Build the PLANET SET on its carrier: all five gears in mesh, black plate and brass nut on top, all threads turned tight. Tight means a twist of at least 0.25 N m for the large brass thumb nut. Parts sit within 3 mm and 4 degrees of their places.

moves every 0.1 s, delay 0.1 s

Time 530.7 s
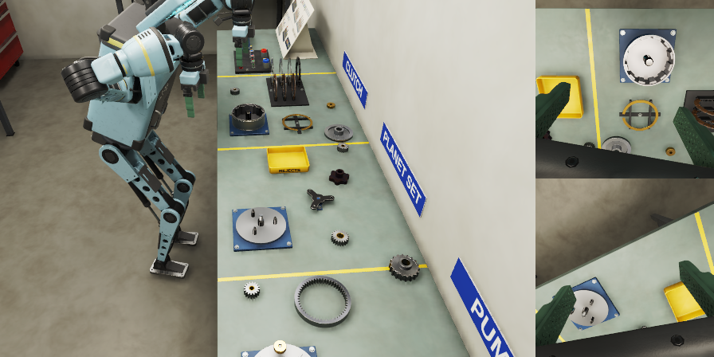C539 R443678551500600499514501599110e374642521 L476674633501600500513500599110e458635706

hold
B501498500
B505492501
B509485503
B513478504
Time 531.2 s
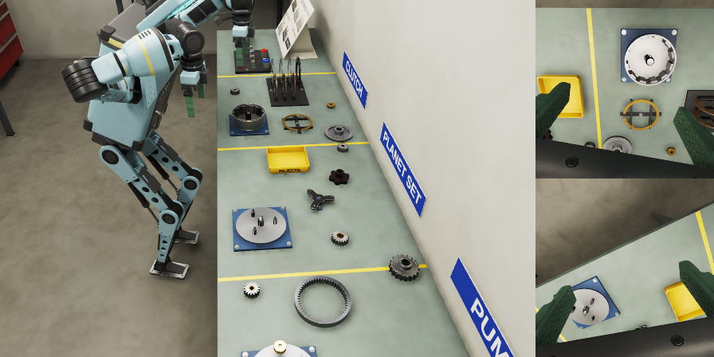C539 R444677550501600499514501599110e375642519 L477674632501600500513500599110e459635704

B516473504
B519470505
B519468506
B519469506
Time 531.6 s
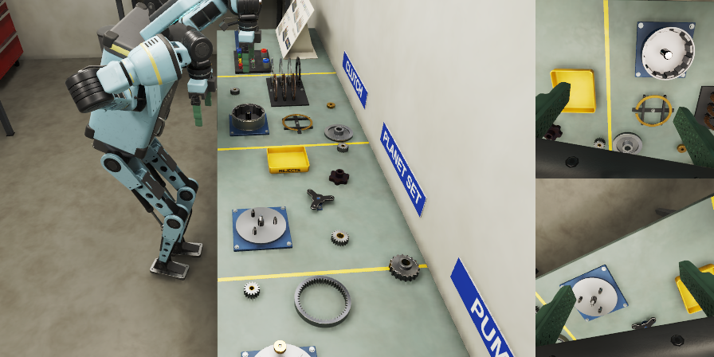C539 R452678537501600499512501599110e382642507 L483674619501600500512500599110e463635694

B518471505
B515475504
B511481503
B507488502
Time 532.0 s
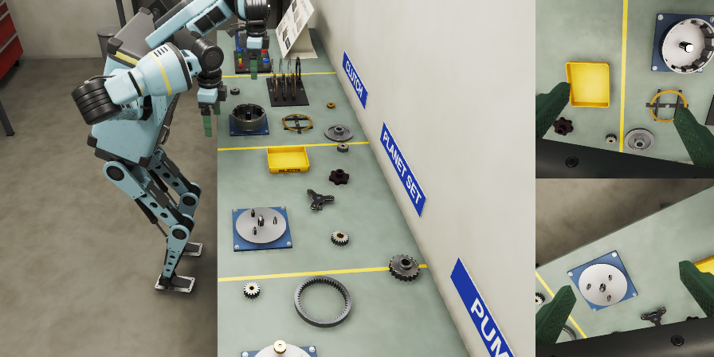C539 R459678525500600500511500599110e391642494 L490674607501600500510500599110e469635681

B503495501
hold
B500500500
B501498500
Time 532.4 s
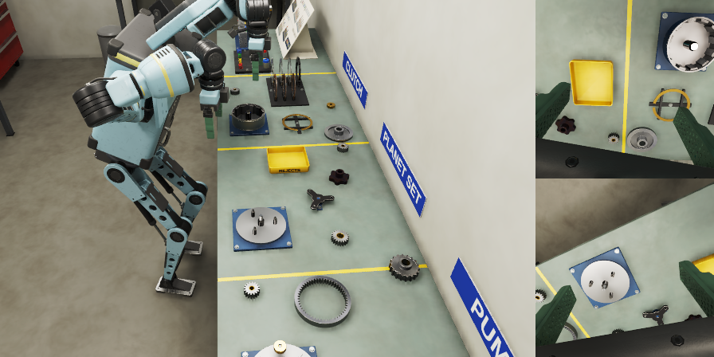C539 R460678523500600499510501599110e393642490 L491674606501600500510500600110e470635678

B502497500
B503496501
B503495501
B503495501
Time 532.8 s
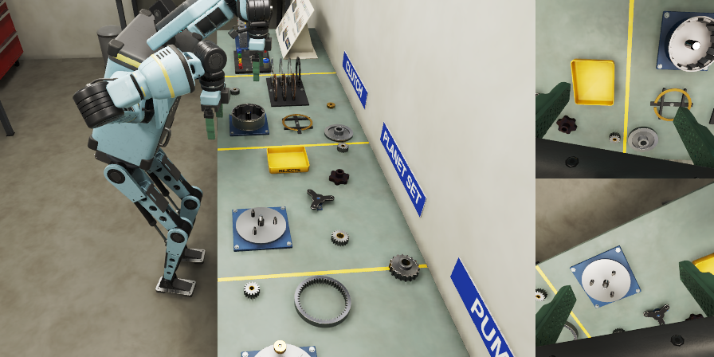C539 R461678522500600499510501599110e394642489 L491674605501600500510500600110e471635677

B503495501
B504494501
B504493501
B504492501
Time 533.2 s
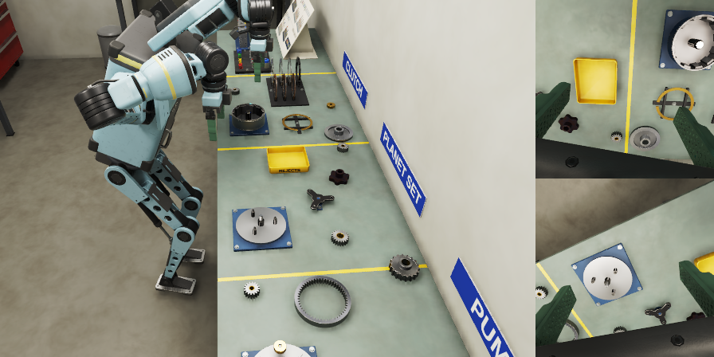C539 R463678520501600499510501599110e395642487 L493674602501600500509500600110e472635675

B504492501
B505492501
B505492502
B505492502
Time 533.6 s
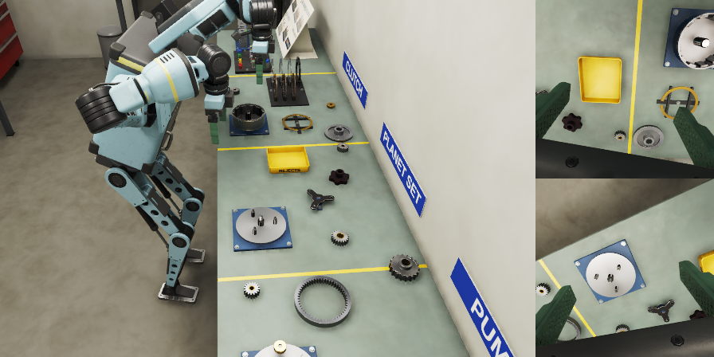C539 R465678516501600499510501600110e397642483 L494674599501600500509500600110e473635671

B506491501
B506491501
B505491502
B505491502
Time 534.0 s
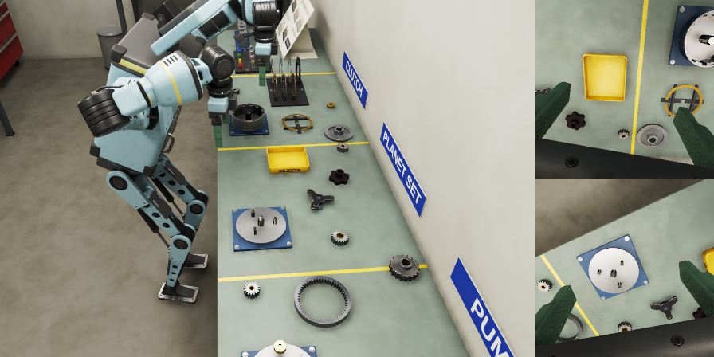C539 R468678512500600499509501600110e400642479 L497674595501600500509500600110e475635668

B506491501
B506491501
B505491502
B505491502
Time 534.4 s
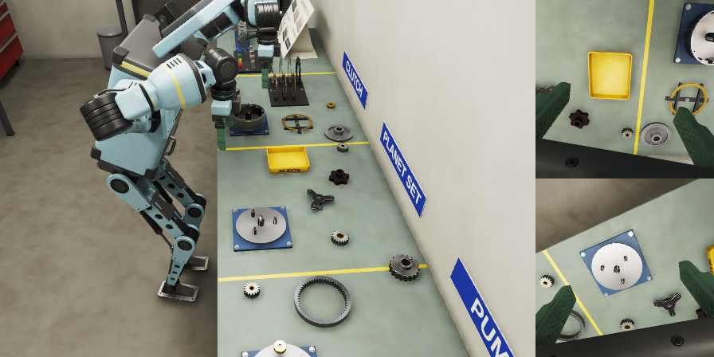C539 R470678508500600499509501600110e403642475 L499674592501600500508500600110e477635664

B505492501
B504493501
B504493501
B504493501
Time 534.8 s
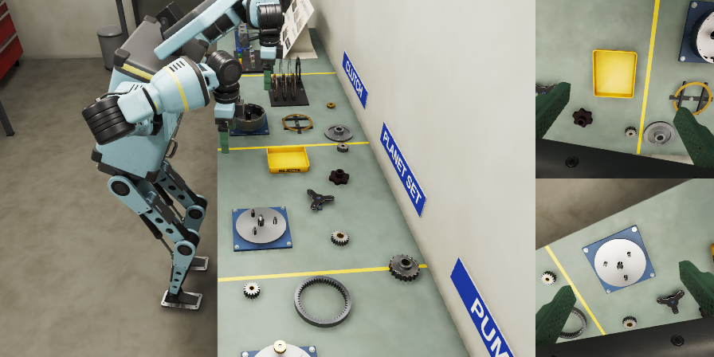C539 R472678505500600499508501600110e405642471 L501674589501600500508500600110e478635661

B504494501
B503495501
B503495501
B503496501
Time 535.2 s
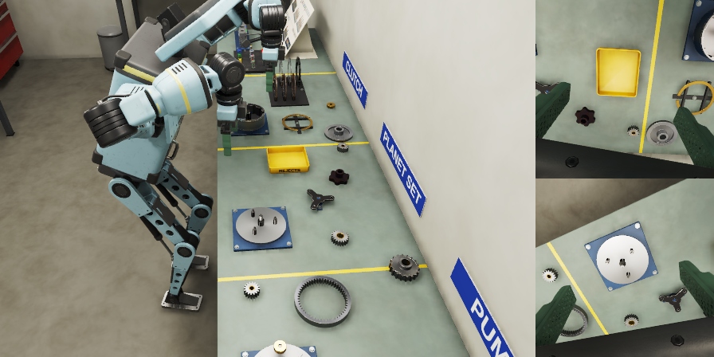C539 R474678503500600499508501600110e407642468 L502674586501600500507500600110e480635658

B502497501
B501497500
hold
hold
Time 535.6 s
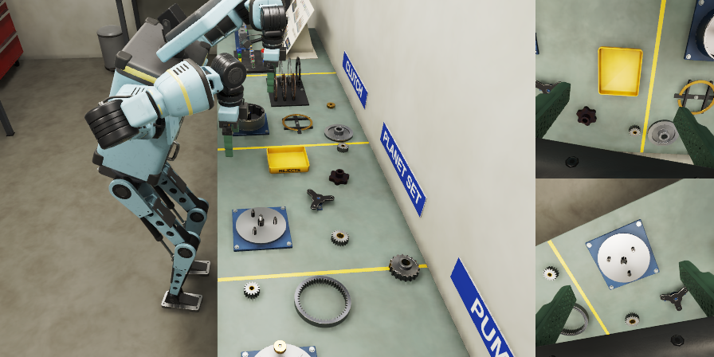C539 R475678501500600499508501600110e408642467 L503674585501600500507500600110e480635657

hold
hold
hold
hold
hold
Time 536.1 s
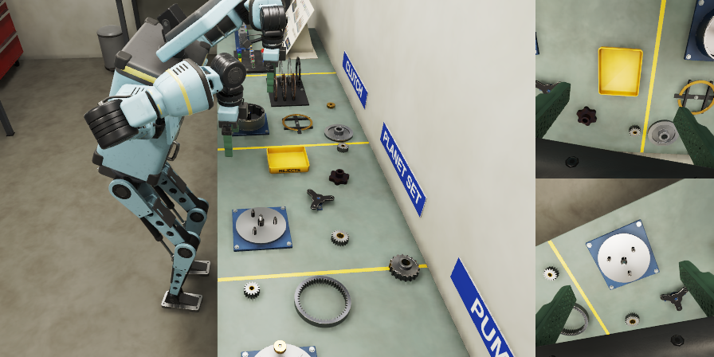C539 R475678501500600499508501600110e408642467 L503674585501600500507500600110e480635657

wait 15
B501499499
B501496499
B502494498
B502494498
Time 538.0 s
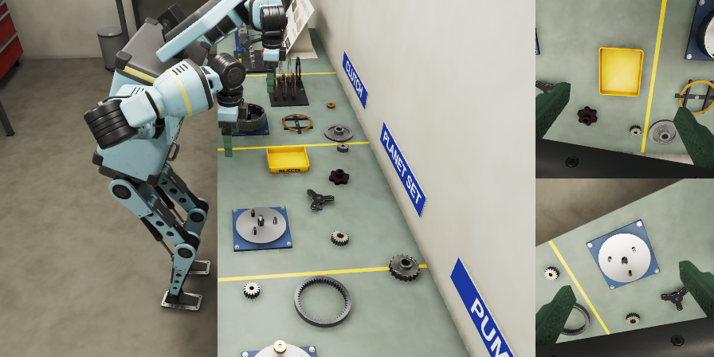C539 R475678501501600499508501600110e408642466 L503674584501600500507500600110e481635656

B502496498
hold
hold
hold
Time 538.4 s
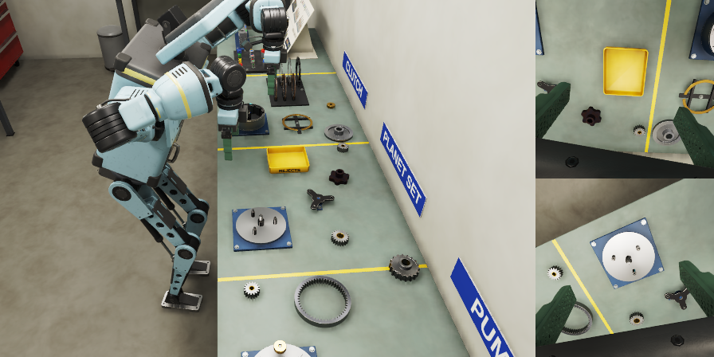C539 R475678498500600500509500600110e408642464 L504674581501600500508500600110e482635653

hold
hold
hold
hold
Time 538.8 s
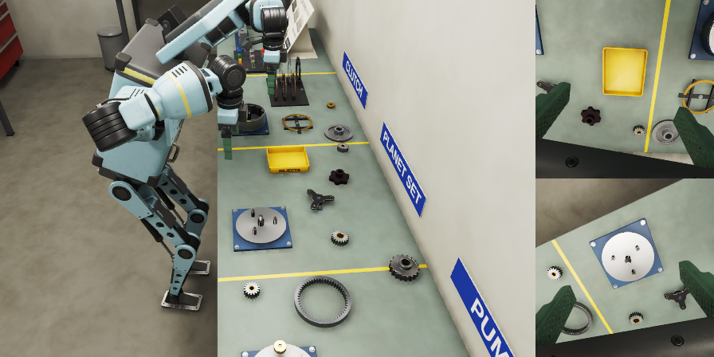C539 R475678498501600499509501600110e408642464 L503674582501600500508500600110e482635653

hold
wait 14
B500499501
B500495507
B501488518
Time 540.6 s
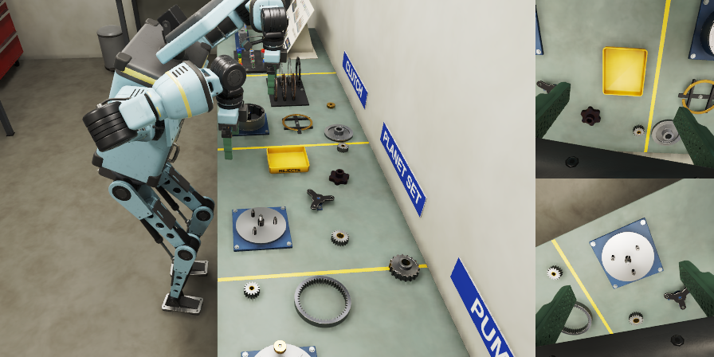C539 R475678498500600499508501600110e408642464 L503674582501600500508500600110e482635653

B501480529
B501474536
B502472538
B502474536
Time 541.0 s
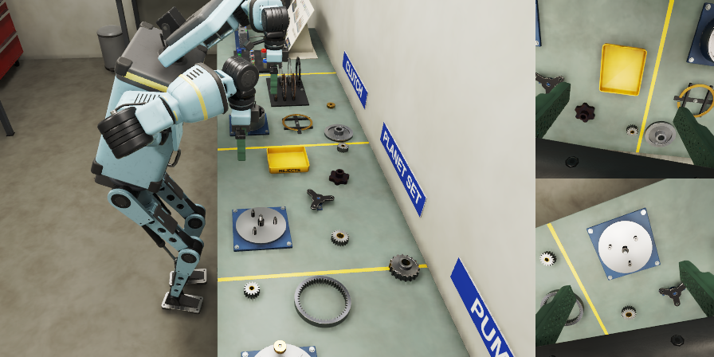C539 R484678497501600499499501600110e418642458 L505674582501600500498500600110e477635652

B501480529
B500488517
hold
hold
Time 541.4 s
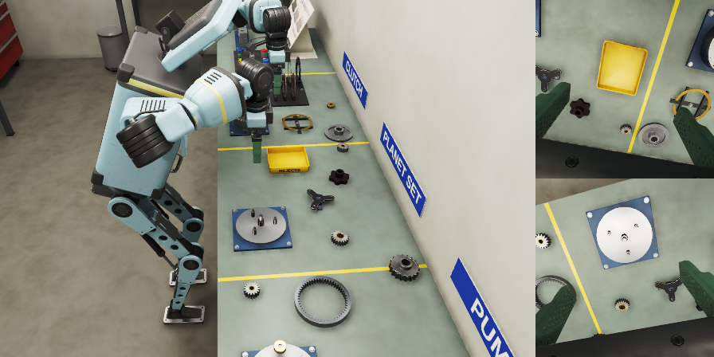C539 R491678495500600500492500600110e431642451 L506674582501600500491500600110e472635650

hold
hold
hold
hold
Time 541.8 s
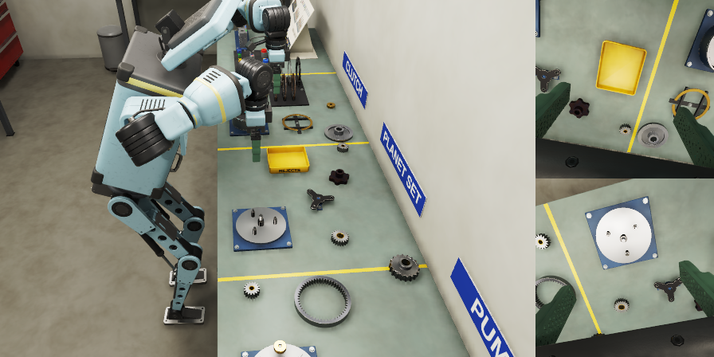C539 R491678496501600499492501600110e431642451 L505674583501600500491500600110e472635650

hold
hold
hold
R501500498500501500500
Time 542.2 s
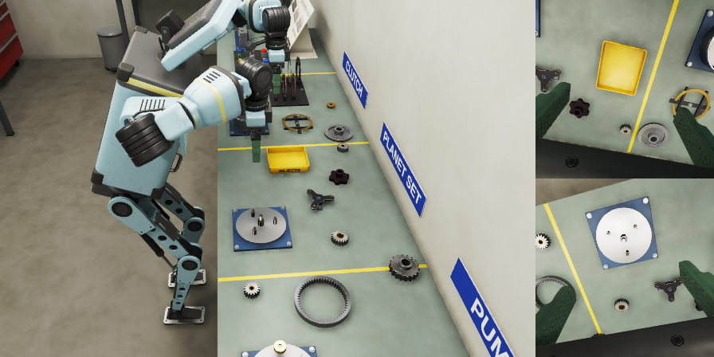C539 R491678496501600499492501600110e431642451 L505674583501600500491500600110e472635650

R502500494501503499500
R504501489503505498500
R506501483503506498500e493511492
R507502478504508497500e492512492
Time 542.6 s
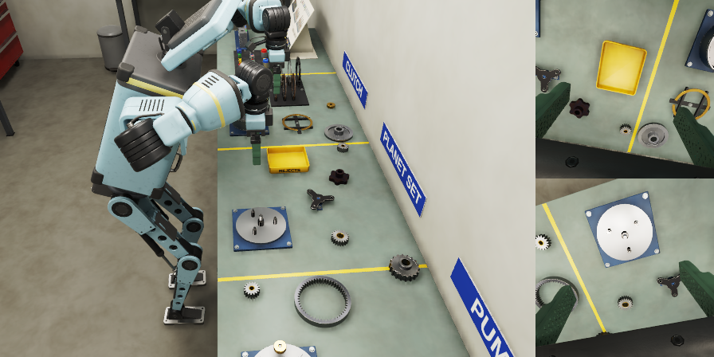C539 R492678492503600502497498600110e430644449 L505674583501600500491500600110e472635650

R508504475505510497500e491517490
R509507471506512497500e492522489
R511510468507513497500e492526488
R512514466507514497500e493529488
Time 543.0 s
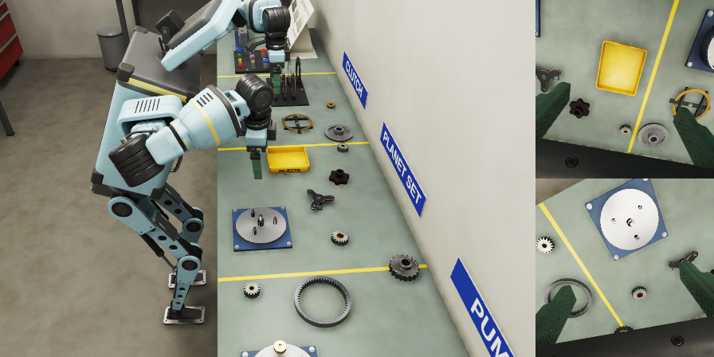C539 R496680480508599510513489598110e426652445 L505674583501600500491500600110e472635650

R512519466508514498500e497532489
R513524467508514499500e500536490
R515529470508514500500e503537492
R518534474508513501500e509536495
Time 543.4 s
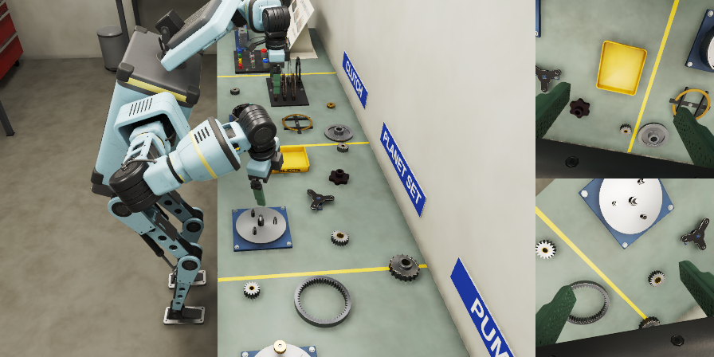C539 R501689465514597520533476591110e425666440 L505674583501600500491500600110e472635650

R520538480508511502500e514536497
R522541487507510503500e519537501
R525542494506509504500e524535503
R528543500504507505500e528532507
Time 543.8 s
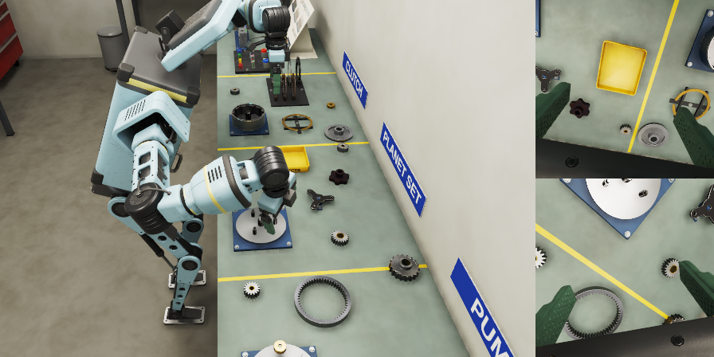C539 R509704458515595529548468582110e430683439 L505674583501600500491500600110e472635650

R531539508502505505500e534529511
R531537514501503506500e534522513
R532533519499502506500e536518516
R532527522497501505500e537513518
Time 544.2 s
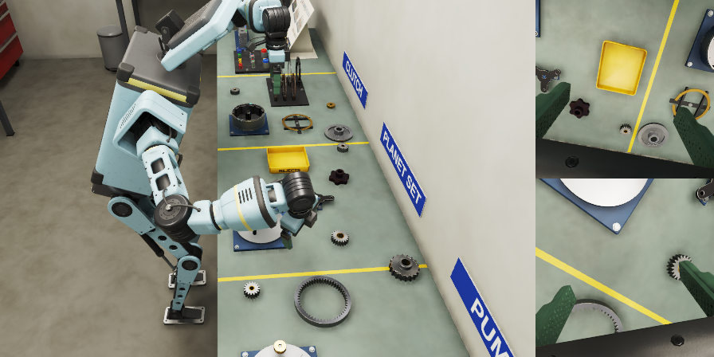C539 R524724461508594533558469576110e444695443 L505675583501600500491500600110e472635650

R531522524495500504500e536508520
R530517525493499503500e535503521
R528511524492499503500e533498521
R526507522492498502500e531495521
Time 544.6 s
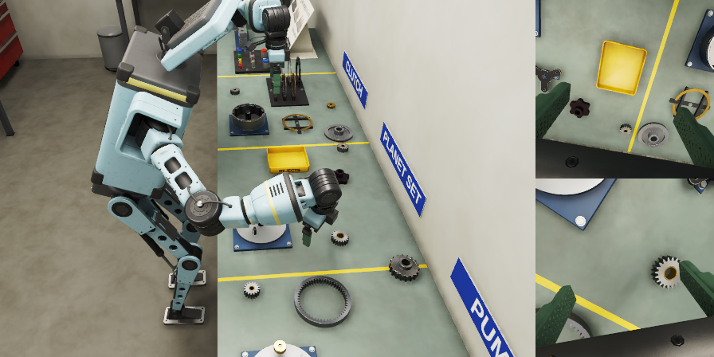C539 R538733472501597525559479578110e461699452 L505674583501600500491500600110e472635650

R524502520491498501500e527492520
R522498518491499500500e523491519
R519496515491499500500e520491518
R517495512492499499500e517491516
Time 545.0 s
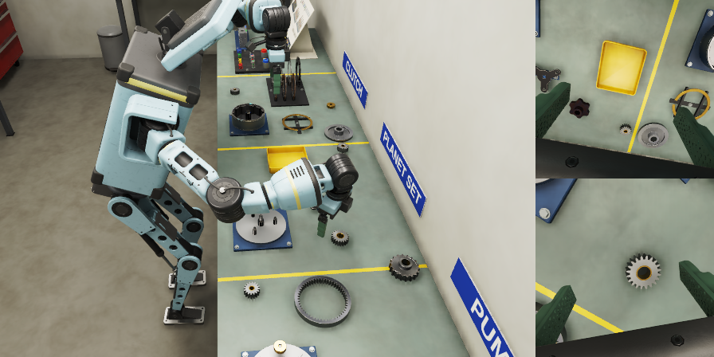C539 R548734480499599512558491581110e473696462 L505674583501600500491500600110e472635650

R514495510493499499500e513492513
R510495507494500499500e510493510
R507496504496500499500e507495507
R504497503498500499500
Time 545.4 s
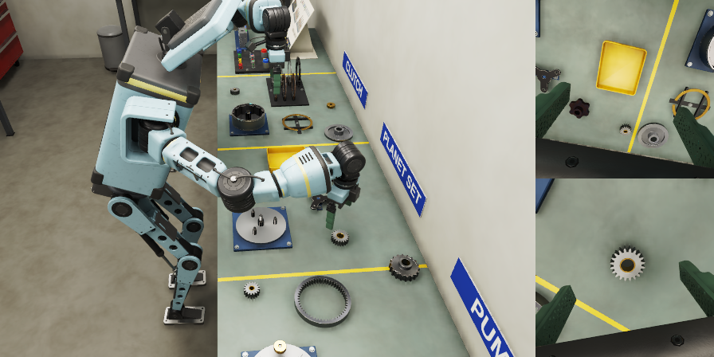C539 R553731484500600501557499582110e480693468 L505674583501600500491500600110e472635650

R502499501499500500500
hold
R500500500
hold
R500501500500500500462
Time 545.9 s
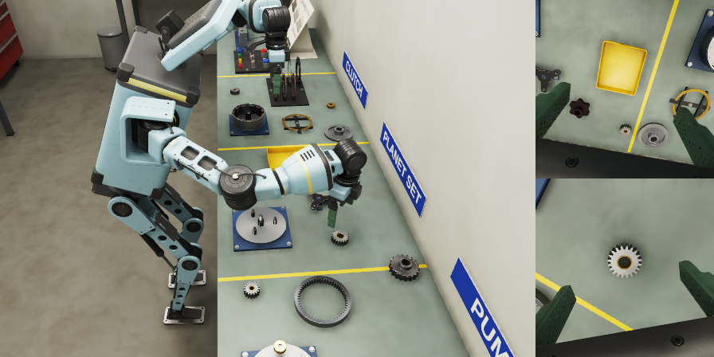C539 R554731484500600500557500582110e481692469 L505674583501600500491500600110e472635650

R501514498500498500500
R503532496500495500500
R504541495500494500500
R504541496500494500500
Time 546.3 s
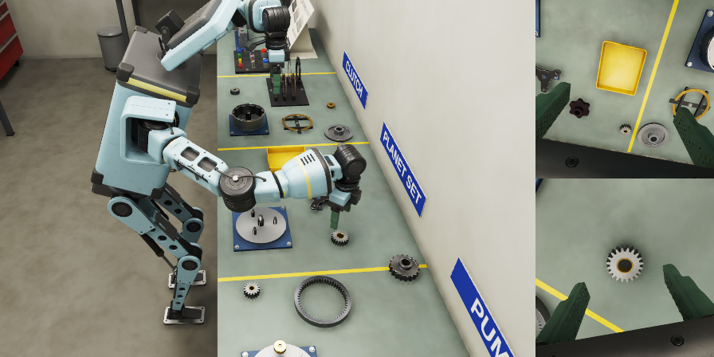C539 R555738483500600500554500584072e480694469 L505674583501600500491500600110e472635650

R503535497500496499500
R501528499500498499500
R500518500
R500510500
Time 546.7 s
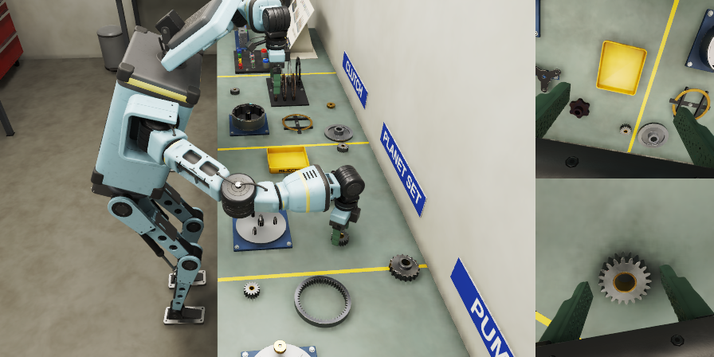C539 R556753482500600500549500587072e480700470 L505674583501600500491500600110e472635650

R500505500
hold
hold
R500499500500500500460
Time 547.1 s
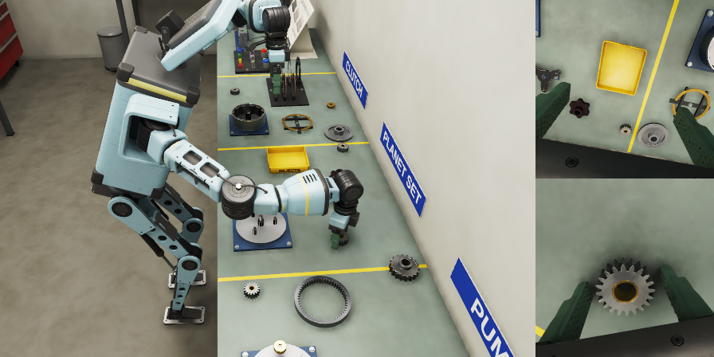C539 R556756482500600500549500587072e480701470 L505674583501600500491500600110e472635650

R500499500500500500460
R500500500500500500460
R500500500500500500460
R500500500500500500490
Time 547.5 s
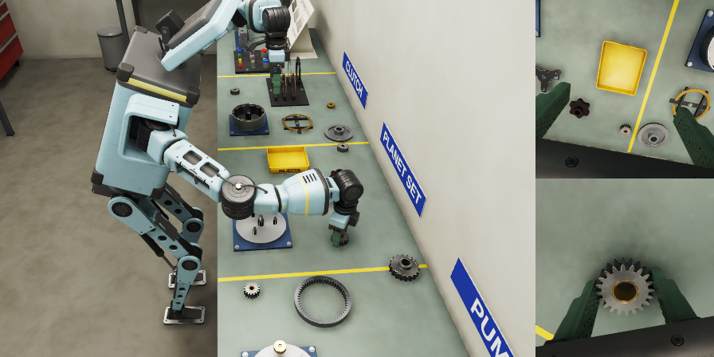C539 R556756482500600500549500587054e480701470 L505674583501600500491500600110e472635650

R500500500500500500490
R500500500500500500490
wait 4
R500489500
R497479500500499500500
R484472503500495500500
R468471506500490500500
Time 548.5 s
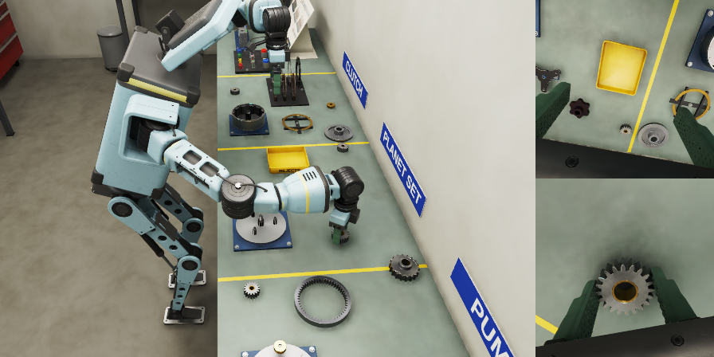C539 R556752482501600500548500588054e480700469 L506674583501600500491500600110e472635650

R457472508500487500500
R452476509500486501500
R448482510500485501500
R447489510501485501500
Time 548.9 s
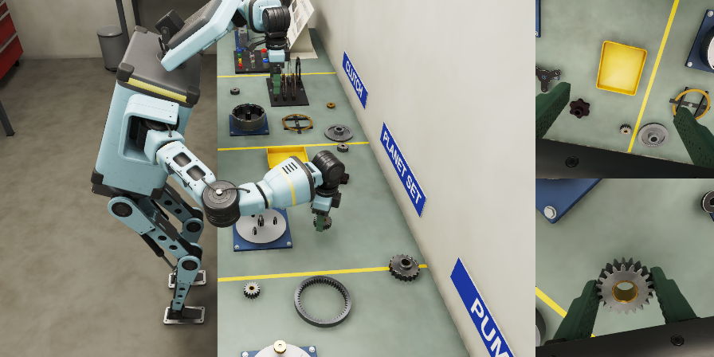C539 R539740485501600499532501595054e468696457 L505674583501600500491500600110e472635650

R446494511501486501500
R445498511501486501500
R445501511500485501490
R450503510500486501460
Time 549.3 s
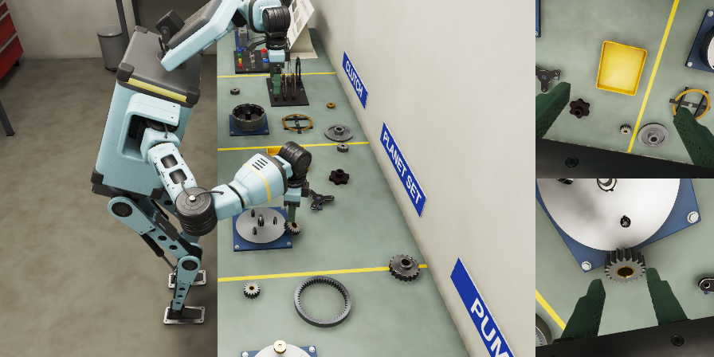C539 R516737490501600500510500599044e453693447 L505674583501600500491500600110e472635650

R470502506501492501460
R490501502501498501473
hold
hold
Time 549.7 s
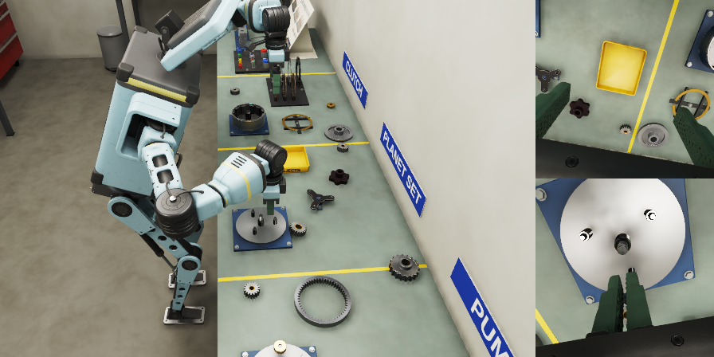C539 R502738493501600500498500600000e444690443 L505674583501600500491500600110e472635650

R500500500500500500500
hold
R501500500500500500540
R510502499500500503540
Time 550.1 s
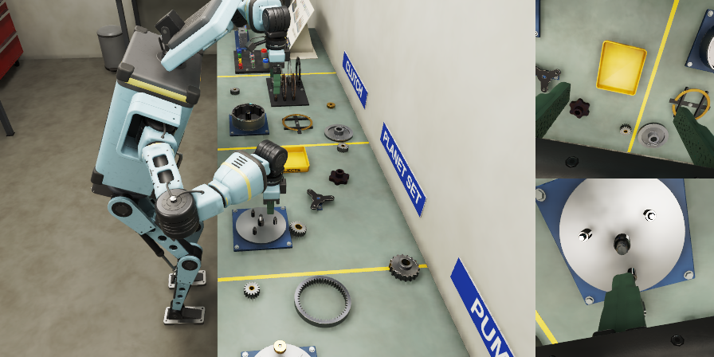C539 R502738493500600500498500600000e444691443 L505674583501600500491500600110e472635650

R522503498499499505540
R533505497499498508540
R540506497499498510540
R537505497498498509530
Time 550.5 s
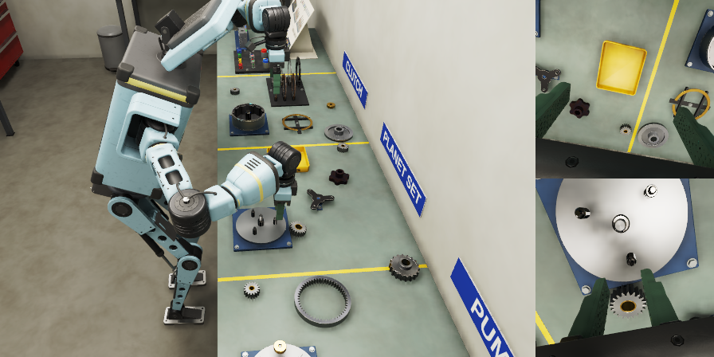C539 R509739492495600499497501600035e454694447 L505674583501600500491500600110e472635650

R529504498498499506500
R517502498499499503500
hold
hold
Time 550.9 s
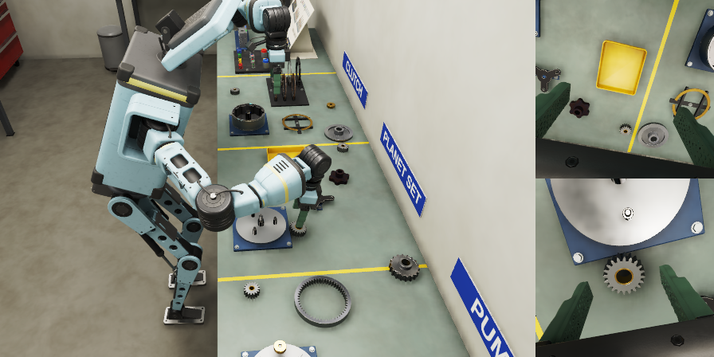C539 R523741491482598498494501600072e466698456 L506674583501600500491500600110e472635650

R500500500
R500501500500501500500
R502512499499504500500
R505525498499508501500
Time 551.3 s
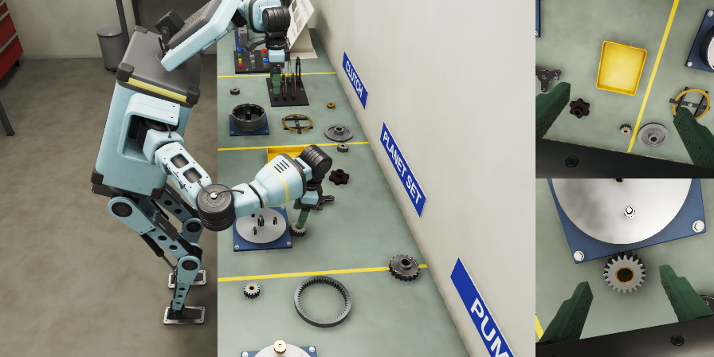C539 R523741491482598497494501600072e467698456 L505674583501600500491500600110e472635650

R503529498500507501500
R499525499
R497518500
R497510500
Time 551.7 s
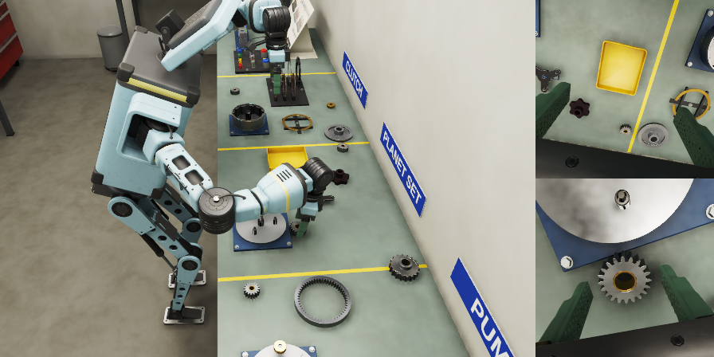C539 R524752490481598498503502600072e466701457 L506674583501600500491500600110e472635650

R499504500
R500501500
hold
R500500500500501500460
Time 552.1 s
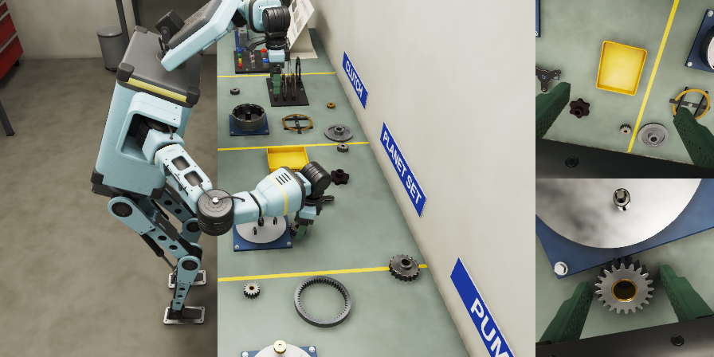C539 R524755490481598498502502600072e466702457 L505674583501600500491500600110e472635650

R500500500500501500460
R500500500500500500460
R500500500500500500460
R500500500500500500490
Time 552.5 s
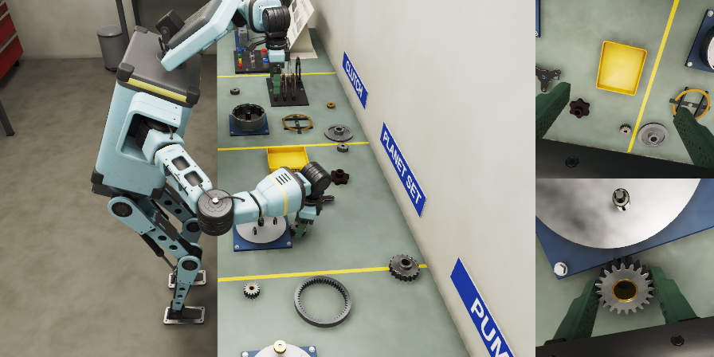C539 R524755490481598498503502600054e466702457 L505674583501600500491500600110e472635650

R500500500500500500490
R500500500500500500490
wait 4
R500489500
R498479500500499499500
R489472501500498497500
R478471503501497495500
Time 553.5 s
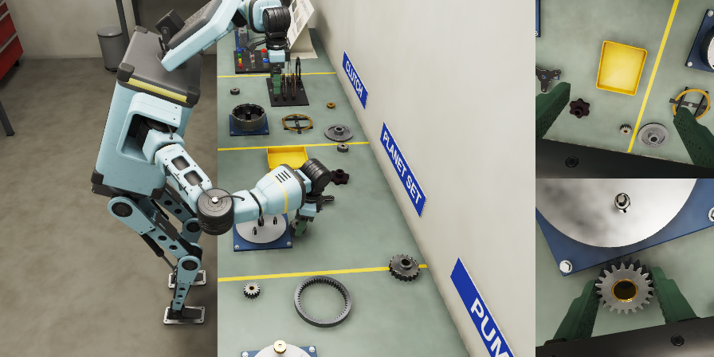C539 R524752490481598498503502600054e465701456 L506674583501600500491500600110e472635650

R469473504501496494500
R463478505501495493500
R460486506502495493500
R460493506502495494500
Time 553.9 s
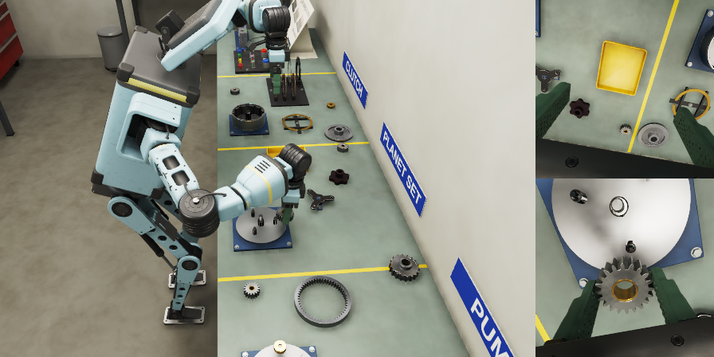C539 R511739492491600498497501600054e455695448 L505674583501600500491500600110e472635650

R465498505501496495500
R474500504501497496500
R487500503
hold
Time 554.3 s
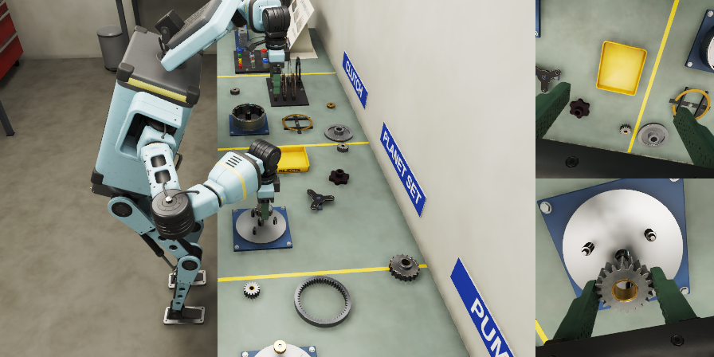C539 R497738494500600499491500600054e441690442 L505674583501600500491500600110e472635650

R500500500
hold
hold
R500501498
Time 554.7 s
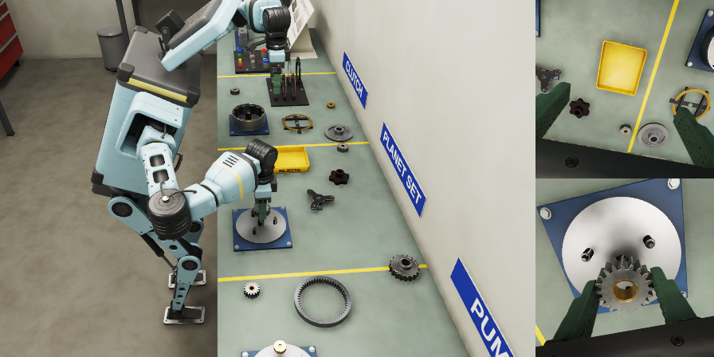C539 R495738494500600500490500600054e440689441 L506674583501600500491500600110e472635650

R500503497
R500504497
R500504499
R499504500
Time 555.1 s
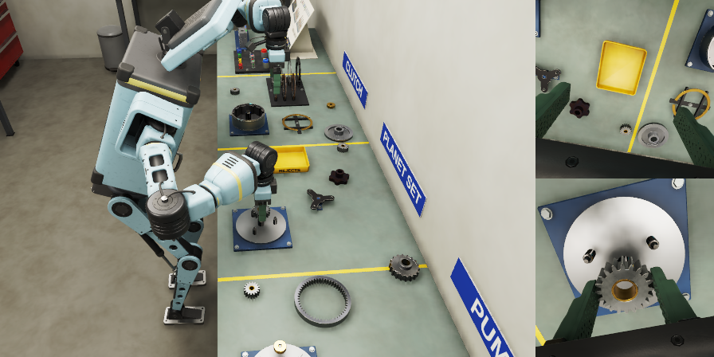C539 R495739493500600500490500600054e439689441 L505674583501600500491500600110e472635650

R499505501
R500505500
R500505500
R500505500
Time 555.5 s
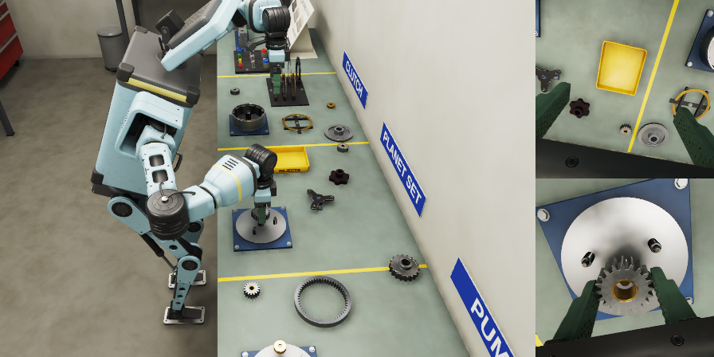C539 R495742493500600500490500600054e439690441 L505674583501600500491500600110e472635650

R500505500
R500505500
R500505500
R500504500
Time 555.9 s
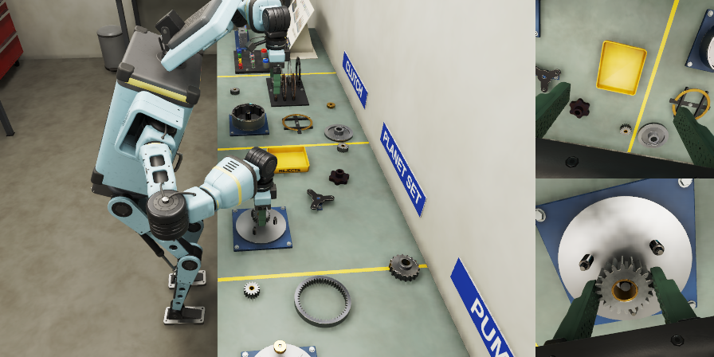C539 R495744493500600500490500600054e439690441 L505674583501600500491500600110e472635650

R500504500
R500505500
R500505500
R500506500
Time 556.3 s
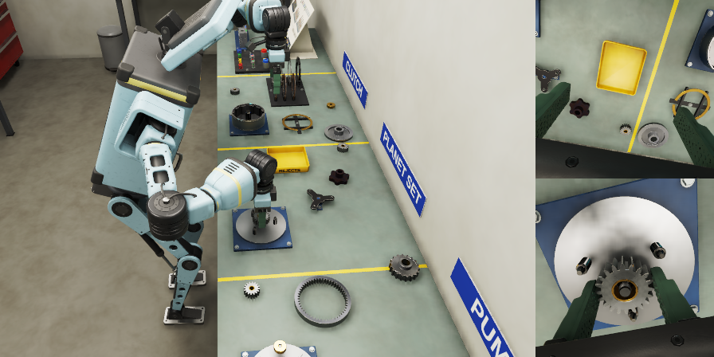C539 R495746493500600500490500600054e439690441 L505674583501600500491500600110e472635650

R500505500
R500505500
R500505500
R500505500
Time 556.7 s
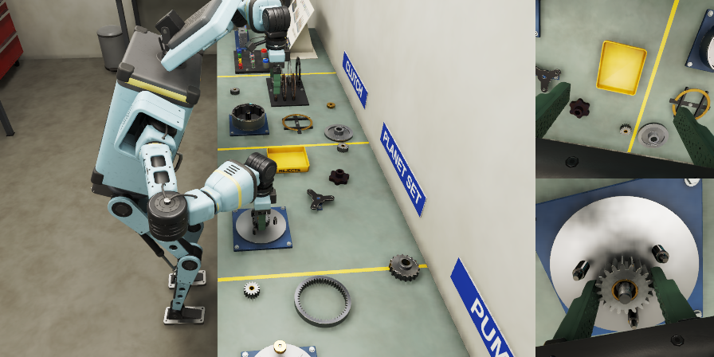C539 R495749493500600500490500600054e439691441 L505674583501600500491500600110e472635650

R500503500
R500501500500500500512
R500501500
hold
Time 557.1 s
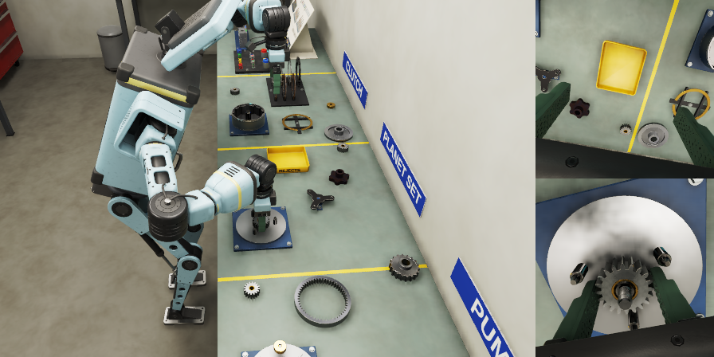C539 R495751493500600500490500600054e439691441 L505674583501600500491500600110e472635650

hold
hold
hold
R501485500 L496506513500500500460
R500471500 L491513528500500500460
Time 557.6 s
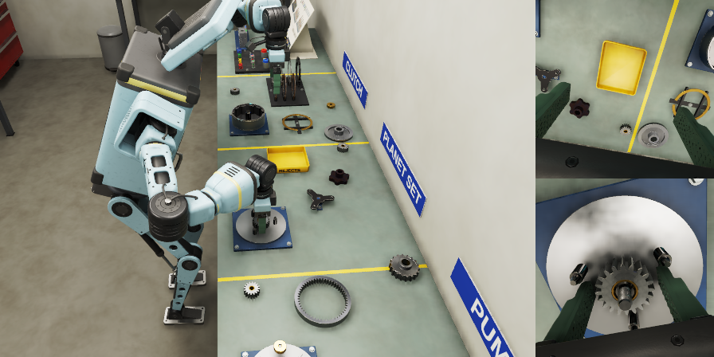C539 R495750493500600500490500600066e439691441 L505675583501600500491500600110e472635650

R499467500 L487518540500500500460
R498469500 L484521546500500500471e492506550
R498475499 L484522547e488507551
R498482499 L484521547500500501500
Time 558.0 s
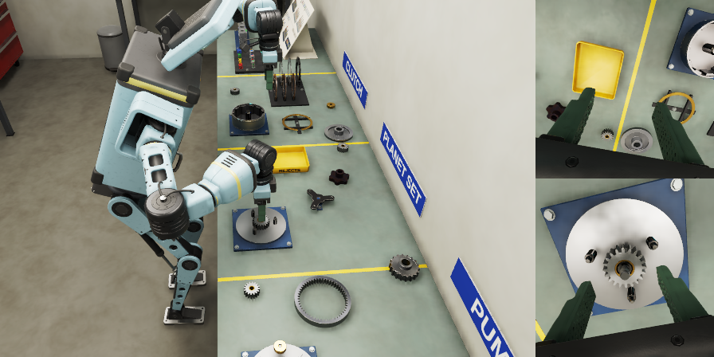C539 R495736493501600500490500600066e439689441 L499683601501600500491500600061e470637668

R499490499 L484522547
L484522548
R500500500 L484522548e478516545
L484522547e475517542
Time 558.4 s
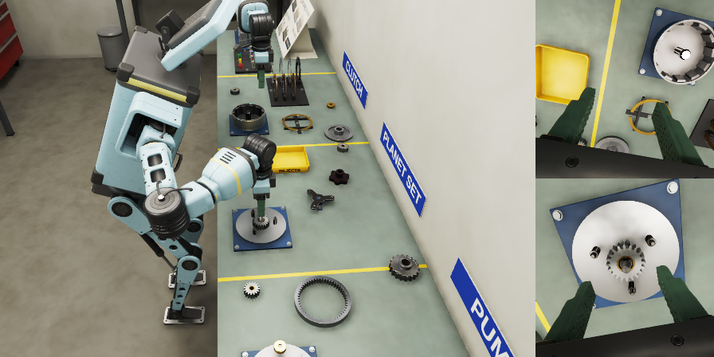C539 R494732493500600500490500600066e439688441 L492693622501600500491500600061e464644690

L484522547e473520540
L485522547e469522540
L485522547
L484522547
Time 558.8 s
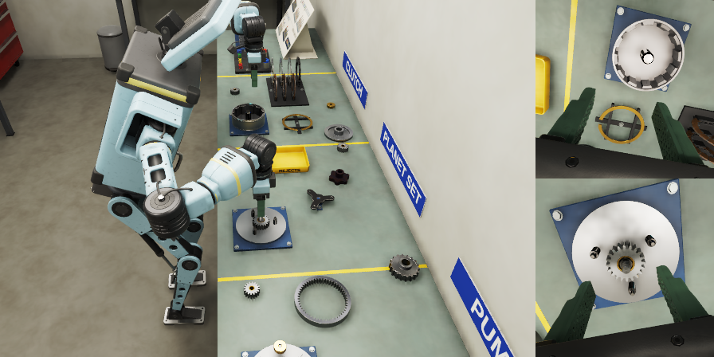C539 R494733493500600500490500600066e439688441 L485703643501600500492500600061e451652709

L484522547
L484522548500500500500
L485522547
L485522547
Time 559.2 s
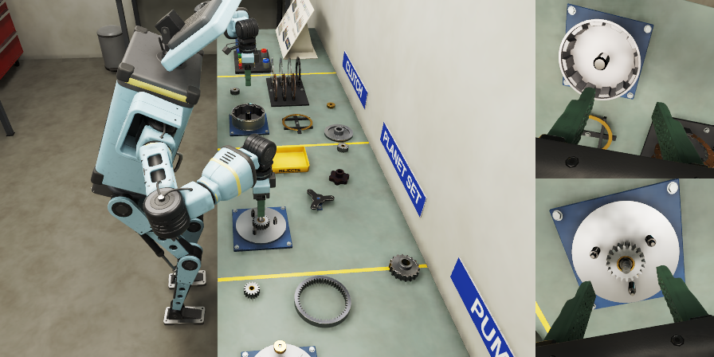C539 R494733493500600500490500600066e439688441 L478712661501600500491500600061e433666723

L484522547
L484522547
L485522547
L485522547500500500500
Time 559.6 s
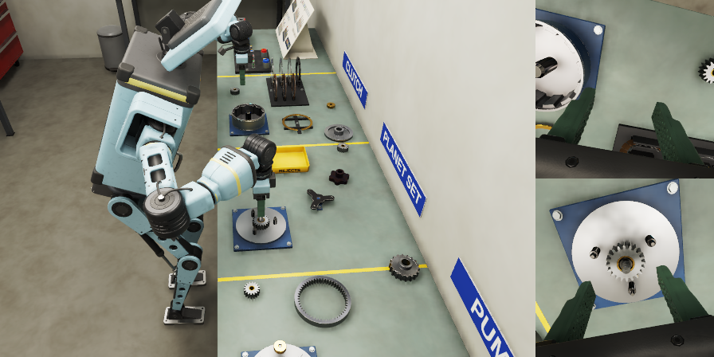C539 R494733493500600500490500600066e439688441 L470723685500600500491500600061e412679730

L485522548
L485522547e460521495
L485523547e465521494
L486523545e471517493
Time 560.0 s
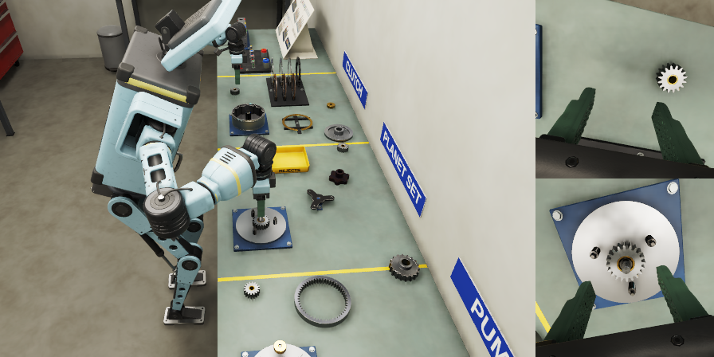C539 R494733493500600500490500600066e439688441 L463733706500600499491501600061e393689729

L488520537
L491515527
L495509515
hold
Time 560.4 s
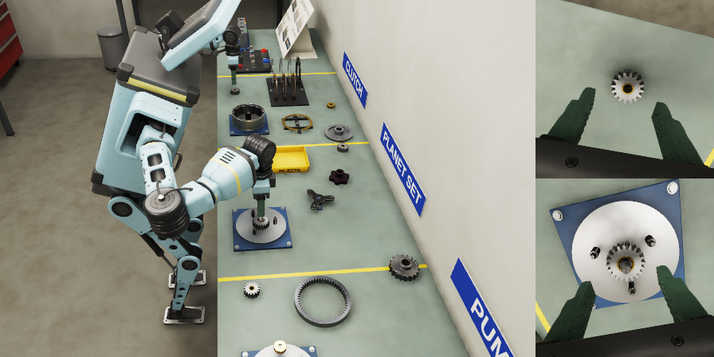C539 R494733493500600500490500600066e439688441 L458740720499600499491500600061e382694727

hold
hold
hold
L501508500500505499500
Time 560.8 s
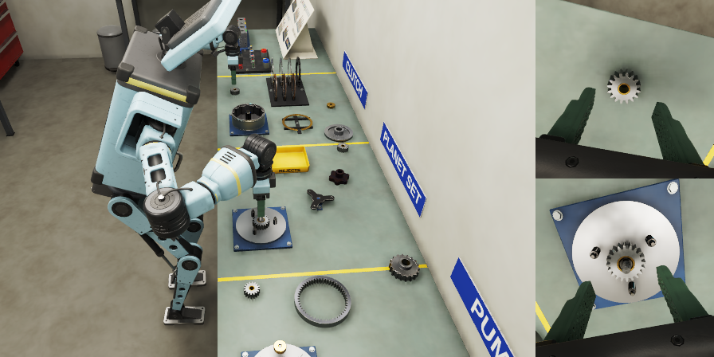C539 R494733493500600500490500600066e439688441 L458741721499600500491500600061e382694726

L502516500500509499500
L502519500500510499500
L502519499500510499500
L501521499500506500500
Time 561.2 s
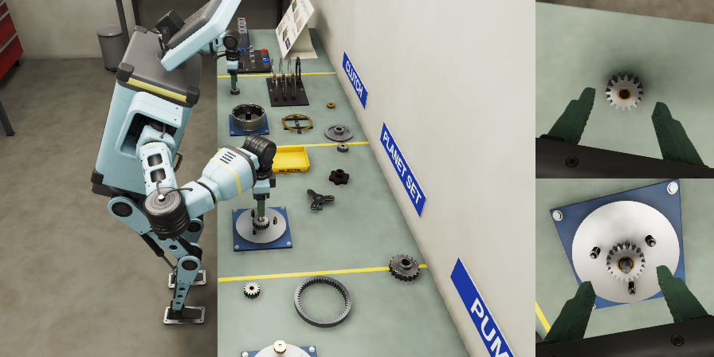C539 R494733493500600500490500600066e439688441 L458748721501600500504500600061e382694726

L501521500e501503500
L500516500e501502500
L500509501e500500500
L500504500
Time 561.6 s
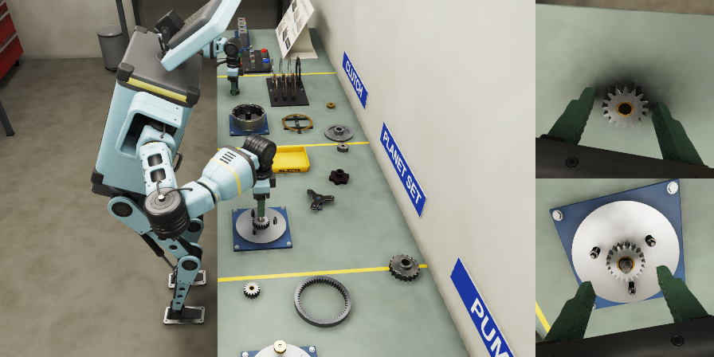C539 R494733493500600500490500600066e439688441 L458756721500600500508500600061e382694727

hold
hold
L500500500500500500460
L500500500500500500460
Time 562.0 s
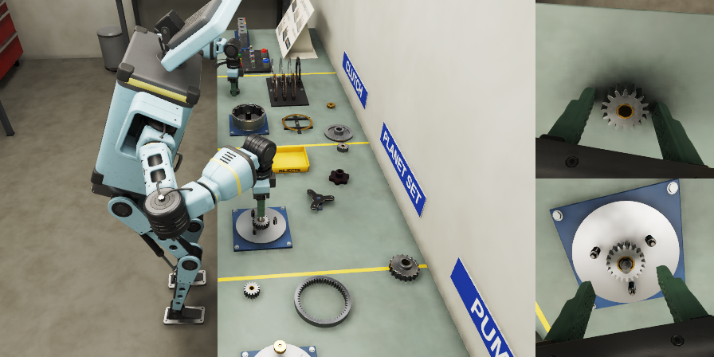C539 R494733493500600500490500600066e439688441 L459756721500600500508500600061e382694727

L500500500500500500460
L500500500500500500460
L500500500500500500490
L500500500500500500490
L500500500500500500490
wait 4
L500489500
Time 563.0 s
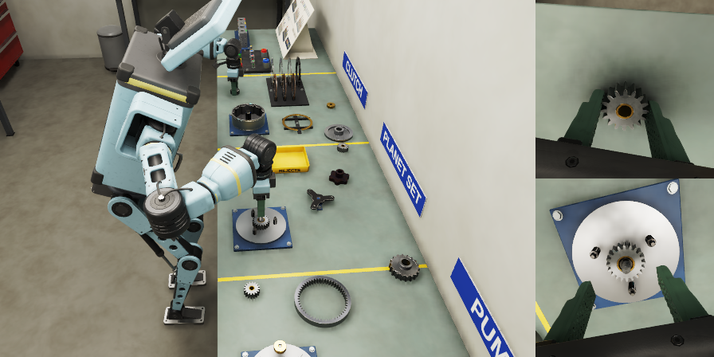C539 R494733493500600500490500600066e439688441 L459756721500600500508500600044e382694727

L501478498
L507474484500497500500
L513473470500495500500
L517471462500494501500
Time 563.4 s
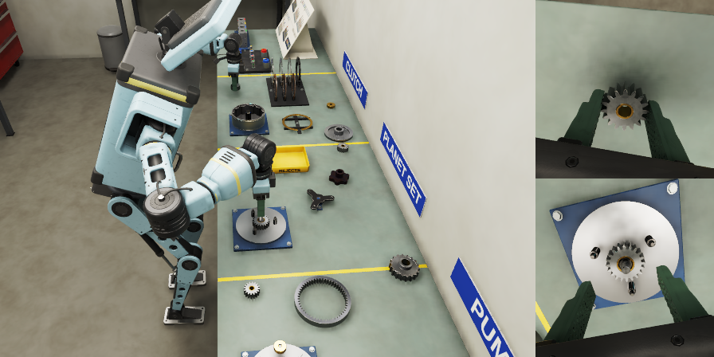C539 R494733493500600500490500600066e439688441 L461747716501600500504500600044e383693727

L519470459500494501500
L519470459500494500500
L519472458500493500500
L520477456500493500500
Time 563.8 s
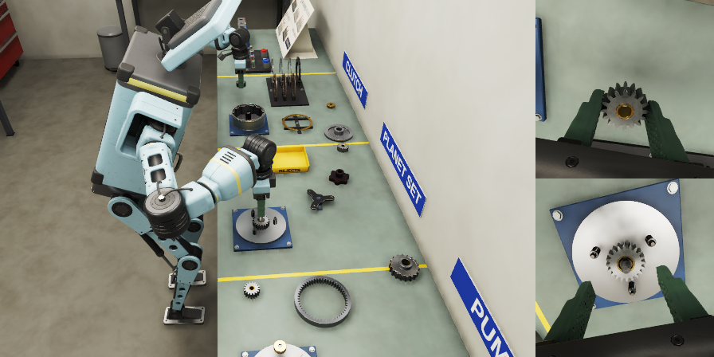C539 R494733493500600500490500600066e439688441 L469734698501600501495499600044e397687730

R500500500 L521483454499493500500e548477497
Re499498499 L521489452499493501500e550474493
L522494451500493500500e552473488
L522498452500493500500e553477483
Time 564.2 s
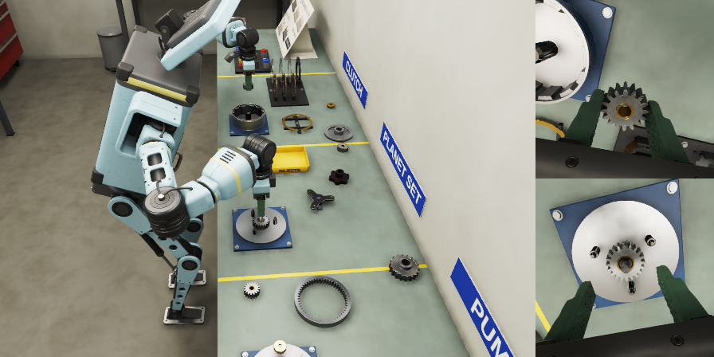C539 R494733493500600500490500600066e439687441 L479728678500600500485500599044e418677729

L522499451499494500500e551478479
L523500451499494500500e551480474
L523500451500493500500
L523499451500493500500
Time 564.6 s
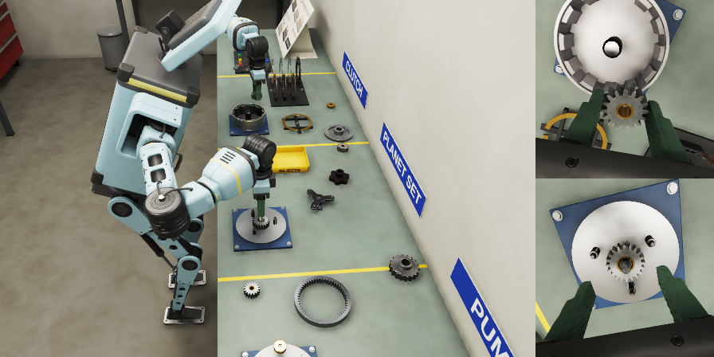C539 R494733493500600500490500600066e439688441 L487728659500600500476500597044e442667720

L523500451500493500500
L523500451499493499500
L523500451499493499500e536492460
L523499451500494500500e534491455
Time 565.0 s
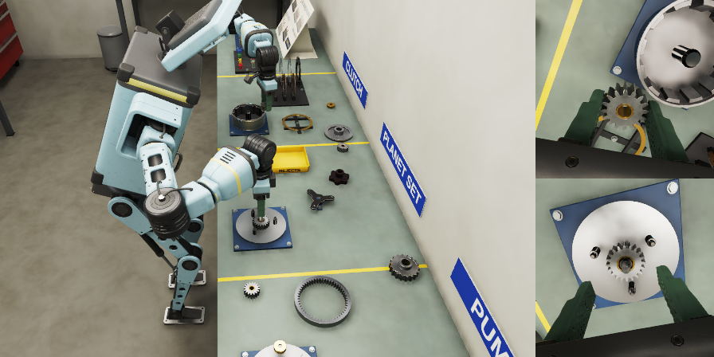C539 R494733493500600500490500600066e439688441 L499728634500600500465500594044e462663704

L523499451500494500500
L522500451500493499500
L522501452500493499500
L523504452500494499500e520502452
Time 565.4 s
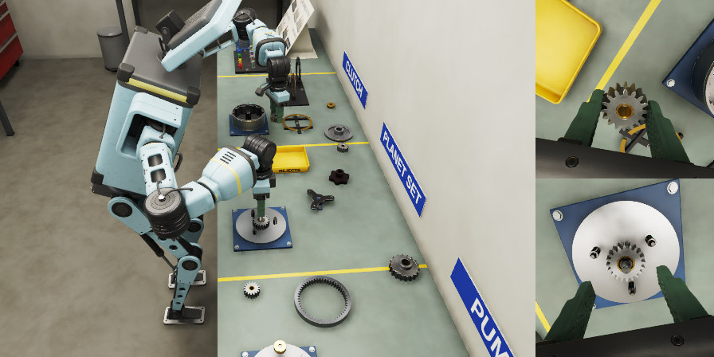C539 R494733493500600500490500600066e439688441 L509728612500600501455499589044e476660683

L522507454499494500500e517504452
L518510462499495500500
L514511473500496499500
L508508487
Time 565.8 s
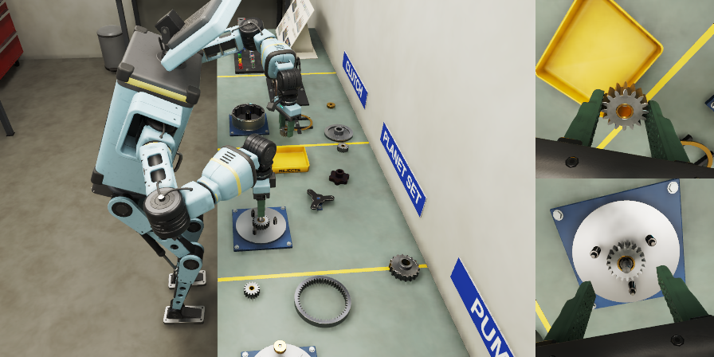C539 R494733493500600500490500600066e439688441 L518731594499600500448500585044e484663663

hold
L500499501
hold
hold
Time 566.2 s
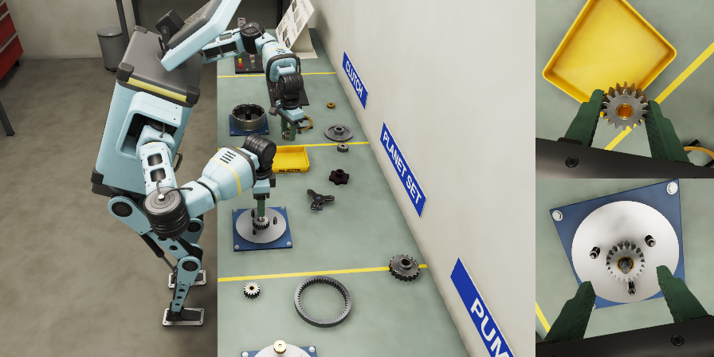C539 R494733493500600500490500600066e439688441 L519733592500600500447500585044e485664659

B499496498
B498489496
B497482493
B495476490
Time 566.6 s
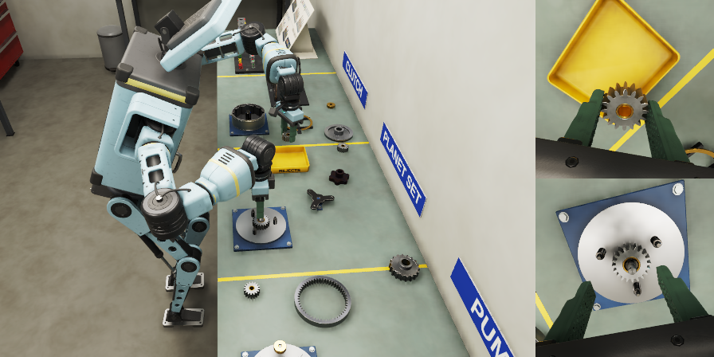C539 R493732490500600500491500600066e438688439 L519733589500600500448500585044e485664657

B494472488
B494469487
B494468486
B494469487
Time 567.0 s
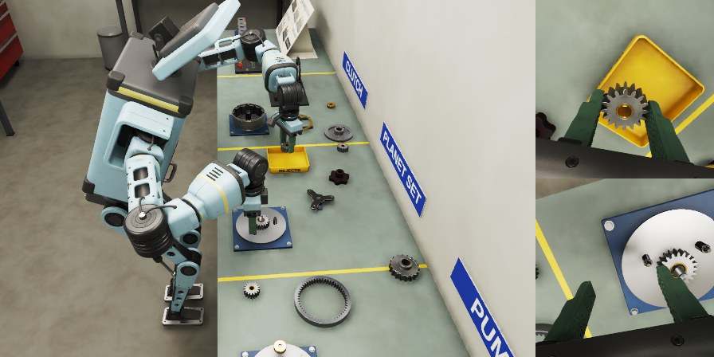C539 R488732473500600500495500600066e431688425 L517733571500600500451500587044e486664642

B494471488
B495476490
B496482492
B498488495
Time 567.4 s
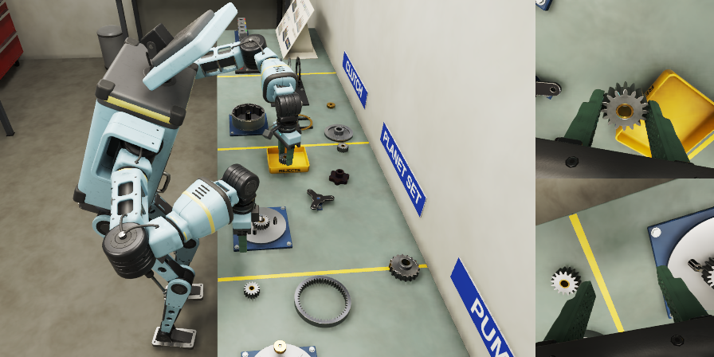C539 R483733457500600500498500600066e424688411 L515733554500600501454499589044e487664625

B499495497
B501498490
B502497476
B503494460
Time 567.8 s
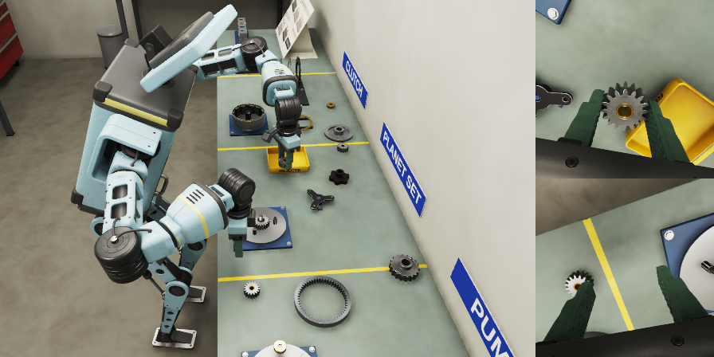C539 R480732453500600500501500600066e421688407 L515733549500600500456500590044e488664620

L499500497500500500500 B503491446
B503489437
B504488434
B504488435
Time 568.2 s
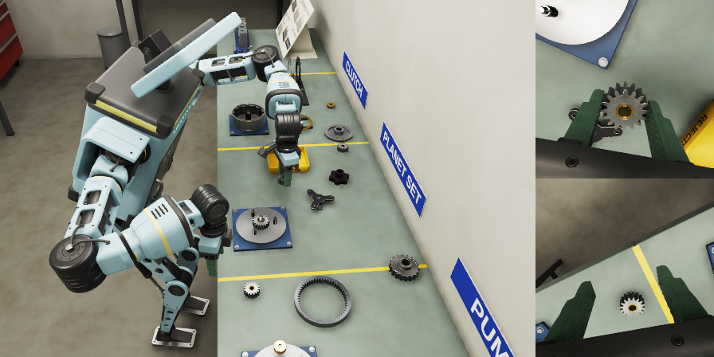C539 R466733438500600500515500599066e399688401 L514733527500600500470500595044e498664601

B504490441
B503492452
B502494466
B501497482
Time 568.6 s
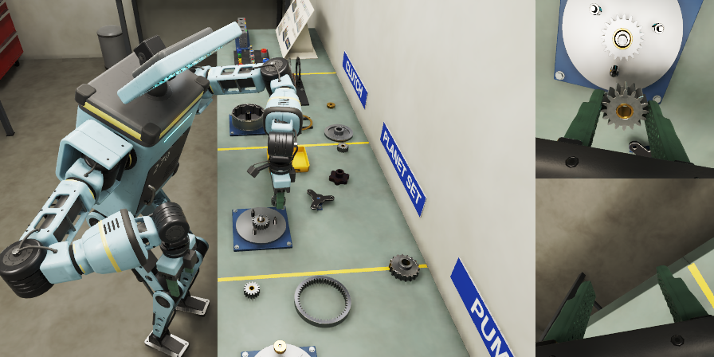C539 R444733421500600500534500594066e373688398 L509733499500600500489500599044e507664577

hold
L501499501
hold
hold
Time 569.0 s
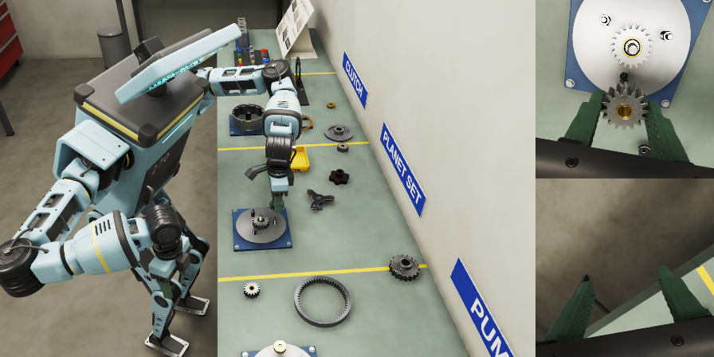C539 R442733420500600500536500593066e369688398 L508733497500600500490500600044e508664572

hold
L498508497500496500500
L497517495500491500500
L497521494500490500500
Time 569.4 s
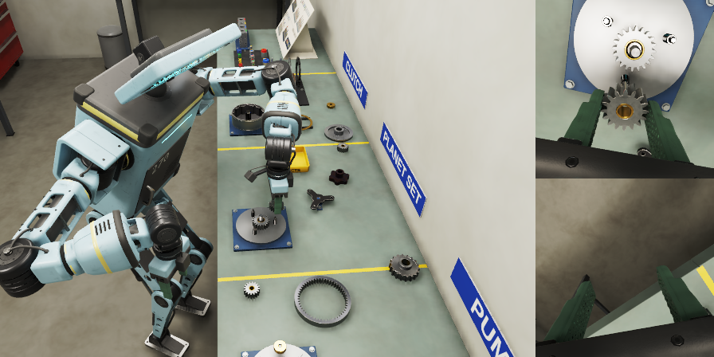C539 R442733420500600500536500593066e369688398 L507735496500600500486500599044e508665572

L497517494500491499500
L498510497
L499502499500498500500
hold
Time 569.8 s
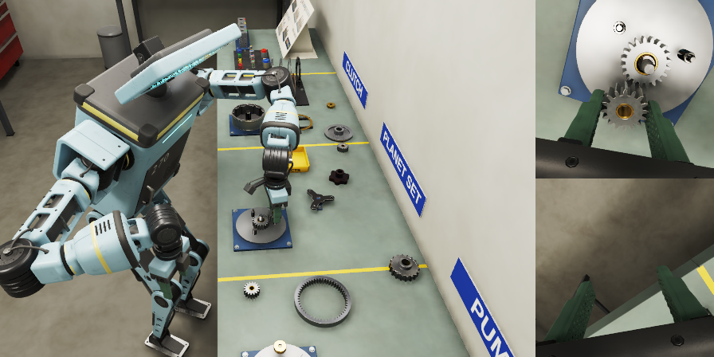C539 R442733420500600500536500593066e369688398 L506741494501600500476500597044e507669569

hold
L501500504499499500500
L502501508
L502500507500499500500
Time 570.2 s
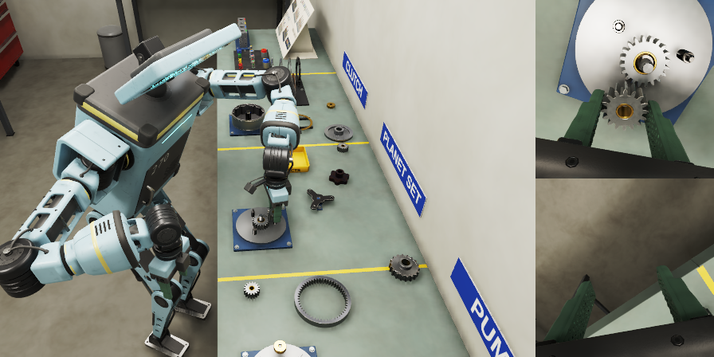C539 R442733420500600500536500593066e369688398 L507741495500600499474501597044e508669570

L501500502
hold
hold
hold
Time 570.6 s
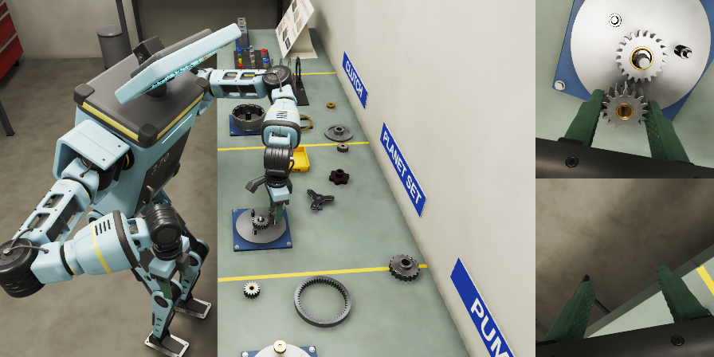C539 R442733420500600500536500593066e369688398 L507742496500600500474500597044e508669571

L500500500
L500501500
L500503499
L500505499
L500506500
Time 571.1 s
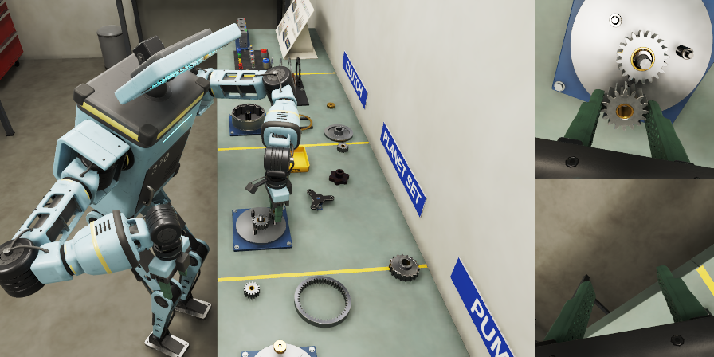C539 R442733420500600500536500593066e369688398 L507743496500600500474500597044e508669571

L500505501
L500505500500499500500
L500505500
L499505500
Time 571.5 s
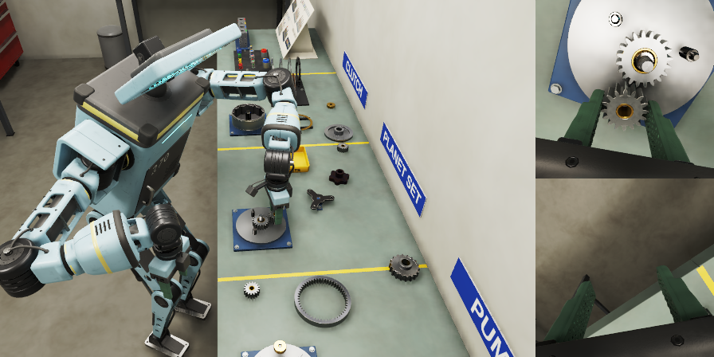C539 R442733420500600500536500593066e369688398 L507745496500600500473500596044e508671571

L500505500
L500506500e499499497
L500505500e499498498
L500504500e500502499
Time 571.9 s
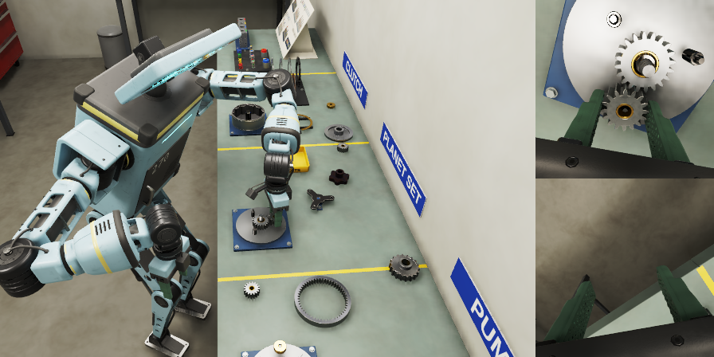C539 R442733420500600500536500593066e369688398 L507748496500600500473500596044e508671570

L500506500
L501505500
L501504500
hold
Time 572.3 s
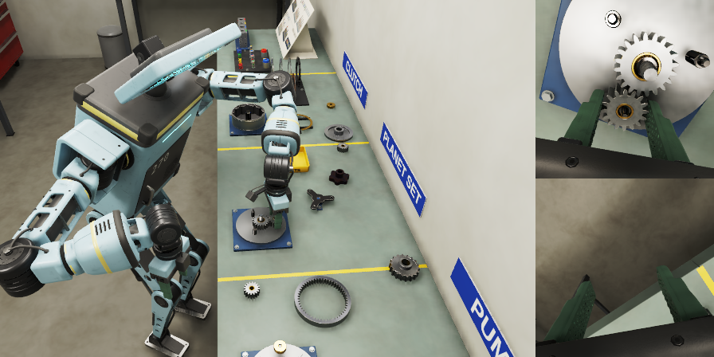C539 R442733420500600500536500593066e369688398 L507750496500600500473500596044e508673570

L501501499500500500512
hold
hold
hold
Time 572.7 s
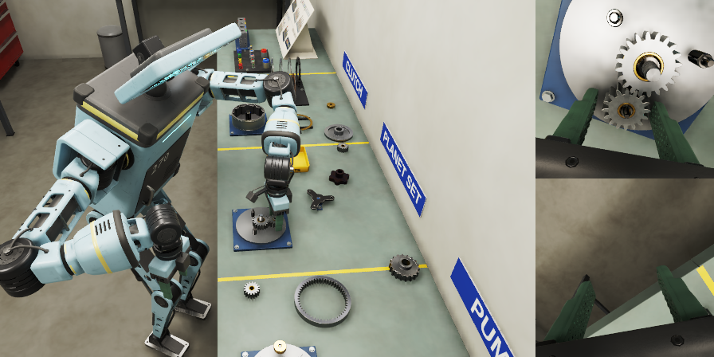C539 R442733420500600500536500593066e369688398 L507751496500600500473500596056e508673570

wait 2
R511501504500505500496 L500486500
R523503508500510500500 L501472503
R533504512500513500500 L506472517
R539505514500516500500 L512480533e506483534
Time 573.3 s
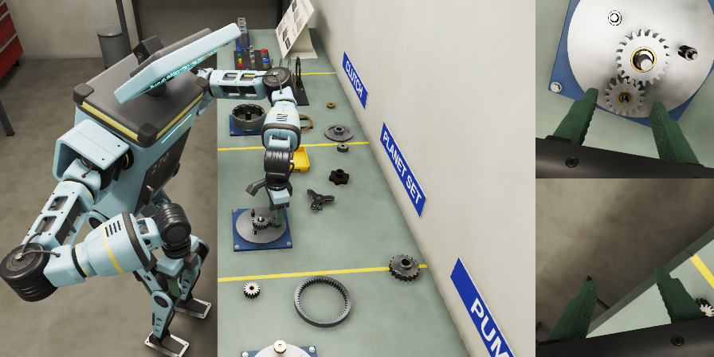C539 R448733422500600500545500589062e375690397 L507743497501600500473501596056e508670571

R542505515500517500500 L516487542
R542505515500517500500 L517490545
R541506515500517500500 L516493545
R541506515500517500500 L516495544e501496544
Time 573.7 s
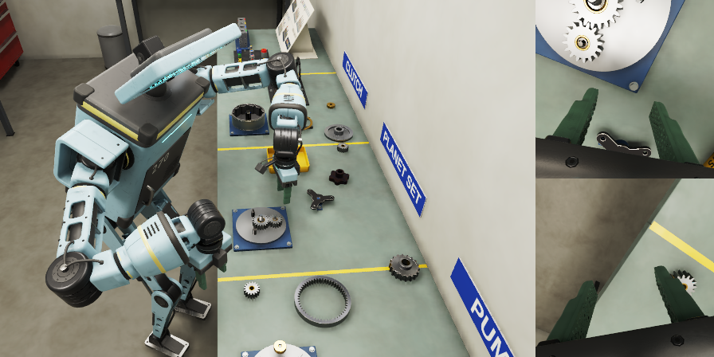C539 R466736428500600500566500575062e396698398 L514737516501600499473501596056e511665588

R541507514500517500500 L517495544e498495543
R539509514499516499500e537499512 L517495545
R532510512499513499500e528497509 L517496545
R522509508500510500500e520501508 L516496545
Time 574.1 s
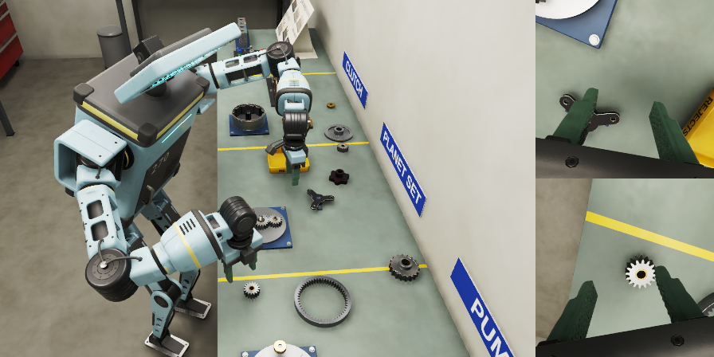C539 R484740435500600500583500556062e414701404 L521735536500600500473501596056e510664608

R512505504 L516494543
R503502501500502499500 L516495541
L513497535
L509497526e492501519
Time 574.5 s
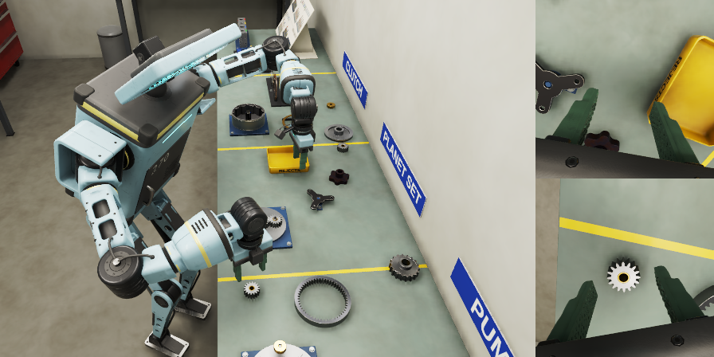C539 R488742436500600500587500550062e420701406 L527733553500600500473500596056e506665625

L505499513e495499511
L502500504e498497503
Le500500500
hold
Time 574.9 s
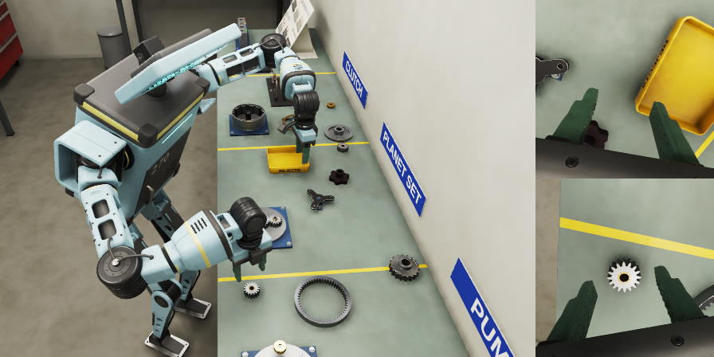C539 R488741436500600500587500550062e419701406 L530733560500600500473500596056e504666631

hold
hold
hold
R502515492
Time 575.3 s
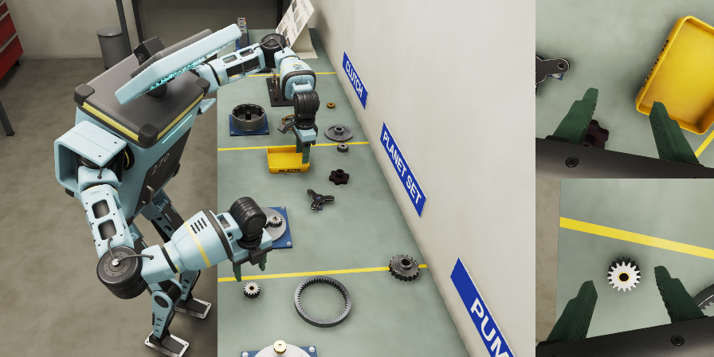C539 R488741436500600500587500550062e419701406 L530733560500600500473500596056e504666631

R504529486
R503531489
R501524496
R500516500500500500500
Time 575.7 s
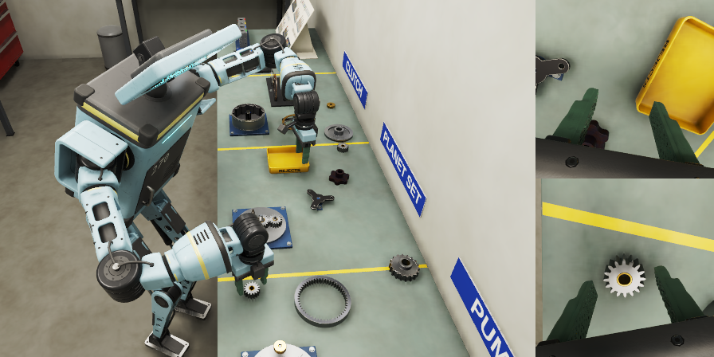C539 R489752432500600500587500550062e418705406 L530733560500600500473500596056e504666631

R500509501
hold
R500501500
R500500500500500500460
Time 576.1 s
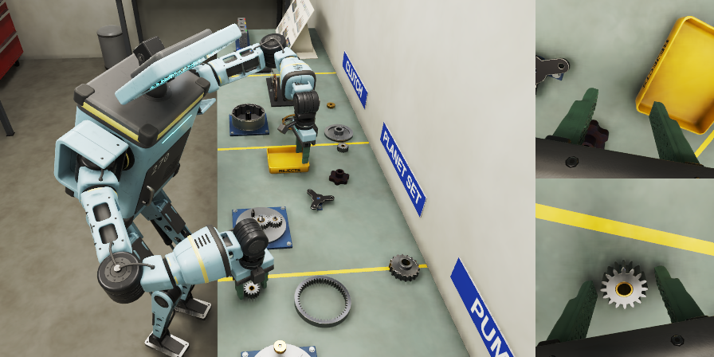C539 R489756432500600500587500550062e417707406 L530733560500600500473500596056e504666631

R500500500500500500460
R500500500500500500460
R500500500500500500460
R500500500500500500490
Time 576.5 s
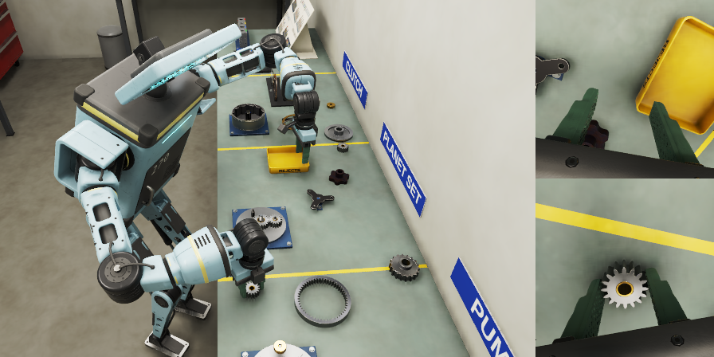C539 R489756432500600500587500550044e417707406 L530733560500600500473500596056e504666631

R500500500500500500490
R500500500500500500490
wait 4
R500490500
R500479501500501500500
R500476509500507500500
R500478519500513500500
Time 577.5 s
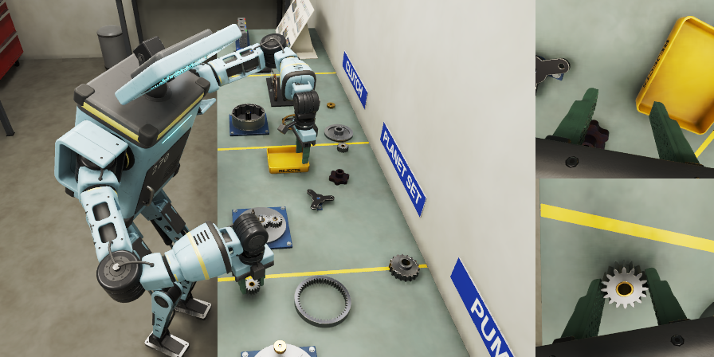C539 R489750433500600500588500548044e418705406 L530733560500600500473500596056e504666631

R501480525500516500500 L500500500
R501481527500518500500
R500483529500519500500e515488506
R500485531500519501500e515484505
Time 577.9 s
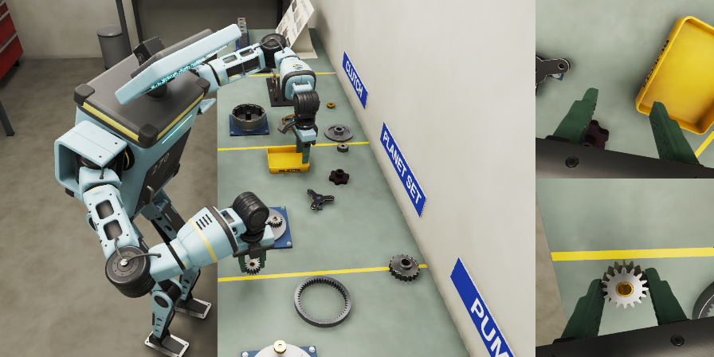C539 R490742444500600500597500524044e423703408 L530733560500600500473500596056e504666631

R500488532500518500500e516484506
R500493533500518500500e516489508
R500495533500519500500
R500498534501519500500
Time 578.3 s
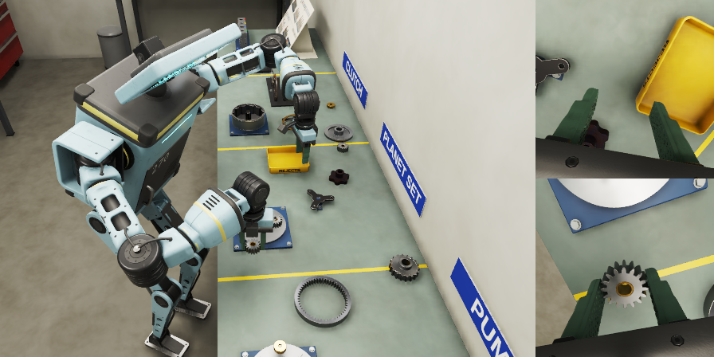C539 R490737458500600499600500496044e430697411 L530733560500600500473500596056e504665631

R500501534501518500500e518495512
R501502533500518500500e519491513
R500504533500519500500e518497515
R500506532500518500500
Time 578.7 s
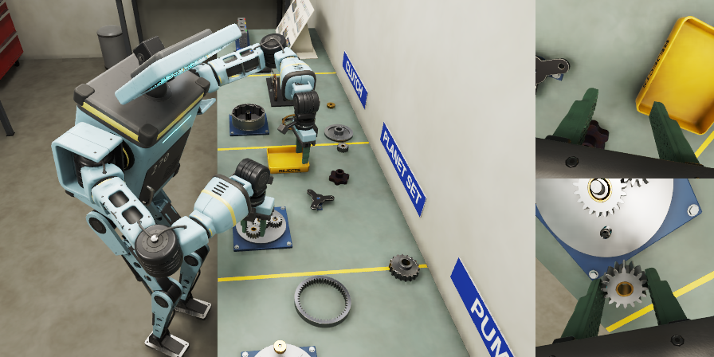C539 R490738473500600499595500468044e438695417 L530733560500600500473500596056e504666631

R500508525500515500500
R500508518501511500500
R500504510501506500500
R500501503
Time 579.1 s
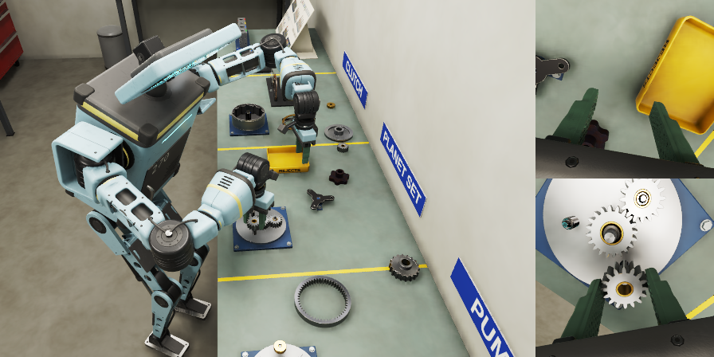C539 R490741483500600500587500450044e444697423 L530733560500600500473500596056e504665631

hold
hold
R500500499
R500501498499500500500
R500502498
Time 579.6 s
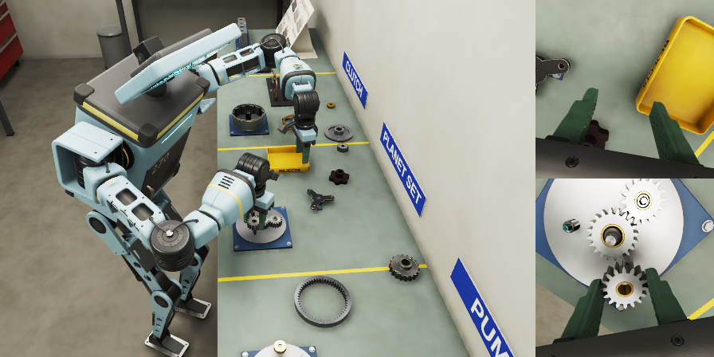C539 R490742483500600500586500449044e444698423 L530733560500600500473500596056e504665631

R501504499
R500505500
R500505500
R500505500
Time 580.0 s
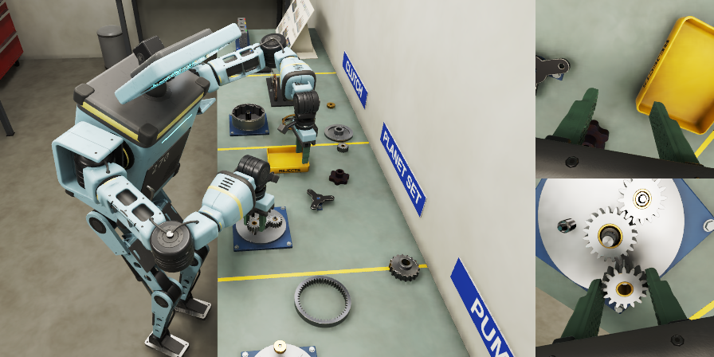C539 R490744483500600499586500449044e444698423 L530733560500600500473500596056e504665631

R500505500
R500505500
R500506500
R500507500500501500500
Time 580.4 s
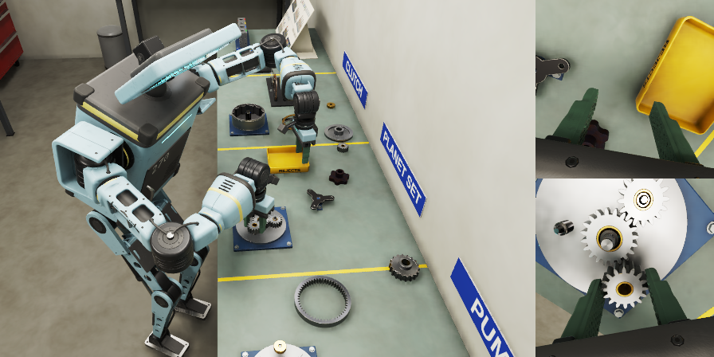C539 R490746483500600499586500450044e444700423 L530733560500600500473500596056e504665631

R500506499
R500504499
R500504499
R500505499
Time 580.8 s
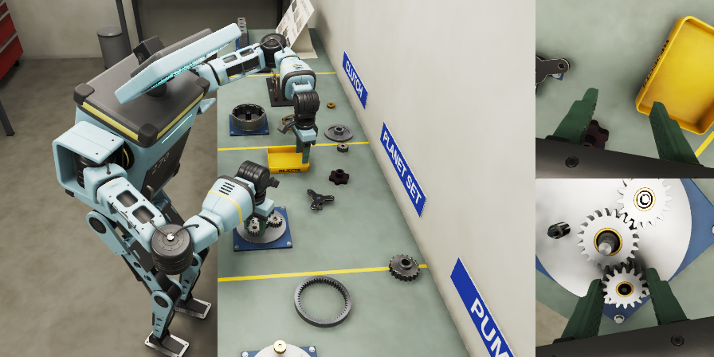C539 R490749483500600500586500449044e443701423 L530733560500600500473500596056e504665631

R500506499
hold
R500502499500500500512
hold
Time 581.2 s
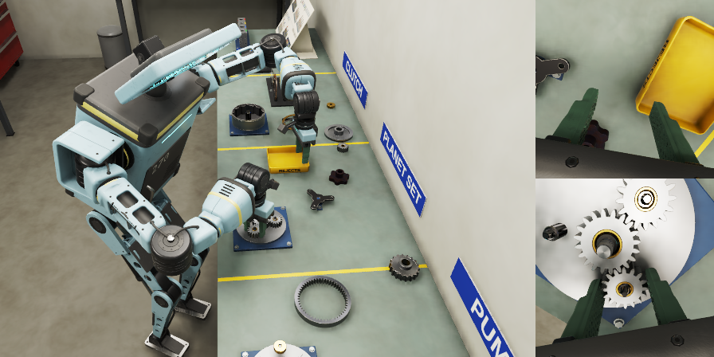C539 R490750483500600499586500449046e443702423 L530733560500600500473500596056e504665631

hold
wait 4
R500500501
hold
hold
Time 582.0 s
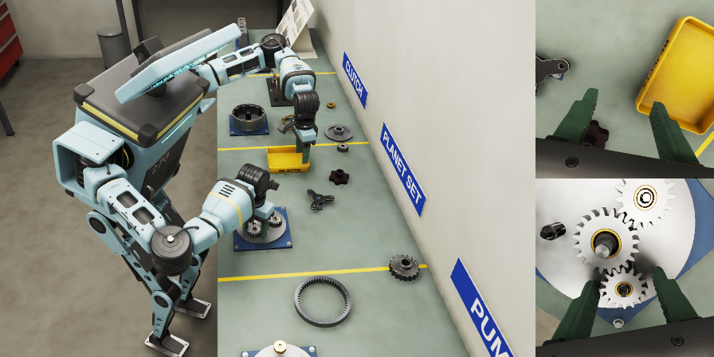C539 R490751483500600500586500449056e443702423 L530733560500600500473500596056e504665631

R500485500 L509501508500496500506
R499472498500499500500 L519502517500490500500
R494472486499492500500 L526504525500485500500
R488481471499485500500 L530505528500483500500
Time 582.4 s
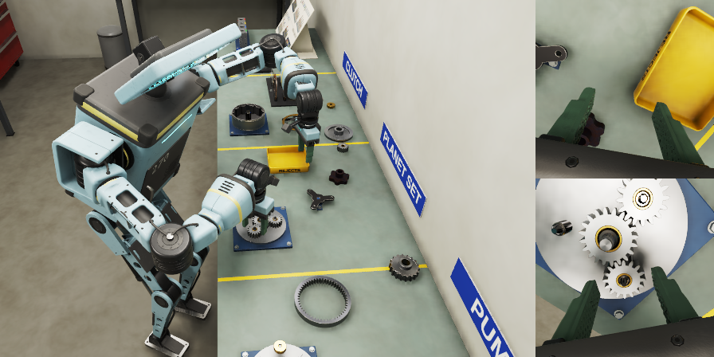C539 R490744482500600500586499449056e443699423 L534733563500600500466500594062e504666633

R485486462500482500500 L532505529500482500500e496504510
R484490461500481501500 L532504529500482500500e497502507
R484493461500481501500 L533504530500482500500e497503505
R484494461500481500500 L533505530500483500500
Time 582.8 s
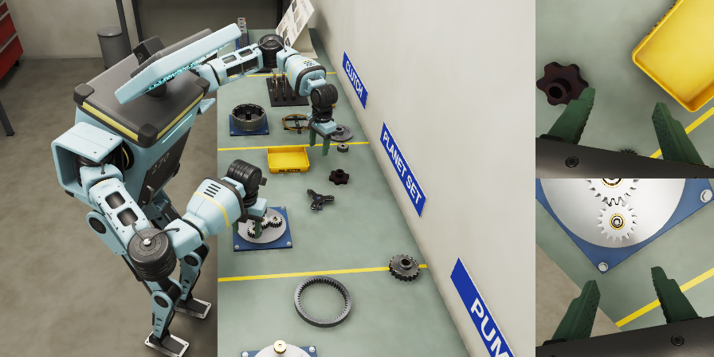C539 R484738468500600499596500473056e433695413 L547735576500600500442500582062e502669637

R484495460500481500500 L532505529500483499500
R483496460500481501500 L532505529500482499500
R484495461500481500500 L532506529500482500500
R484495461500481500500 L531508528500483500500
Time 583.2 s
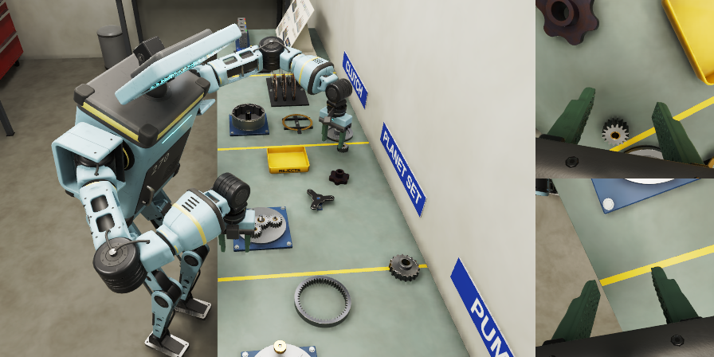C539 R477735450500600500600500502056e417693404 L562738590500600499422500563062e502671637

R484496461500481501500e465492489 L525510523501486500500e507504491
R484496462500482501500 L518509516501489499500
R487496467499485500500 L510505508500494499500
R490498475499489500500
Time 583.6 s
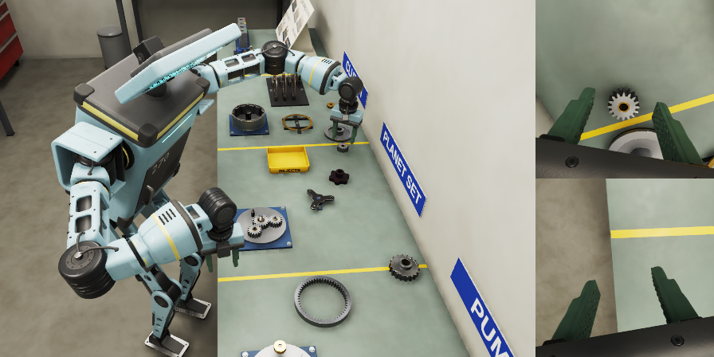C539 R469733433500600500595500530056e402690399 L572741600500600500410500545062e505674634

R495498487500494500500
hold
hold
hold
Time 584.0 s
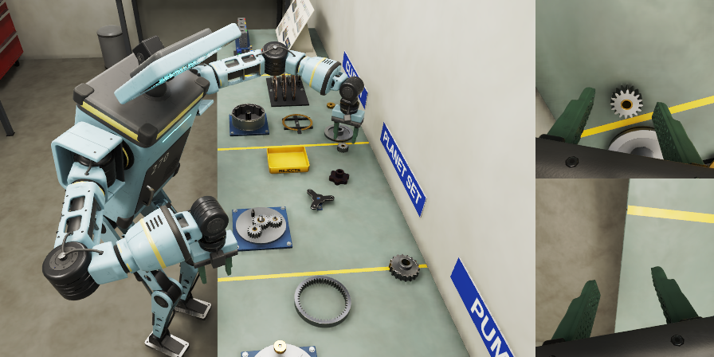C539 R467732426500600500592500540056e397690397 L573742601500600500410500543062e505674633

L501506508
L502513516500501500500
L502518516500502500500
R500500500 L502520511
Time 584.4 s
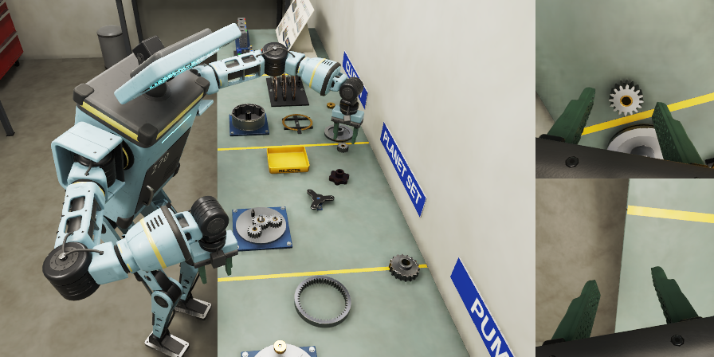C539 R467732427500600500592500540056e397690397 L573745604500600500410500544062e504676634

L501523505
L500522501
L500516500
L500510500
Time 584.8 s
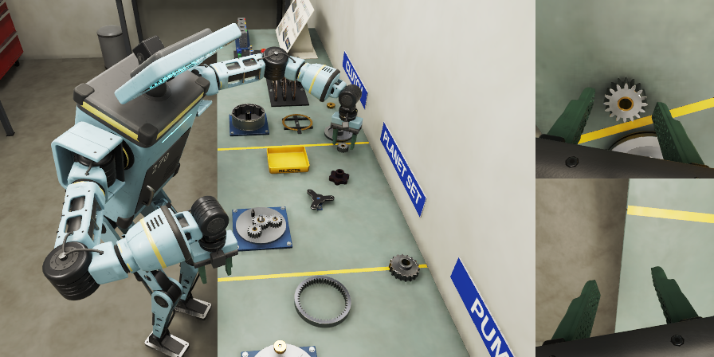C539 R467732427500600500592500540056e397690397 L574754607500600500411500545062e505680635

hold
L500501500
L500500500500500500460
L500500500500500500460
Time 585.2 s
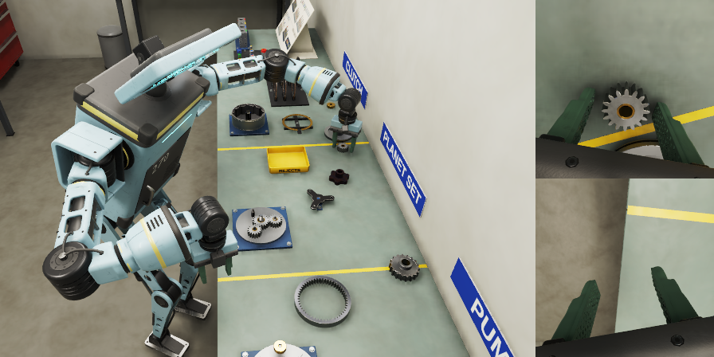C539 R467732427500600500592500539056e397690397 L574756607500600500411500545062e505682634

L500500500500500500460
L500500500500500500460
L500500500500500500490
L500500500500500500490
L500500500500500500490
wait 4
L500490500
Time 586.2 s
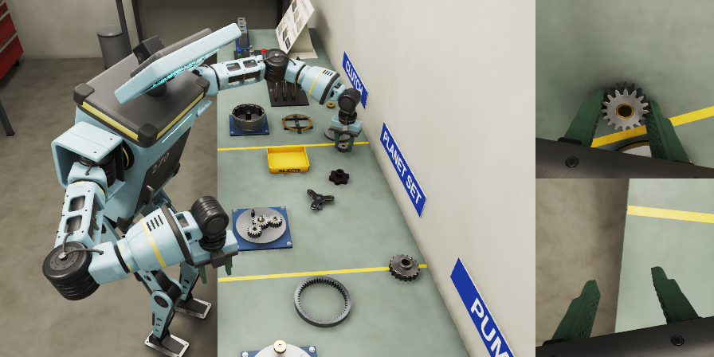C539 R467732427500600500592500539056e397690397 L574756607500600500411500545044e505682634

L498479498501501500500e498486502
L491475490500507500500
L483476480500513500500
L479478474500517500500
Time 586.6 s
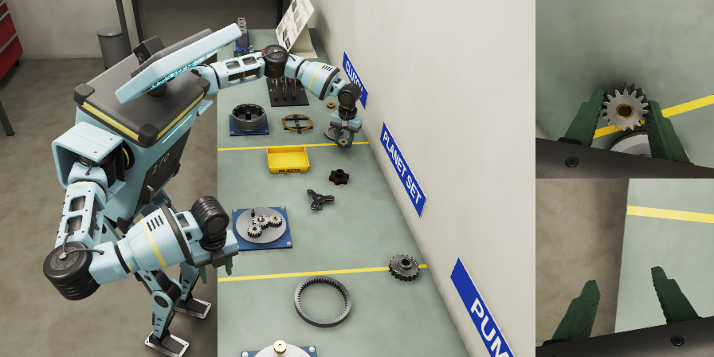C539 R467732427500600500592500539056e397690397 L572750605500600500413500549044e504677636

L476479472500518501500
L474483471500518501500
L474485469500518500500
L473490468500518500500e500492498
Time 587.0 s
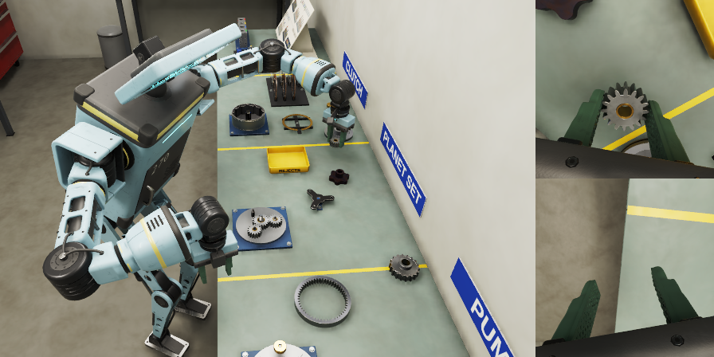C539 R467732427500600500592500539056e397690397 L562741593500600500429500570044e502673638

L472494467500518501500e501491495
L472497468500518501500e503495493
L472498467500518501500e504496491
L472501467500518501500e505497489
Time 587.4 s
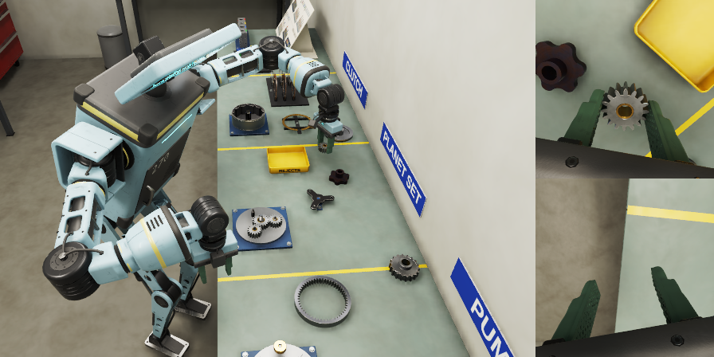C539 R467732427500600500592500539056e397690397 L551738578500600500451500587044e502670637

L472500467499518500500e505495488
L472500468499518500500
L472499468500518500500
L472500467500518501500
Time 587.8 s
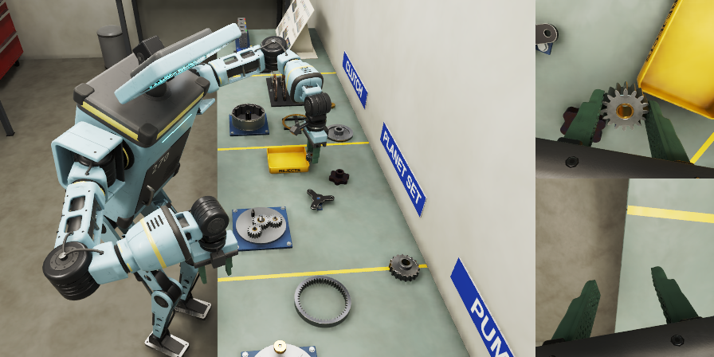C539 R467732427500600500592500539056e397690397 L538738564500600500477500597044e505668631

L473500467500518501500
L473499468500518500500e507494476
L472500468500518500500e506493476
L472500468500518500500e506495474
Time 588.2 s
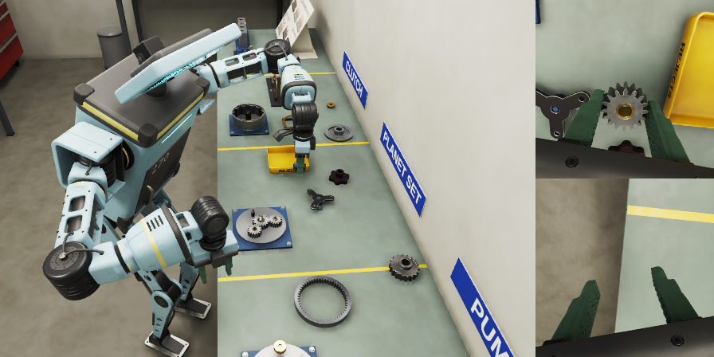C539 R467732427500600500592500539056e397690397 L526738549500600501504499600044e508667622

L472499467500518500500
L472500468500518501500
L472499467499518501500
L472500468500518500500
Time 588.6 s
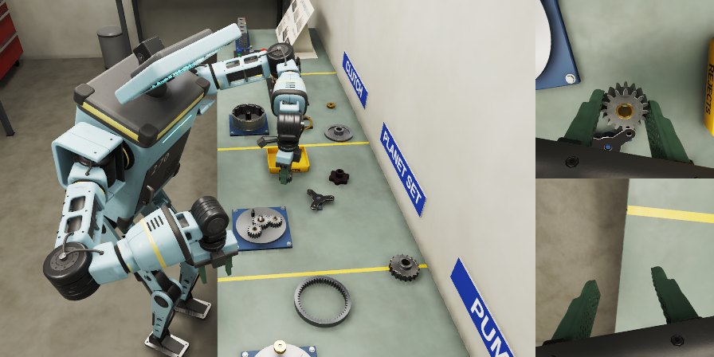C539 R467732427500600500592500539056e397690397 L514738535500600501532499595044e511666609

L473500468500518500500e501497465
L473500467500518500500e499496464
L473501467499518500500e498500464
L472504468499518500500e497504464
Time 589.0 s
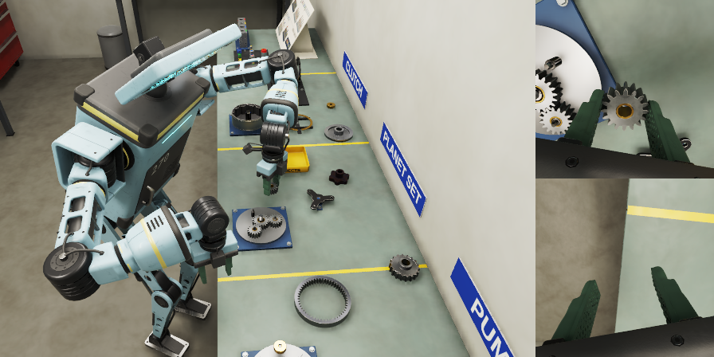C539 R467732427500600500592500539056e397690397 L502738520500600501557499582044e511665593

L474507470500517501500e496506465
L479508475500515501500
L484509482500511500500
L492505491499506500500
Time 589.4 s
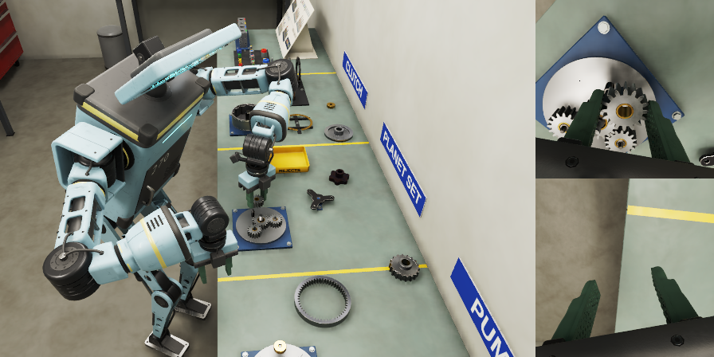C539 R467732427500600500592500539056e397690397 L492740508499600501574500567044e510668578

L498501497
hold
hold
hold
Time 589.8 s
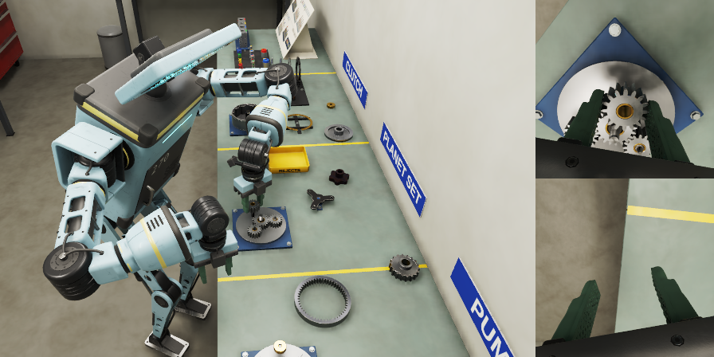C539 R467732427500600500592500540056e397690397 L489742504499600500579500561044e509669576

L501500500500499499500
L501501500
L500503500
L500504500
L500505500
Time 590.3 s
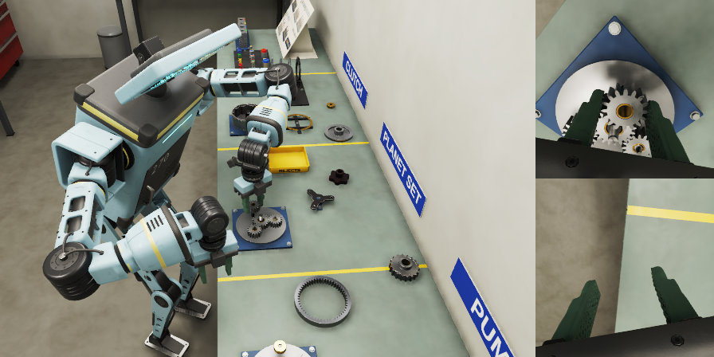C539 R467732427500600500592500539056e397690397 L489743504500600500579500562044e509669575

L500505500
L500505500
L500505500
L500506500
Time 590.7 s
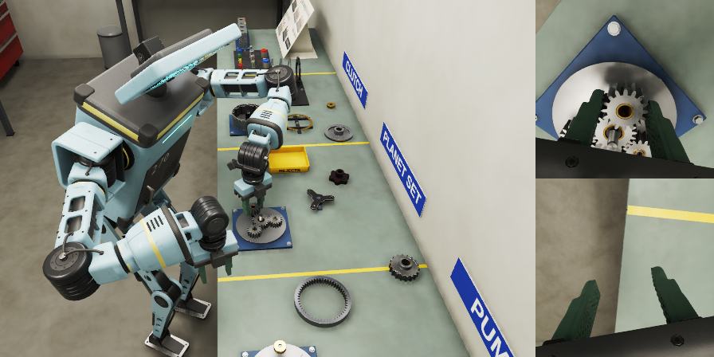C539 R467732427500600500592500539056e397690397 L489746504500600500579500561044e510670575

L501506500
L501505500
L501505500
L501505501
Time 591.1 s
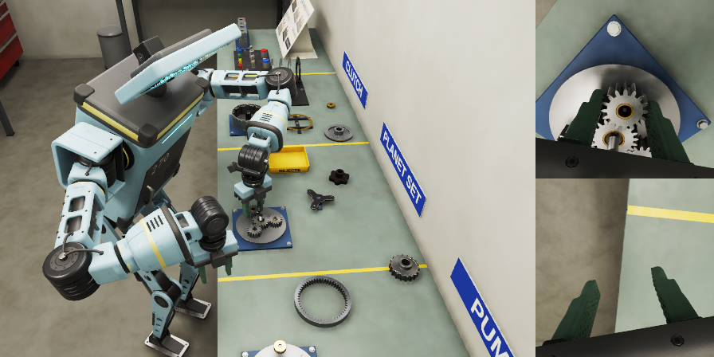C539 R467732427500600500592500539056e397690397 L489748504500600500579500561044e510672575

L501505501
L501505501
L501504500
L501502500500500499512
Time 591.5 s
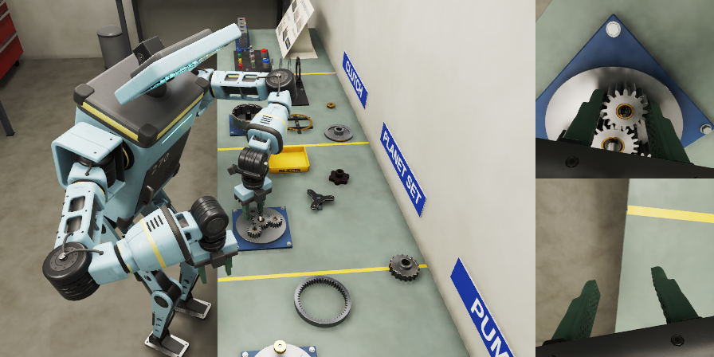C539 R467732426500600500592500539056e397690397 L489750504500600500579500561044e510674575

hold
hold
hold
hold
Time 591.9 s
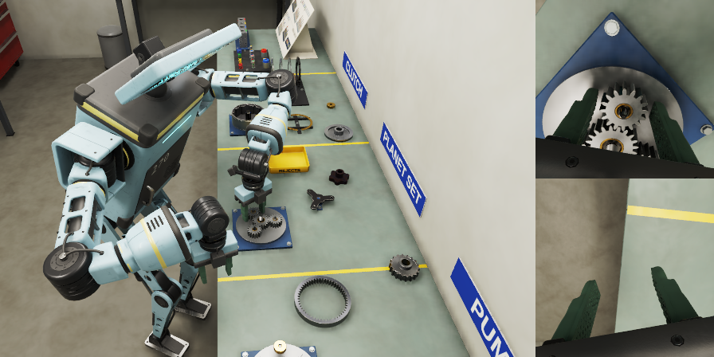C539 R467732427500600500592500539056e397690397 L489751504500600500579500561056e510674574

hold
R504501499500505500480 L500485500e499490502
R508501498500510500500 L501472503e499482507
R511501498500514500500 L506472517e502482521
R513502497500518500500 L511480532e505487535
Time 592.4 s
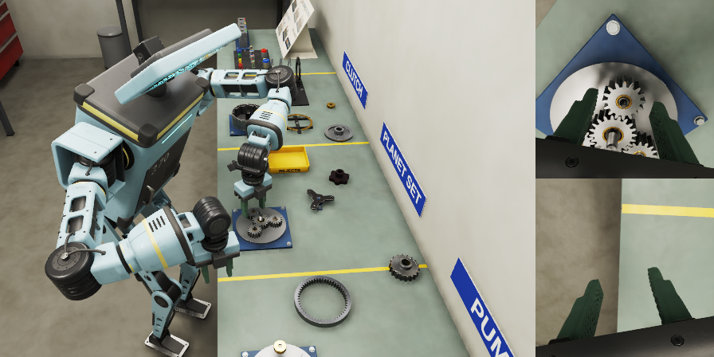C539 R468733426500600500595500533042e398690398 L490745505501600500579499561056e510670576

R515501498500519500500 L515485540e505490543
R515501498500518500500 L516489543500500501500e503493546
R514501497500518500500 L516492544
R514501496499519500500 L516494544
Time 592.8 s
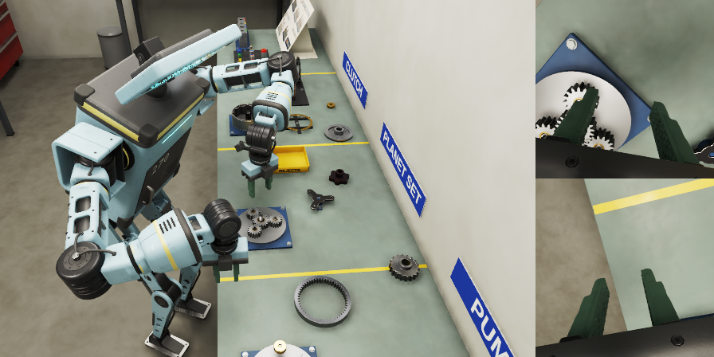C539 R474733425500600500600500506036e404691399 L495738521500600500579500561056e511665594

R515501497499519500500 L516495544
R514502497500518500500 L516496545e492500548
R514502497500518499500 L516496545e489500547
R514502497500519499500 L516495544e487502546
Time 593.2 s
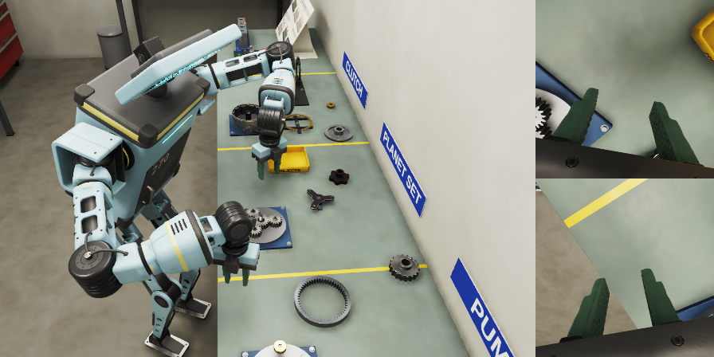C539 R480734424499600500598500480036e409691400 L501735538500600500579500561056e509665616

R514502497500519500500 L516496544e485506545
R514501497500518500500 L516495541e482507541
R514502497500518500500 L512497534e484505532
R514502497500518500500 L509497525
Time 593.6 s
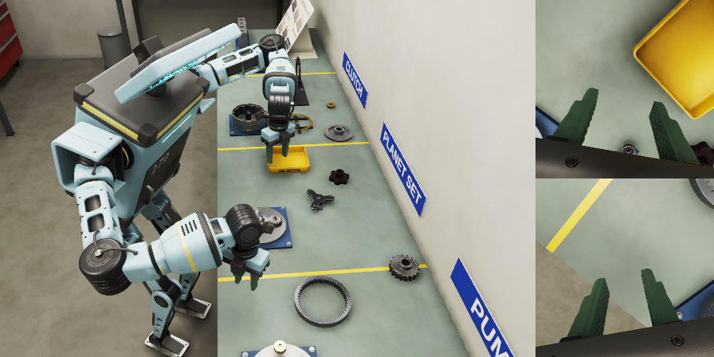C539 R487735422500600500587500450036e414692402 L509733560500600500579500561056e502667636

R514501496500519500500 L505498513
R515501497500519500500 L502499504500500500500
R515502497500518500500
R514502497499518499500
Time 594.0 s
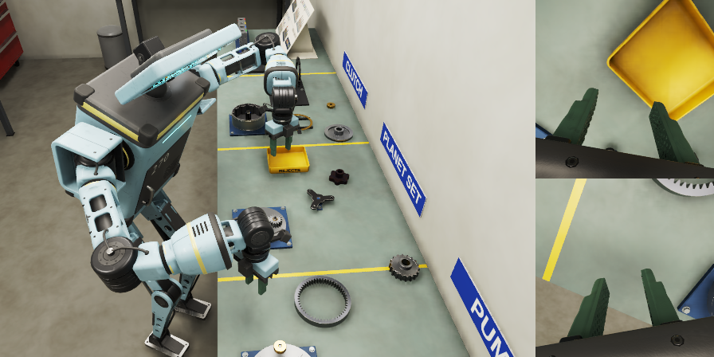C539 R493735421499600500569500428036e420692405 L511732567500600500579500561056e499668642

R514501497499518499500
R514501497500518500500e511497506
R514502497500519500500
R514502497500519500500
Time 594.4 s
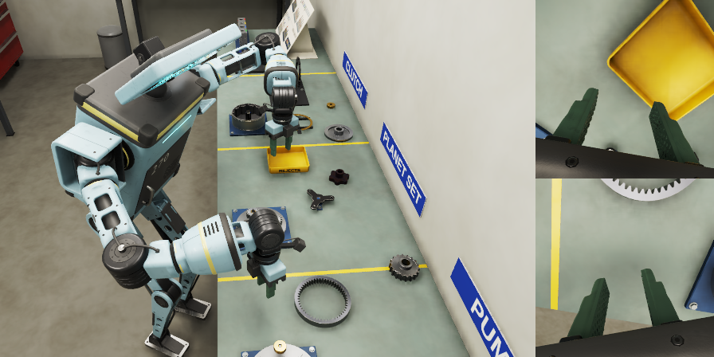C539 R499736419500600500546500411036e425692407 L511732567500600500579500561056e499668642

R514502497500518500500
R514501496500518500500
R514502497500518500500
R514502497500519500500
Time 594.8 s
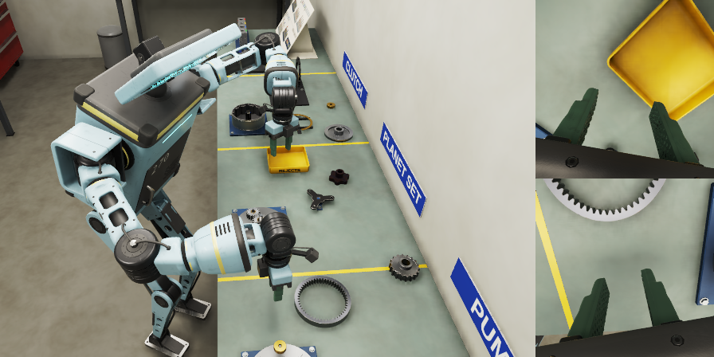C539 R506737418500600500519500402036e430692411 L511732567500600500579500561056e499668642

R514502497500519500500
R514502497499518500500
R514502497499518499500
R514503497500519499500
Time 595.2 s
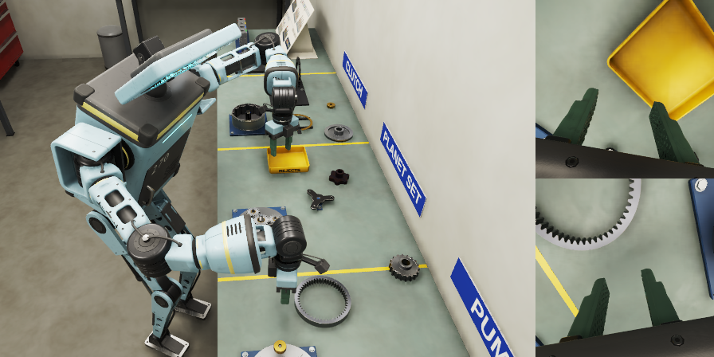C539 R511738416499600500494500400036e436692415 L511732567500600500579500561056e499668642

R514503497500519500500
R514503497500518500500
R514504497500518500500
R514505497500518500500
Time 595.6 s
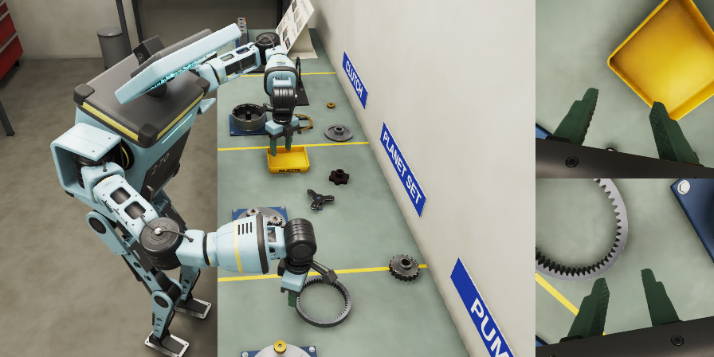C539 R518739415500600500462500407036e442691420 L511732567500600500579500561056e499668642

R513506497500518500500
R512506498499518500500
R511505498499515500500
R508504498500511500500
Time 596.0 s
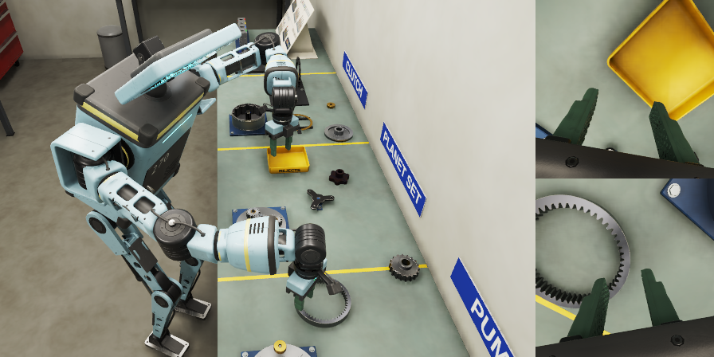C539 R524741414500600500438500421036e448691427 L511732567500600500579500561056e499668642

R504502499500506500500
hold
hold
hold
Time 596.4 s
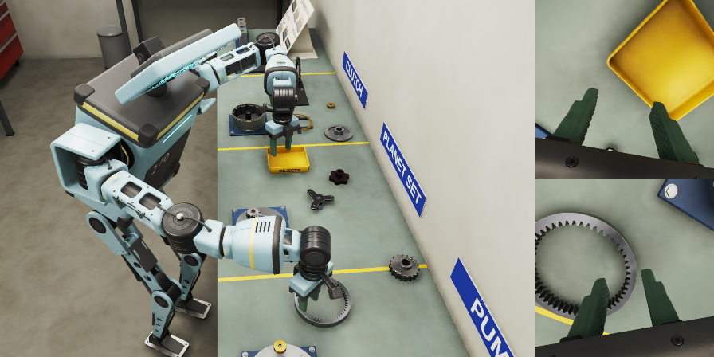C539 R526742413500600500430500428036e451691430 L511732567500600500579500561056e499668642

R498514496500500499500
R497527493
R497531494
R500526498
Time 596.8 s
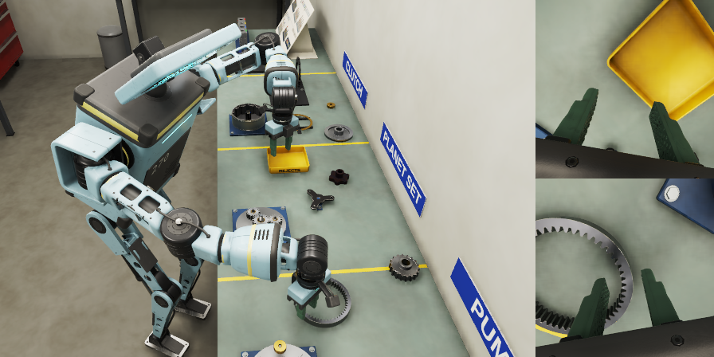C539 R525750411500600500430500428036e450694429 L511732567500600500579500561056e499668642

R500518501 L500500500
R500509501
R500504500
hold
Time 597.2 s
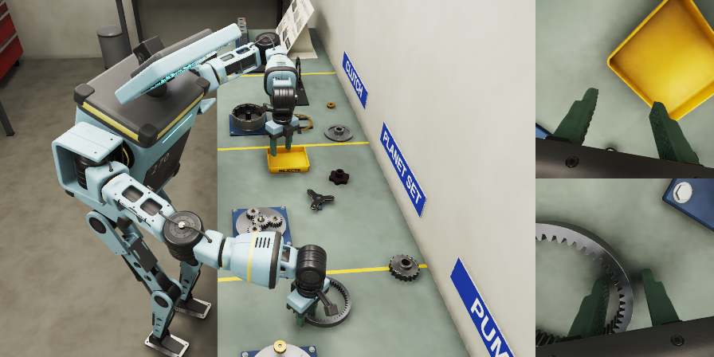C539 R525756411500600500430500428036e450697430 L512732567500600500579500561056e499668642

hold
R500501500500500500464
hold
hold
R501501501
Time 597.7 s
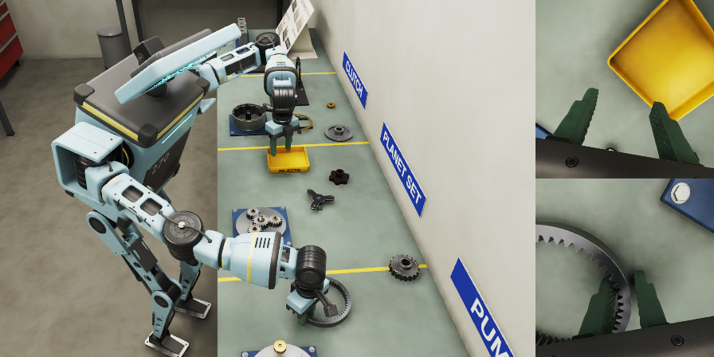C539 R525757411500600500430500428016e450697431 L511732567500600500579500561056e499668642

hold
hold
R501497501
R501492501
R501485500
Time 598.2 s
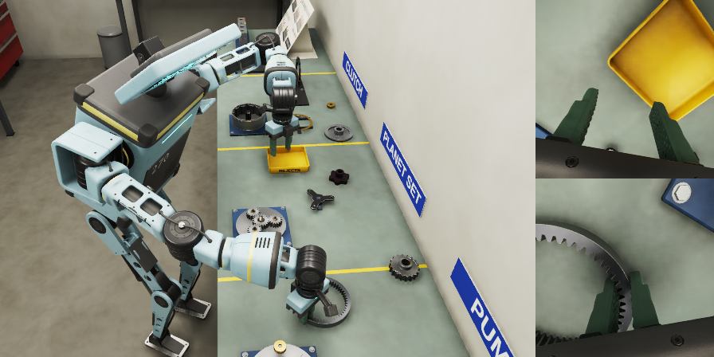C539 R525757411500600499430500428014e450697431 L511732567500600500579500561056e499668642

R501479501501499499500
R498474506502495498500
R496474512502491498500
R494473518502486498500
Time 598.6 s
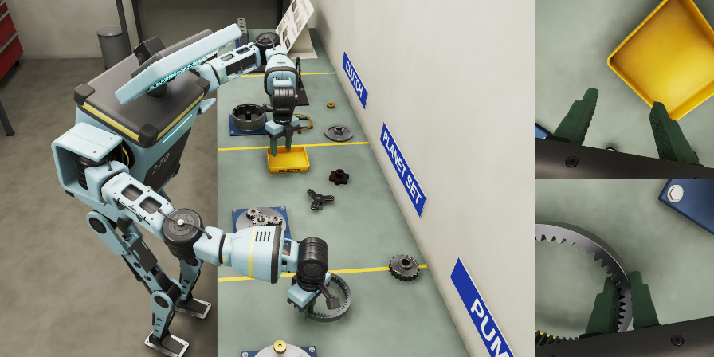C539 R525749412499600499433499426014e450694429 L512732567500600500579500561056e499668642

R492472525502483499500
R490475531501482499500
R489481535501482499500
R488488537502482499500
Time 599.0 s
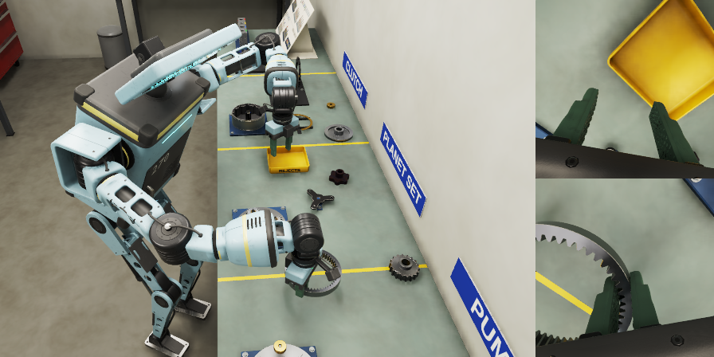C539 R521739422500600499453499412014e445692423 L512732567500600500579500561056e499668642

R488492538503482499500
R487496539502482500500
R487497540502481500500
R487498540502481500500
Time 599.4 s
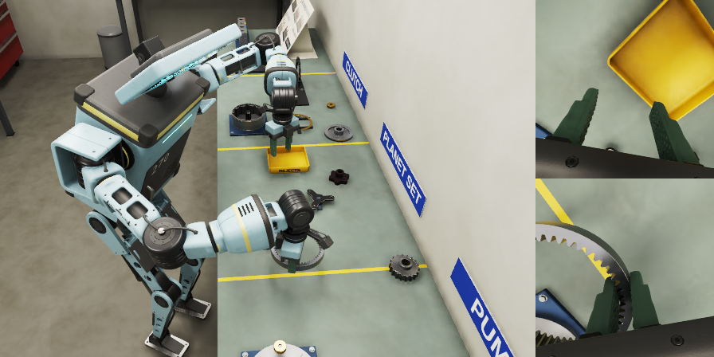C539 R516736439501600499479500402014e442692420 L512732567500600500579500561056e499668642

R487498539502482500500
R487498539502482500500
R488498539502482500500
R488500539502482500500
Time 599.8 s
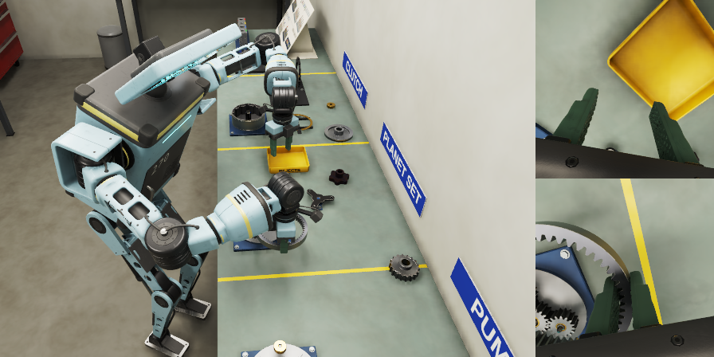C539 R511736456501600499508499400014e443694422 L512732567500600500579500561056e499668642

R487504538502482501500
R488509534502482501500
R490513529502484500500
R494512520502489500500
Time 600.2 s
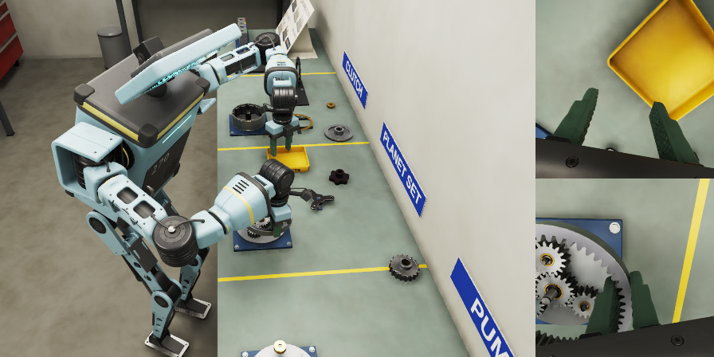C539 R505739472500600500536499407014e446696425 L512732567500600500579500561056e499668642

R496509512502493501500
R498504505502496501500
R499500502
R500498500503500502500
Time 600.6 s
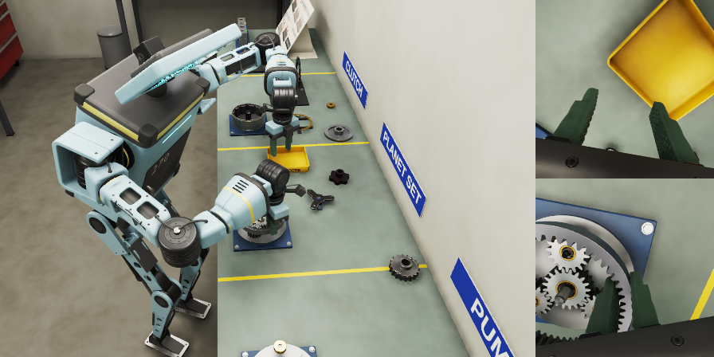C539 R504744478501600500547500412014e447699427 L512732567500600500579500561056e499668642

hold
hold
hold
R499498501501500501500
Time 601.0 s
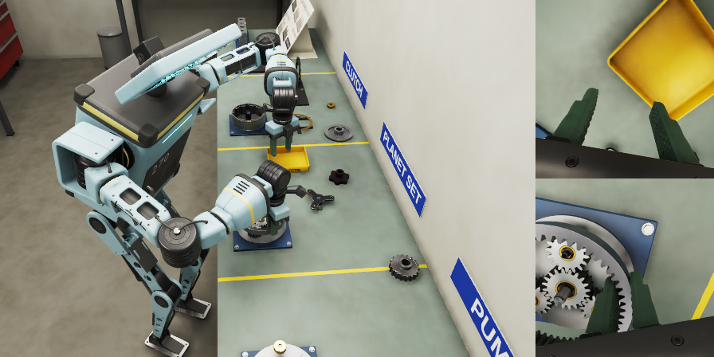C539 R504744478500600501547501412014e447699427 L512732567500600500579500561056e499668642

R499499501501500502500
R499501500
R499503500
R499504500
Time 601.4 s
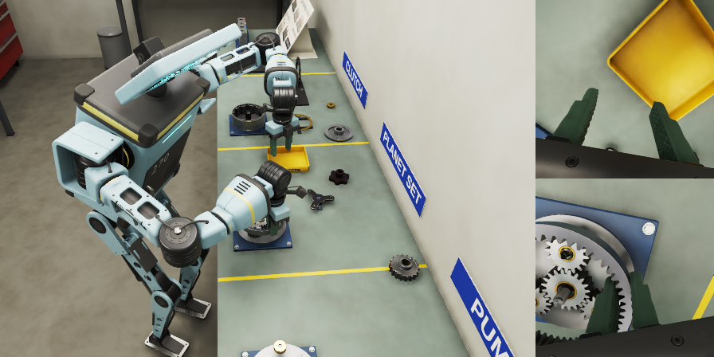C539 R504745478498600501547501412014e447699428 L512732567500600500579500561056e499668642

R499504501
R500503501
R500503500
R499503500
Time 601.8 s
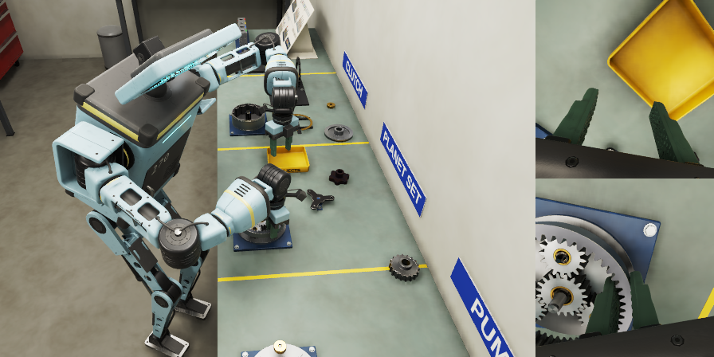C539 R504748478498600501547502412014e447701428 L512732567500600500579500561056e499668642

R499503500
R500503501
R500503501
R499503501
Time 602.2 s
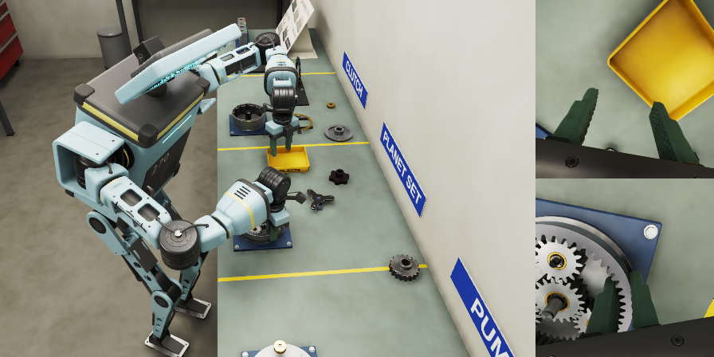C539 R504750478498600501547501412014e447702428 L512732567500600500579500561056e499668642

R499502501
hold
R500501501500500500512
hold
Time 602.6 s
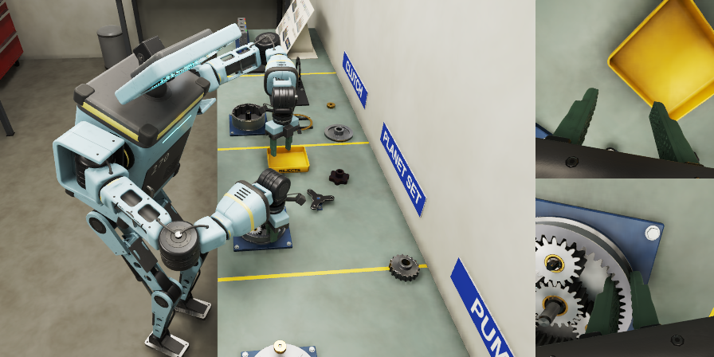C539 R504751478499600501547501412014e447703428 L512732567500600500579500561056e499668642

R499501500
hold
hold
hold
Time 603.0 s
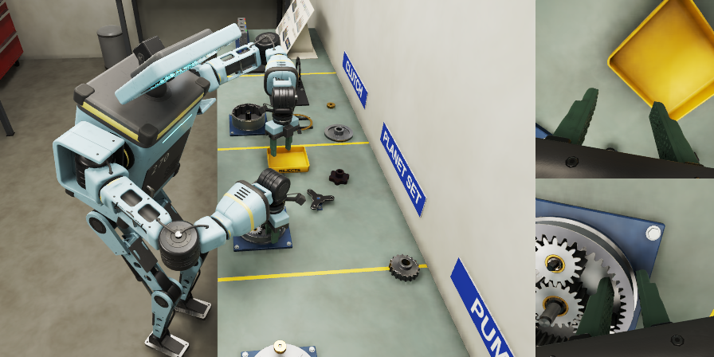C539 R503752478499600501547501412026e447703428 L511732567500600500579500561056e499668642

hold
R500486500 L506501493500495500484
R499473498500499500500 L513502485500490500500
R498474490500492500500 L518503479500486500500
R495484482500485500500 L520504476500483500500
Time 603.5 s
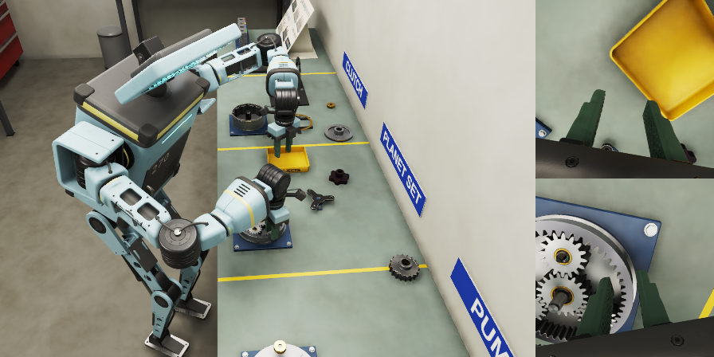C539 R503746478499600501548501412026e447700427 L514733564500600500574500567040e501668638

R493488477500483500500 L521504474500482500500
R493489475500482500500 L522503473500482500500e512497470
R493491475500481500500 L522504474500482500500e510496471
R492493475500482500500 L522504475500482499500
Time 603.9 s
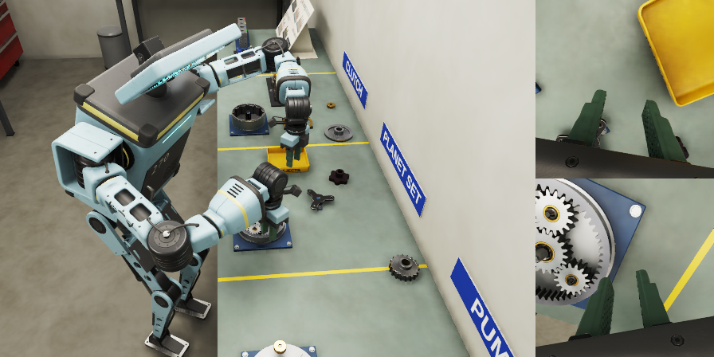C539 R501740470499600501565501424026e442696421 L522735554499600500557500582040e507667626

R492494475500482499500 L522504474500482499500
R492496475500482500500 L522504474500482500500
R493496474500482500500 L522504474500483500500
R493497474500481500500 L523503474500483499500
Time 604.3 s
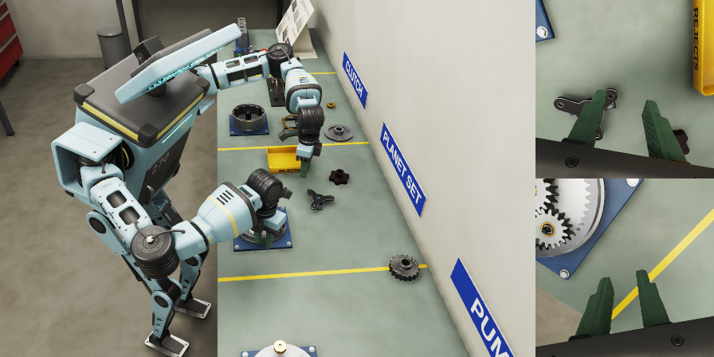C539 R497737458499600500586501448026e435694415 L533737541499600500528500596040e511668613

R492497474500481500500 L522503474500482499500
R492497474499482500500 L521503475500483500500e502503469
R492497474499482500500 L517503480500486500500e501502473
R492497474500482500500 L513502485500489499500e500502480
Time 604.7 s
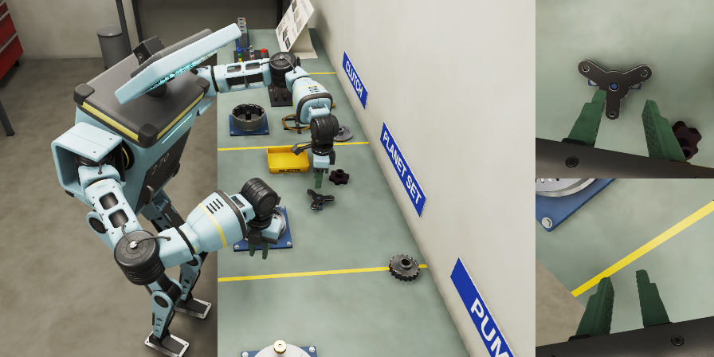C539 R493735446499600500597501475026e428693409 L543738530499600501502499600040e513670599

R492497474500482500500 L507502492499494499500
R493497475500481499500
R493498475500481500500
R492497474500482500500
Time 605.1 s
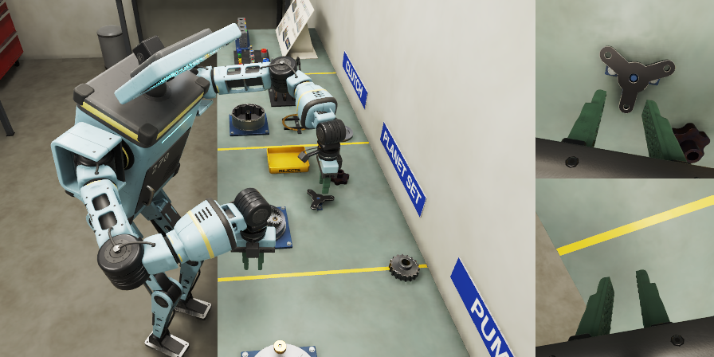C539 R490734436499600500600501499026e421692405 L547739526500600500492500600040e513671594

R492497474500482500500
R493497475500482500500
R494498479500485500500
R495498485500489500500
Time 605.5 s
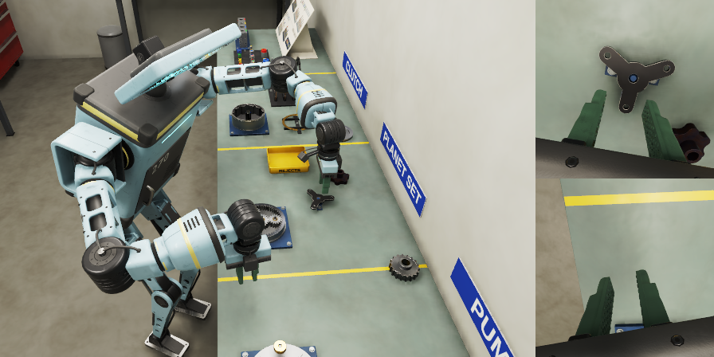C539 R487733425500600500596500527026e414691402 L547739526500600500492500600040e513671594

R498499492500494500500
hold
hold
hold
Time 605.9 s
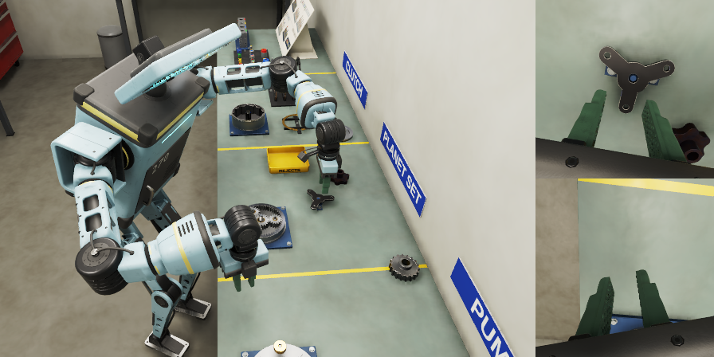C539 R485732419500600500592500540026e412690401 L547739526500600500492500600040e513671594

L505510502
L511520505501499500500
L513525507
L512523506
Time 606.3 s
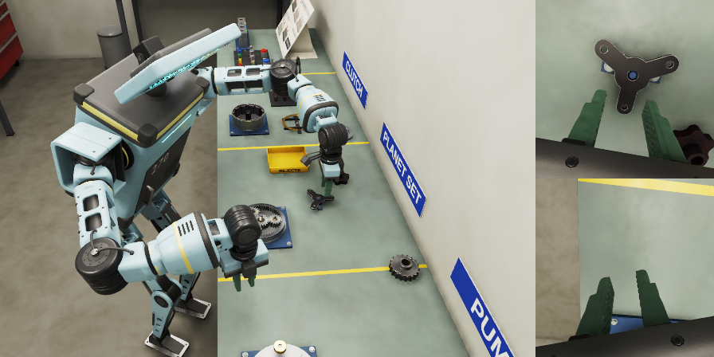C539 R485732419500600500592500540026e412690401 L550745528500600501491499600040e513674593

L507519503
L502513501
L500509500
L500507500
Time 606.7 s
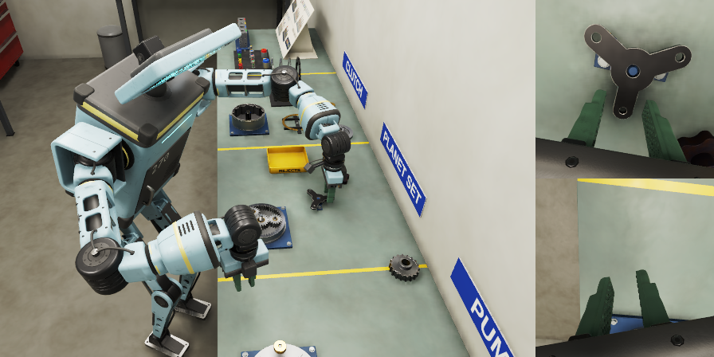C539 R485732419500600500592500540026e412690401 L552752529500600501491499600040e513679592

hold
hold
L500500500500500500460
hold
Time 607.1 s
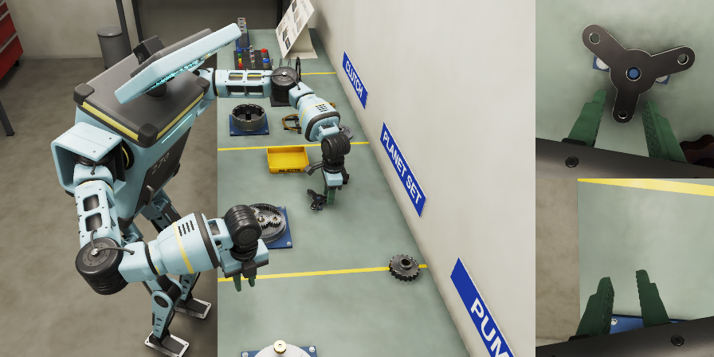C539 R485732419500600500592500540026e412690401 L552753529500600501491499600040e513680592

hold
hold
hold
hold
L500491500e499491501
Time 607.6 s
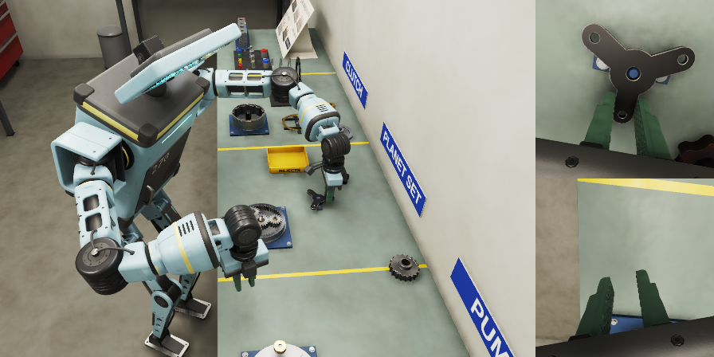C539 R485732419500600500592500540026e412690401 L552753529500600501491499600021e513680592

L497482499
L487477491
L475478484500499500500
L466478477
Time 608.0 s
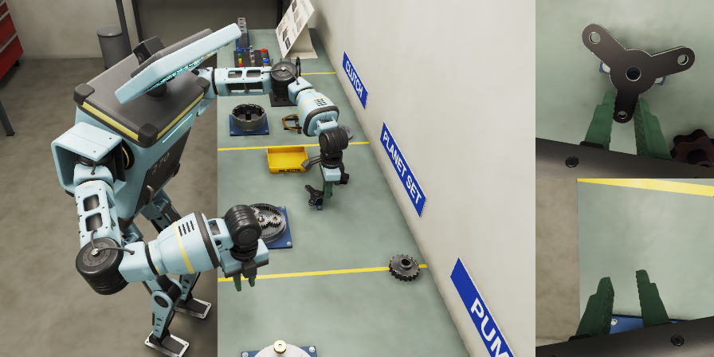C539 R485732419500600500592500540026e412690401 L548746527500600501491499600021e513675592

L462480474
L459486473e496486487
L458491472e496489482
L458496472e496494479
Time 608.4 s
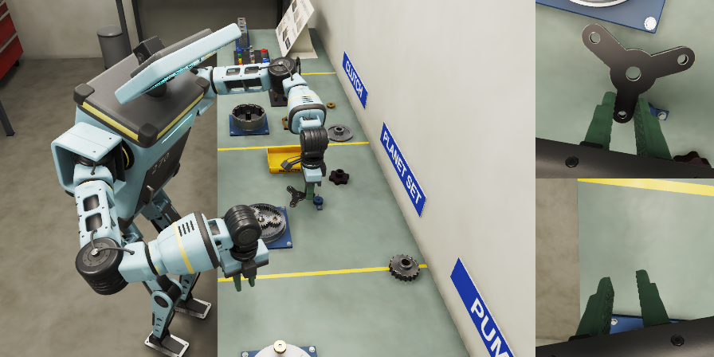C539 R485732419500600500592500540026e412690401 L531739515501600501490500600021e512669588

L457499471e495496477
L457500471e494496475
Re499497499 L460501473e492497474
L467503478e493498477
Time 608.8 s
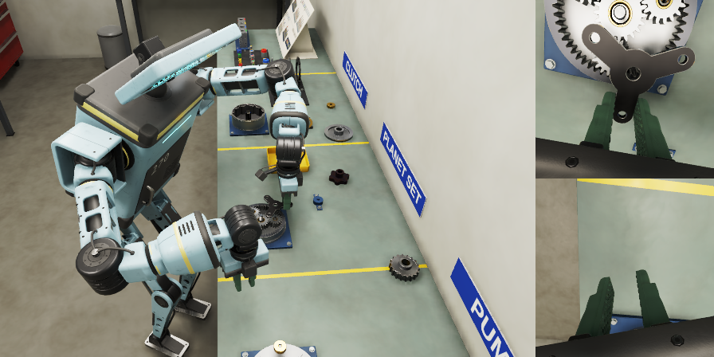C539 R485733419499600500592501540026e412690401 L513739502500600500490500600021e510667578

L476501483
L486503492
hold
L500499500
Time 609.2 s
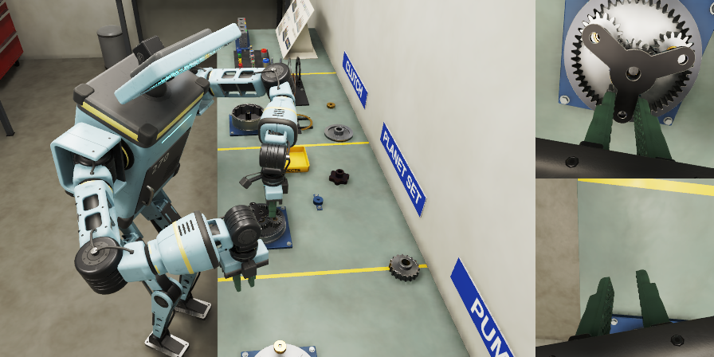C539 R485733419500600500592500540026e412689401 L504740496500600500490500600021e507666570

hold
hold
L501501500
L501502501
L501503501
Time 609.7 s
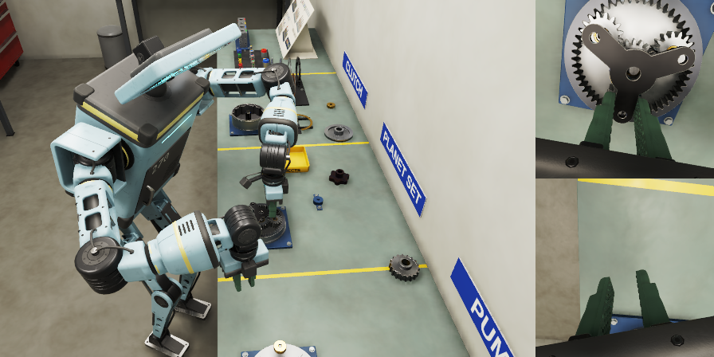C539 R485732419500600500592500540026e412689401 L504740496500600500490500600021e507666570

L500504501
L500505500
L500506500
L500506500
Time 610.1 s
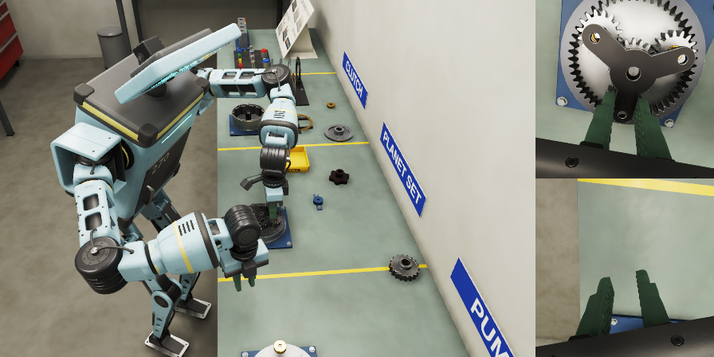C539 R485732419500600500592500540026e412689401 L504742496500600500490500600021e508667570

L500506500
L500505500
L500505500
L500505500
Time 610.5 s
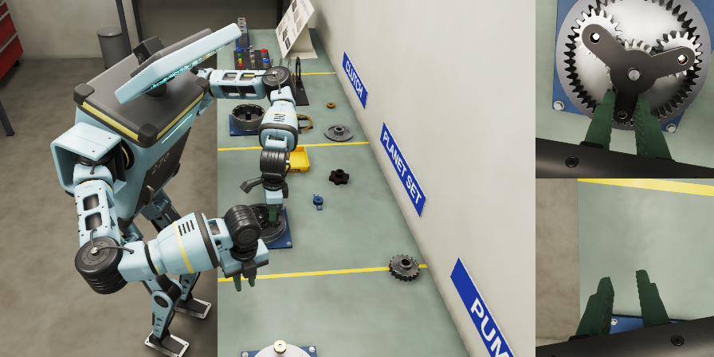C539 R485732419500600500592500540026e412689401 L504744496500600500490500600021e508669570

L500505500
L501503500
L501501500501500500512
hold
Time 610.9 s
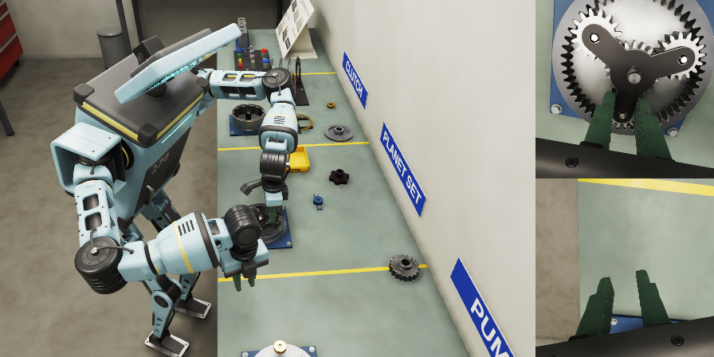C539 R485732419500600500592500540026e412689401 L504746496500600500491500600021e508670570

hold
hold
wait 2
L500491500
L501482503500500500522
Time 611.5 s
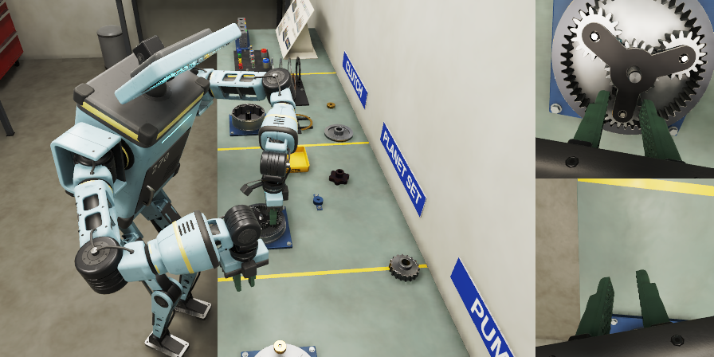C539 R485732419500600500592500540026e412689401 L504746496500600501490499600033e508670569

L504481519500499500500
L507486538500498500500e508487538
L509492549499497500500e508488548
L510496554500497501500e506492552
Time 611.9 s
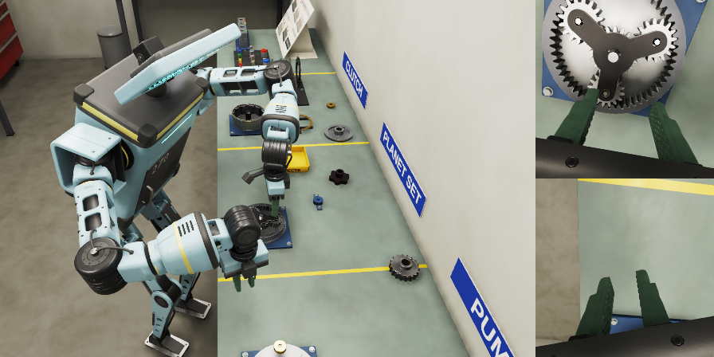C539 R485733419500600500592500540026e412690401 L506739504500600501489499599055e509666578

L510497554500497501500e503495554
L510499554500497500500e500496554
L510498554501497500500
L510497554501497500500
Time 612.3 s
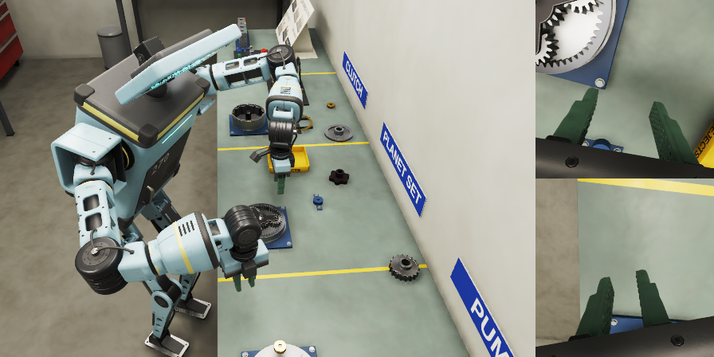C539 R485733419500600500592500540026e412690401 L510738528500600500484500599055e511663603

L511498554500497500500
L510499554500497500500e485505552
L510498554501497500500e481504551
L510498554501497500500e478507548
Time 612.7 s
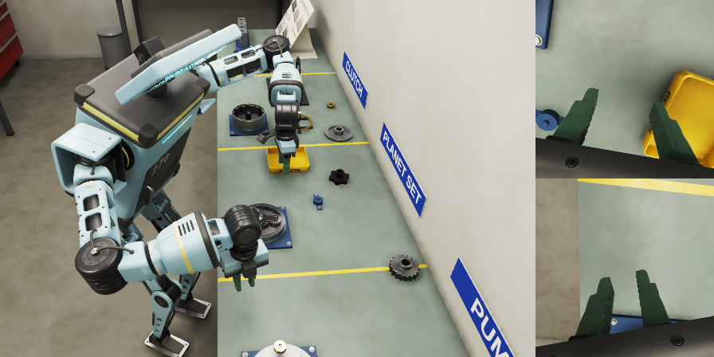C539 R485732419500600500592500540026e412689401 L514737552500600500480500598055e506664627

L510499554500497501500e475511547
L511498554500497500500e471511546
L511497554500497500500
L510499554501497500500
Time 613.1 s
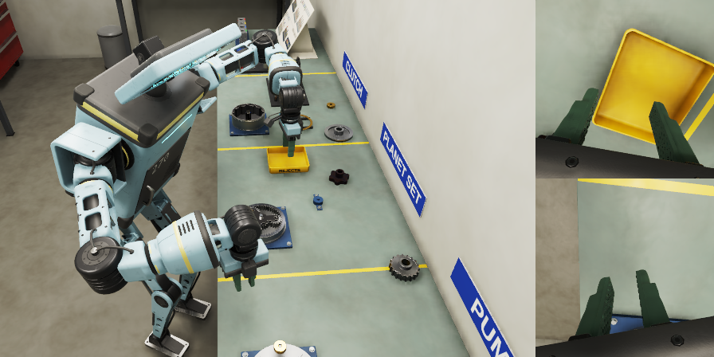C539 R485732419500600500592500540026e412689401 L519736576500600499475501597055e494668648

L511497554501497500500
L510498554500497500500
L511498553500497500500
L511498553500497500500
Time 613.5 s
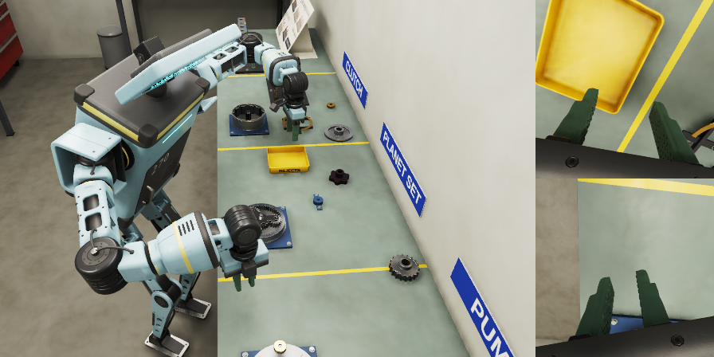C539 R485732419500600500592500540026e412690401 L523735601500600499471500596055e480677664

L511498554501497500500
L511498554501497500500
L511498554500497499500
L511498554500497499500
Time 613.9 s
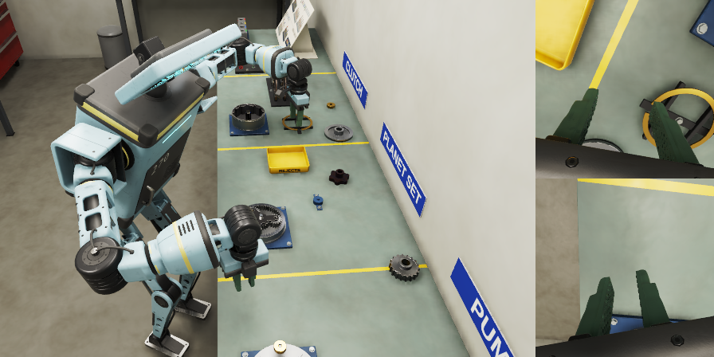C539 R485732419500600500592500540026e412690401 L527734625499600500466500594055e467684672

L510499554501497500500
L511499552501497500500e490507503
L509498543500497500500e494506501
L507498532e497504501
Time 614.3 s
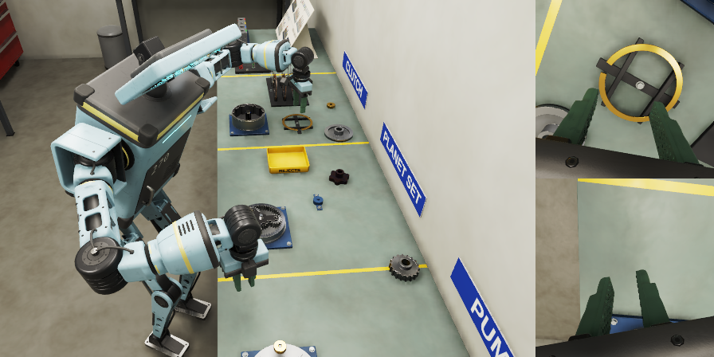C539 R485732419500600500592500540026e412690401 L531734649499600499462500592055e460688675

L504499518501499499500
hold
hold
hold
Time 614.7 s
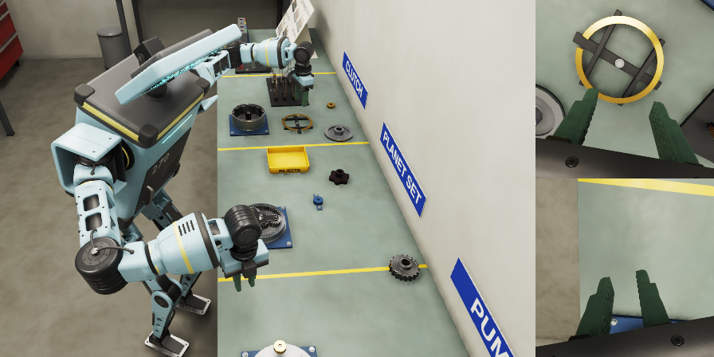C539 R485732419500600500592500540026e412690401 L533733658500600499460500592055e459689675

hold
B497504496
B492510489
B485516481
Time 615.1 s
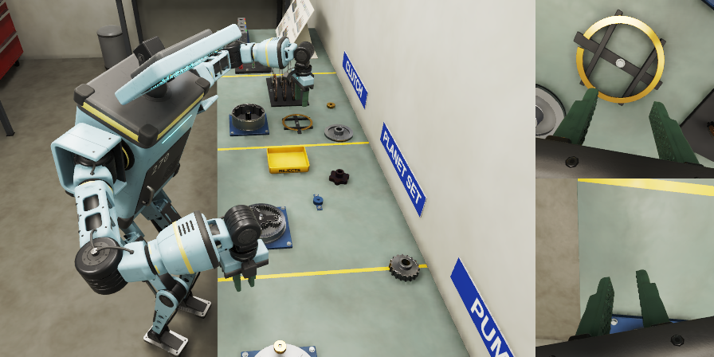C539 R485733419500600500592500539026e411690402 L534733657500600500461500592055e460689676

B480522474
B476528467
B473531463
B471534460
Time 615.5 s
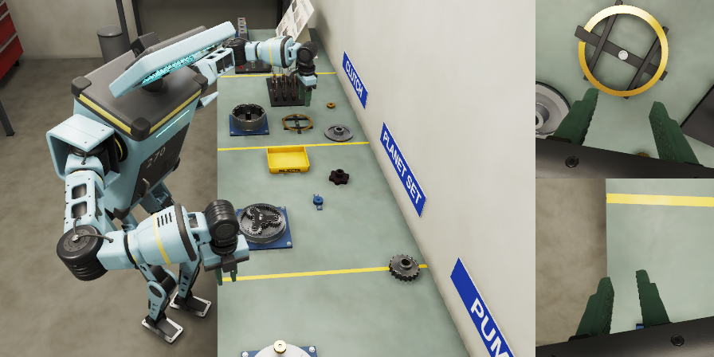C539 R471732424500600500595500532026e397690413 L538733658500600500468500595055e466689682

B471535459
B471535459
B472533461
B474530464
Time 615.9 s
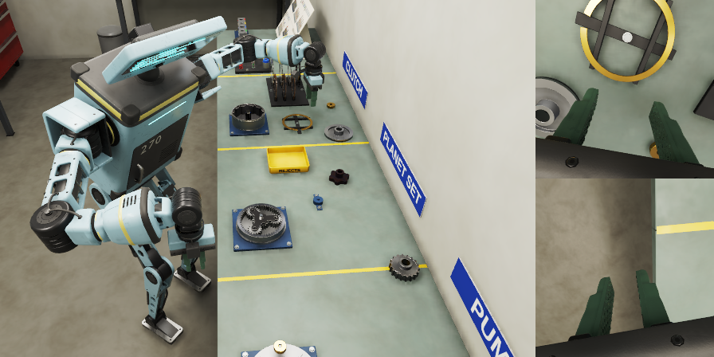C539 R449732435500600500598500520026e374690432 L545733659500600500480500598055e476689691

B478526469
B482520475
B487514483
B493508491
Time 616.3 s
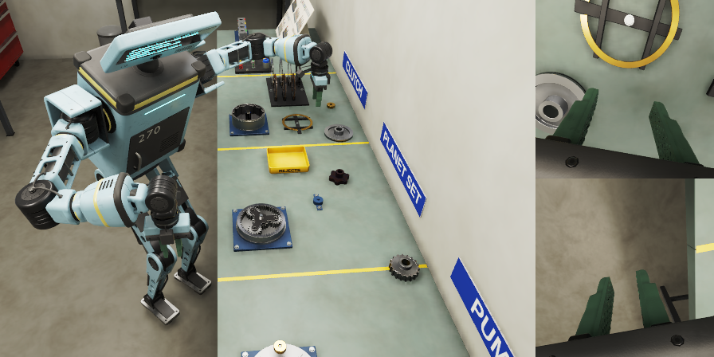C539 R434732445500600500599500511026e359690450 L550734658500600500489500599055e486689697

hold
hold
hold
hold
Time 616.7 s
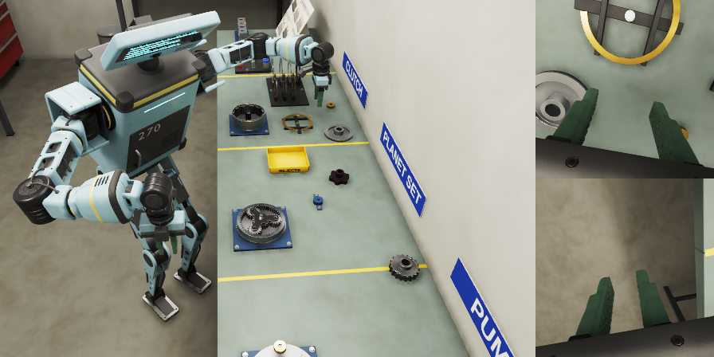C539 R431732447500600500600500509026e356690453 L551733658500600500491500600055e487689698

hold
hold
hold
L507502512
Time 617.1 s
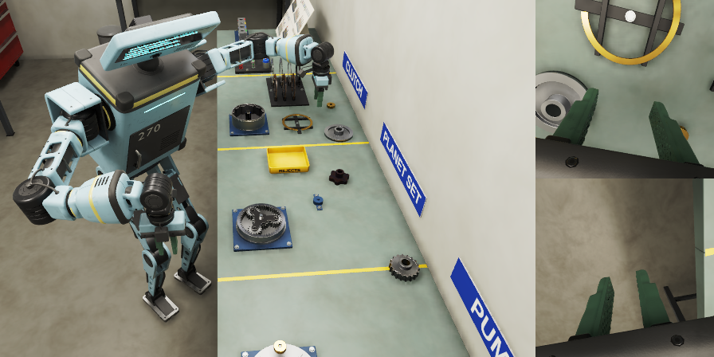C539 R431732447500600500600500509026e356690453 L551733658500600500491500600055e487689698

L515505526
L521507537
L525508543
L526510544
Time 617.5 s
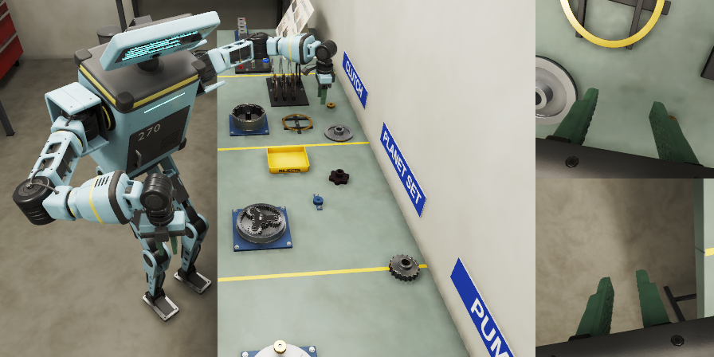C539 R431732447500600500600500509026e356690453 L557735668500600500491500600055e487689698

L525512543
L520512536501500499500
L515511526
L508507514
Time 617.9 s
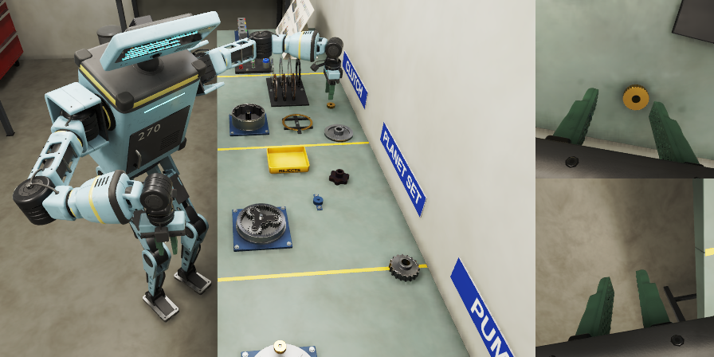C539 R431732447500600500600500509026e356690453 L567740686499600500491500600055e491686695

hold
hold
hold
hold
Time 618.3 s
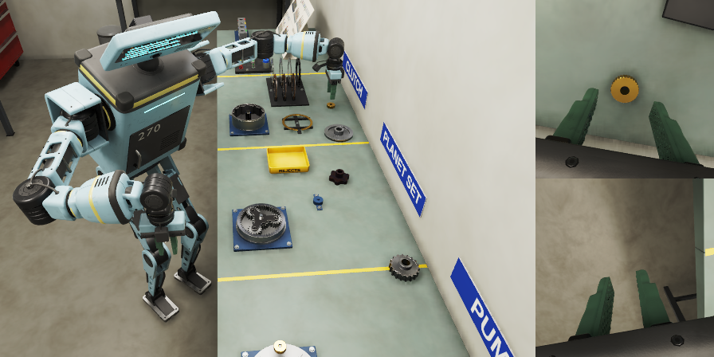C539 R431732447500600500600500509026e356690453 L569742690500600500491500600055e492686694

hold
L501501499
hold
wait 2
L502517501
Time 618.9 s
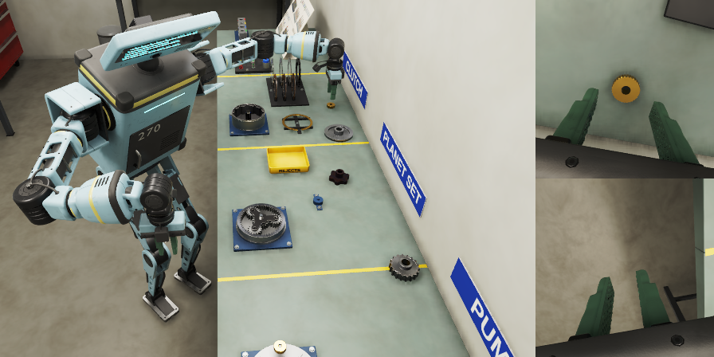C539 R431732447500600500600500509026e356690453 L569742689500600500491500600055e493685693

L504533502
L503533502
L502523501499500499500
L500514500
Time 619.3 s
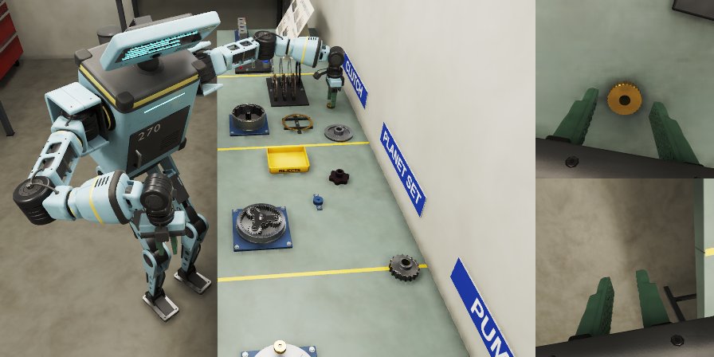C539 R431732447500600500600500509026e356690453 L570753690499600500491500600055e494686691

L500508500
hold
L500501500
hold
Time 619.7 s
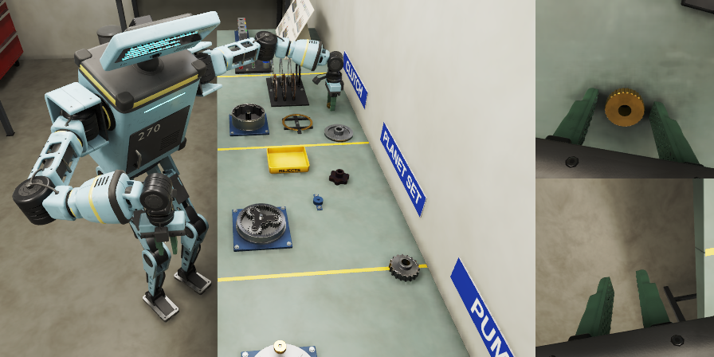C539 R431732447500600500600500509026e356690453 L570757690500600500491500600055e495686691

L500500500500500500460
L500500500500500500460
L500500500500500500460
L500500500500500500462
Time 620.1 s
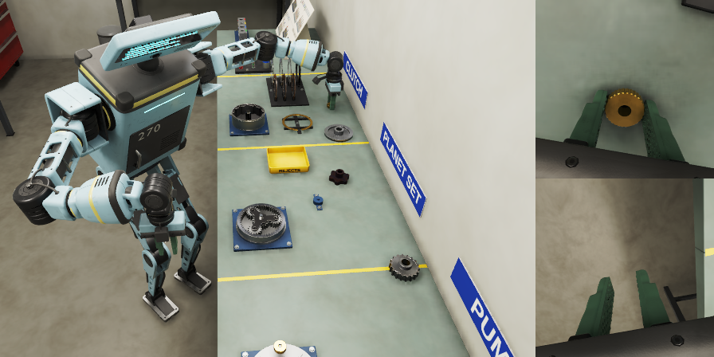C539 R431732447500600500600500509026e356690453 L570757690500600500491500600037e495686691

hold
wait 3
L500490500
L499479497
L494473484500498500500
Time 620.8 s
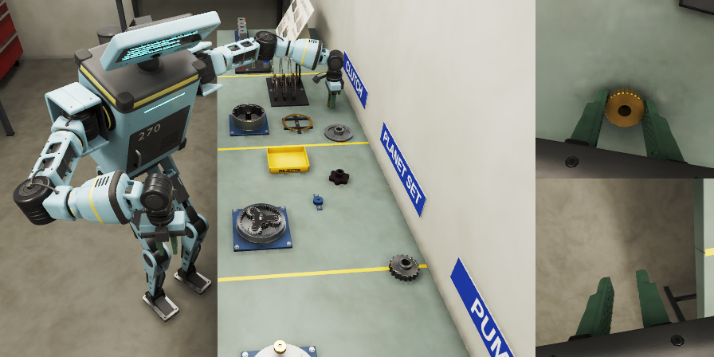C539 R431732447500600500600500509026e356690453 L570754690501600500491501600037e494686691

L487473469500497501500
L483474459500497501500
L482477454500496500500
L481483452500496500500
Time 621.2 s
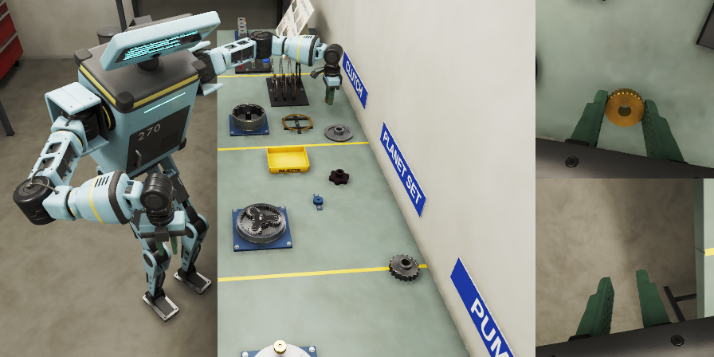C539 R431732447500600500600500509026e356690453 L565743676501600500487500599037e491686695

L480489450500496501500
L480495449499496501500
L480498448499496501500
L479500448499496501500
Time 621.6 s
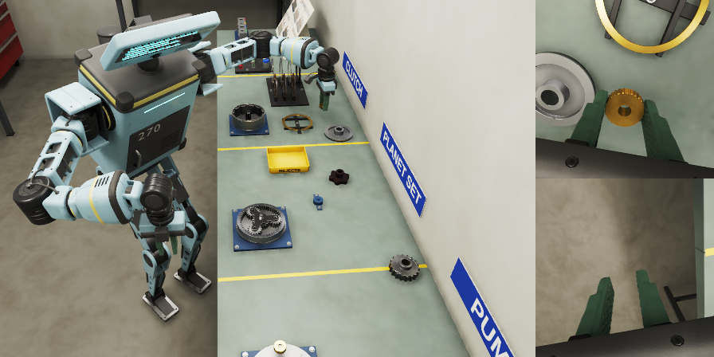C539 R431732447500600500600500509026e356690453 L557738654501600500480500598037e491686695

L479500449500497501500
L480500449500496501500
Re500501500 L480500449500496500500e516489482
L480500449499496500500e517487479
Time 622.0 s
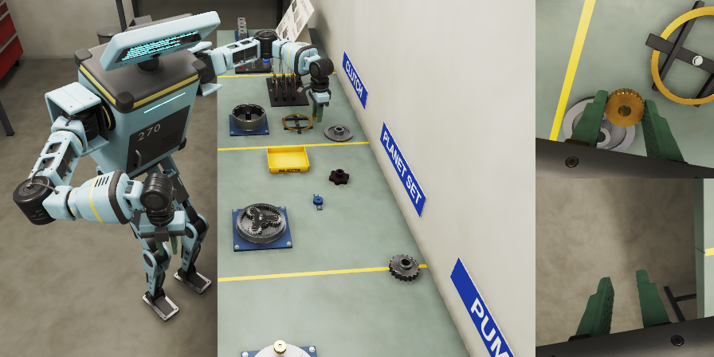C539 R431732447500600500600500509026e356690453 L548739631500600500474500597037e496684689

L480498449499496500500e518487476
L479501449500496501500e520488471
L480500449500496500500e520487468
L480500450500496500500e518488465
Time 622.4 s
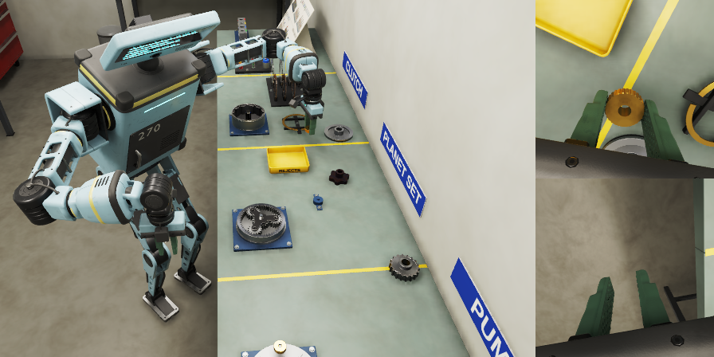C539 R431733447500600500600500509026e356690453 L539739608501600500469500595037e504678679

L480499450500496500500e517487462
L480499449499496500500
L480499449499496500500
L480500449500496501500
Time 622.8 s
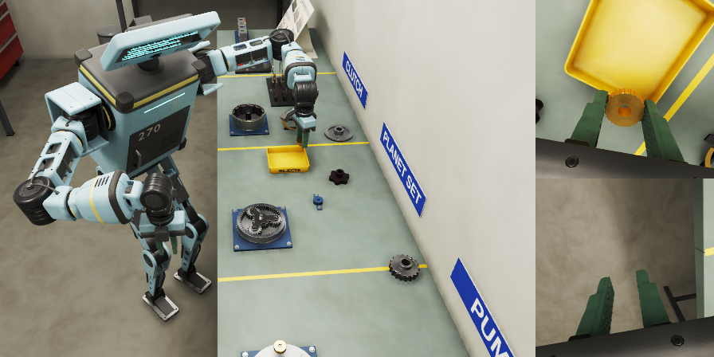C539 R431732447500600500600500509026e356690453 L531738586501600500463501593037e512672662

L480500449500496500500e509490453
L481500449500496500500
L481499449500496500500
L480500450500497500500
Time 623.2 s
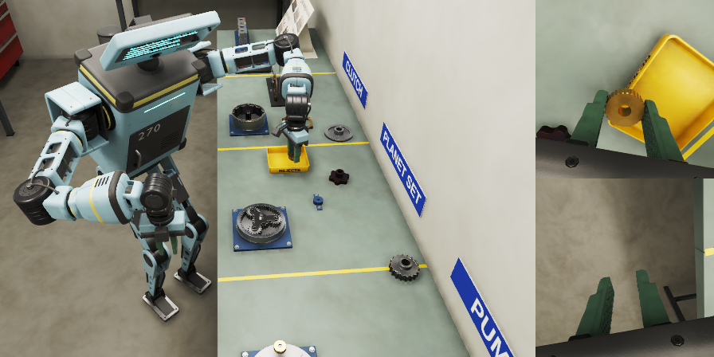C539 R431732447500600500600500509026e356690453 L522738563500600500457500590037e517669641

L480499449499497500500e497498451
L480500450499496500500e493496449
L480499449499496499500
L481499449500496499500
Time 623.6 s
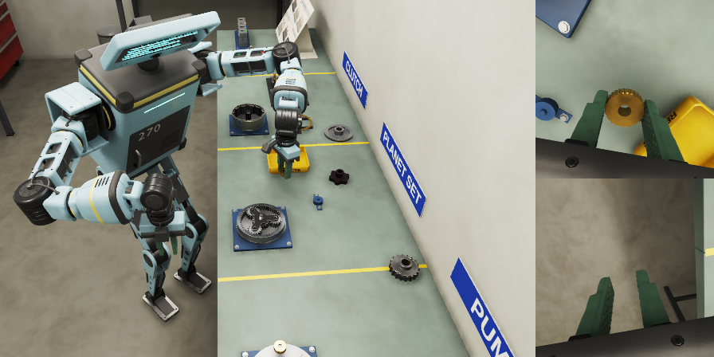C539 R431733447500600500600500509026e356690453 L514739540501600500452500588037e515668618

L480500449500496500500
L480500449499496500500
L481499449499496500500e476505453
L481500449499497500500e471505452
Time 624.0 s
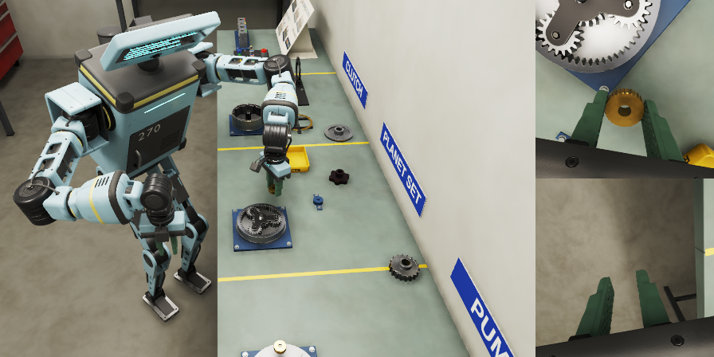C539 R431732447500600500600500509026e356690453 L505738517500600500447500585037e508670596

L481501451499497499500e468509453
L484502459500497499500e468509461
L488502469500498500500
L494502484499499500500
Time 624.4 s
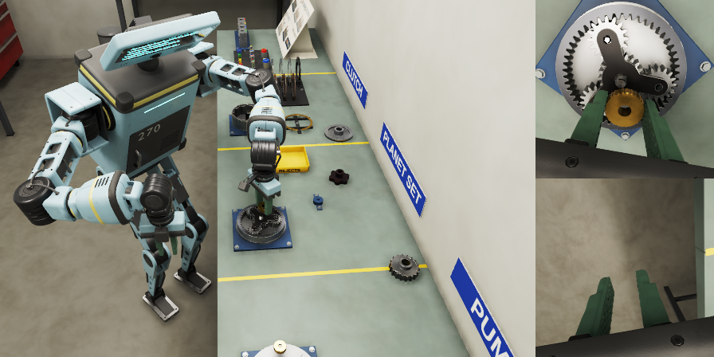C539 R431733447500600500600500509026e356690453 L497739498501600500443500582037e494673575

hold
hold
hold
hold
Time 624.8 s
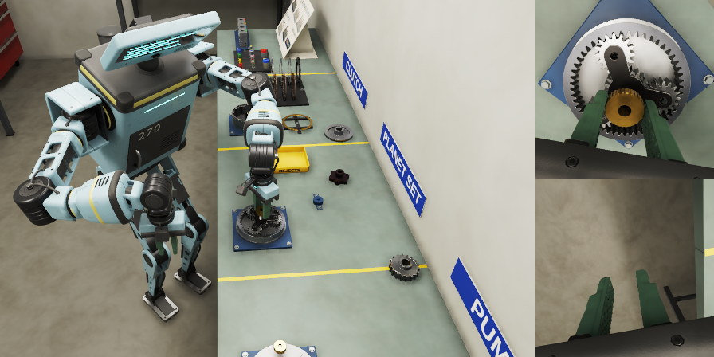C539 R431732447500600500600500509026e356690453 L496740495501600499442501582037e491675572

hold
L500500500
L499501500
L498503500501500499500
L499505500
L500505500
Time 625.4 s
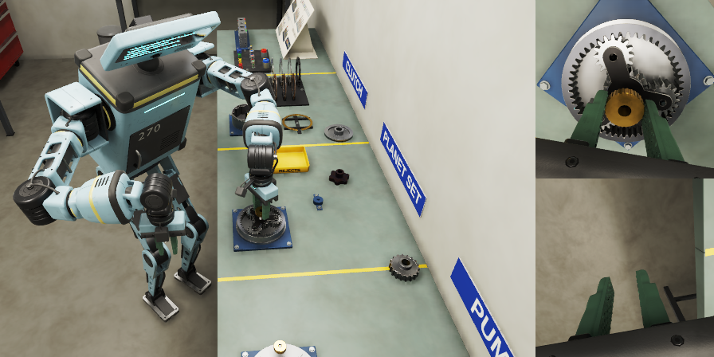C539 R431732447500600500600500509026e356690453 L496740495501600500442501582037e491675571

L500505500
L500505500
L500506500
hold
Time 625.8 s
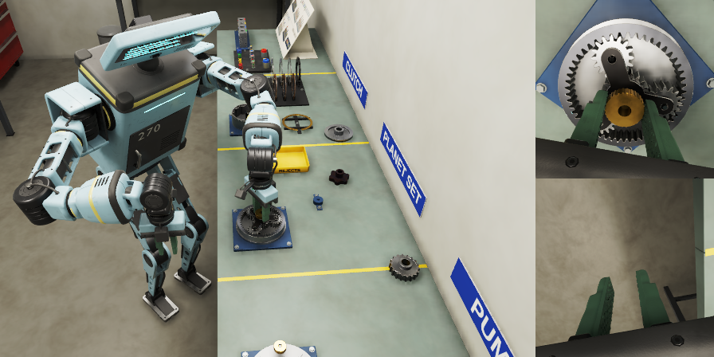C539 R431732447500600500600500509026e356690453 L496743495502600500442501582037e491677571

L500500500
hold
hold
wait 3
L501500499500523500500
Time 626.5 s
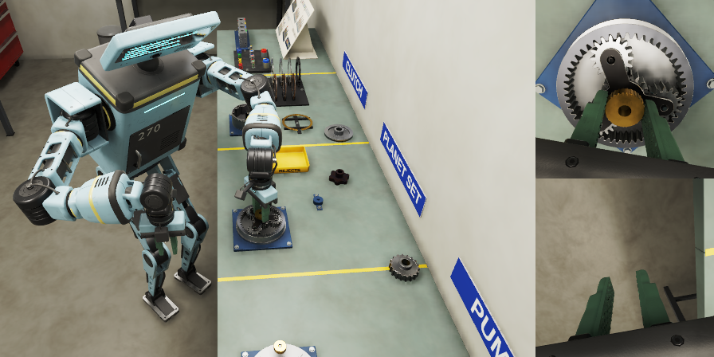C539 R431732447500600500600500509026e356690453 L496743495502600500442501582036e491677571

L501500499500546500500
L501500499500554500500e501503500
L501500499500555500500
L501500499500556500500
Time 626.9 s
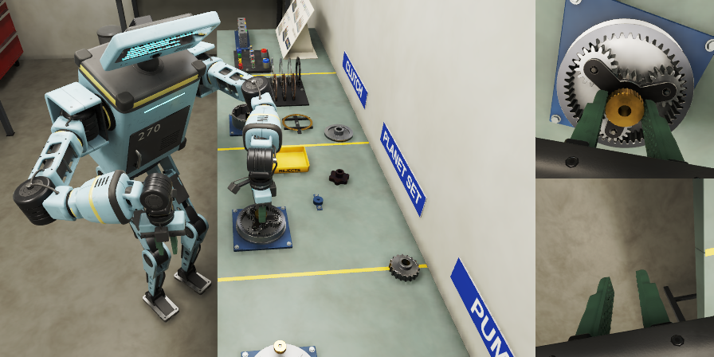C539 R431732447500600500600500509026e356690453 L496743495501600500493500600036e491678571

L501500499501556500500e498501499
L501500499501555500500
L501500499500555500500
L501500499500556499500
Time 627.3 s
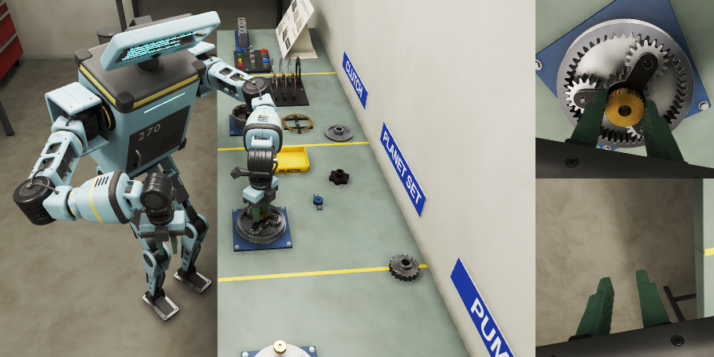C539 R431732447500600500600500509026e356690453 L496743495501600500569499572036e491679571

L501500499500556499500e500500500
L501500499500556500500
L501500499500555499500
L501500499500555499500e500501500
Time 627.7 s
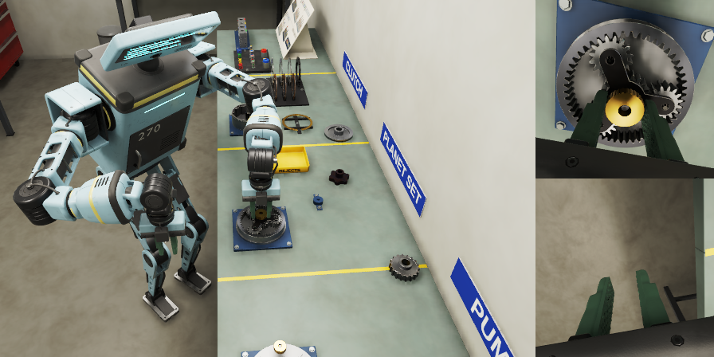C539 R431732447500600500600500509026e356690453 L496743495501600500600499507036e492681572

L501500499500556500500
L501500499500556499500
L501500499500555499500e500501501
L501500499500555500500
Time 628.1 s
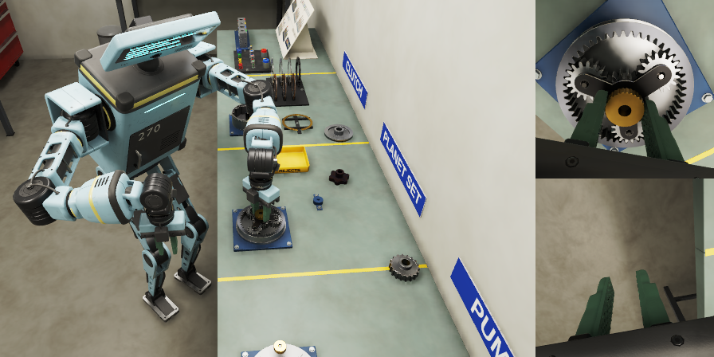C539 R431732447500600500600500509026e356690453 L496743495501600500564500423036e492682572

L501500499500555500500e499499500
L501500499500555500500
L501500499500555500500
L501500499500555500500e500501500
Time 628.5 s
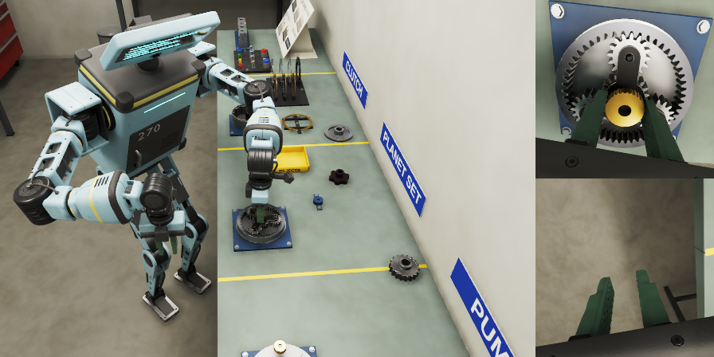C539 R431732447500600500600500509026e356690453 L496743495501600500486500401036e492682572

L501500499500555499500
L501500499500555499500
L501500499500552500511e499500500
L501500499500533500500
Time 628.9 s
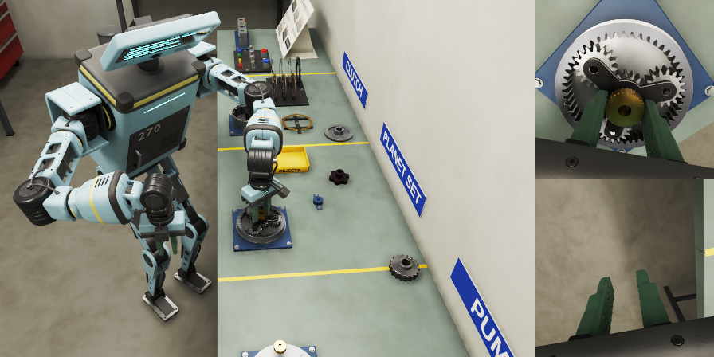C539 R431732447500600500600500509026e356690453 L496743495501600500424501436036e492683572

hold
hold
hold
hold
L500500500
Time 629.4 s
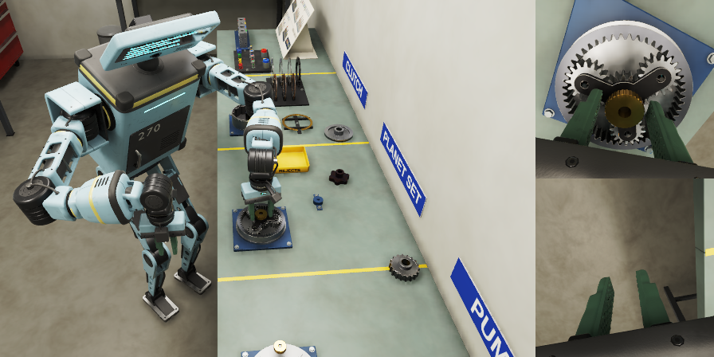C539 R431732447500600500600500509026e356690453 L496743495501600500405501470047e492683572

hold
hold
L499500501
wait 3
L500500500500477500500
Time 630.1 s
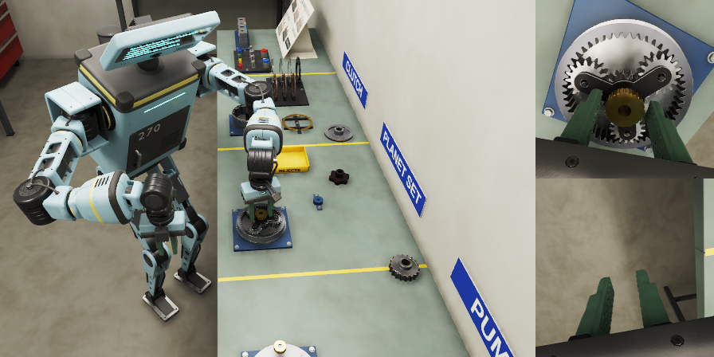C539 R431732447500600500600500509026e356690453 L496743495501600500405501470047e492683572

L500500500500454500500
L500500500500446500500e500497500
L500500500500445500500
L500499500500445500500
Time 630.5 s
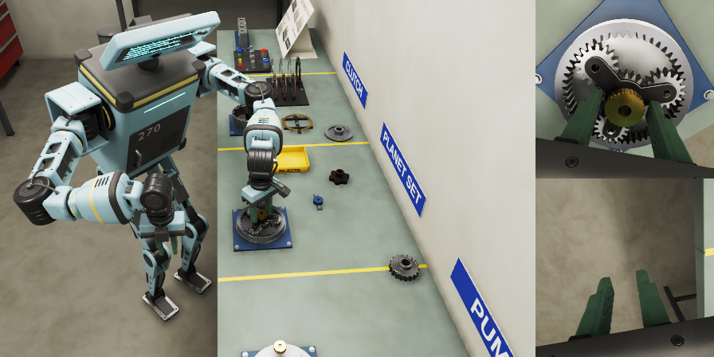C539 R431732447500600500600500509026e356690453 L496743495501600500434501425047e492682572

L500499500499445500500e501497501
L501500500500445500500
L500500500500444500500
L499501500500445500500e499498500
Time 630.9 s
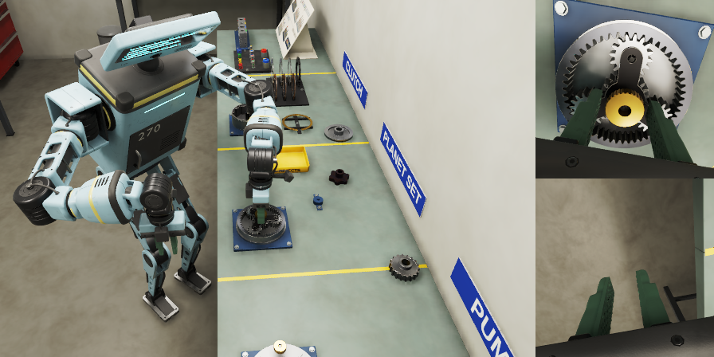C539 R431732447500600500600500509026e356690453 L496743496501600500512500401047e492682572

L500500500500445500500
L500499500500445500500
L500501500499445500500e501498500
L501500500499445500500
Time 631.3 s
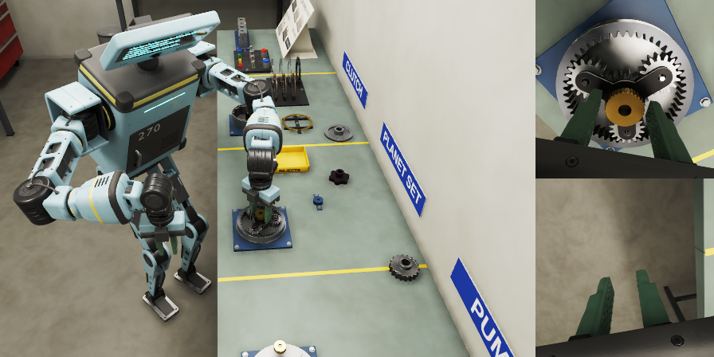C539 R431732447500600500600500509026e356690453 L496743495501600500582499443047e492681572

L500499500500445500500
L500500500500445501500e499498499
L500501500500445501500
L501500500500445500500e499496500
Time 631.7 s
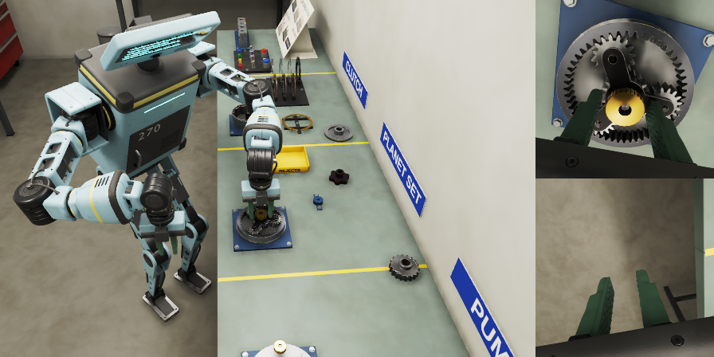C539 R431732447500600500600500509026e356690453 L496743495501600500599499512047e492680572

L499500500500445500500
L500499500499445500500
L500500500499445500500e500496500
L501500500500444500500
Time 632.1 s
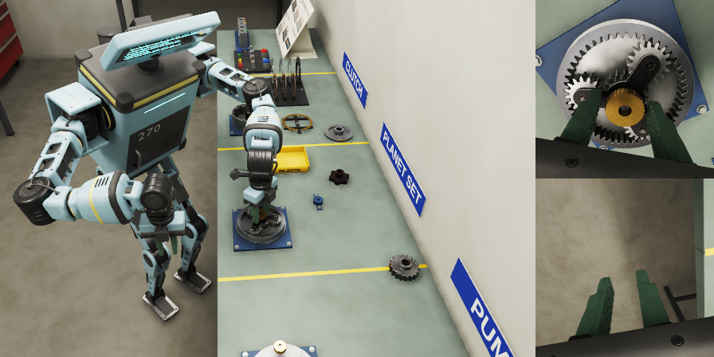C539 R431732447500600500600500509026e356690453 L496743495501600500549499587047e491679572

L500500500500445500500
L499501500500445500500e499497500
L500500500499445500500
L500499500499445500500
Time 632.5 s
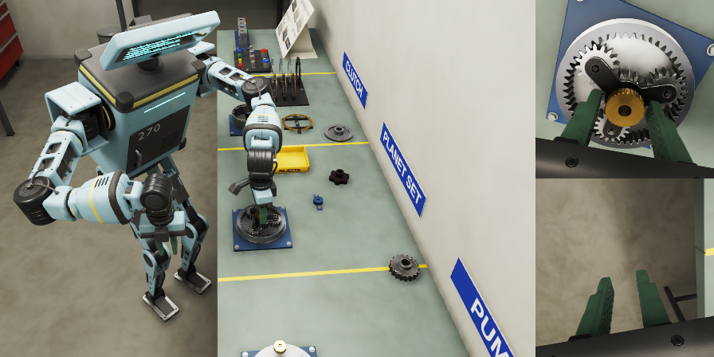C539 R431733447500600500600500509026e356690453 L496743495501600500467500595047e491678571

L500500500500449500500e498496500
L500500500500468500500
L500500500500488500500
L500500500
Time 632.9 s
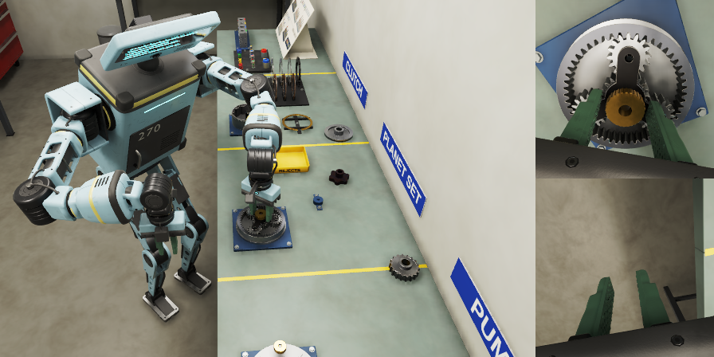C539 R431732447500600500600500509026e356690453 L496743495501600500416501555047e490676571

L500500500500501500479
hold
hold
hold
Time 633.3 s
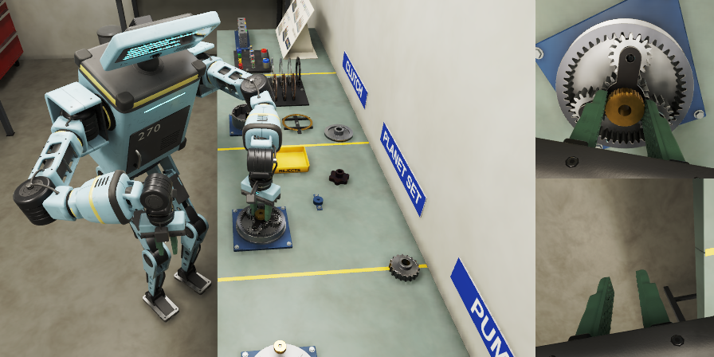C539 R431732447500600500600500509026e356690453 L496743496501600500414501551037e491676571

hold
hold
L500500500500523500500
L500500500500546500500
L500500500500554500500e501502500
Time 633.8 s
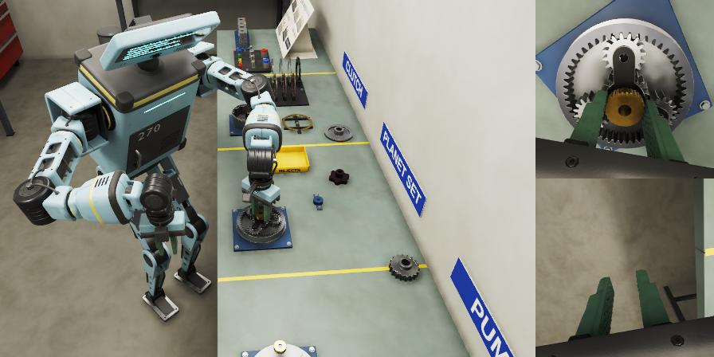C539 R431732447500600500600500509026e356690453 L496743496501600500429501570037e491677571

L500500500500555500500
L500500500500556500500
L500500500501555500500e499501499
L500500500501555500500
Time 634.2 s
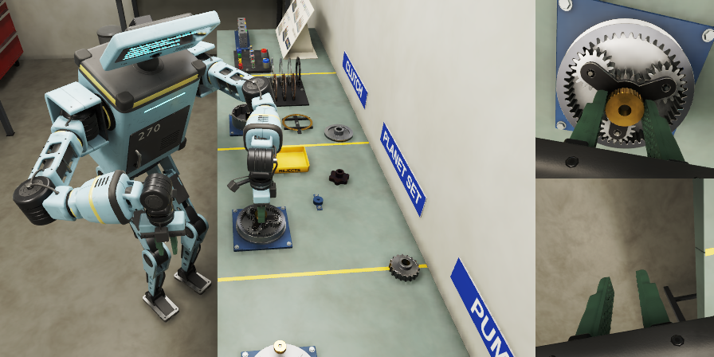C539 R431732447500600500600500509026e356690453 L496743495501600500494500600037e491679572

L500500500500555500500
L500500500500555499500
L500500500501555499500e499502500
L500500500501555500500
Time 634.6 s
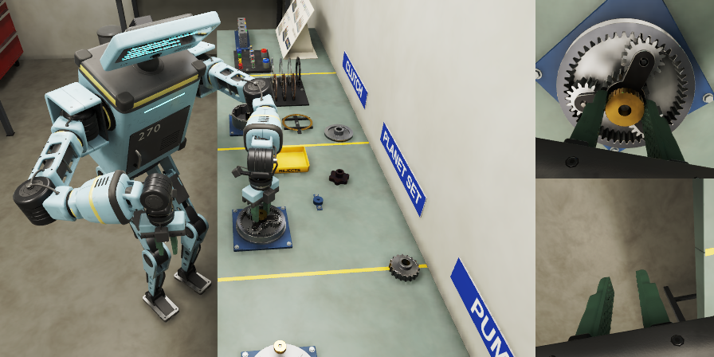C539 R431732447500600500600500509026e356690453 L496743495501600499577500564037e492680572

L500500500501555499500e499501500
L500500500500556499500
L500500500500556499500e500500500
L500500500500555499500
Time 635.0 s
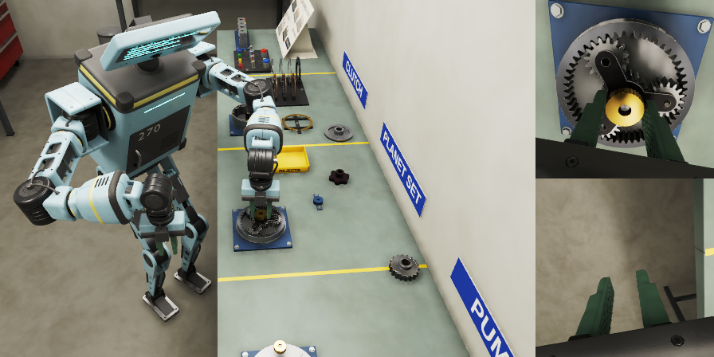C539 R431732447500600500600500509026e356690453 L496743495501600500599499485037e492681572

L500500500500555499500
L501500500500555499500e500500500
L501500500500555499500
L501500500500555499500
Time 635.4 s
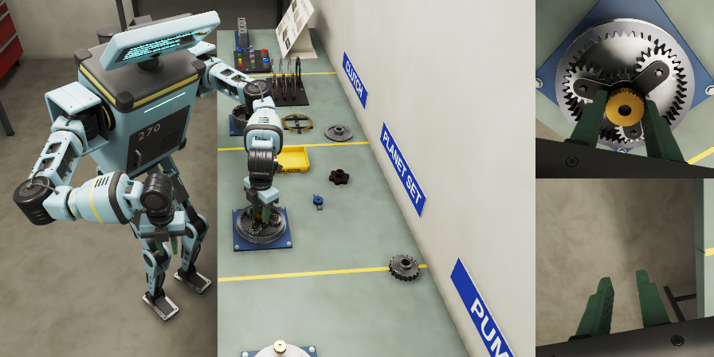C539 R431732447500600500600500509026e356690453 L496743495500600500556500417037e492682572

L501500500500555499500e501500500
L501500500500555499500
L501500500500555499500
L501500500500555500500e500500500
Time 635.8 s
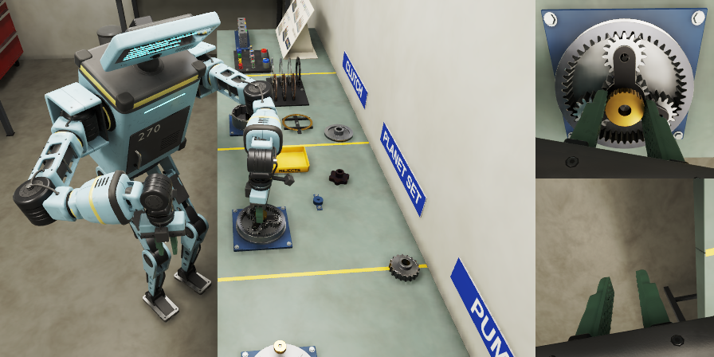C539 R431732447500600500600500509026e356690453 L496743495501600500476501403037e492682572

L500500500500556500500
L500500500500556500500
L500500500500551500510e500500500
L500500500500532500500
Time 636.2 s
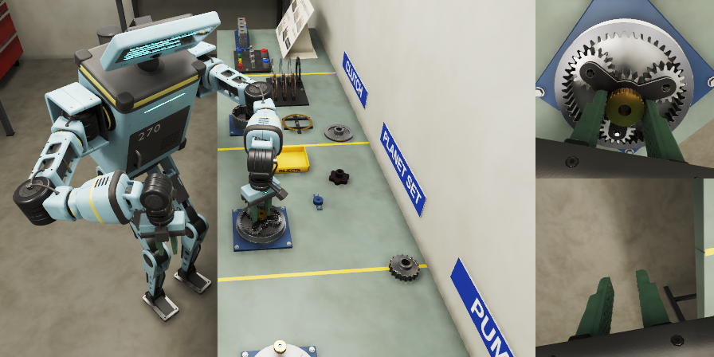C539 R431732447500600500600500509026e356690453 L496744496501600500412501453038e492683572

L500500499
L500501499500502500500
L500500500
hold
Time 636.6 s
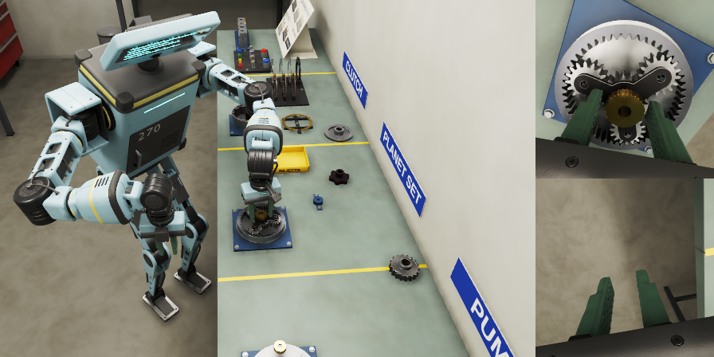C539 R431732447500600500600500509026e356690453 L496744495501600500404501471047e492683572

hold
hold
L500500500500476500500
L500500500500453500500
L500500500500446500500e499498499
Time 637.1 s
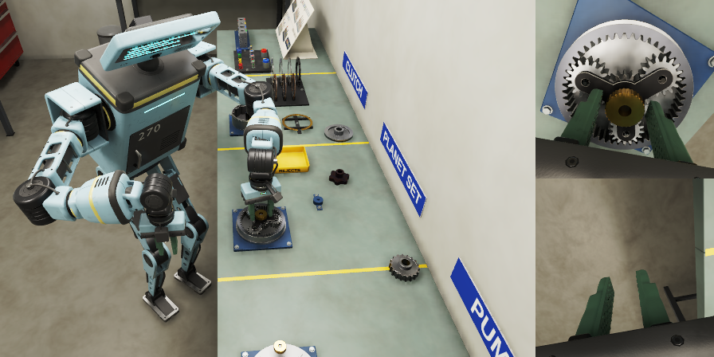C539 R431732447500600500600500509026e356690453 L496743495501600500406501466047e492683572

L500500500500445500500
L500500500500445500500
L500501500500445500500e500499501
L500500500499444500500
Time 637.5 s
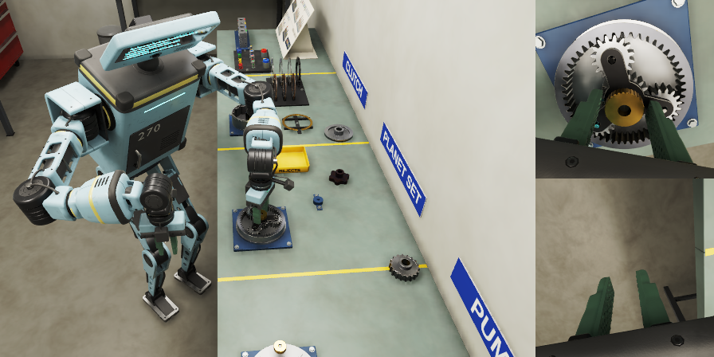C539 R431732447500600500600500509026e356690453 L496744495501600500470501404047e492683572

L500499500499445500500e501497500
L500500500500445500500
L499500500500445500500e499497500
L499500500500445501500
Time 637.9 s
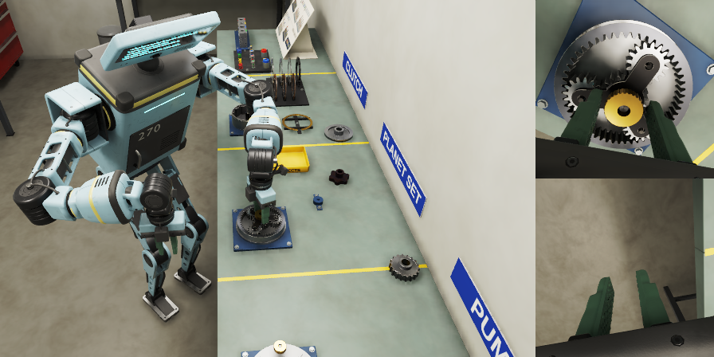C539 R431732447500600500600500509026e356690453 L496743495501600500542499409047e492682572

L501499500500445500500
L500500500500445500500e499497499
L500500500500445500500
L500500500499445500500
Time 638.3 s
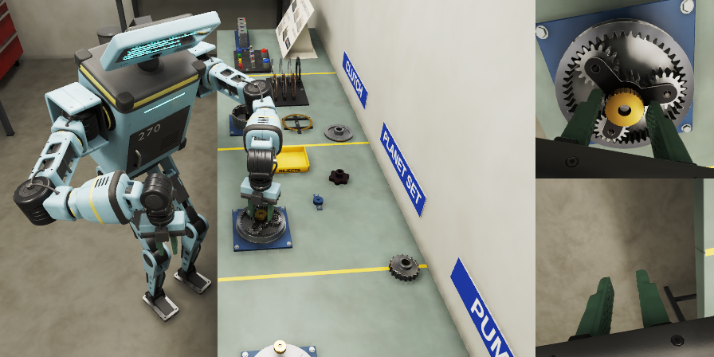C539 R431732447500600500600500509026e356690453 L496744495501600500598499481047e492681572

L500501500499445500500e500497500
L500500500500445501500
L500499500500445501500
L500501500500445500500e499497500
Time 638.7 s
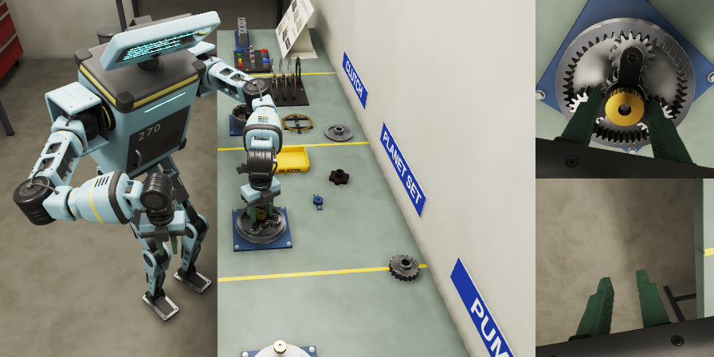C539 R431732447500600500600500509026e356690453 L496743495501600500580499560047e491680571

L501500500499445500500
L500499500499444500500
L500500500500444500500e498496499
L500500500500445500500
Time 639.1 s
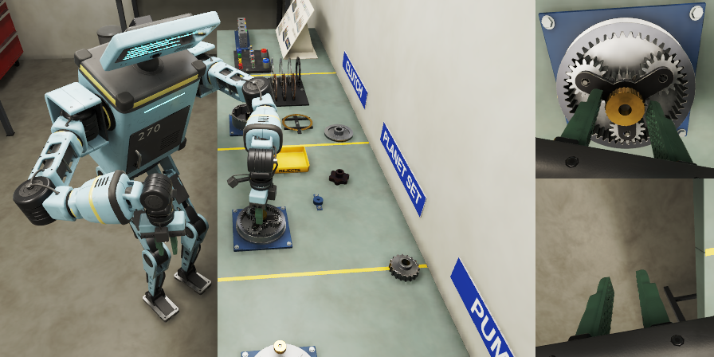C539 R431732447500600500600500509026e356690453 L496743495501600500508500600047e491679572

L500500500500445500500
L500501500500445501500e499498500
L500500500499449500500
L500499500499468500500
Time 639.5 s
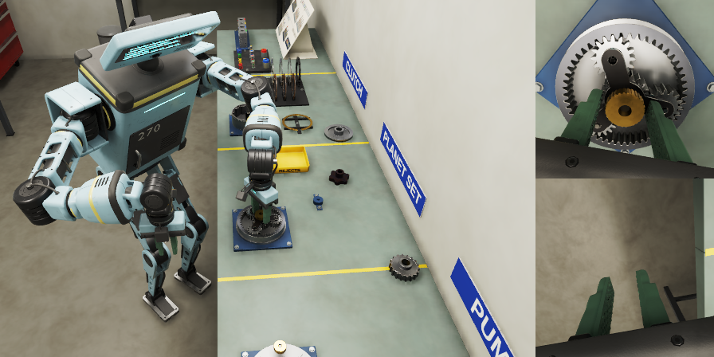C539 R431733447500600500600500509026e356690453 L496744495501600500431500573047e491678571

L500499500500489500500
L500500500
L500500500500500500479
hold
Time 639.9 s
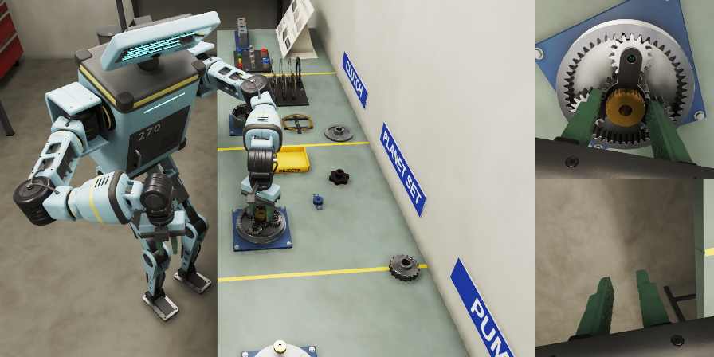C539 R431732447500600500600500509026e356690453 L496743495501600500414501551047e491677571

L500500500
hold
hold
hold
L500500500500524500500
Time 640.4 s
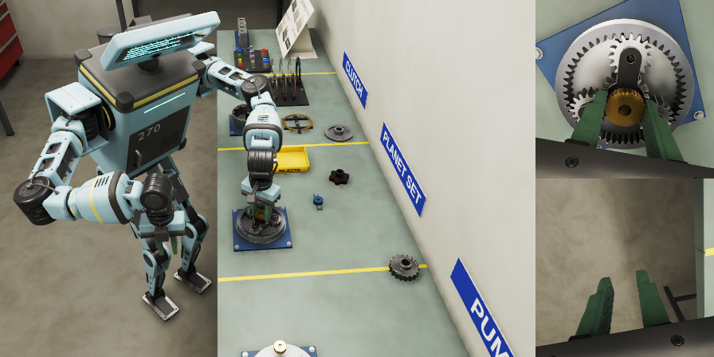C539 R431732447500600500600500509026e356690453 L496743495501600500414501551036e491677571

L500500500500547500500e500500499
L500500500500554499500
L500500500500555499500
L500500500500555500500
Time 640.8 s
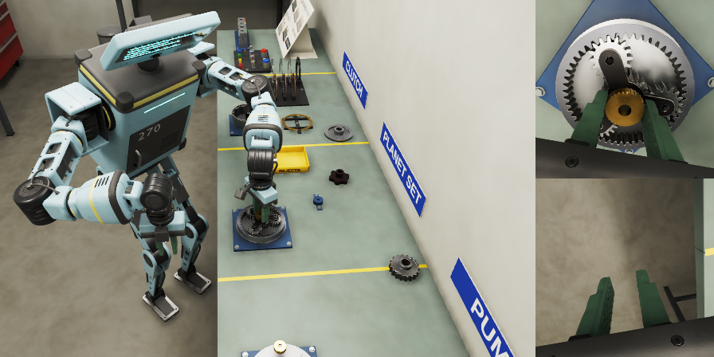C539 R431732447500600500600500509026e356690453 L496743495501600500453501588036e491678571

L500500500500555500500e500501499
L500500500500556500500
L500500500500556500500
L500500500500555499500
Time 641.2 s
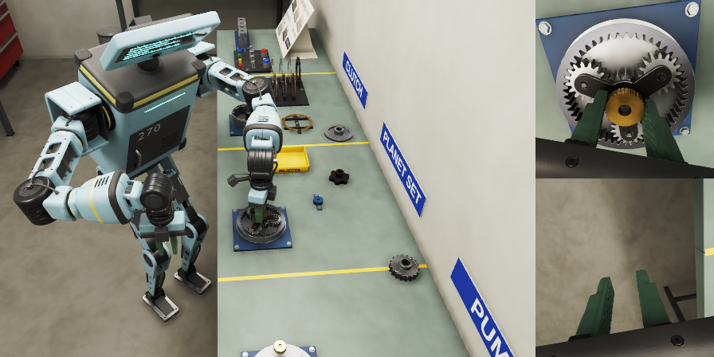C539 R431732447500600500600500509026e356690453 L496744495501600500535500594036e491679572

L500500500500555499500e500499499
L500500500501555499500
L500500500501555499500
L500500500501555499500
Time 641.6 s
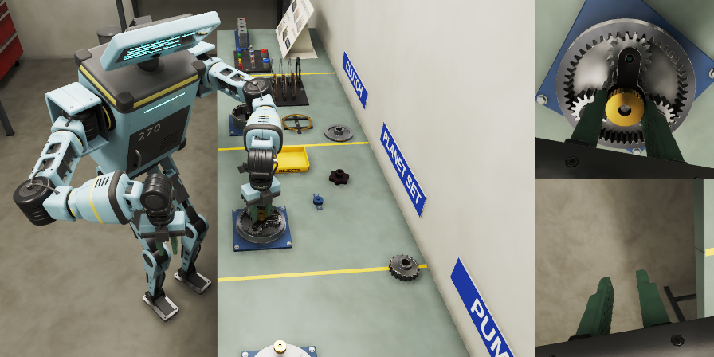C539 R431732447500600500600500509026e356690453 L496744495501600500593499537036e492680572

L500500500500555499500e500500499
L500500500500555499500
L500500500500555499500
L500500500500555499500e500501500
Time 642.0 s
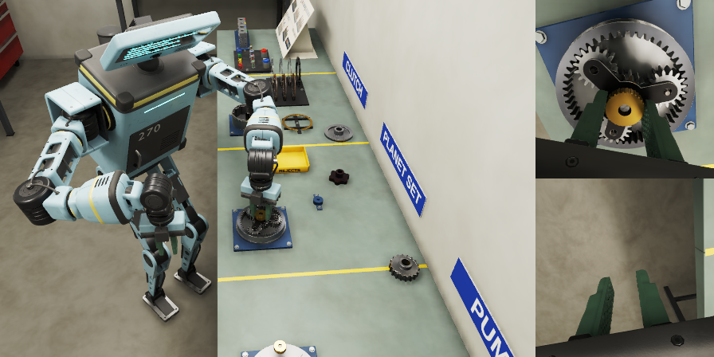C539 R431732447500600500600500509026e356690453 L496744495501600500590499456036e492681572

L500500500500556499500
L501500500500556499500
L501500500500555499500e501500500
L500500500500555500500
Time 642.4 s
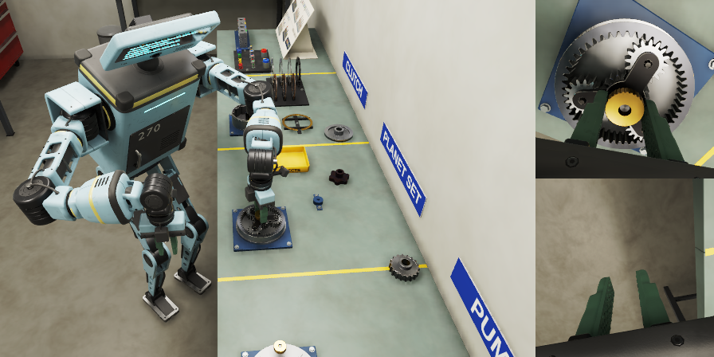C539 R431732447500600500600500509026e356690453 L496744495501600500527500404036e492683572

L500500500500555500500
L500500500500555500500e500499500
L500500500500555500500
L500500500500555499500
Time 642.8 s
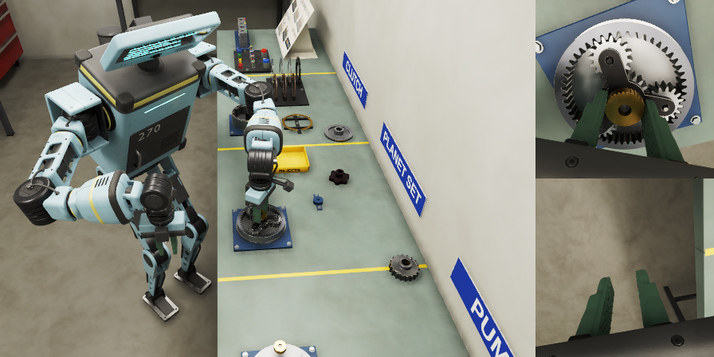C539 R431732447500600500600500509026e356690453 L496744495501600500447501415036e492683572

L500500500500552499511
L500500500500532500500e499499499
L500500500500511500500
hold
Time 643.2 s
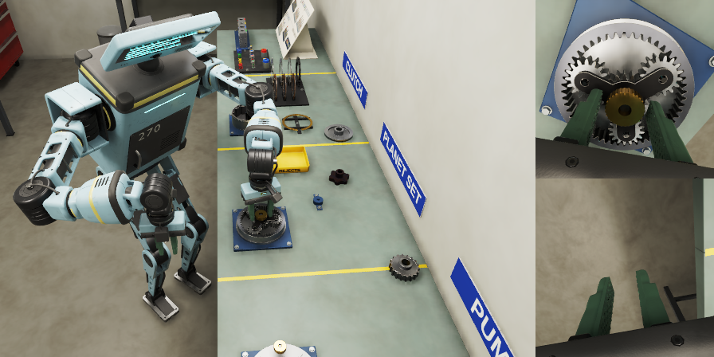C539 R431732447500600500600500509026e356690453 L496744496501600500405501468047e492683572

L500501500
L500500500500500500500
hold
L500500500
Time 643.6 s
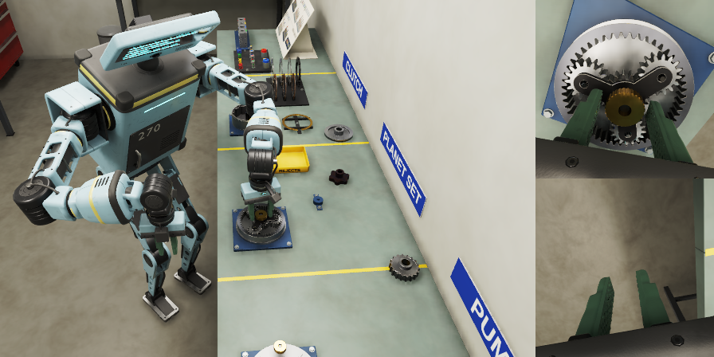C539 R431732447500600500600500509026e356690453 L496744496501600500405501470047e492683572

hold
L500500500500496500500
L500500500500477500500
L500500500500456500500
L500500500500447500500e499496498
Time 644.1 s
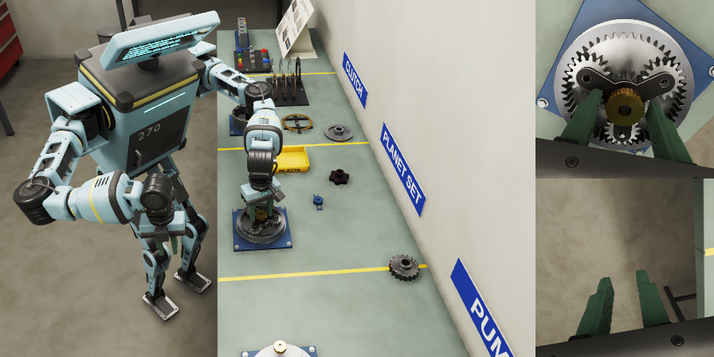C539 R431732447500600500600500509026e356690453 L496744496501600500414501448047e492683572

L500500500500445500500
L500499499500444500500
L500500500500445500500
L500500500499445500500e501498501
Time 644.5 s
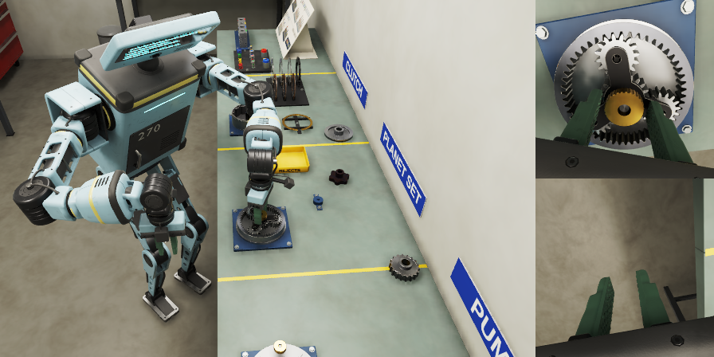C539 R431732447500600500600500509026e356690453 L496744495501600500471501404047e492682572

L501501500499445500500
L501500500500445500500
L499501501500445501500e500497498
L499500500500444500500
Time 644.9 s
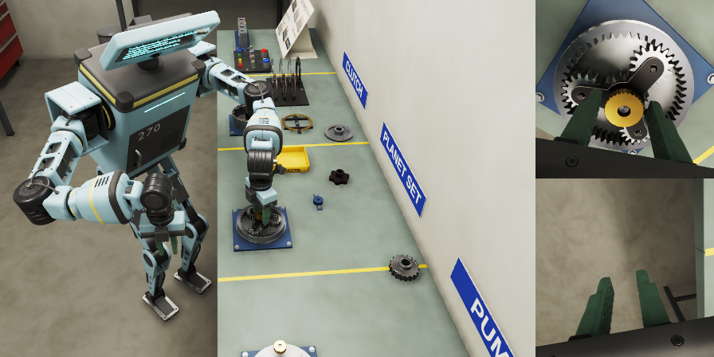C539 R431732447500600500600500509026e356690453 L496744495501600500560499420047e492682572

L501499500500445500500
L500499500499445500500
L500500500500445500500e499498500
L500500500500445501500
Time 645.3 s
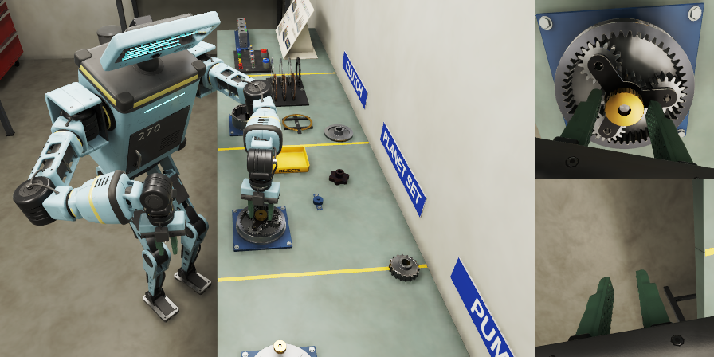C539 R431732447500600500600500509026e356690453 L496744495502600500600498491047e492681572

L500500500499445500500e500495499
L500501501500444500500
L500499500500445500500
L500500500500445501500e499497500
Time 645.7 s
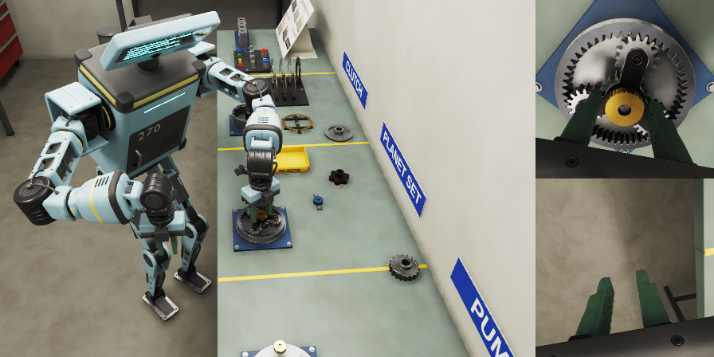C539 R431732447500600500600500509026e356690453 L496744496501600500573499568047e491680572

L500500500499445500500
L500500500499445500500
L500500500500445500500
L500500500500445500500e498496499
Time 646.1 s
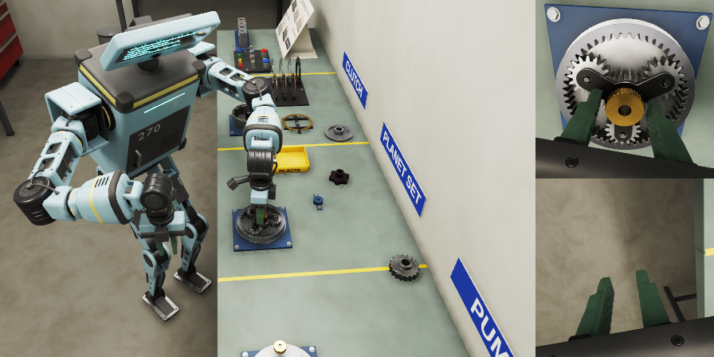C539 R431732447500600500600500509026e356690453 L496744495501600500509500600047e491679572

L500500500499445500500
L500500500499445500500
L500501500500449501500e498496499
L500500500500468500500
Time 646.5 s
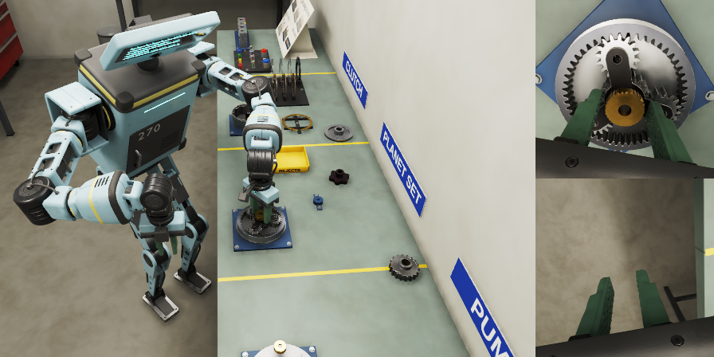C539 R431732447500600500600500509026e356690453 L496744496501600500425501566047e491678572

L500499500500489500500
hold
L500500500500500500479
hold
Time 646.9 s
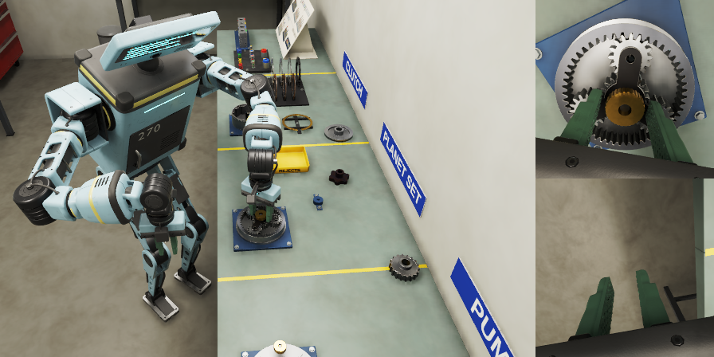C539 R431732447500600500600500509026e356690453 L496744496501600500414501551047e491677571

hold
hold
hold
hold
L500500499500523500500
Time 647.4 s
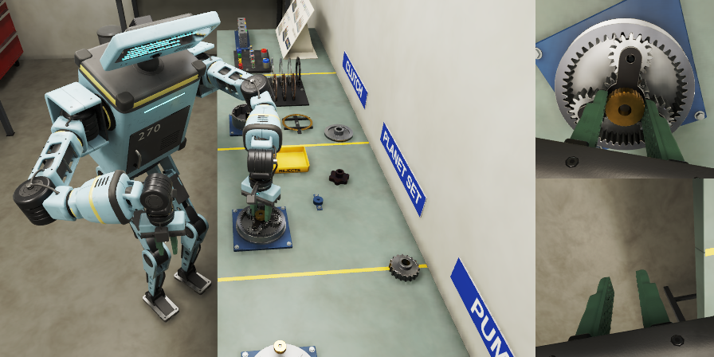C539 R431732447500600500600500509026e356690453 L496744496501600500414501551037e491677571

L500500499500547500500
L500500499500555500500
L500500500500555500500e501501500
L500500500500555500500
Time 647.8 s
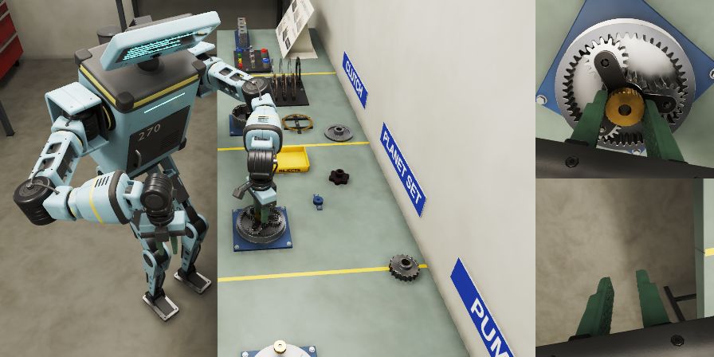C539 R431732447500600500600500509026e356690453 L496744496501600500462500593037e491679571

L500500500500556500500
L500500500500556500500e500502500
L500500500500555499500
L500500500500555499500
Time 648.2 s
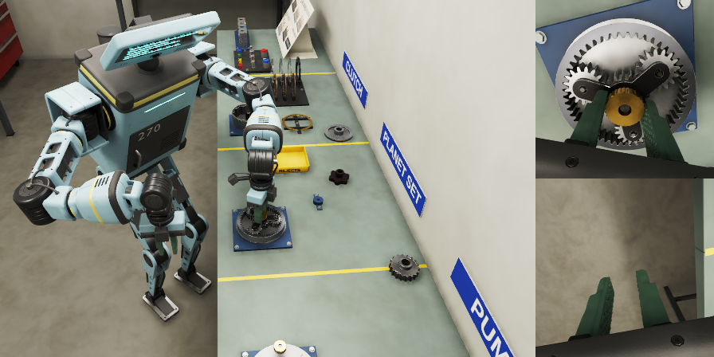C539 R431732447500600500600500509026e356690453 L496744495501600500544500590037e491679572

L500500500501555500500
L500500500501555500500e499500499
L500500500500555499500
L500500500500556499500
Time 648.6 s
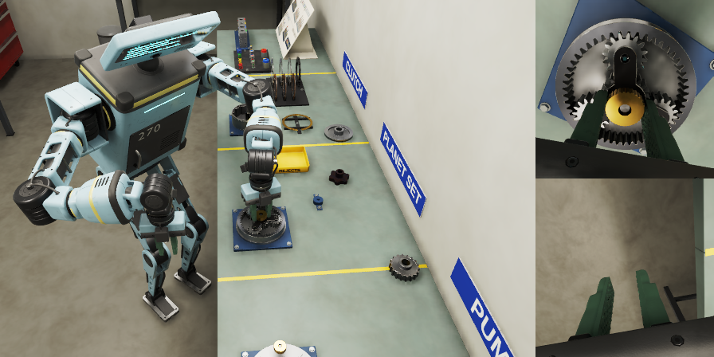C539 R431733447500600500600500509026e356690453 L496744495501600500596499527037e492681572

L500500500501555499500e498501498
L500500500501555499500
L500500500500556499500
L501500500500556499500e501500501
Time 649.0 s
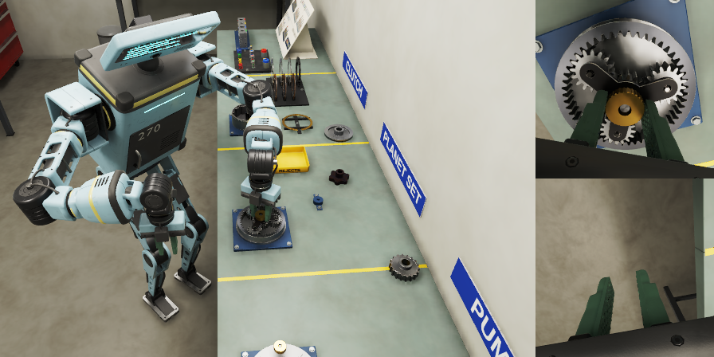C539 R431732447500600500600500509026e356690453 L496744495501600500585500447037e491682572

L501500500500555499500
L501500500500555499500
L501500500500555500500e500500500
L501500500500555500500
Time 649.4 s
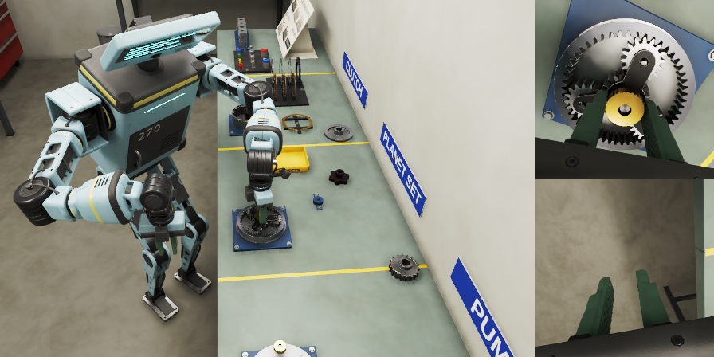C539 R431732447500600500600500509026e356690453 L496744495501600500517500401037e492683572

L501500500500555500500
L501500500500555500500
L501500500500555500500e500499500
L501500499500556499500
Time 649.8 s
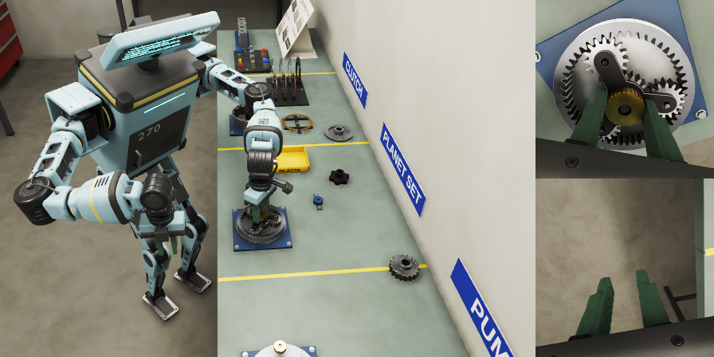C539 R431732447500600500600500509026e356690453 L496744496501600500438501421037e492684572

L501500499500552499511
L501500499500532500500
L500500500500511500500
L499500500
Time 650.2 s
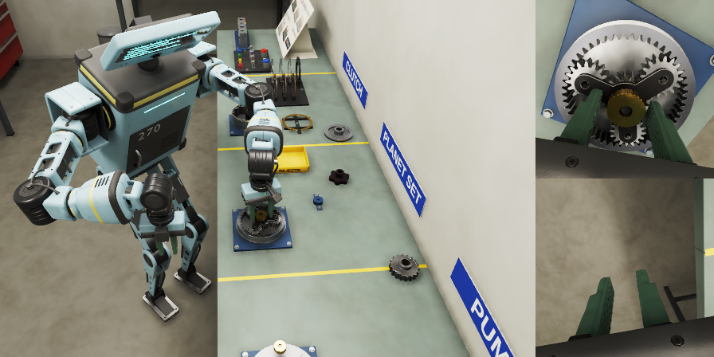C539 R431732447500600500600500509026e356690453 L496744495501600500405501470048e492684572

hold
hold
L500500500500477500500e499496499
L500500500500454500500
L500499500500446500500
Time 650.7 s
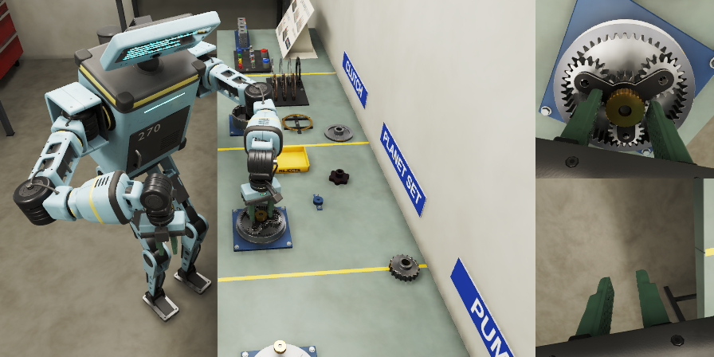C539 R431732447500600500600500509026e356690453 L496744495501600500410501457048e492683572

L500501500500445500500
L500500500500444500500e500497500
L500500500500445500500
L500499500499445500500
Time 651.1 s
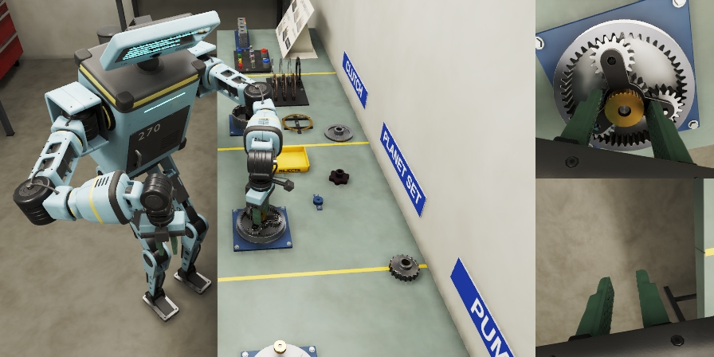C539 R431733447500600500600500509026e356690453 L496744495501600500471501404048e492683572

L500500500499445500500e501497502
L500501500500445500500
L499500500500445501500
L499500500500445501500e499498499
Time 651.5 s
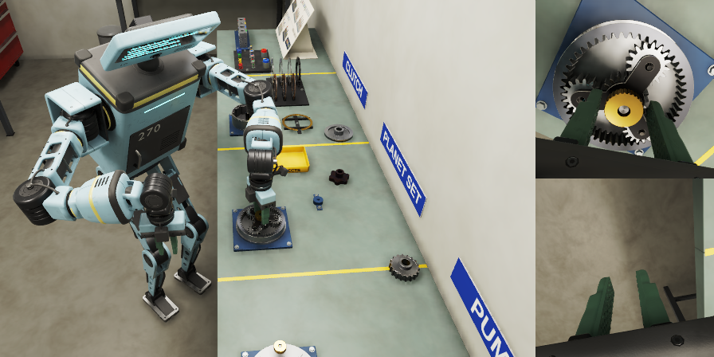C539 R431732447500600500600500509026e356690453 L496744495502600500551499414048e492682572

L501500500500445500500
L500500500500445500500
L500500500500444500500e499498499
L501500500500445500500
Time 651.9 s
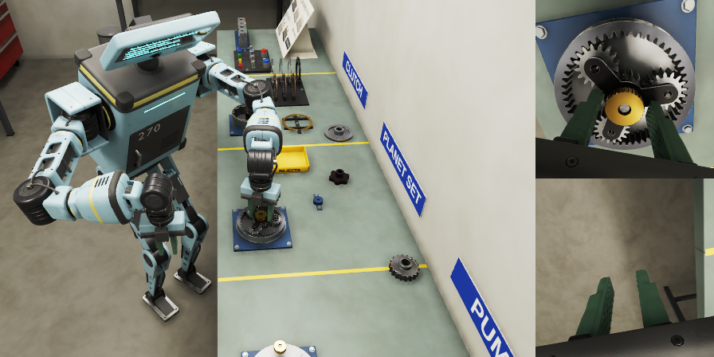C539 R431732447500600500600500509026e356690453 L496744495501600500596499471048e492682572

L500499500499445500500
L500500501499445500500e502498501
L500500500500445500500
L500500500500445501500e499496500
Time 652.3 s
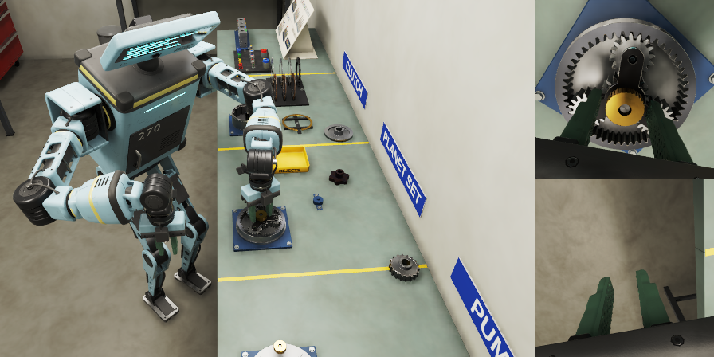C539 R431732447500600500600500509026e356690453 L496744495501600500586499552048e492681572

L500500500499445500500
L501500500500445500500
L500500500500445500500e498497499
L499500500500445500500
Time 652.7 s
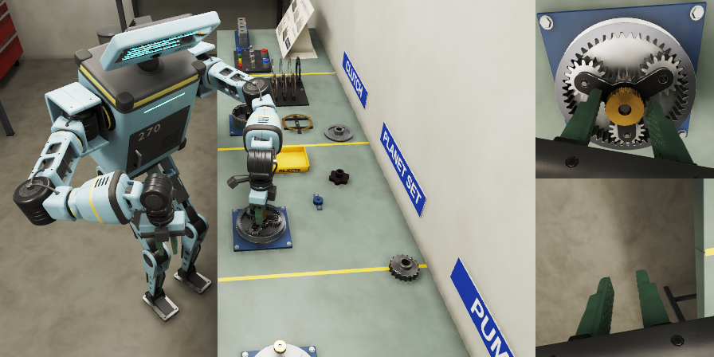C539 R431732447500600500600500509026e356690453 L496744495501600500509500600048e491680571

L500500500499445500500
L500501500499445500500e500496500
L500500500500448500500
L500499500500468500500
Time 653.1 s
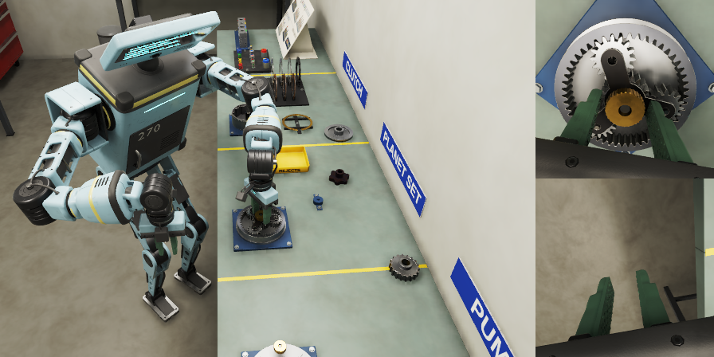C539 R431733447500600500600500509026e356690453 L496744495501600500432501573048e491678571

L500500500500489500500
hold
L500500500500500500479
hold
hold
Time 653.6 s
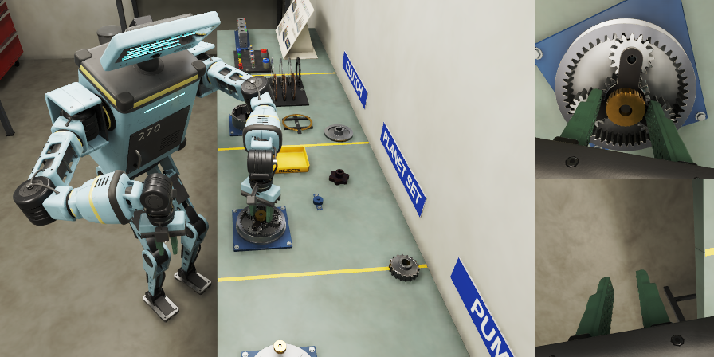C539 R431732447500600500600500509026e356690453 L496744495501600500414501551048e491678571

hold
hold
hold
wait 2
L500500500500522500500
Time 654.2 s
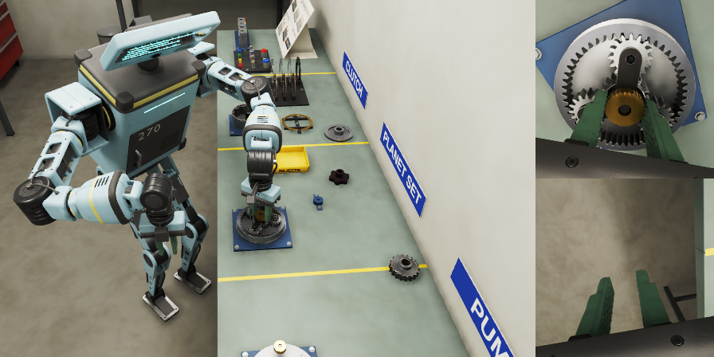C539 R431732447500600500600500509026e356690453 L496744495501600500414501551037e491678571

L500500500500544500500e501501501
L500500500500551500500
L500500500500552500500
L500500500500552500500e501502500
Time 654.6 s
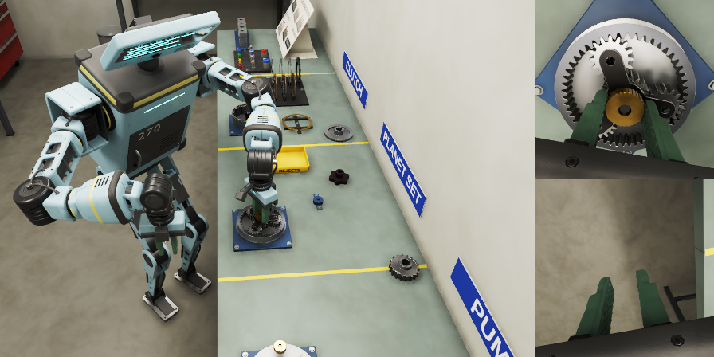C539 R431732447500600500600500509026e356690453 L496744495501600500450501587037e491679571

L500500500500552500500
L500500500500552500500
L500500500501551500500e499502500
L500500500501551500500
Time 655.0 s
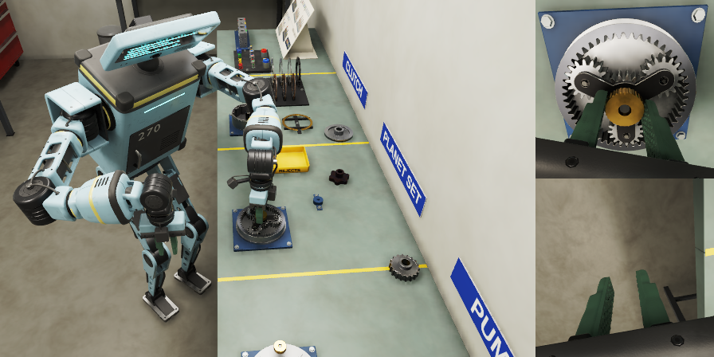C539 R431732447500600500600500509026e356690453 L496744495501600500527500596037e492680572

L500500500500552499500
L500500500500552499500e500499499
L500500500501552499500
L500500500501552499500
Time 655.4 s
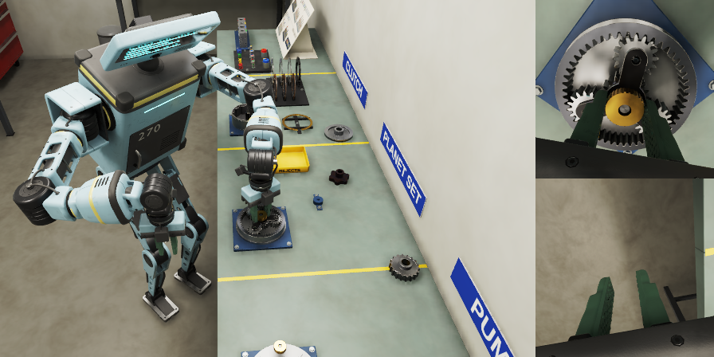C539 R431732447500600500600500509026e356690453 L496744495501600499587500550037e492681572

L500500500501552499500
L500500500500552499500e500500500
L500500500500552499500
L500500500500552499500
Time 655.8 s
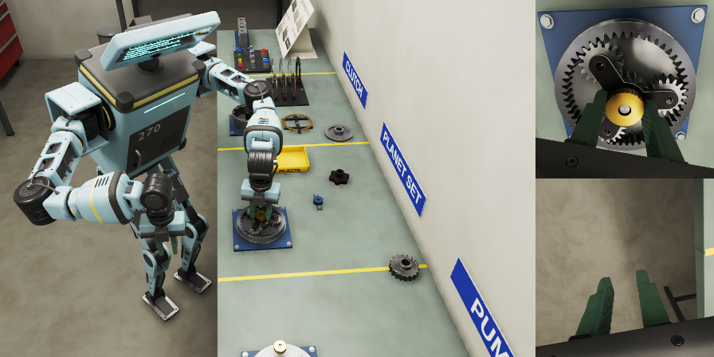C539 R431732447500600500600500509026e356690453 L496744495501600500596499473037e492682572

L500500500500552499500e501500501
L500500500500551500500
L500500500500552500500
L500500500500552500500e500500500
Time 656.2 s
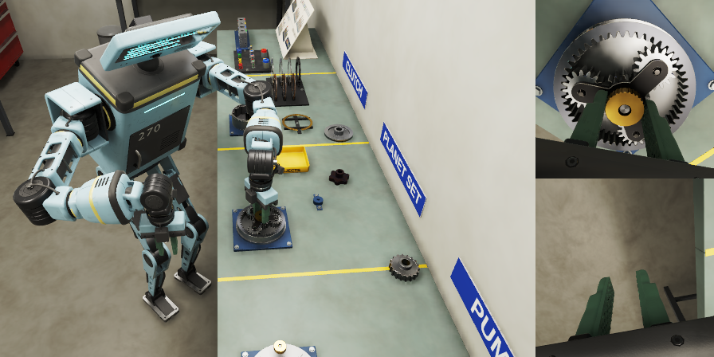C539 R431733447500600500600500509026e356690453 L496744495501600500550500413037e492682572

L500500500500550499500
L500500500500540499500
L500500500500529500500
L500500500500524500500
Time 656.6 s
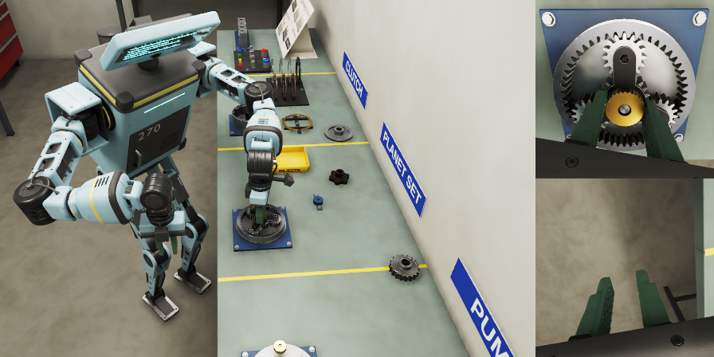C539 R431732447500600500600500509026e356690453 L496744495501600500481500402037e492683572

L500500500500522500500
L500500500500522500500e500497500
L500500500500522500500
L500500500500515500500
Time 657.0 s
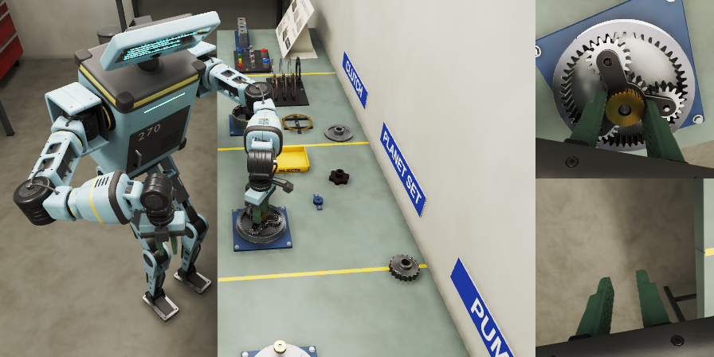C539 R431732447500600500600500509026e356690453 L496745495501600500449500414038e492683572

hold
hold
L500500500500505500500
L500500500500509500500
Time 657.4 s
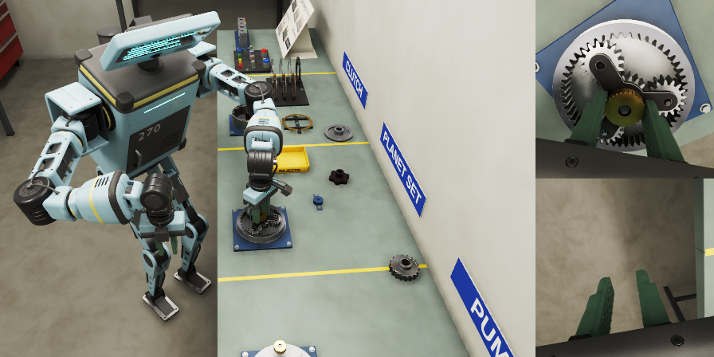C539 R431732447500600500600500509026e356690453 L496745495501600500439500421037e492683572

L500500500500507500500
hold
hold
L500500500500505500500
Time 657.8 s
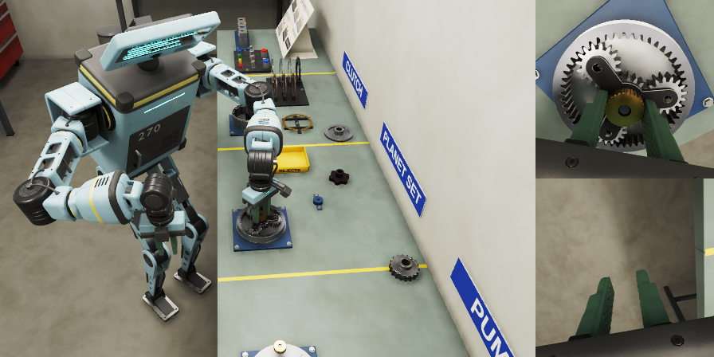C539 R431732447500600500600500509026e356690453 L496745495501600500432501426037e492683572

L500500500500508500500
L500500500500506500500
hold
L500500500500502500500
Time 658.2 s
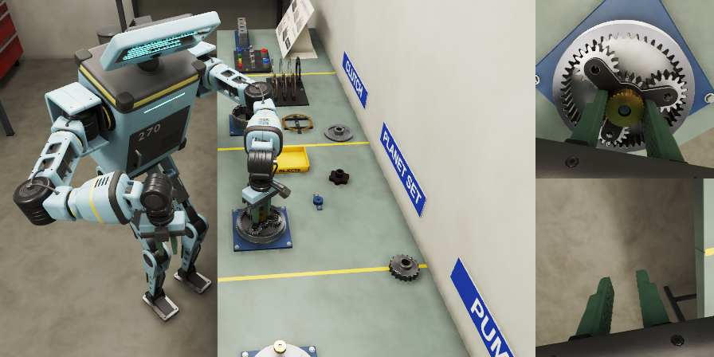C539 R431732447500600500600500509026e356690453 L496745495501600500428501431037e492683572

hold
L500500500500502500515
hold
hold
hold
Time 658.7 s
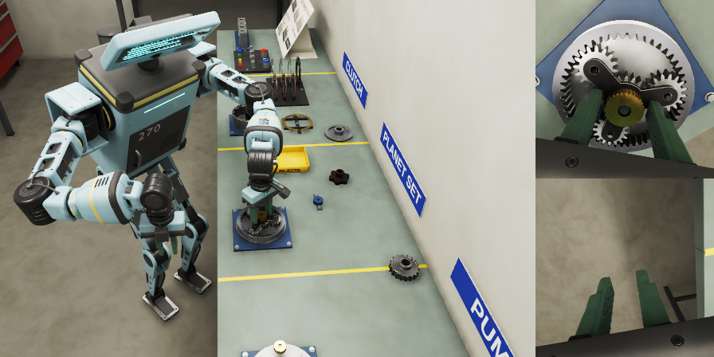C539 R431732447500600500600500509026e356690453 L496745495501600500427501432052e492683572

L500497500
L500485500
L500472500500500500540
L500464501500500500540
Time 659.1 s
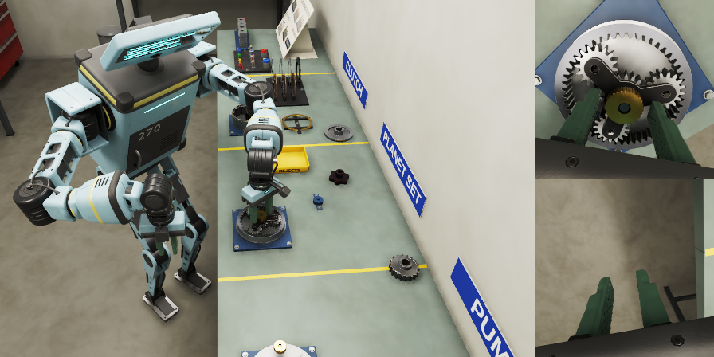C539 R431732447500600500600500509026e356690453 L496742495501600500426501432051e492682572

L500461500500500500540e497477500
L500460500501500500540
L499461500501500500530
L499468500
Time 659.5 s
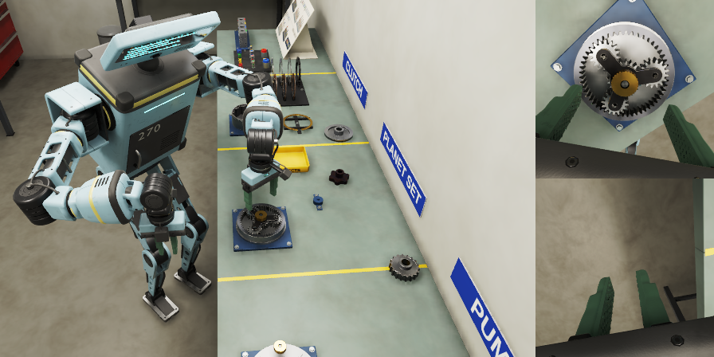C539 R431732447500600500600500509026e356690453 L496725495501600500427501432094e491673572

L500477500
L500488500
hold
hold
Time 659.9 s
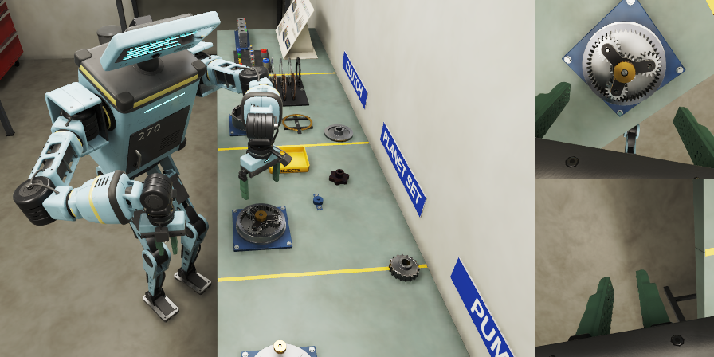C539 R431732447500600500600500509026e356690453 L496715495501600500427501432110e489668571

hold
hold
hold
hold
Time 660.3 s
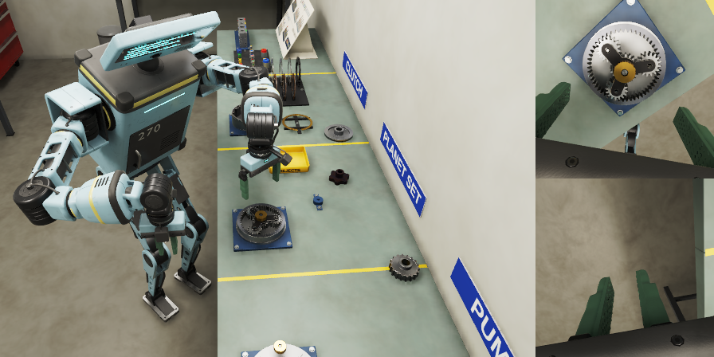C539 R431732447500600500600500509026e356690453 L496714495501600500427501432110e489668571

hold
hold
hold
hold
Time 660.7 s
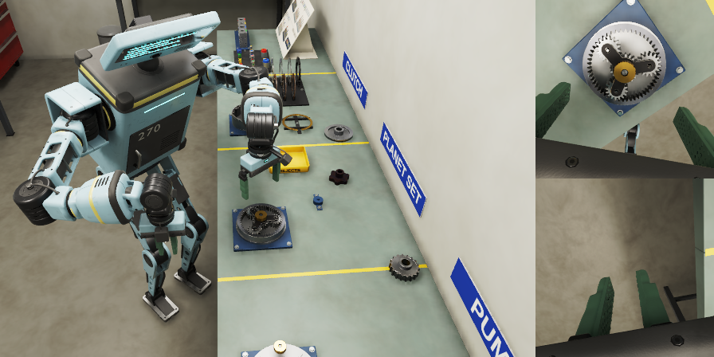C539 R431732447500600500600500509026e356690453 L496714495501600500427501432110e489668571

done
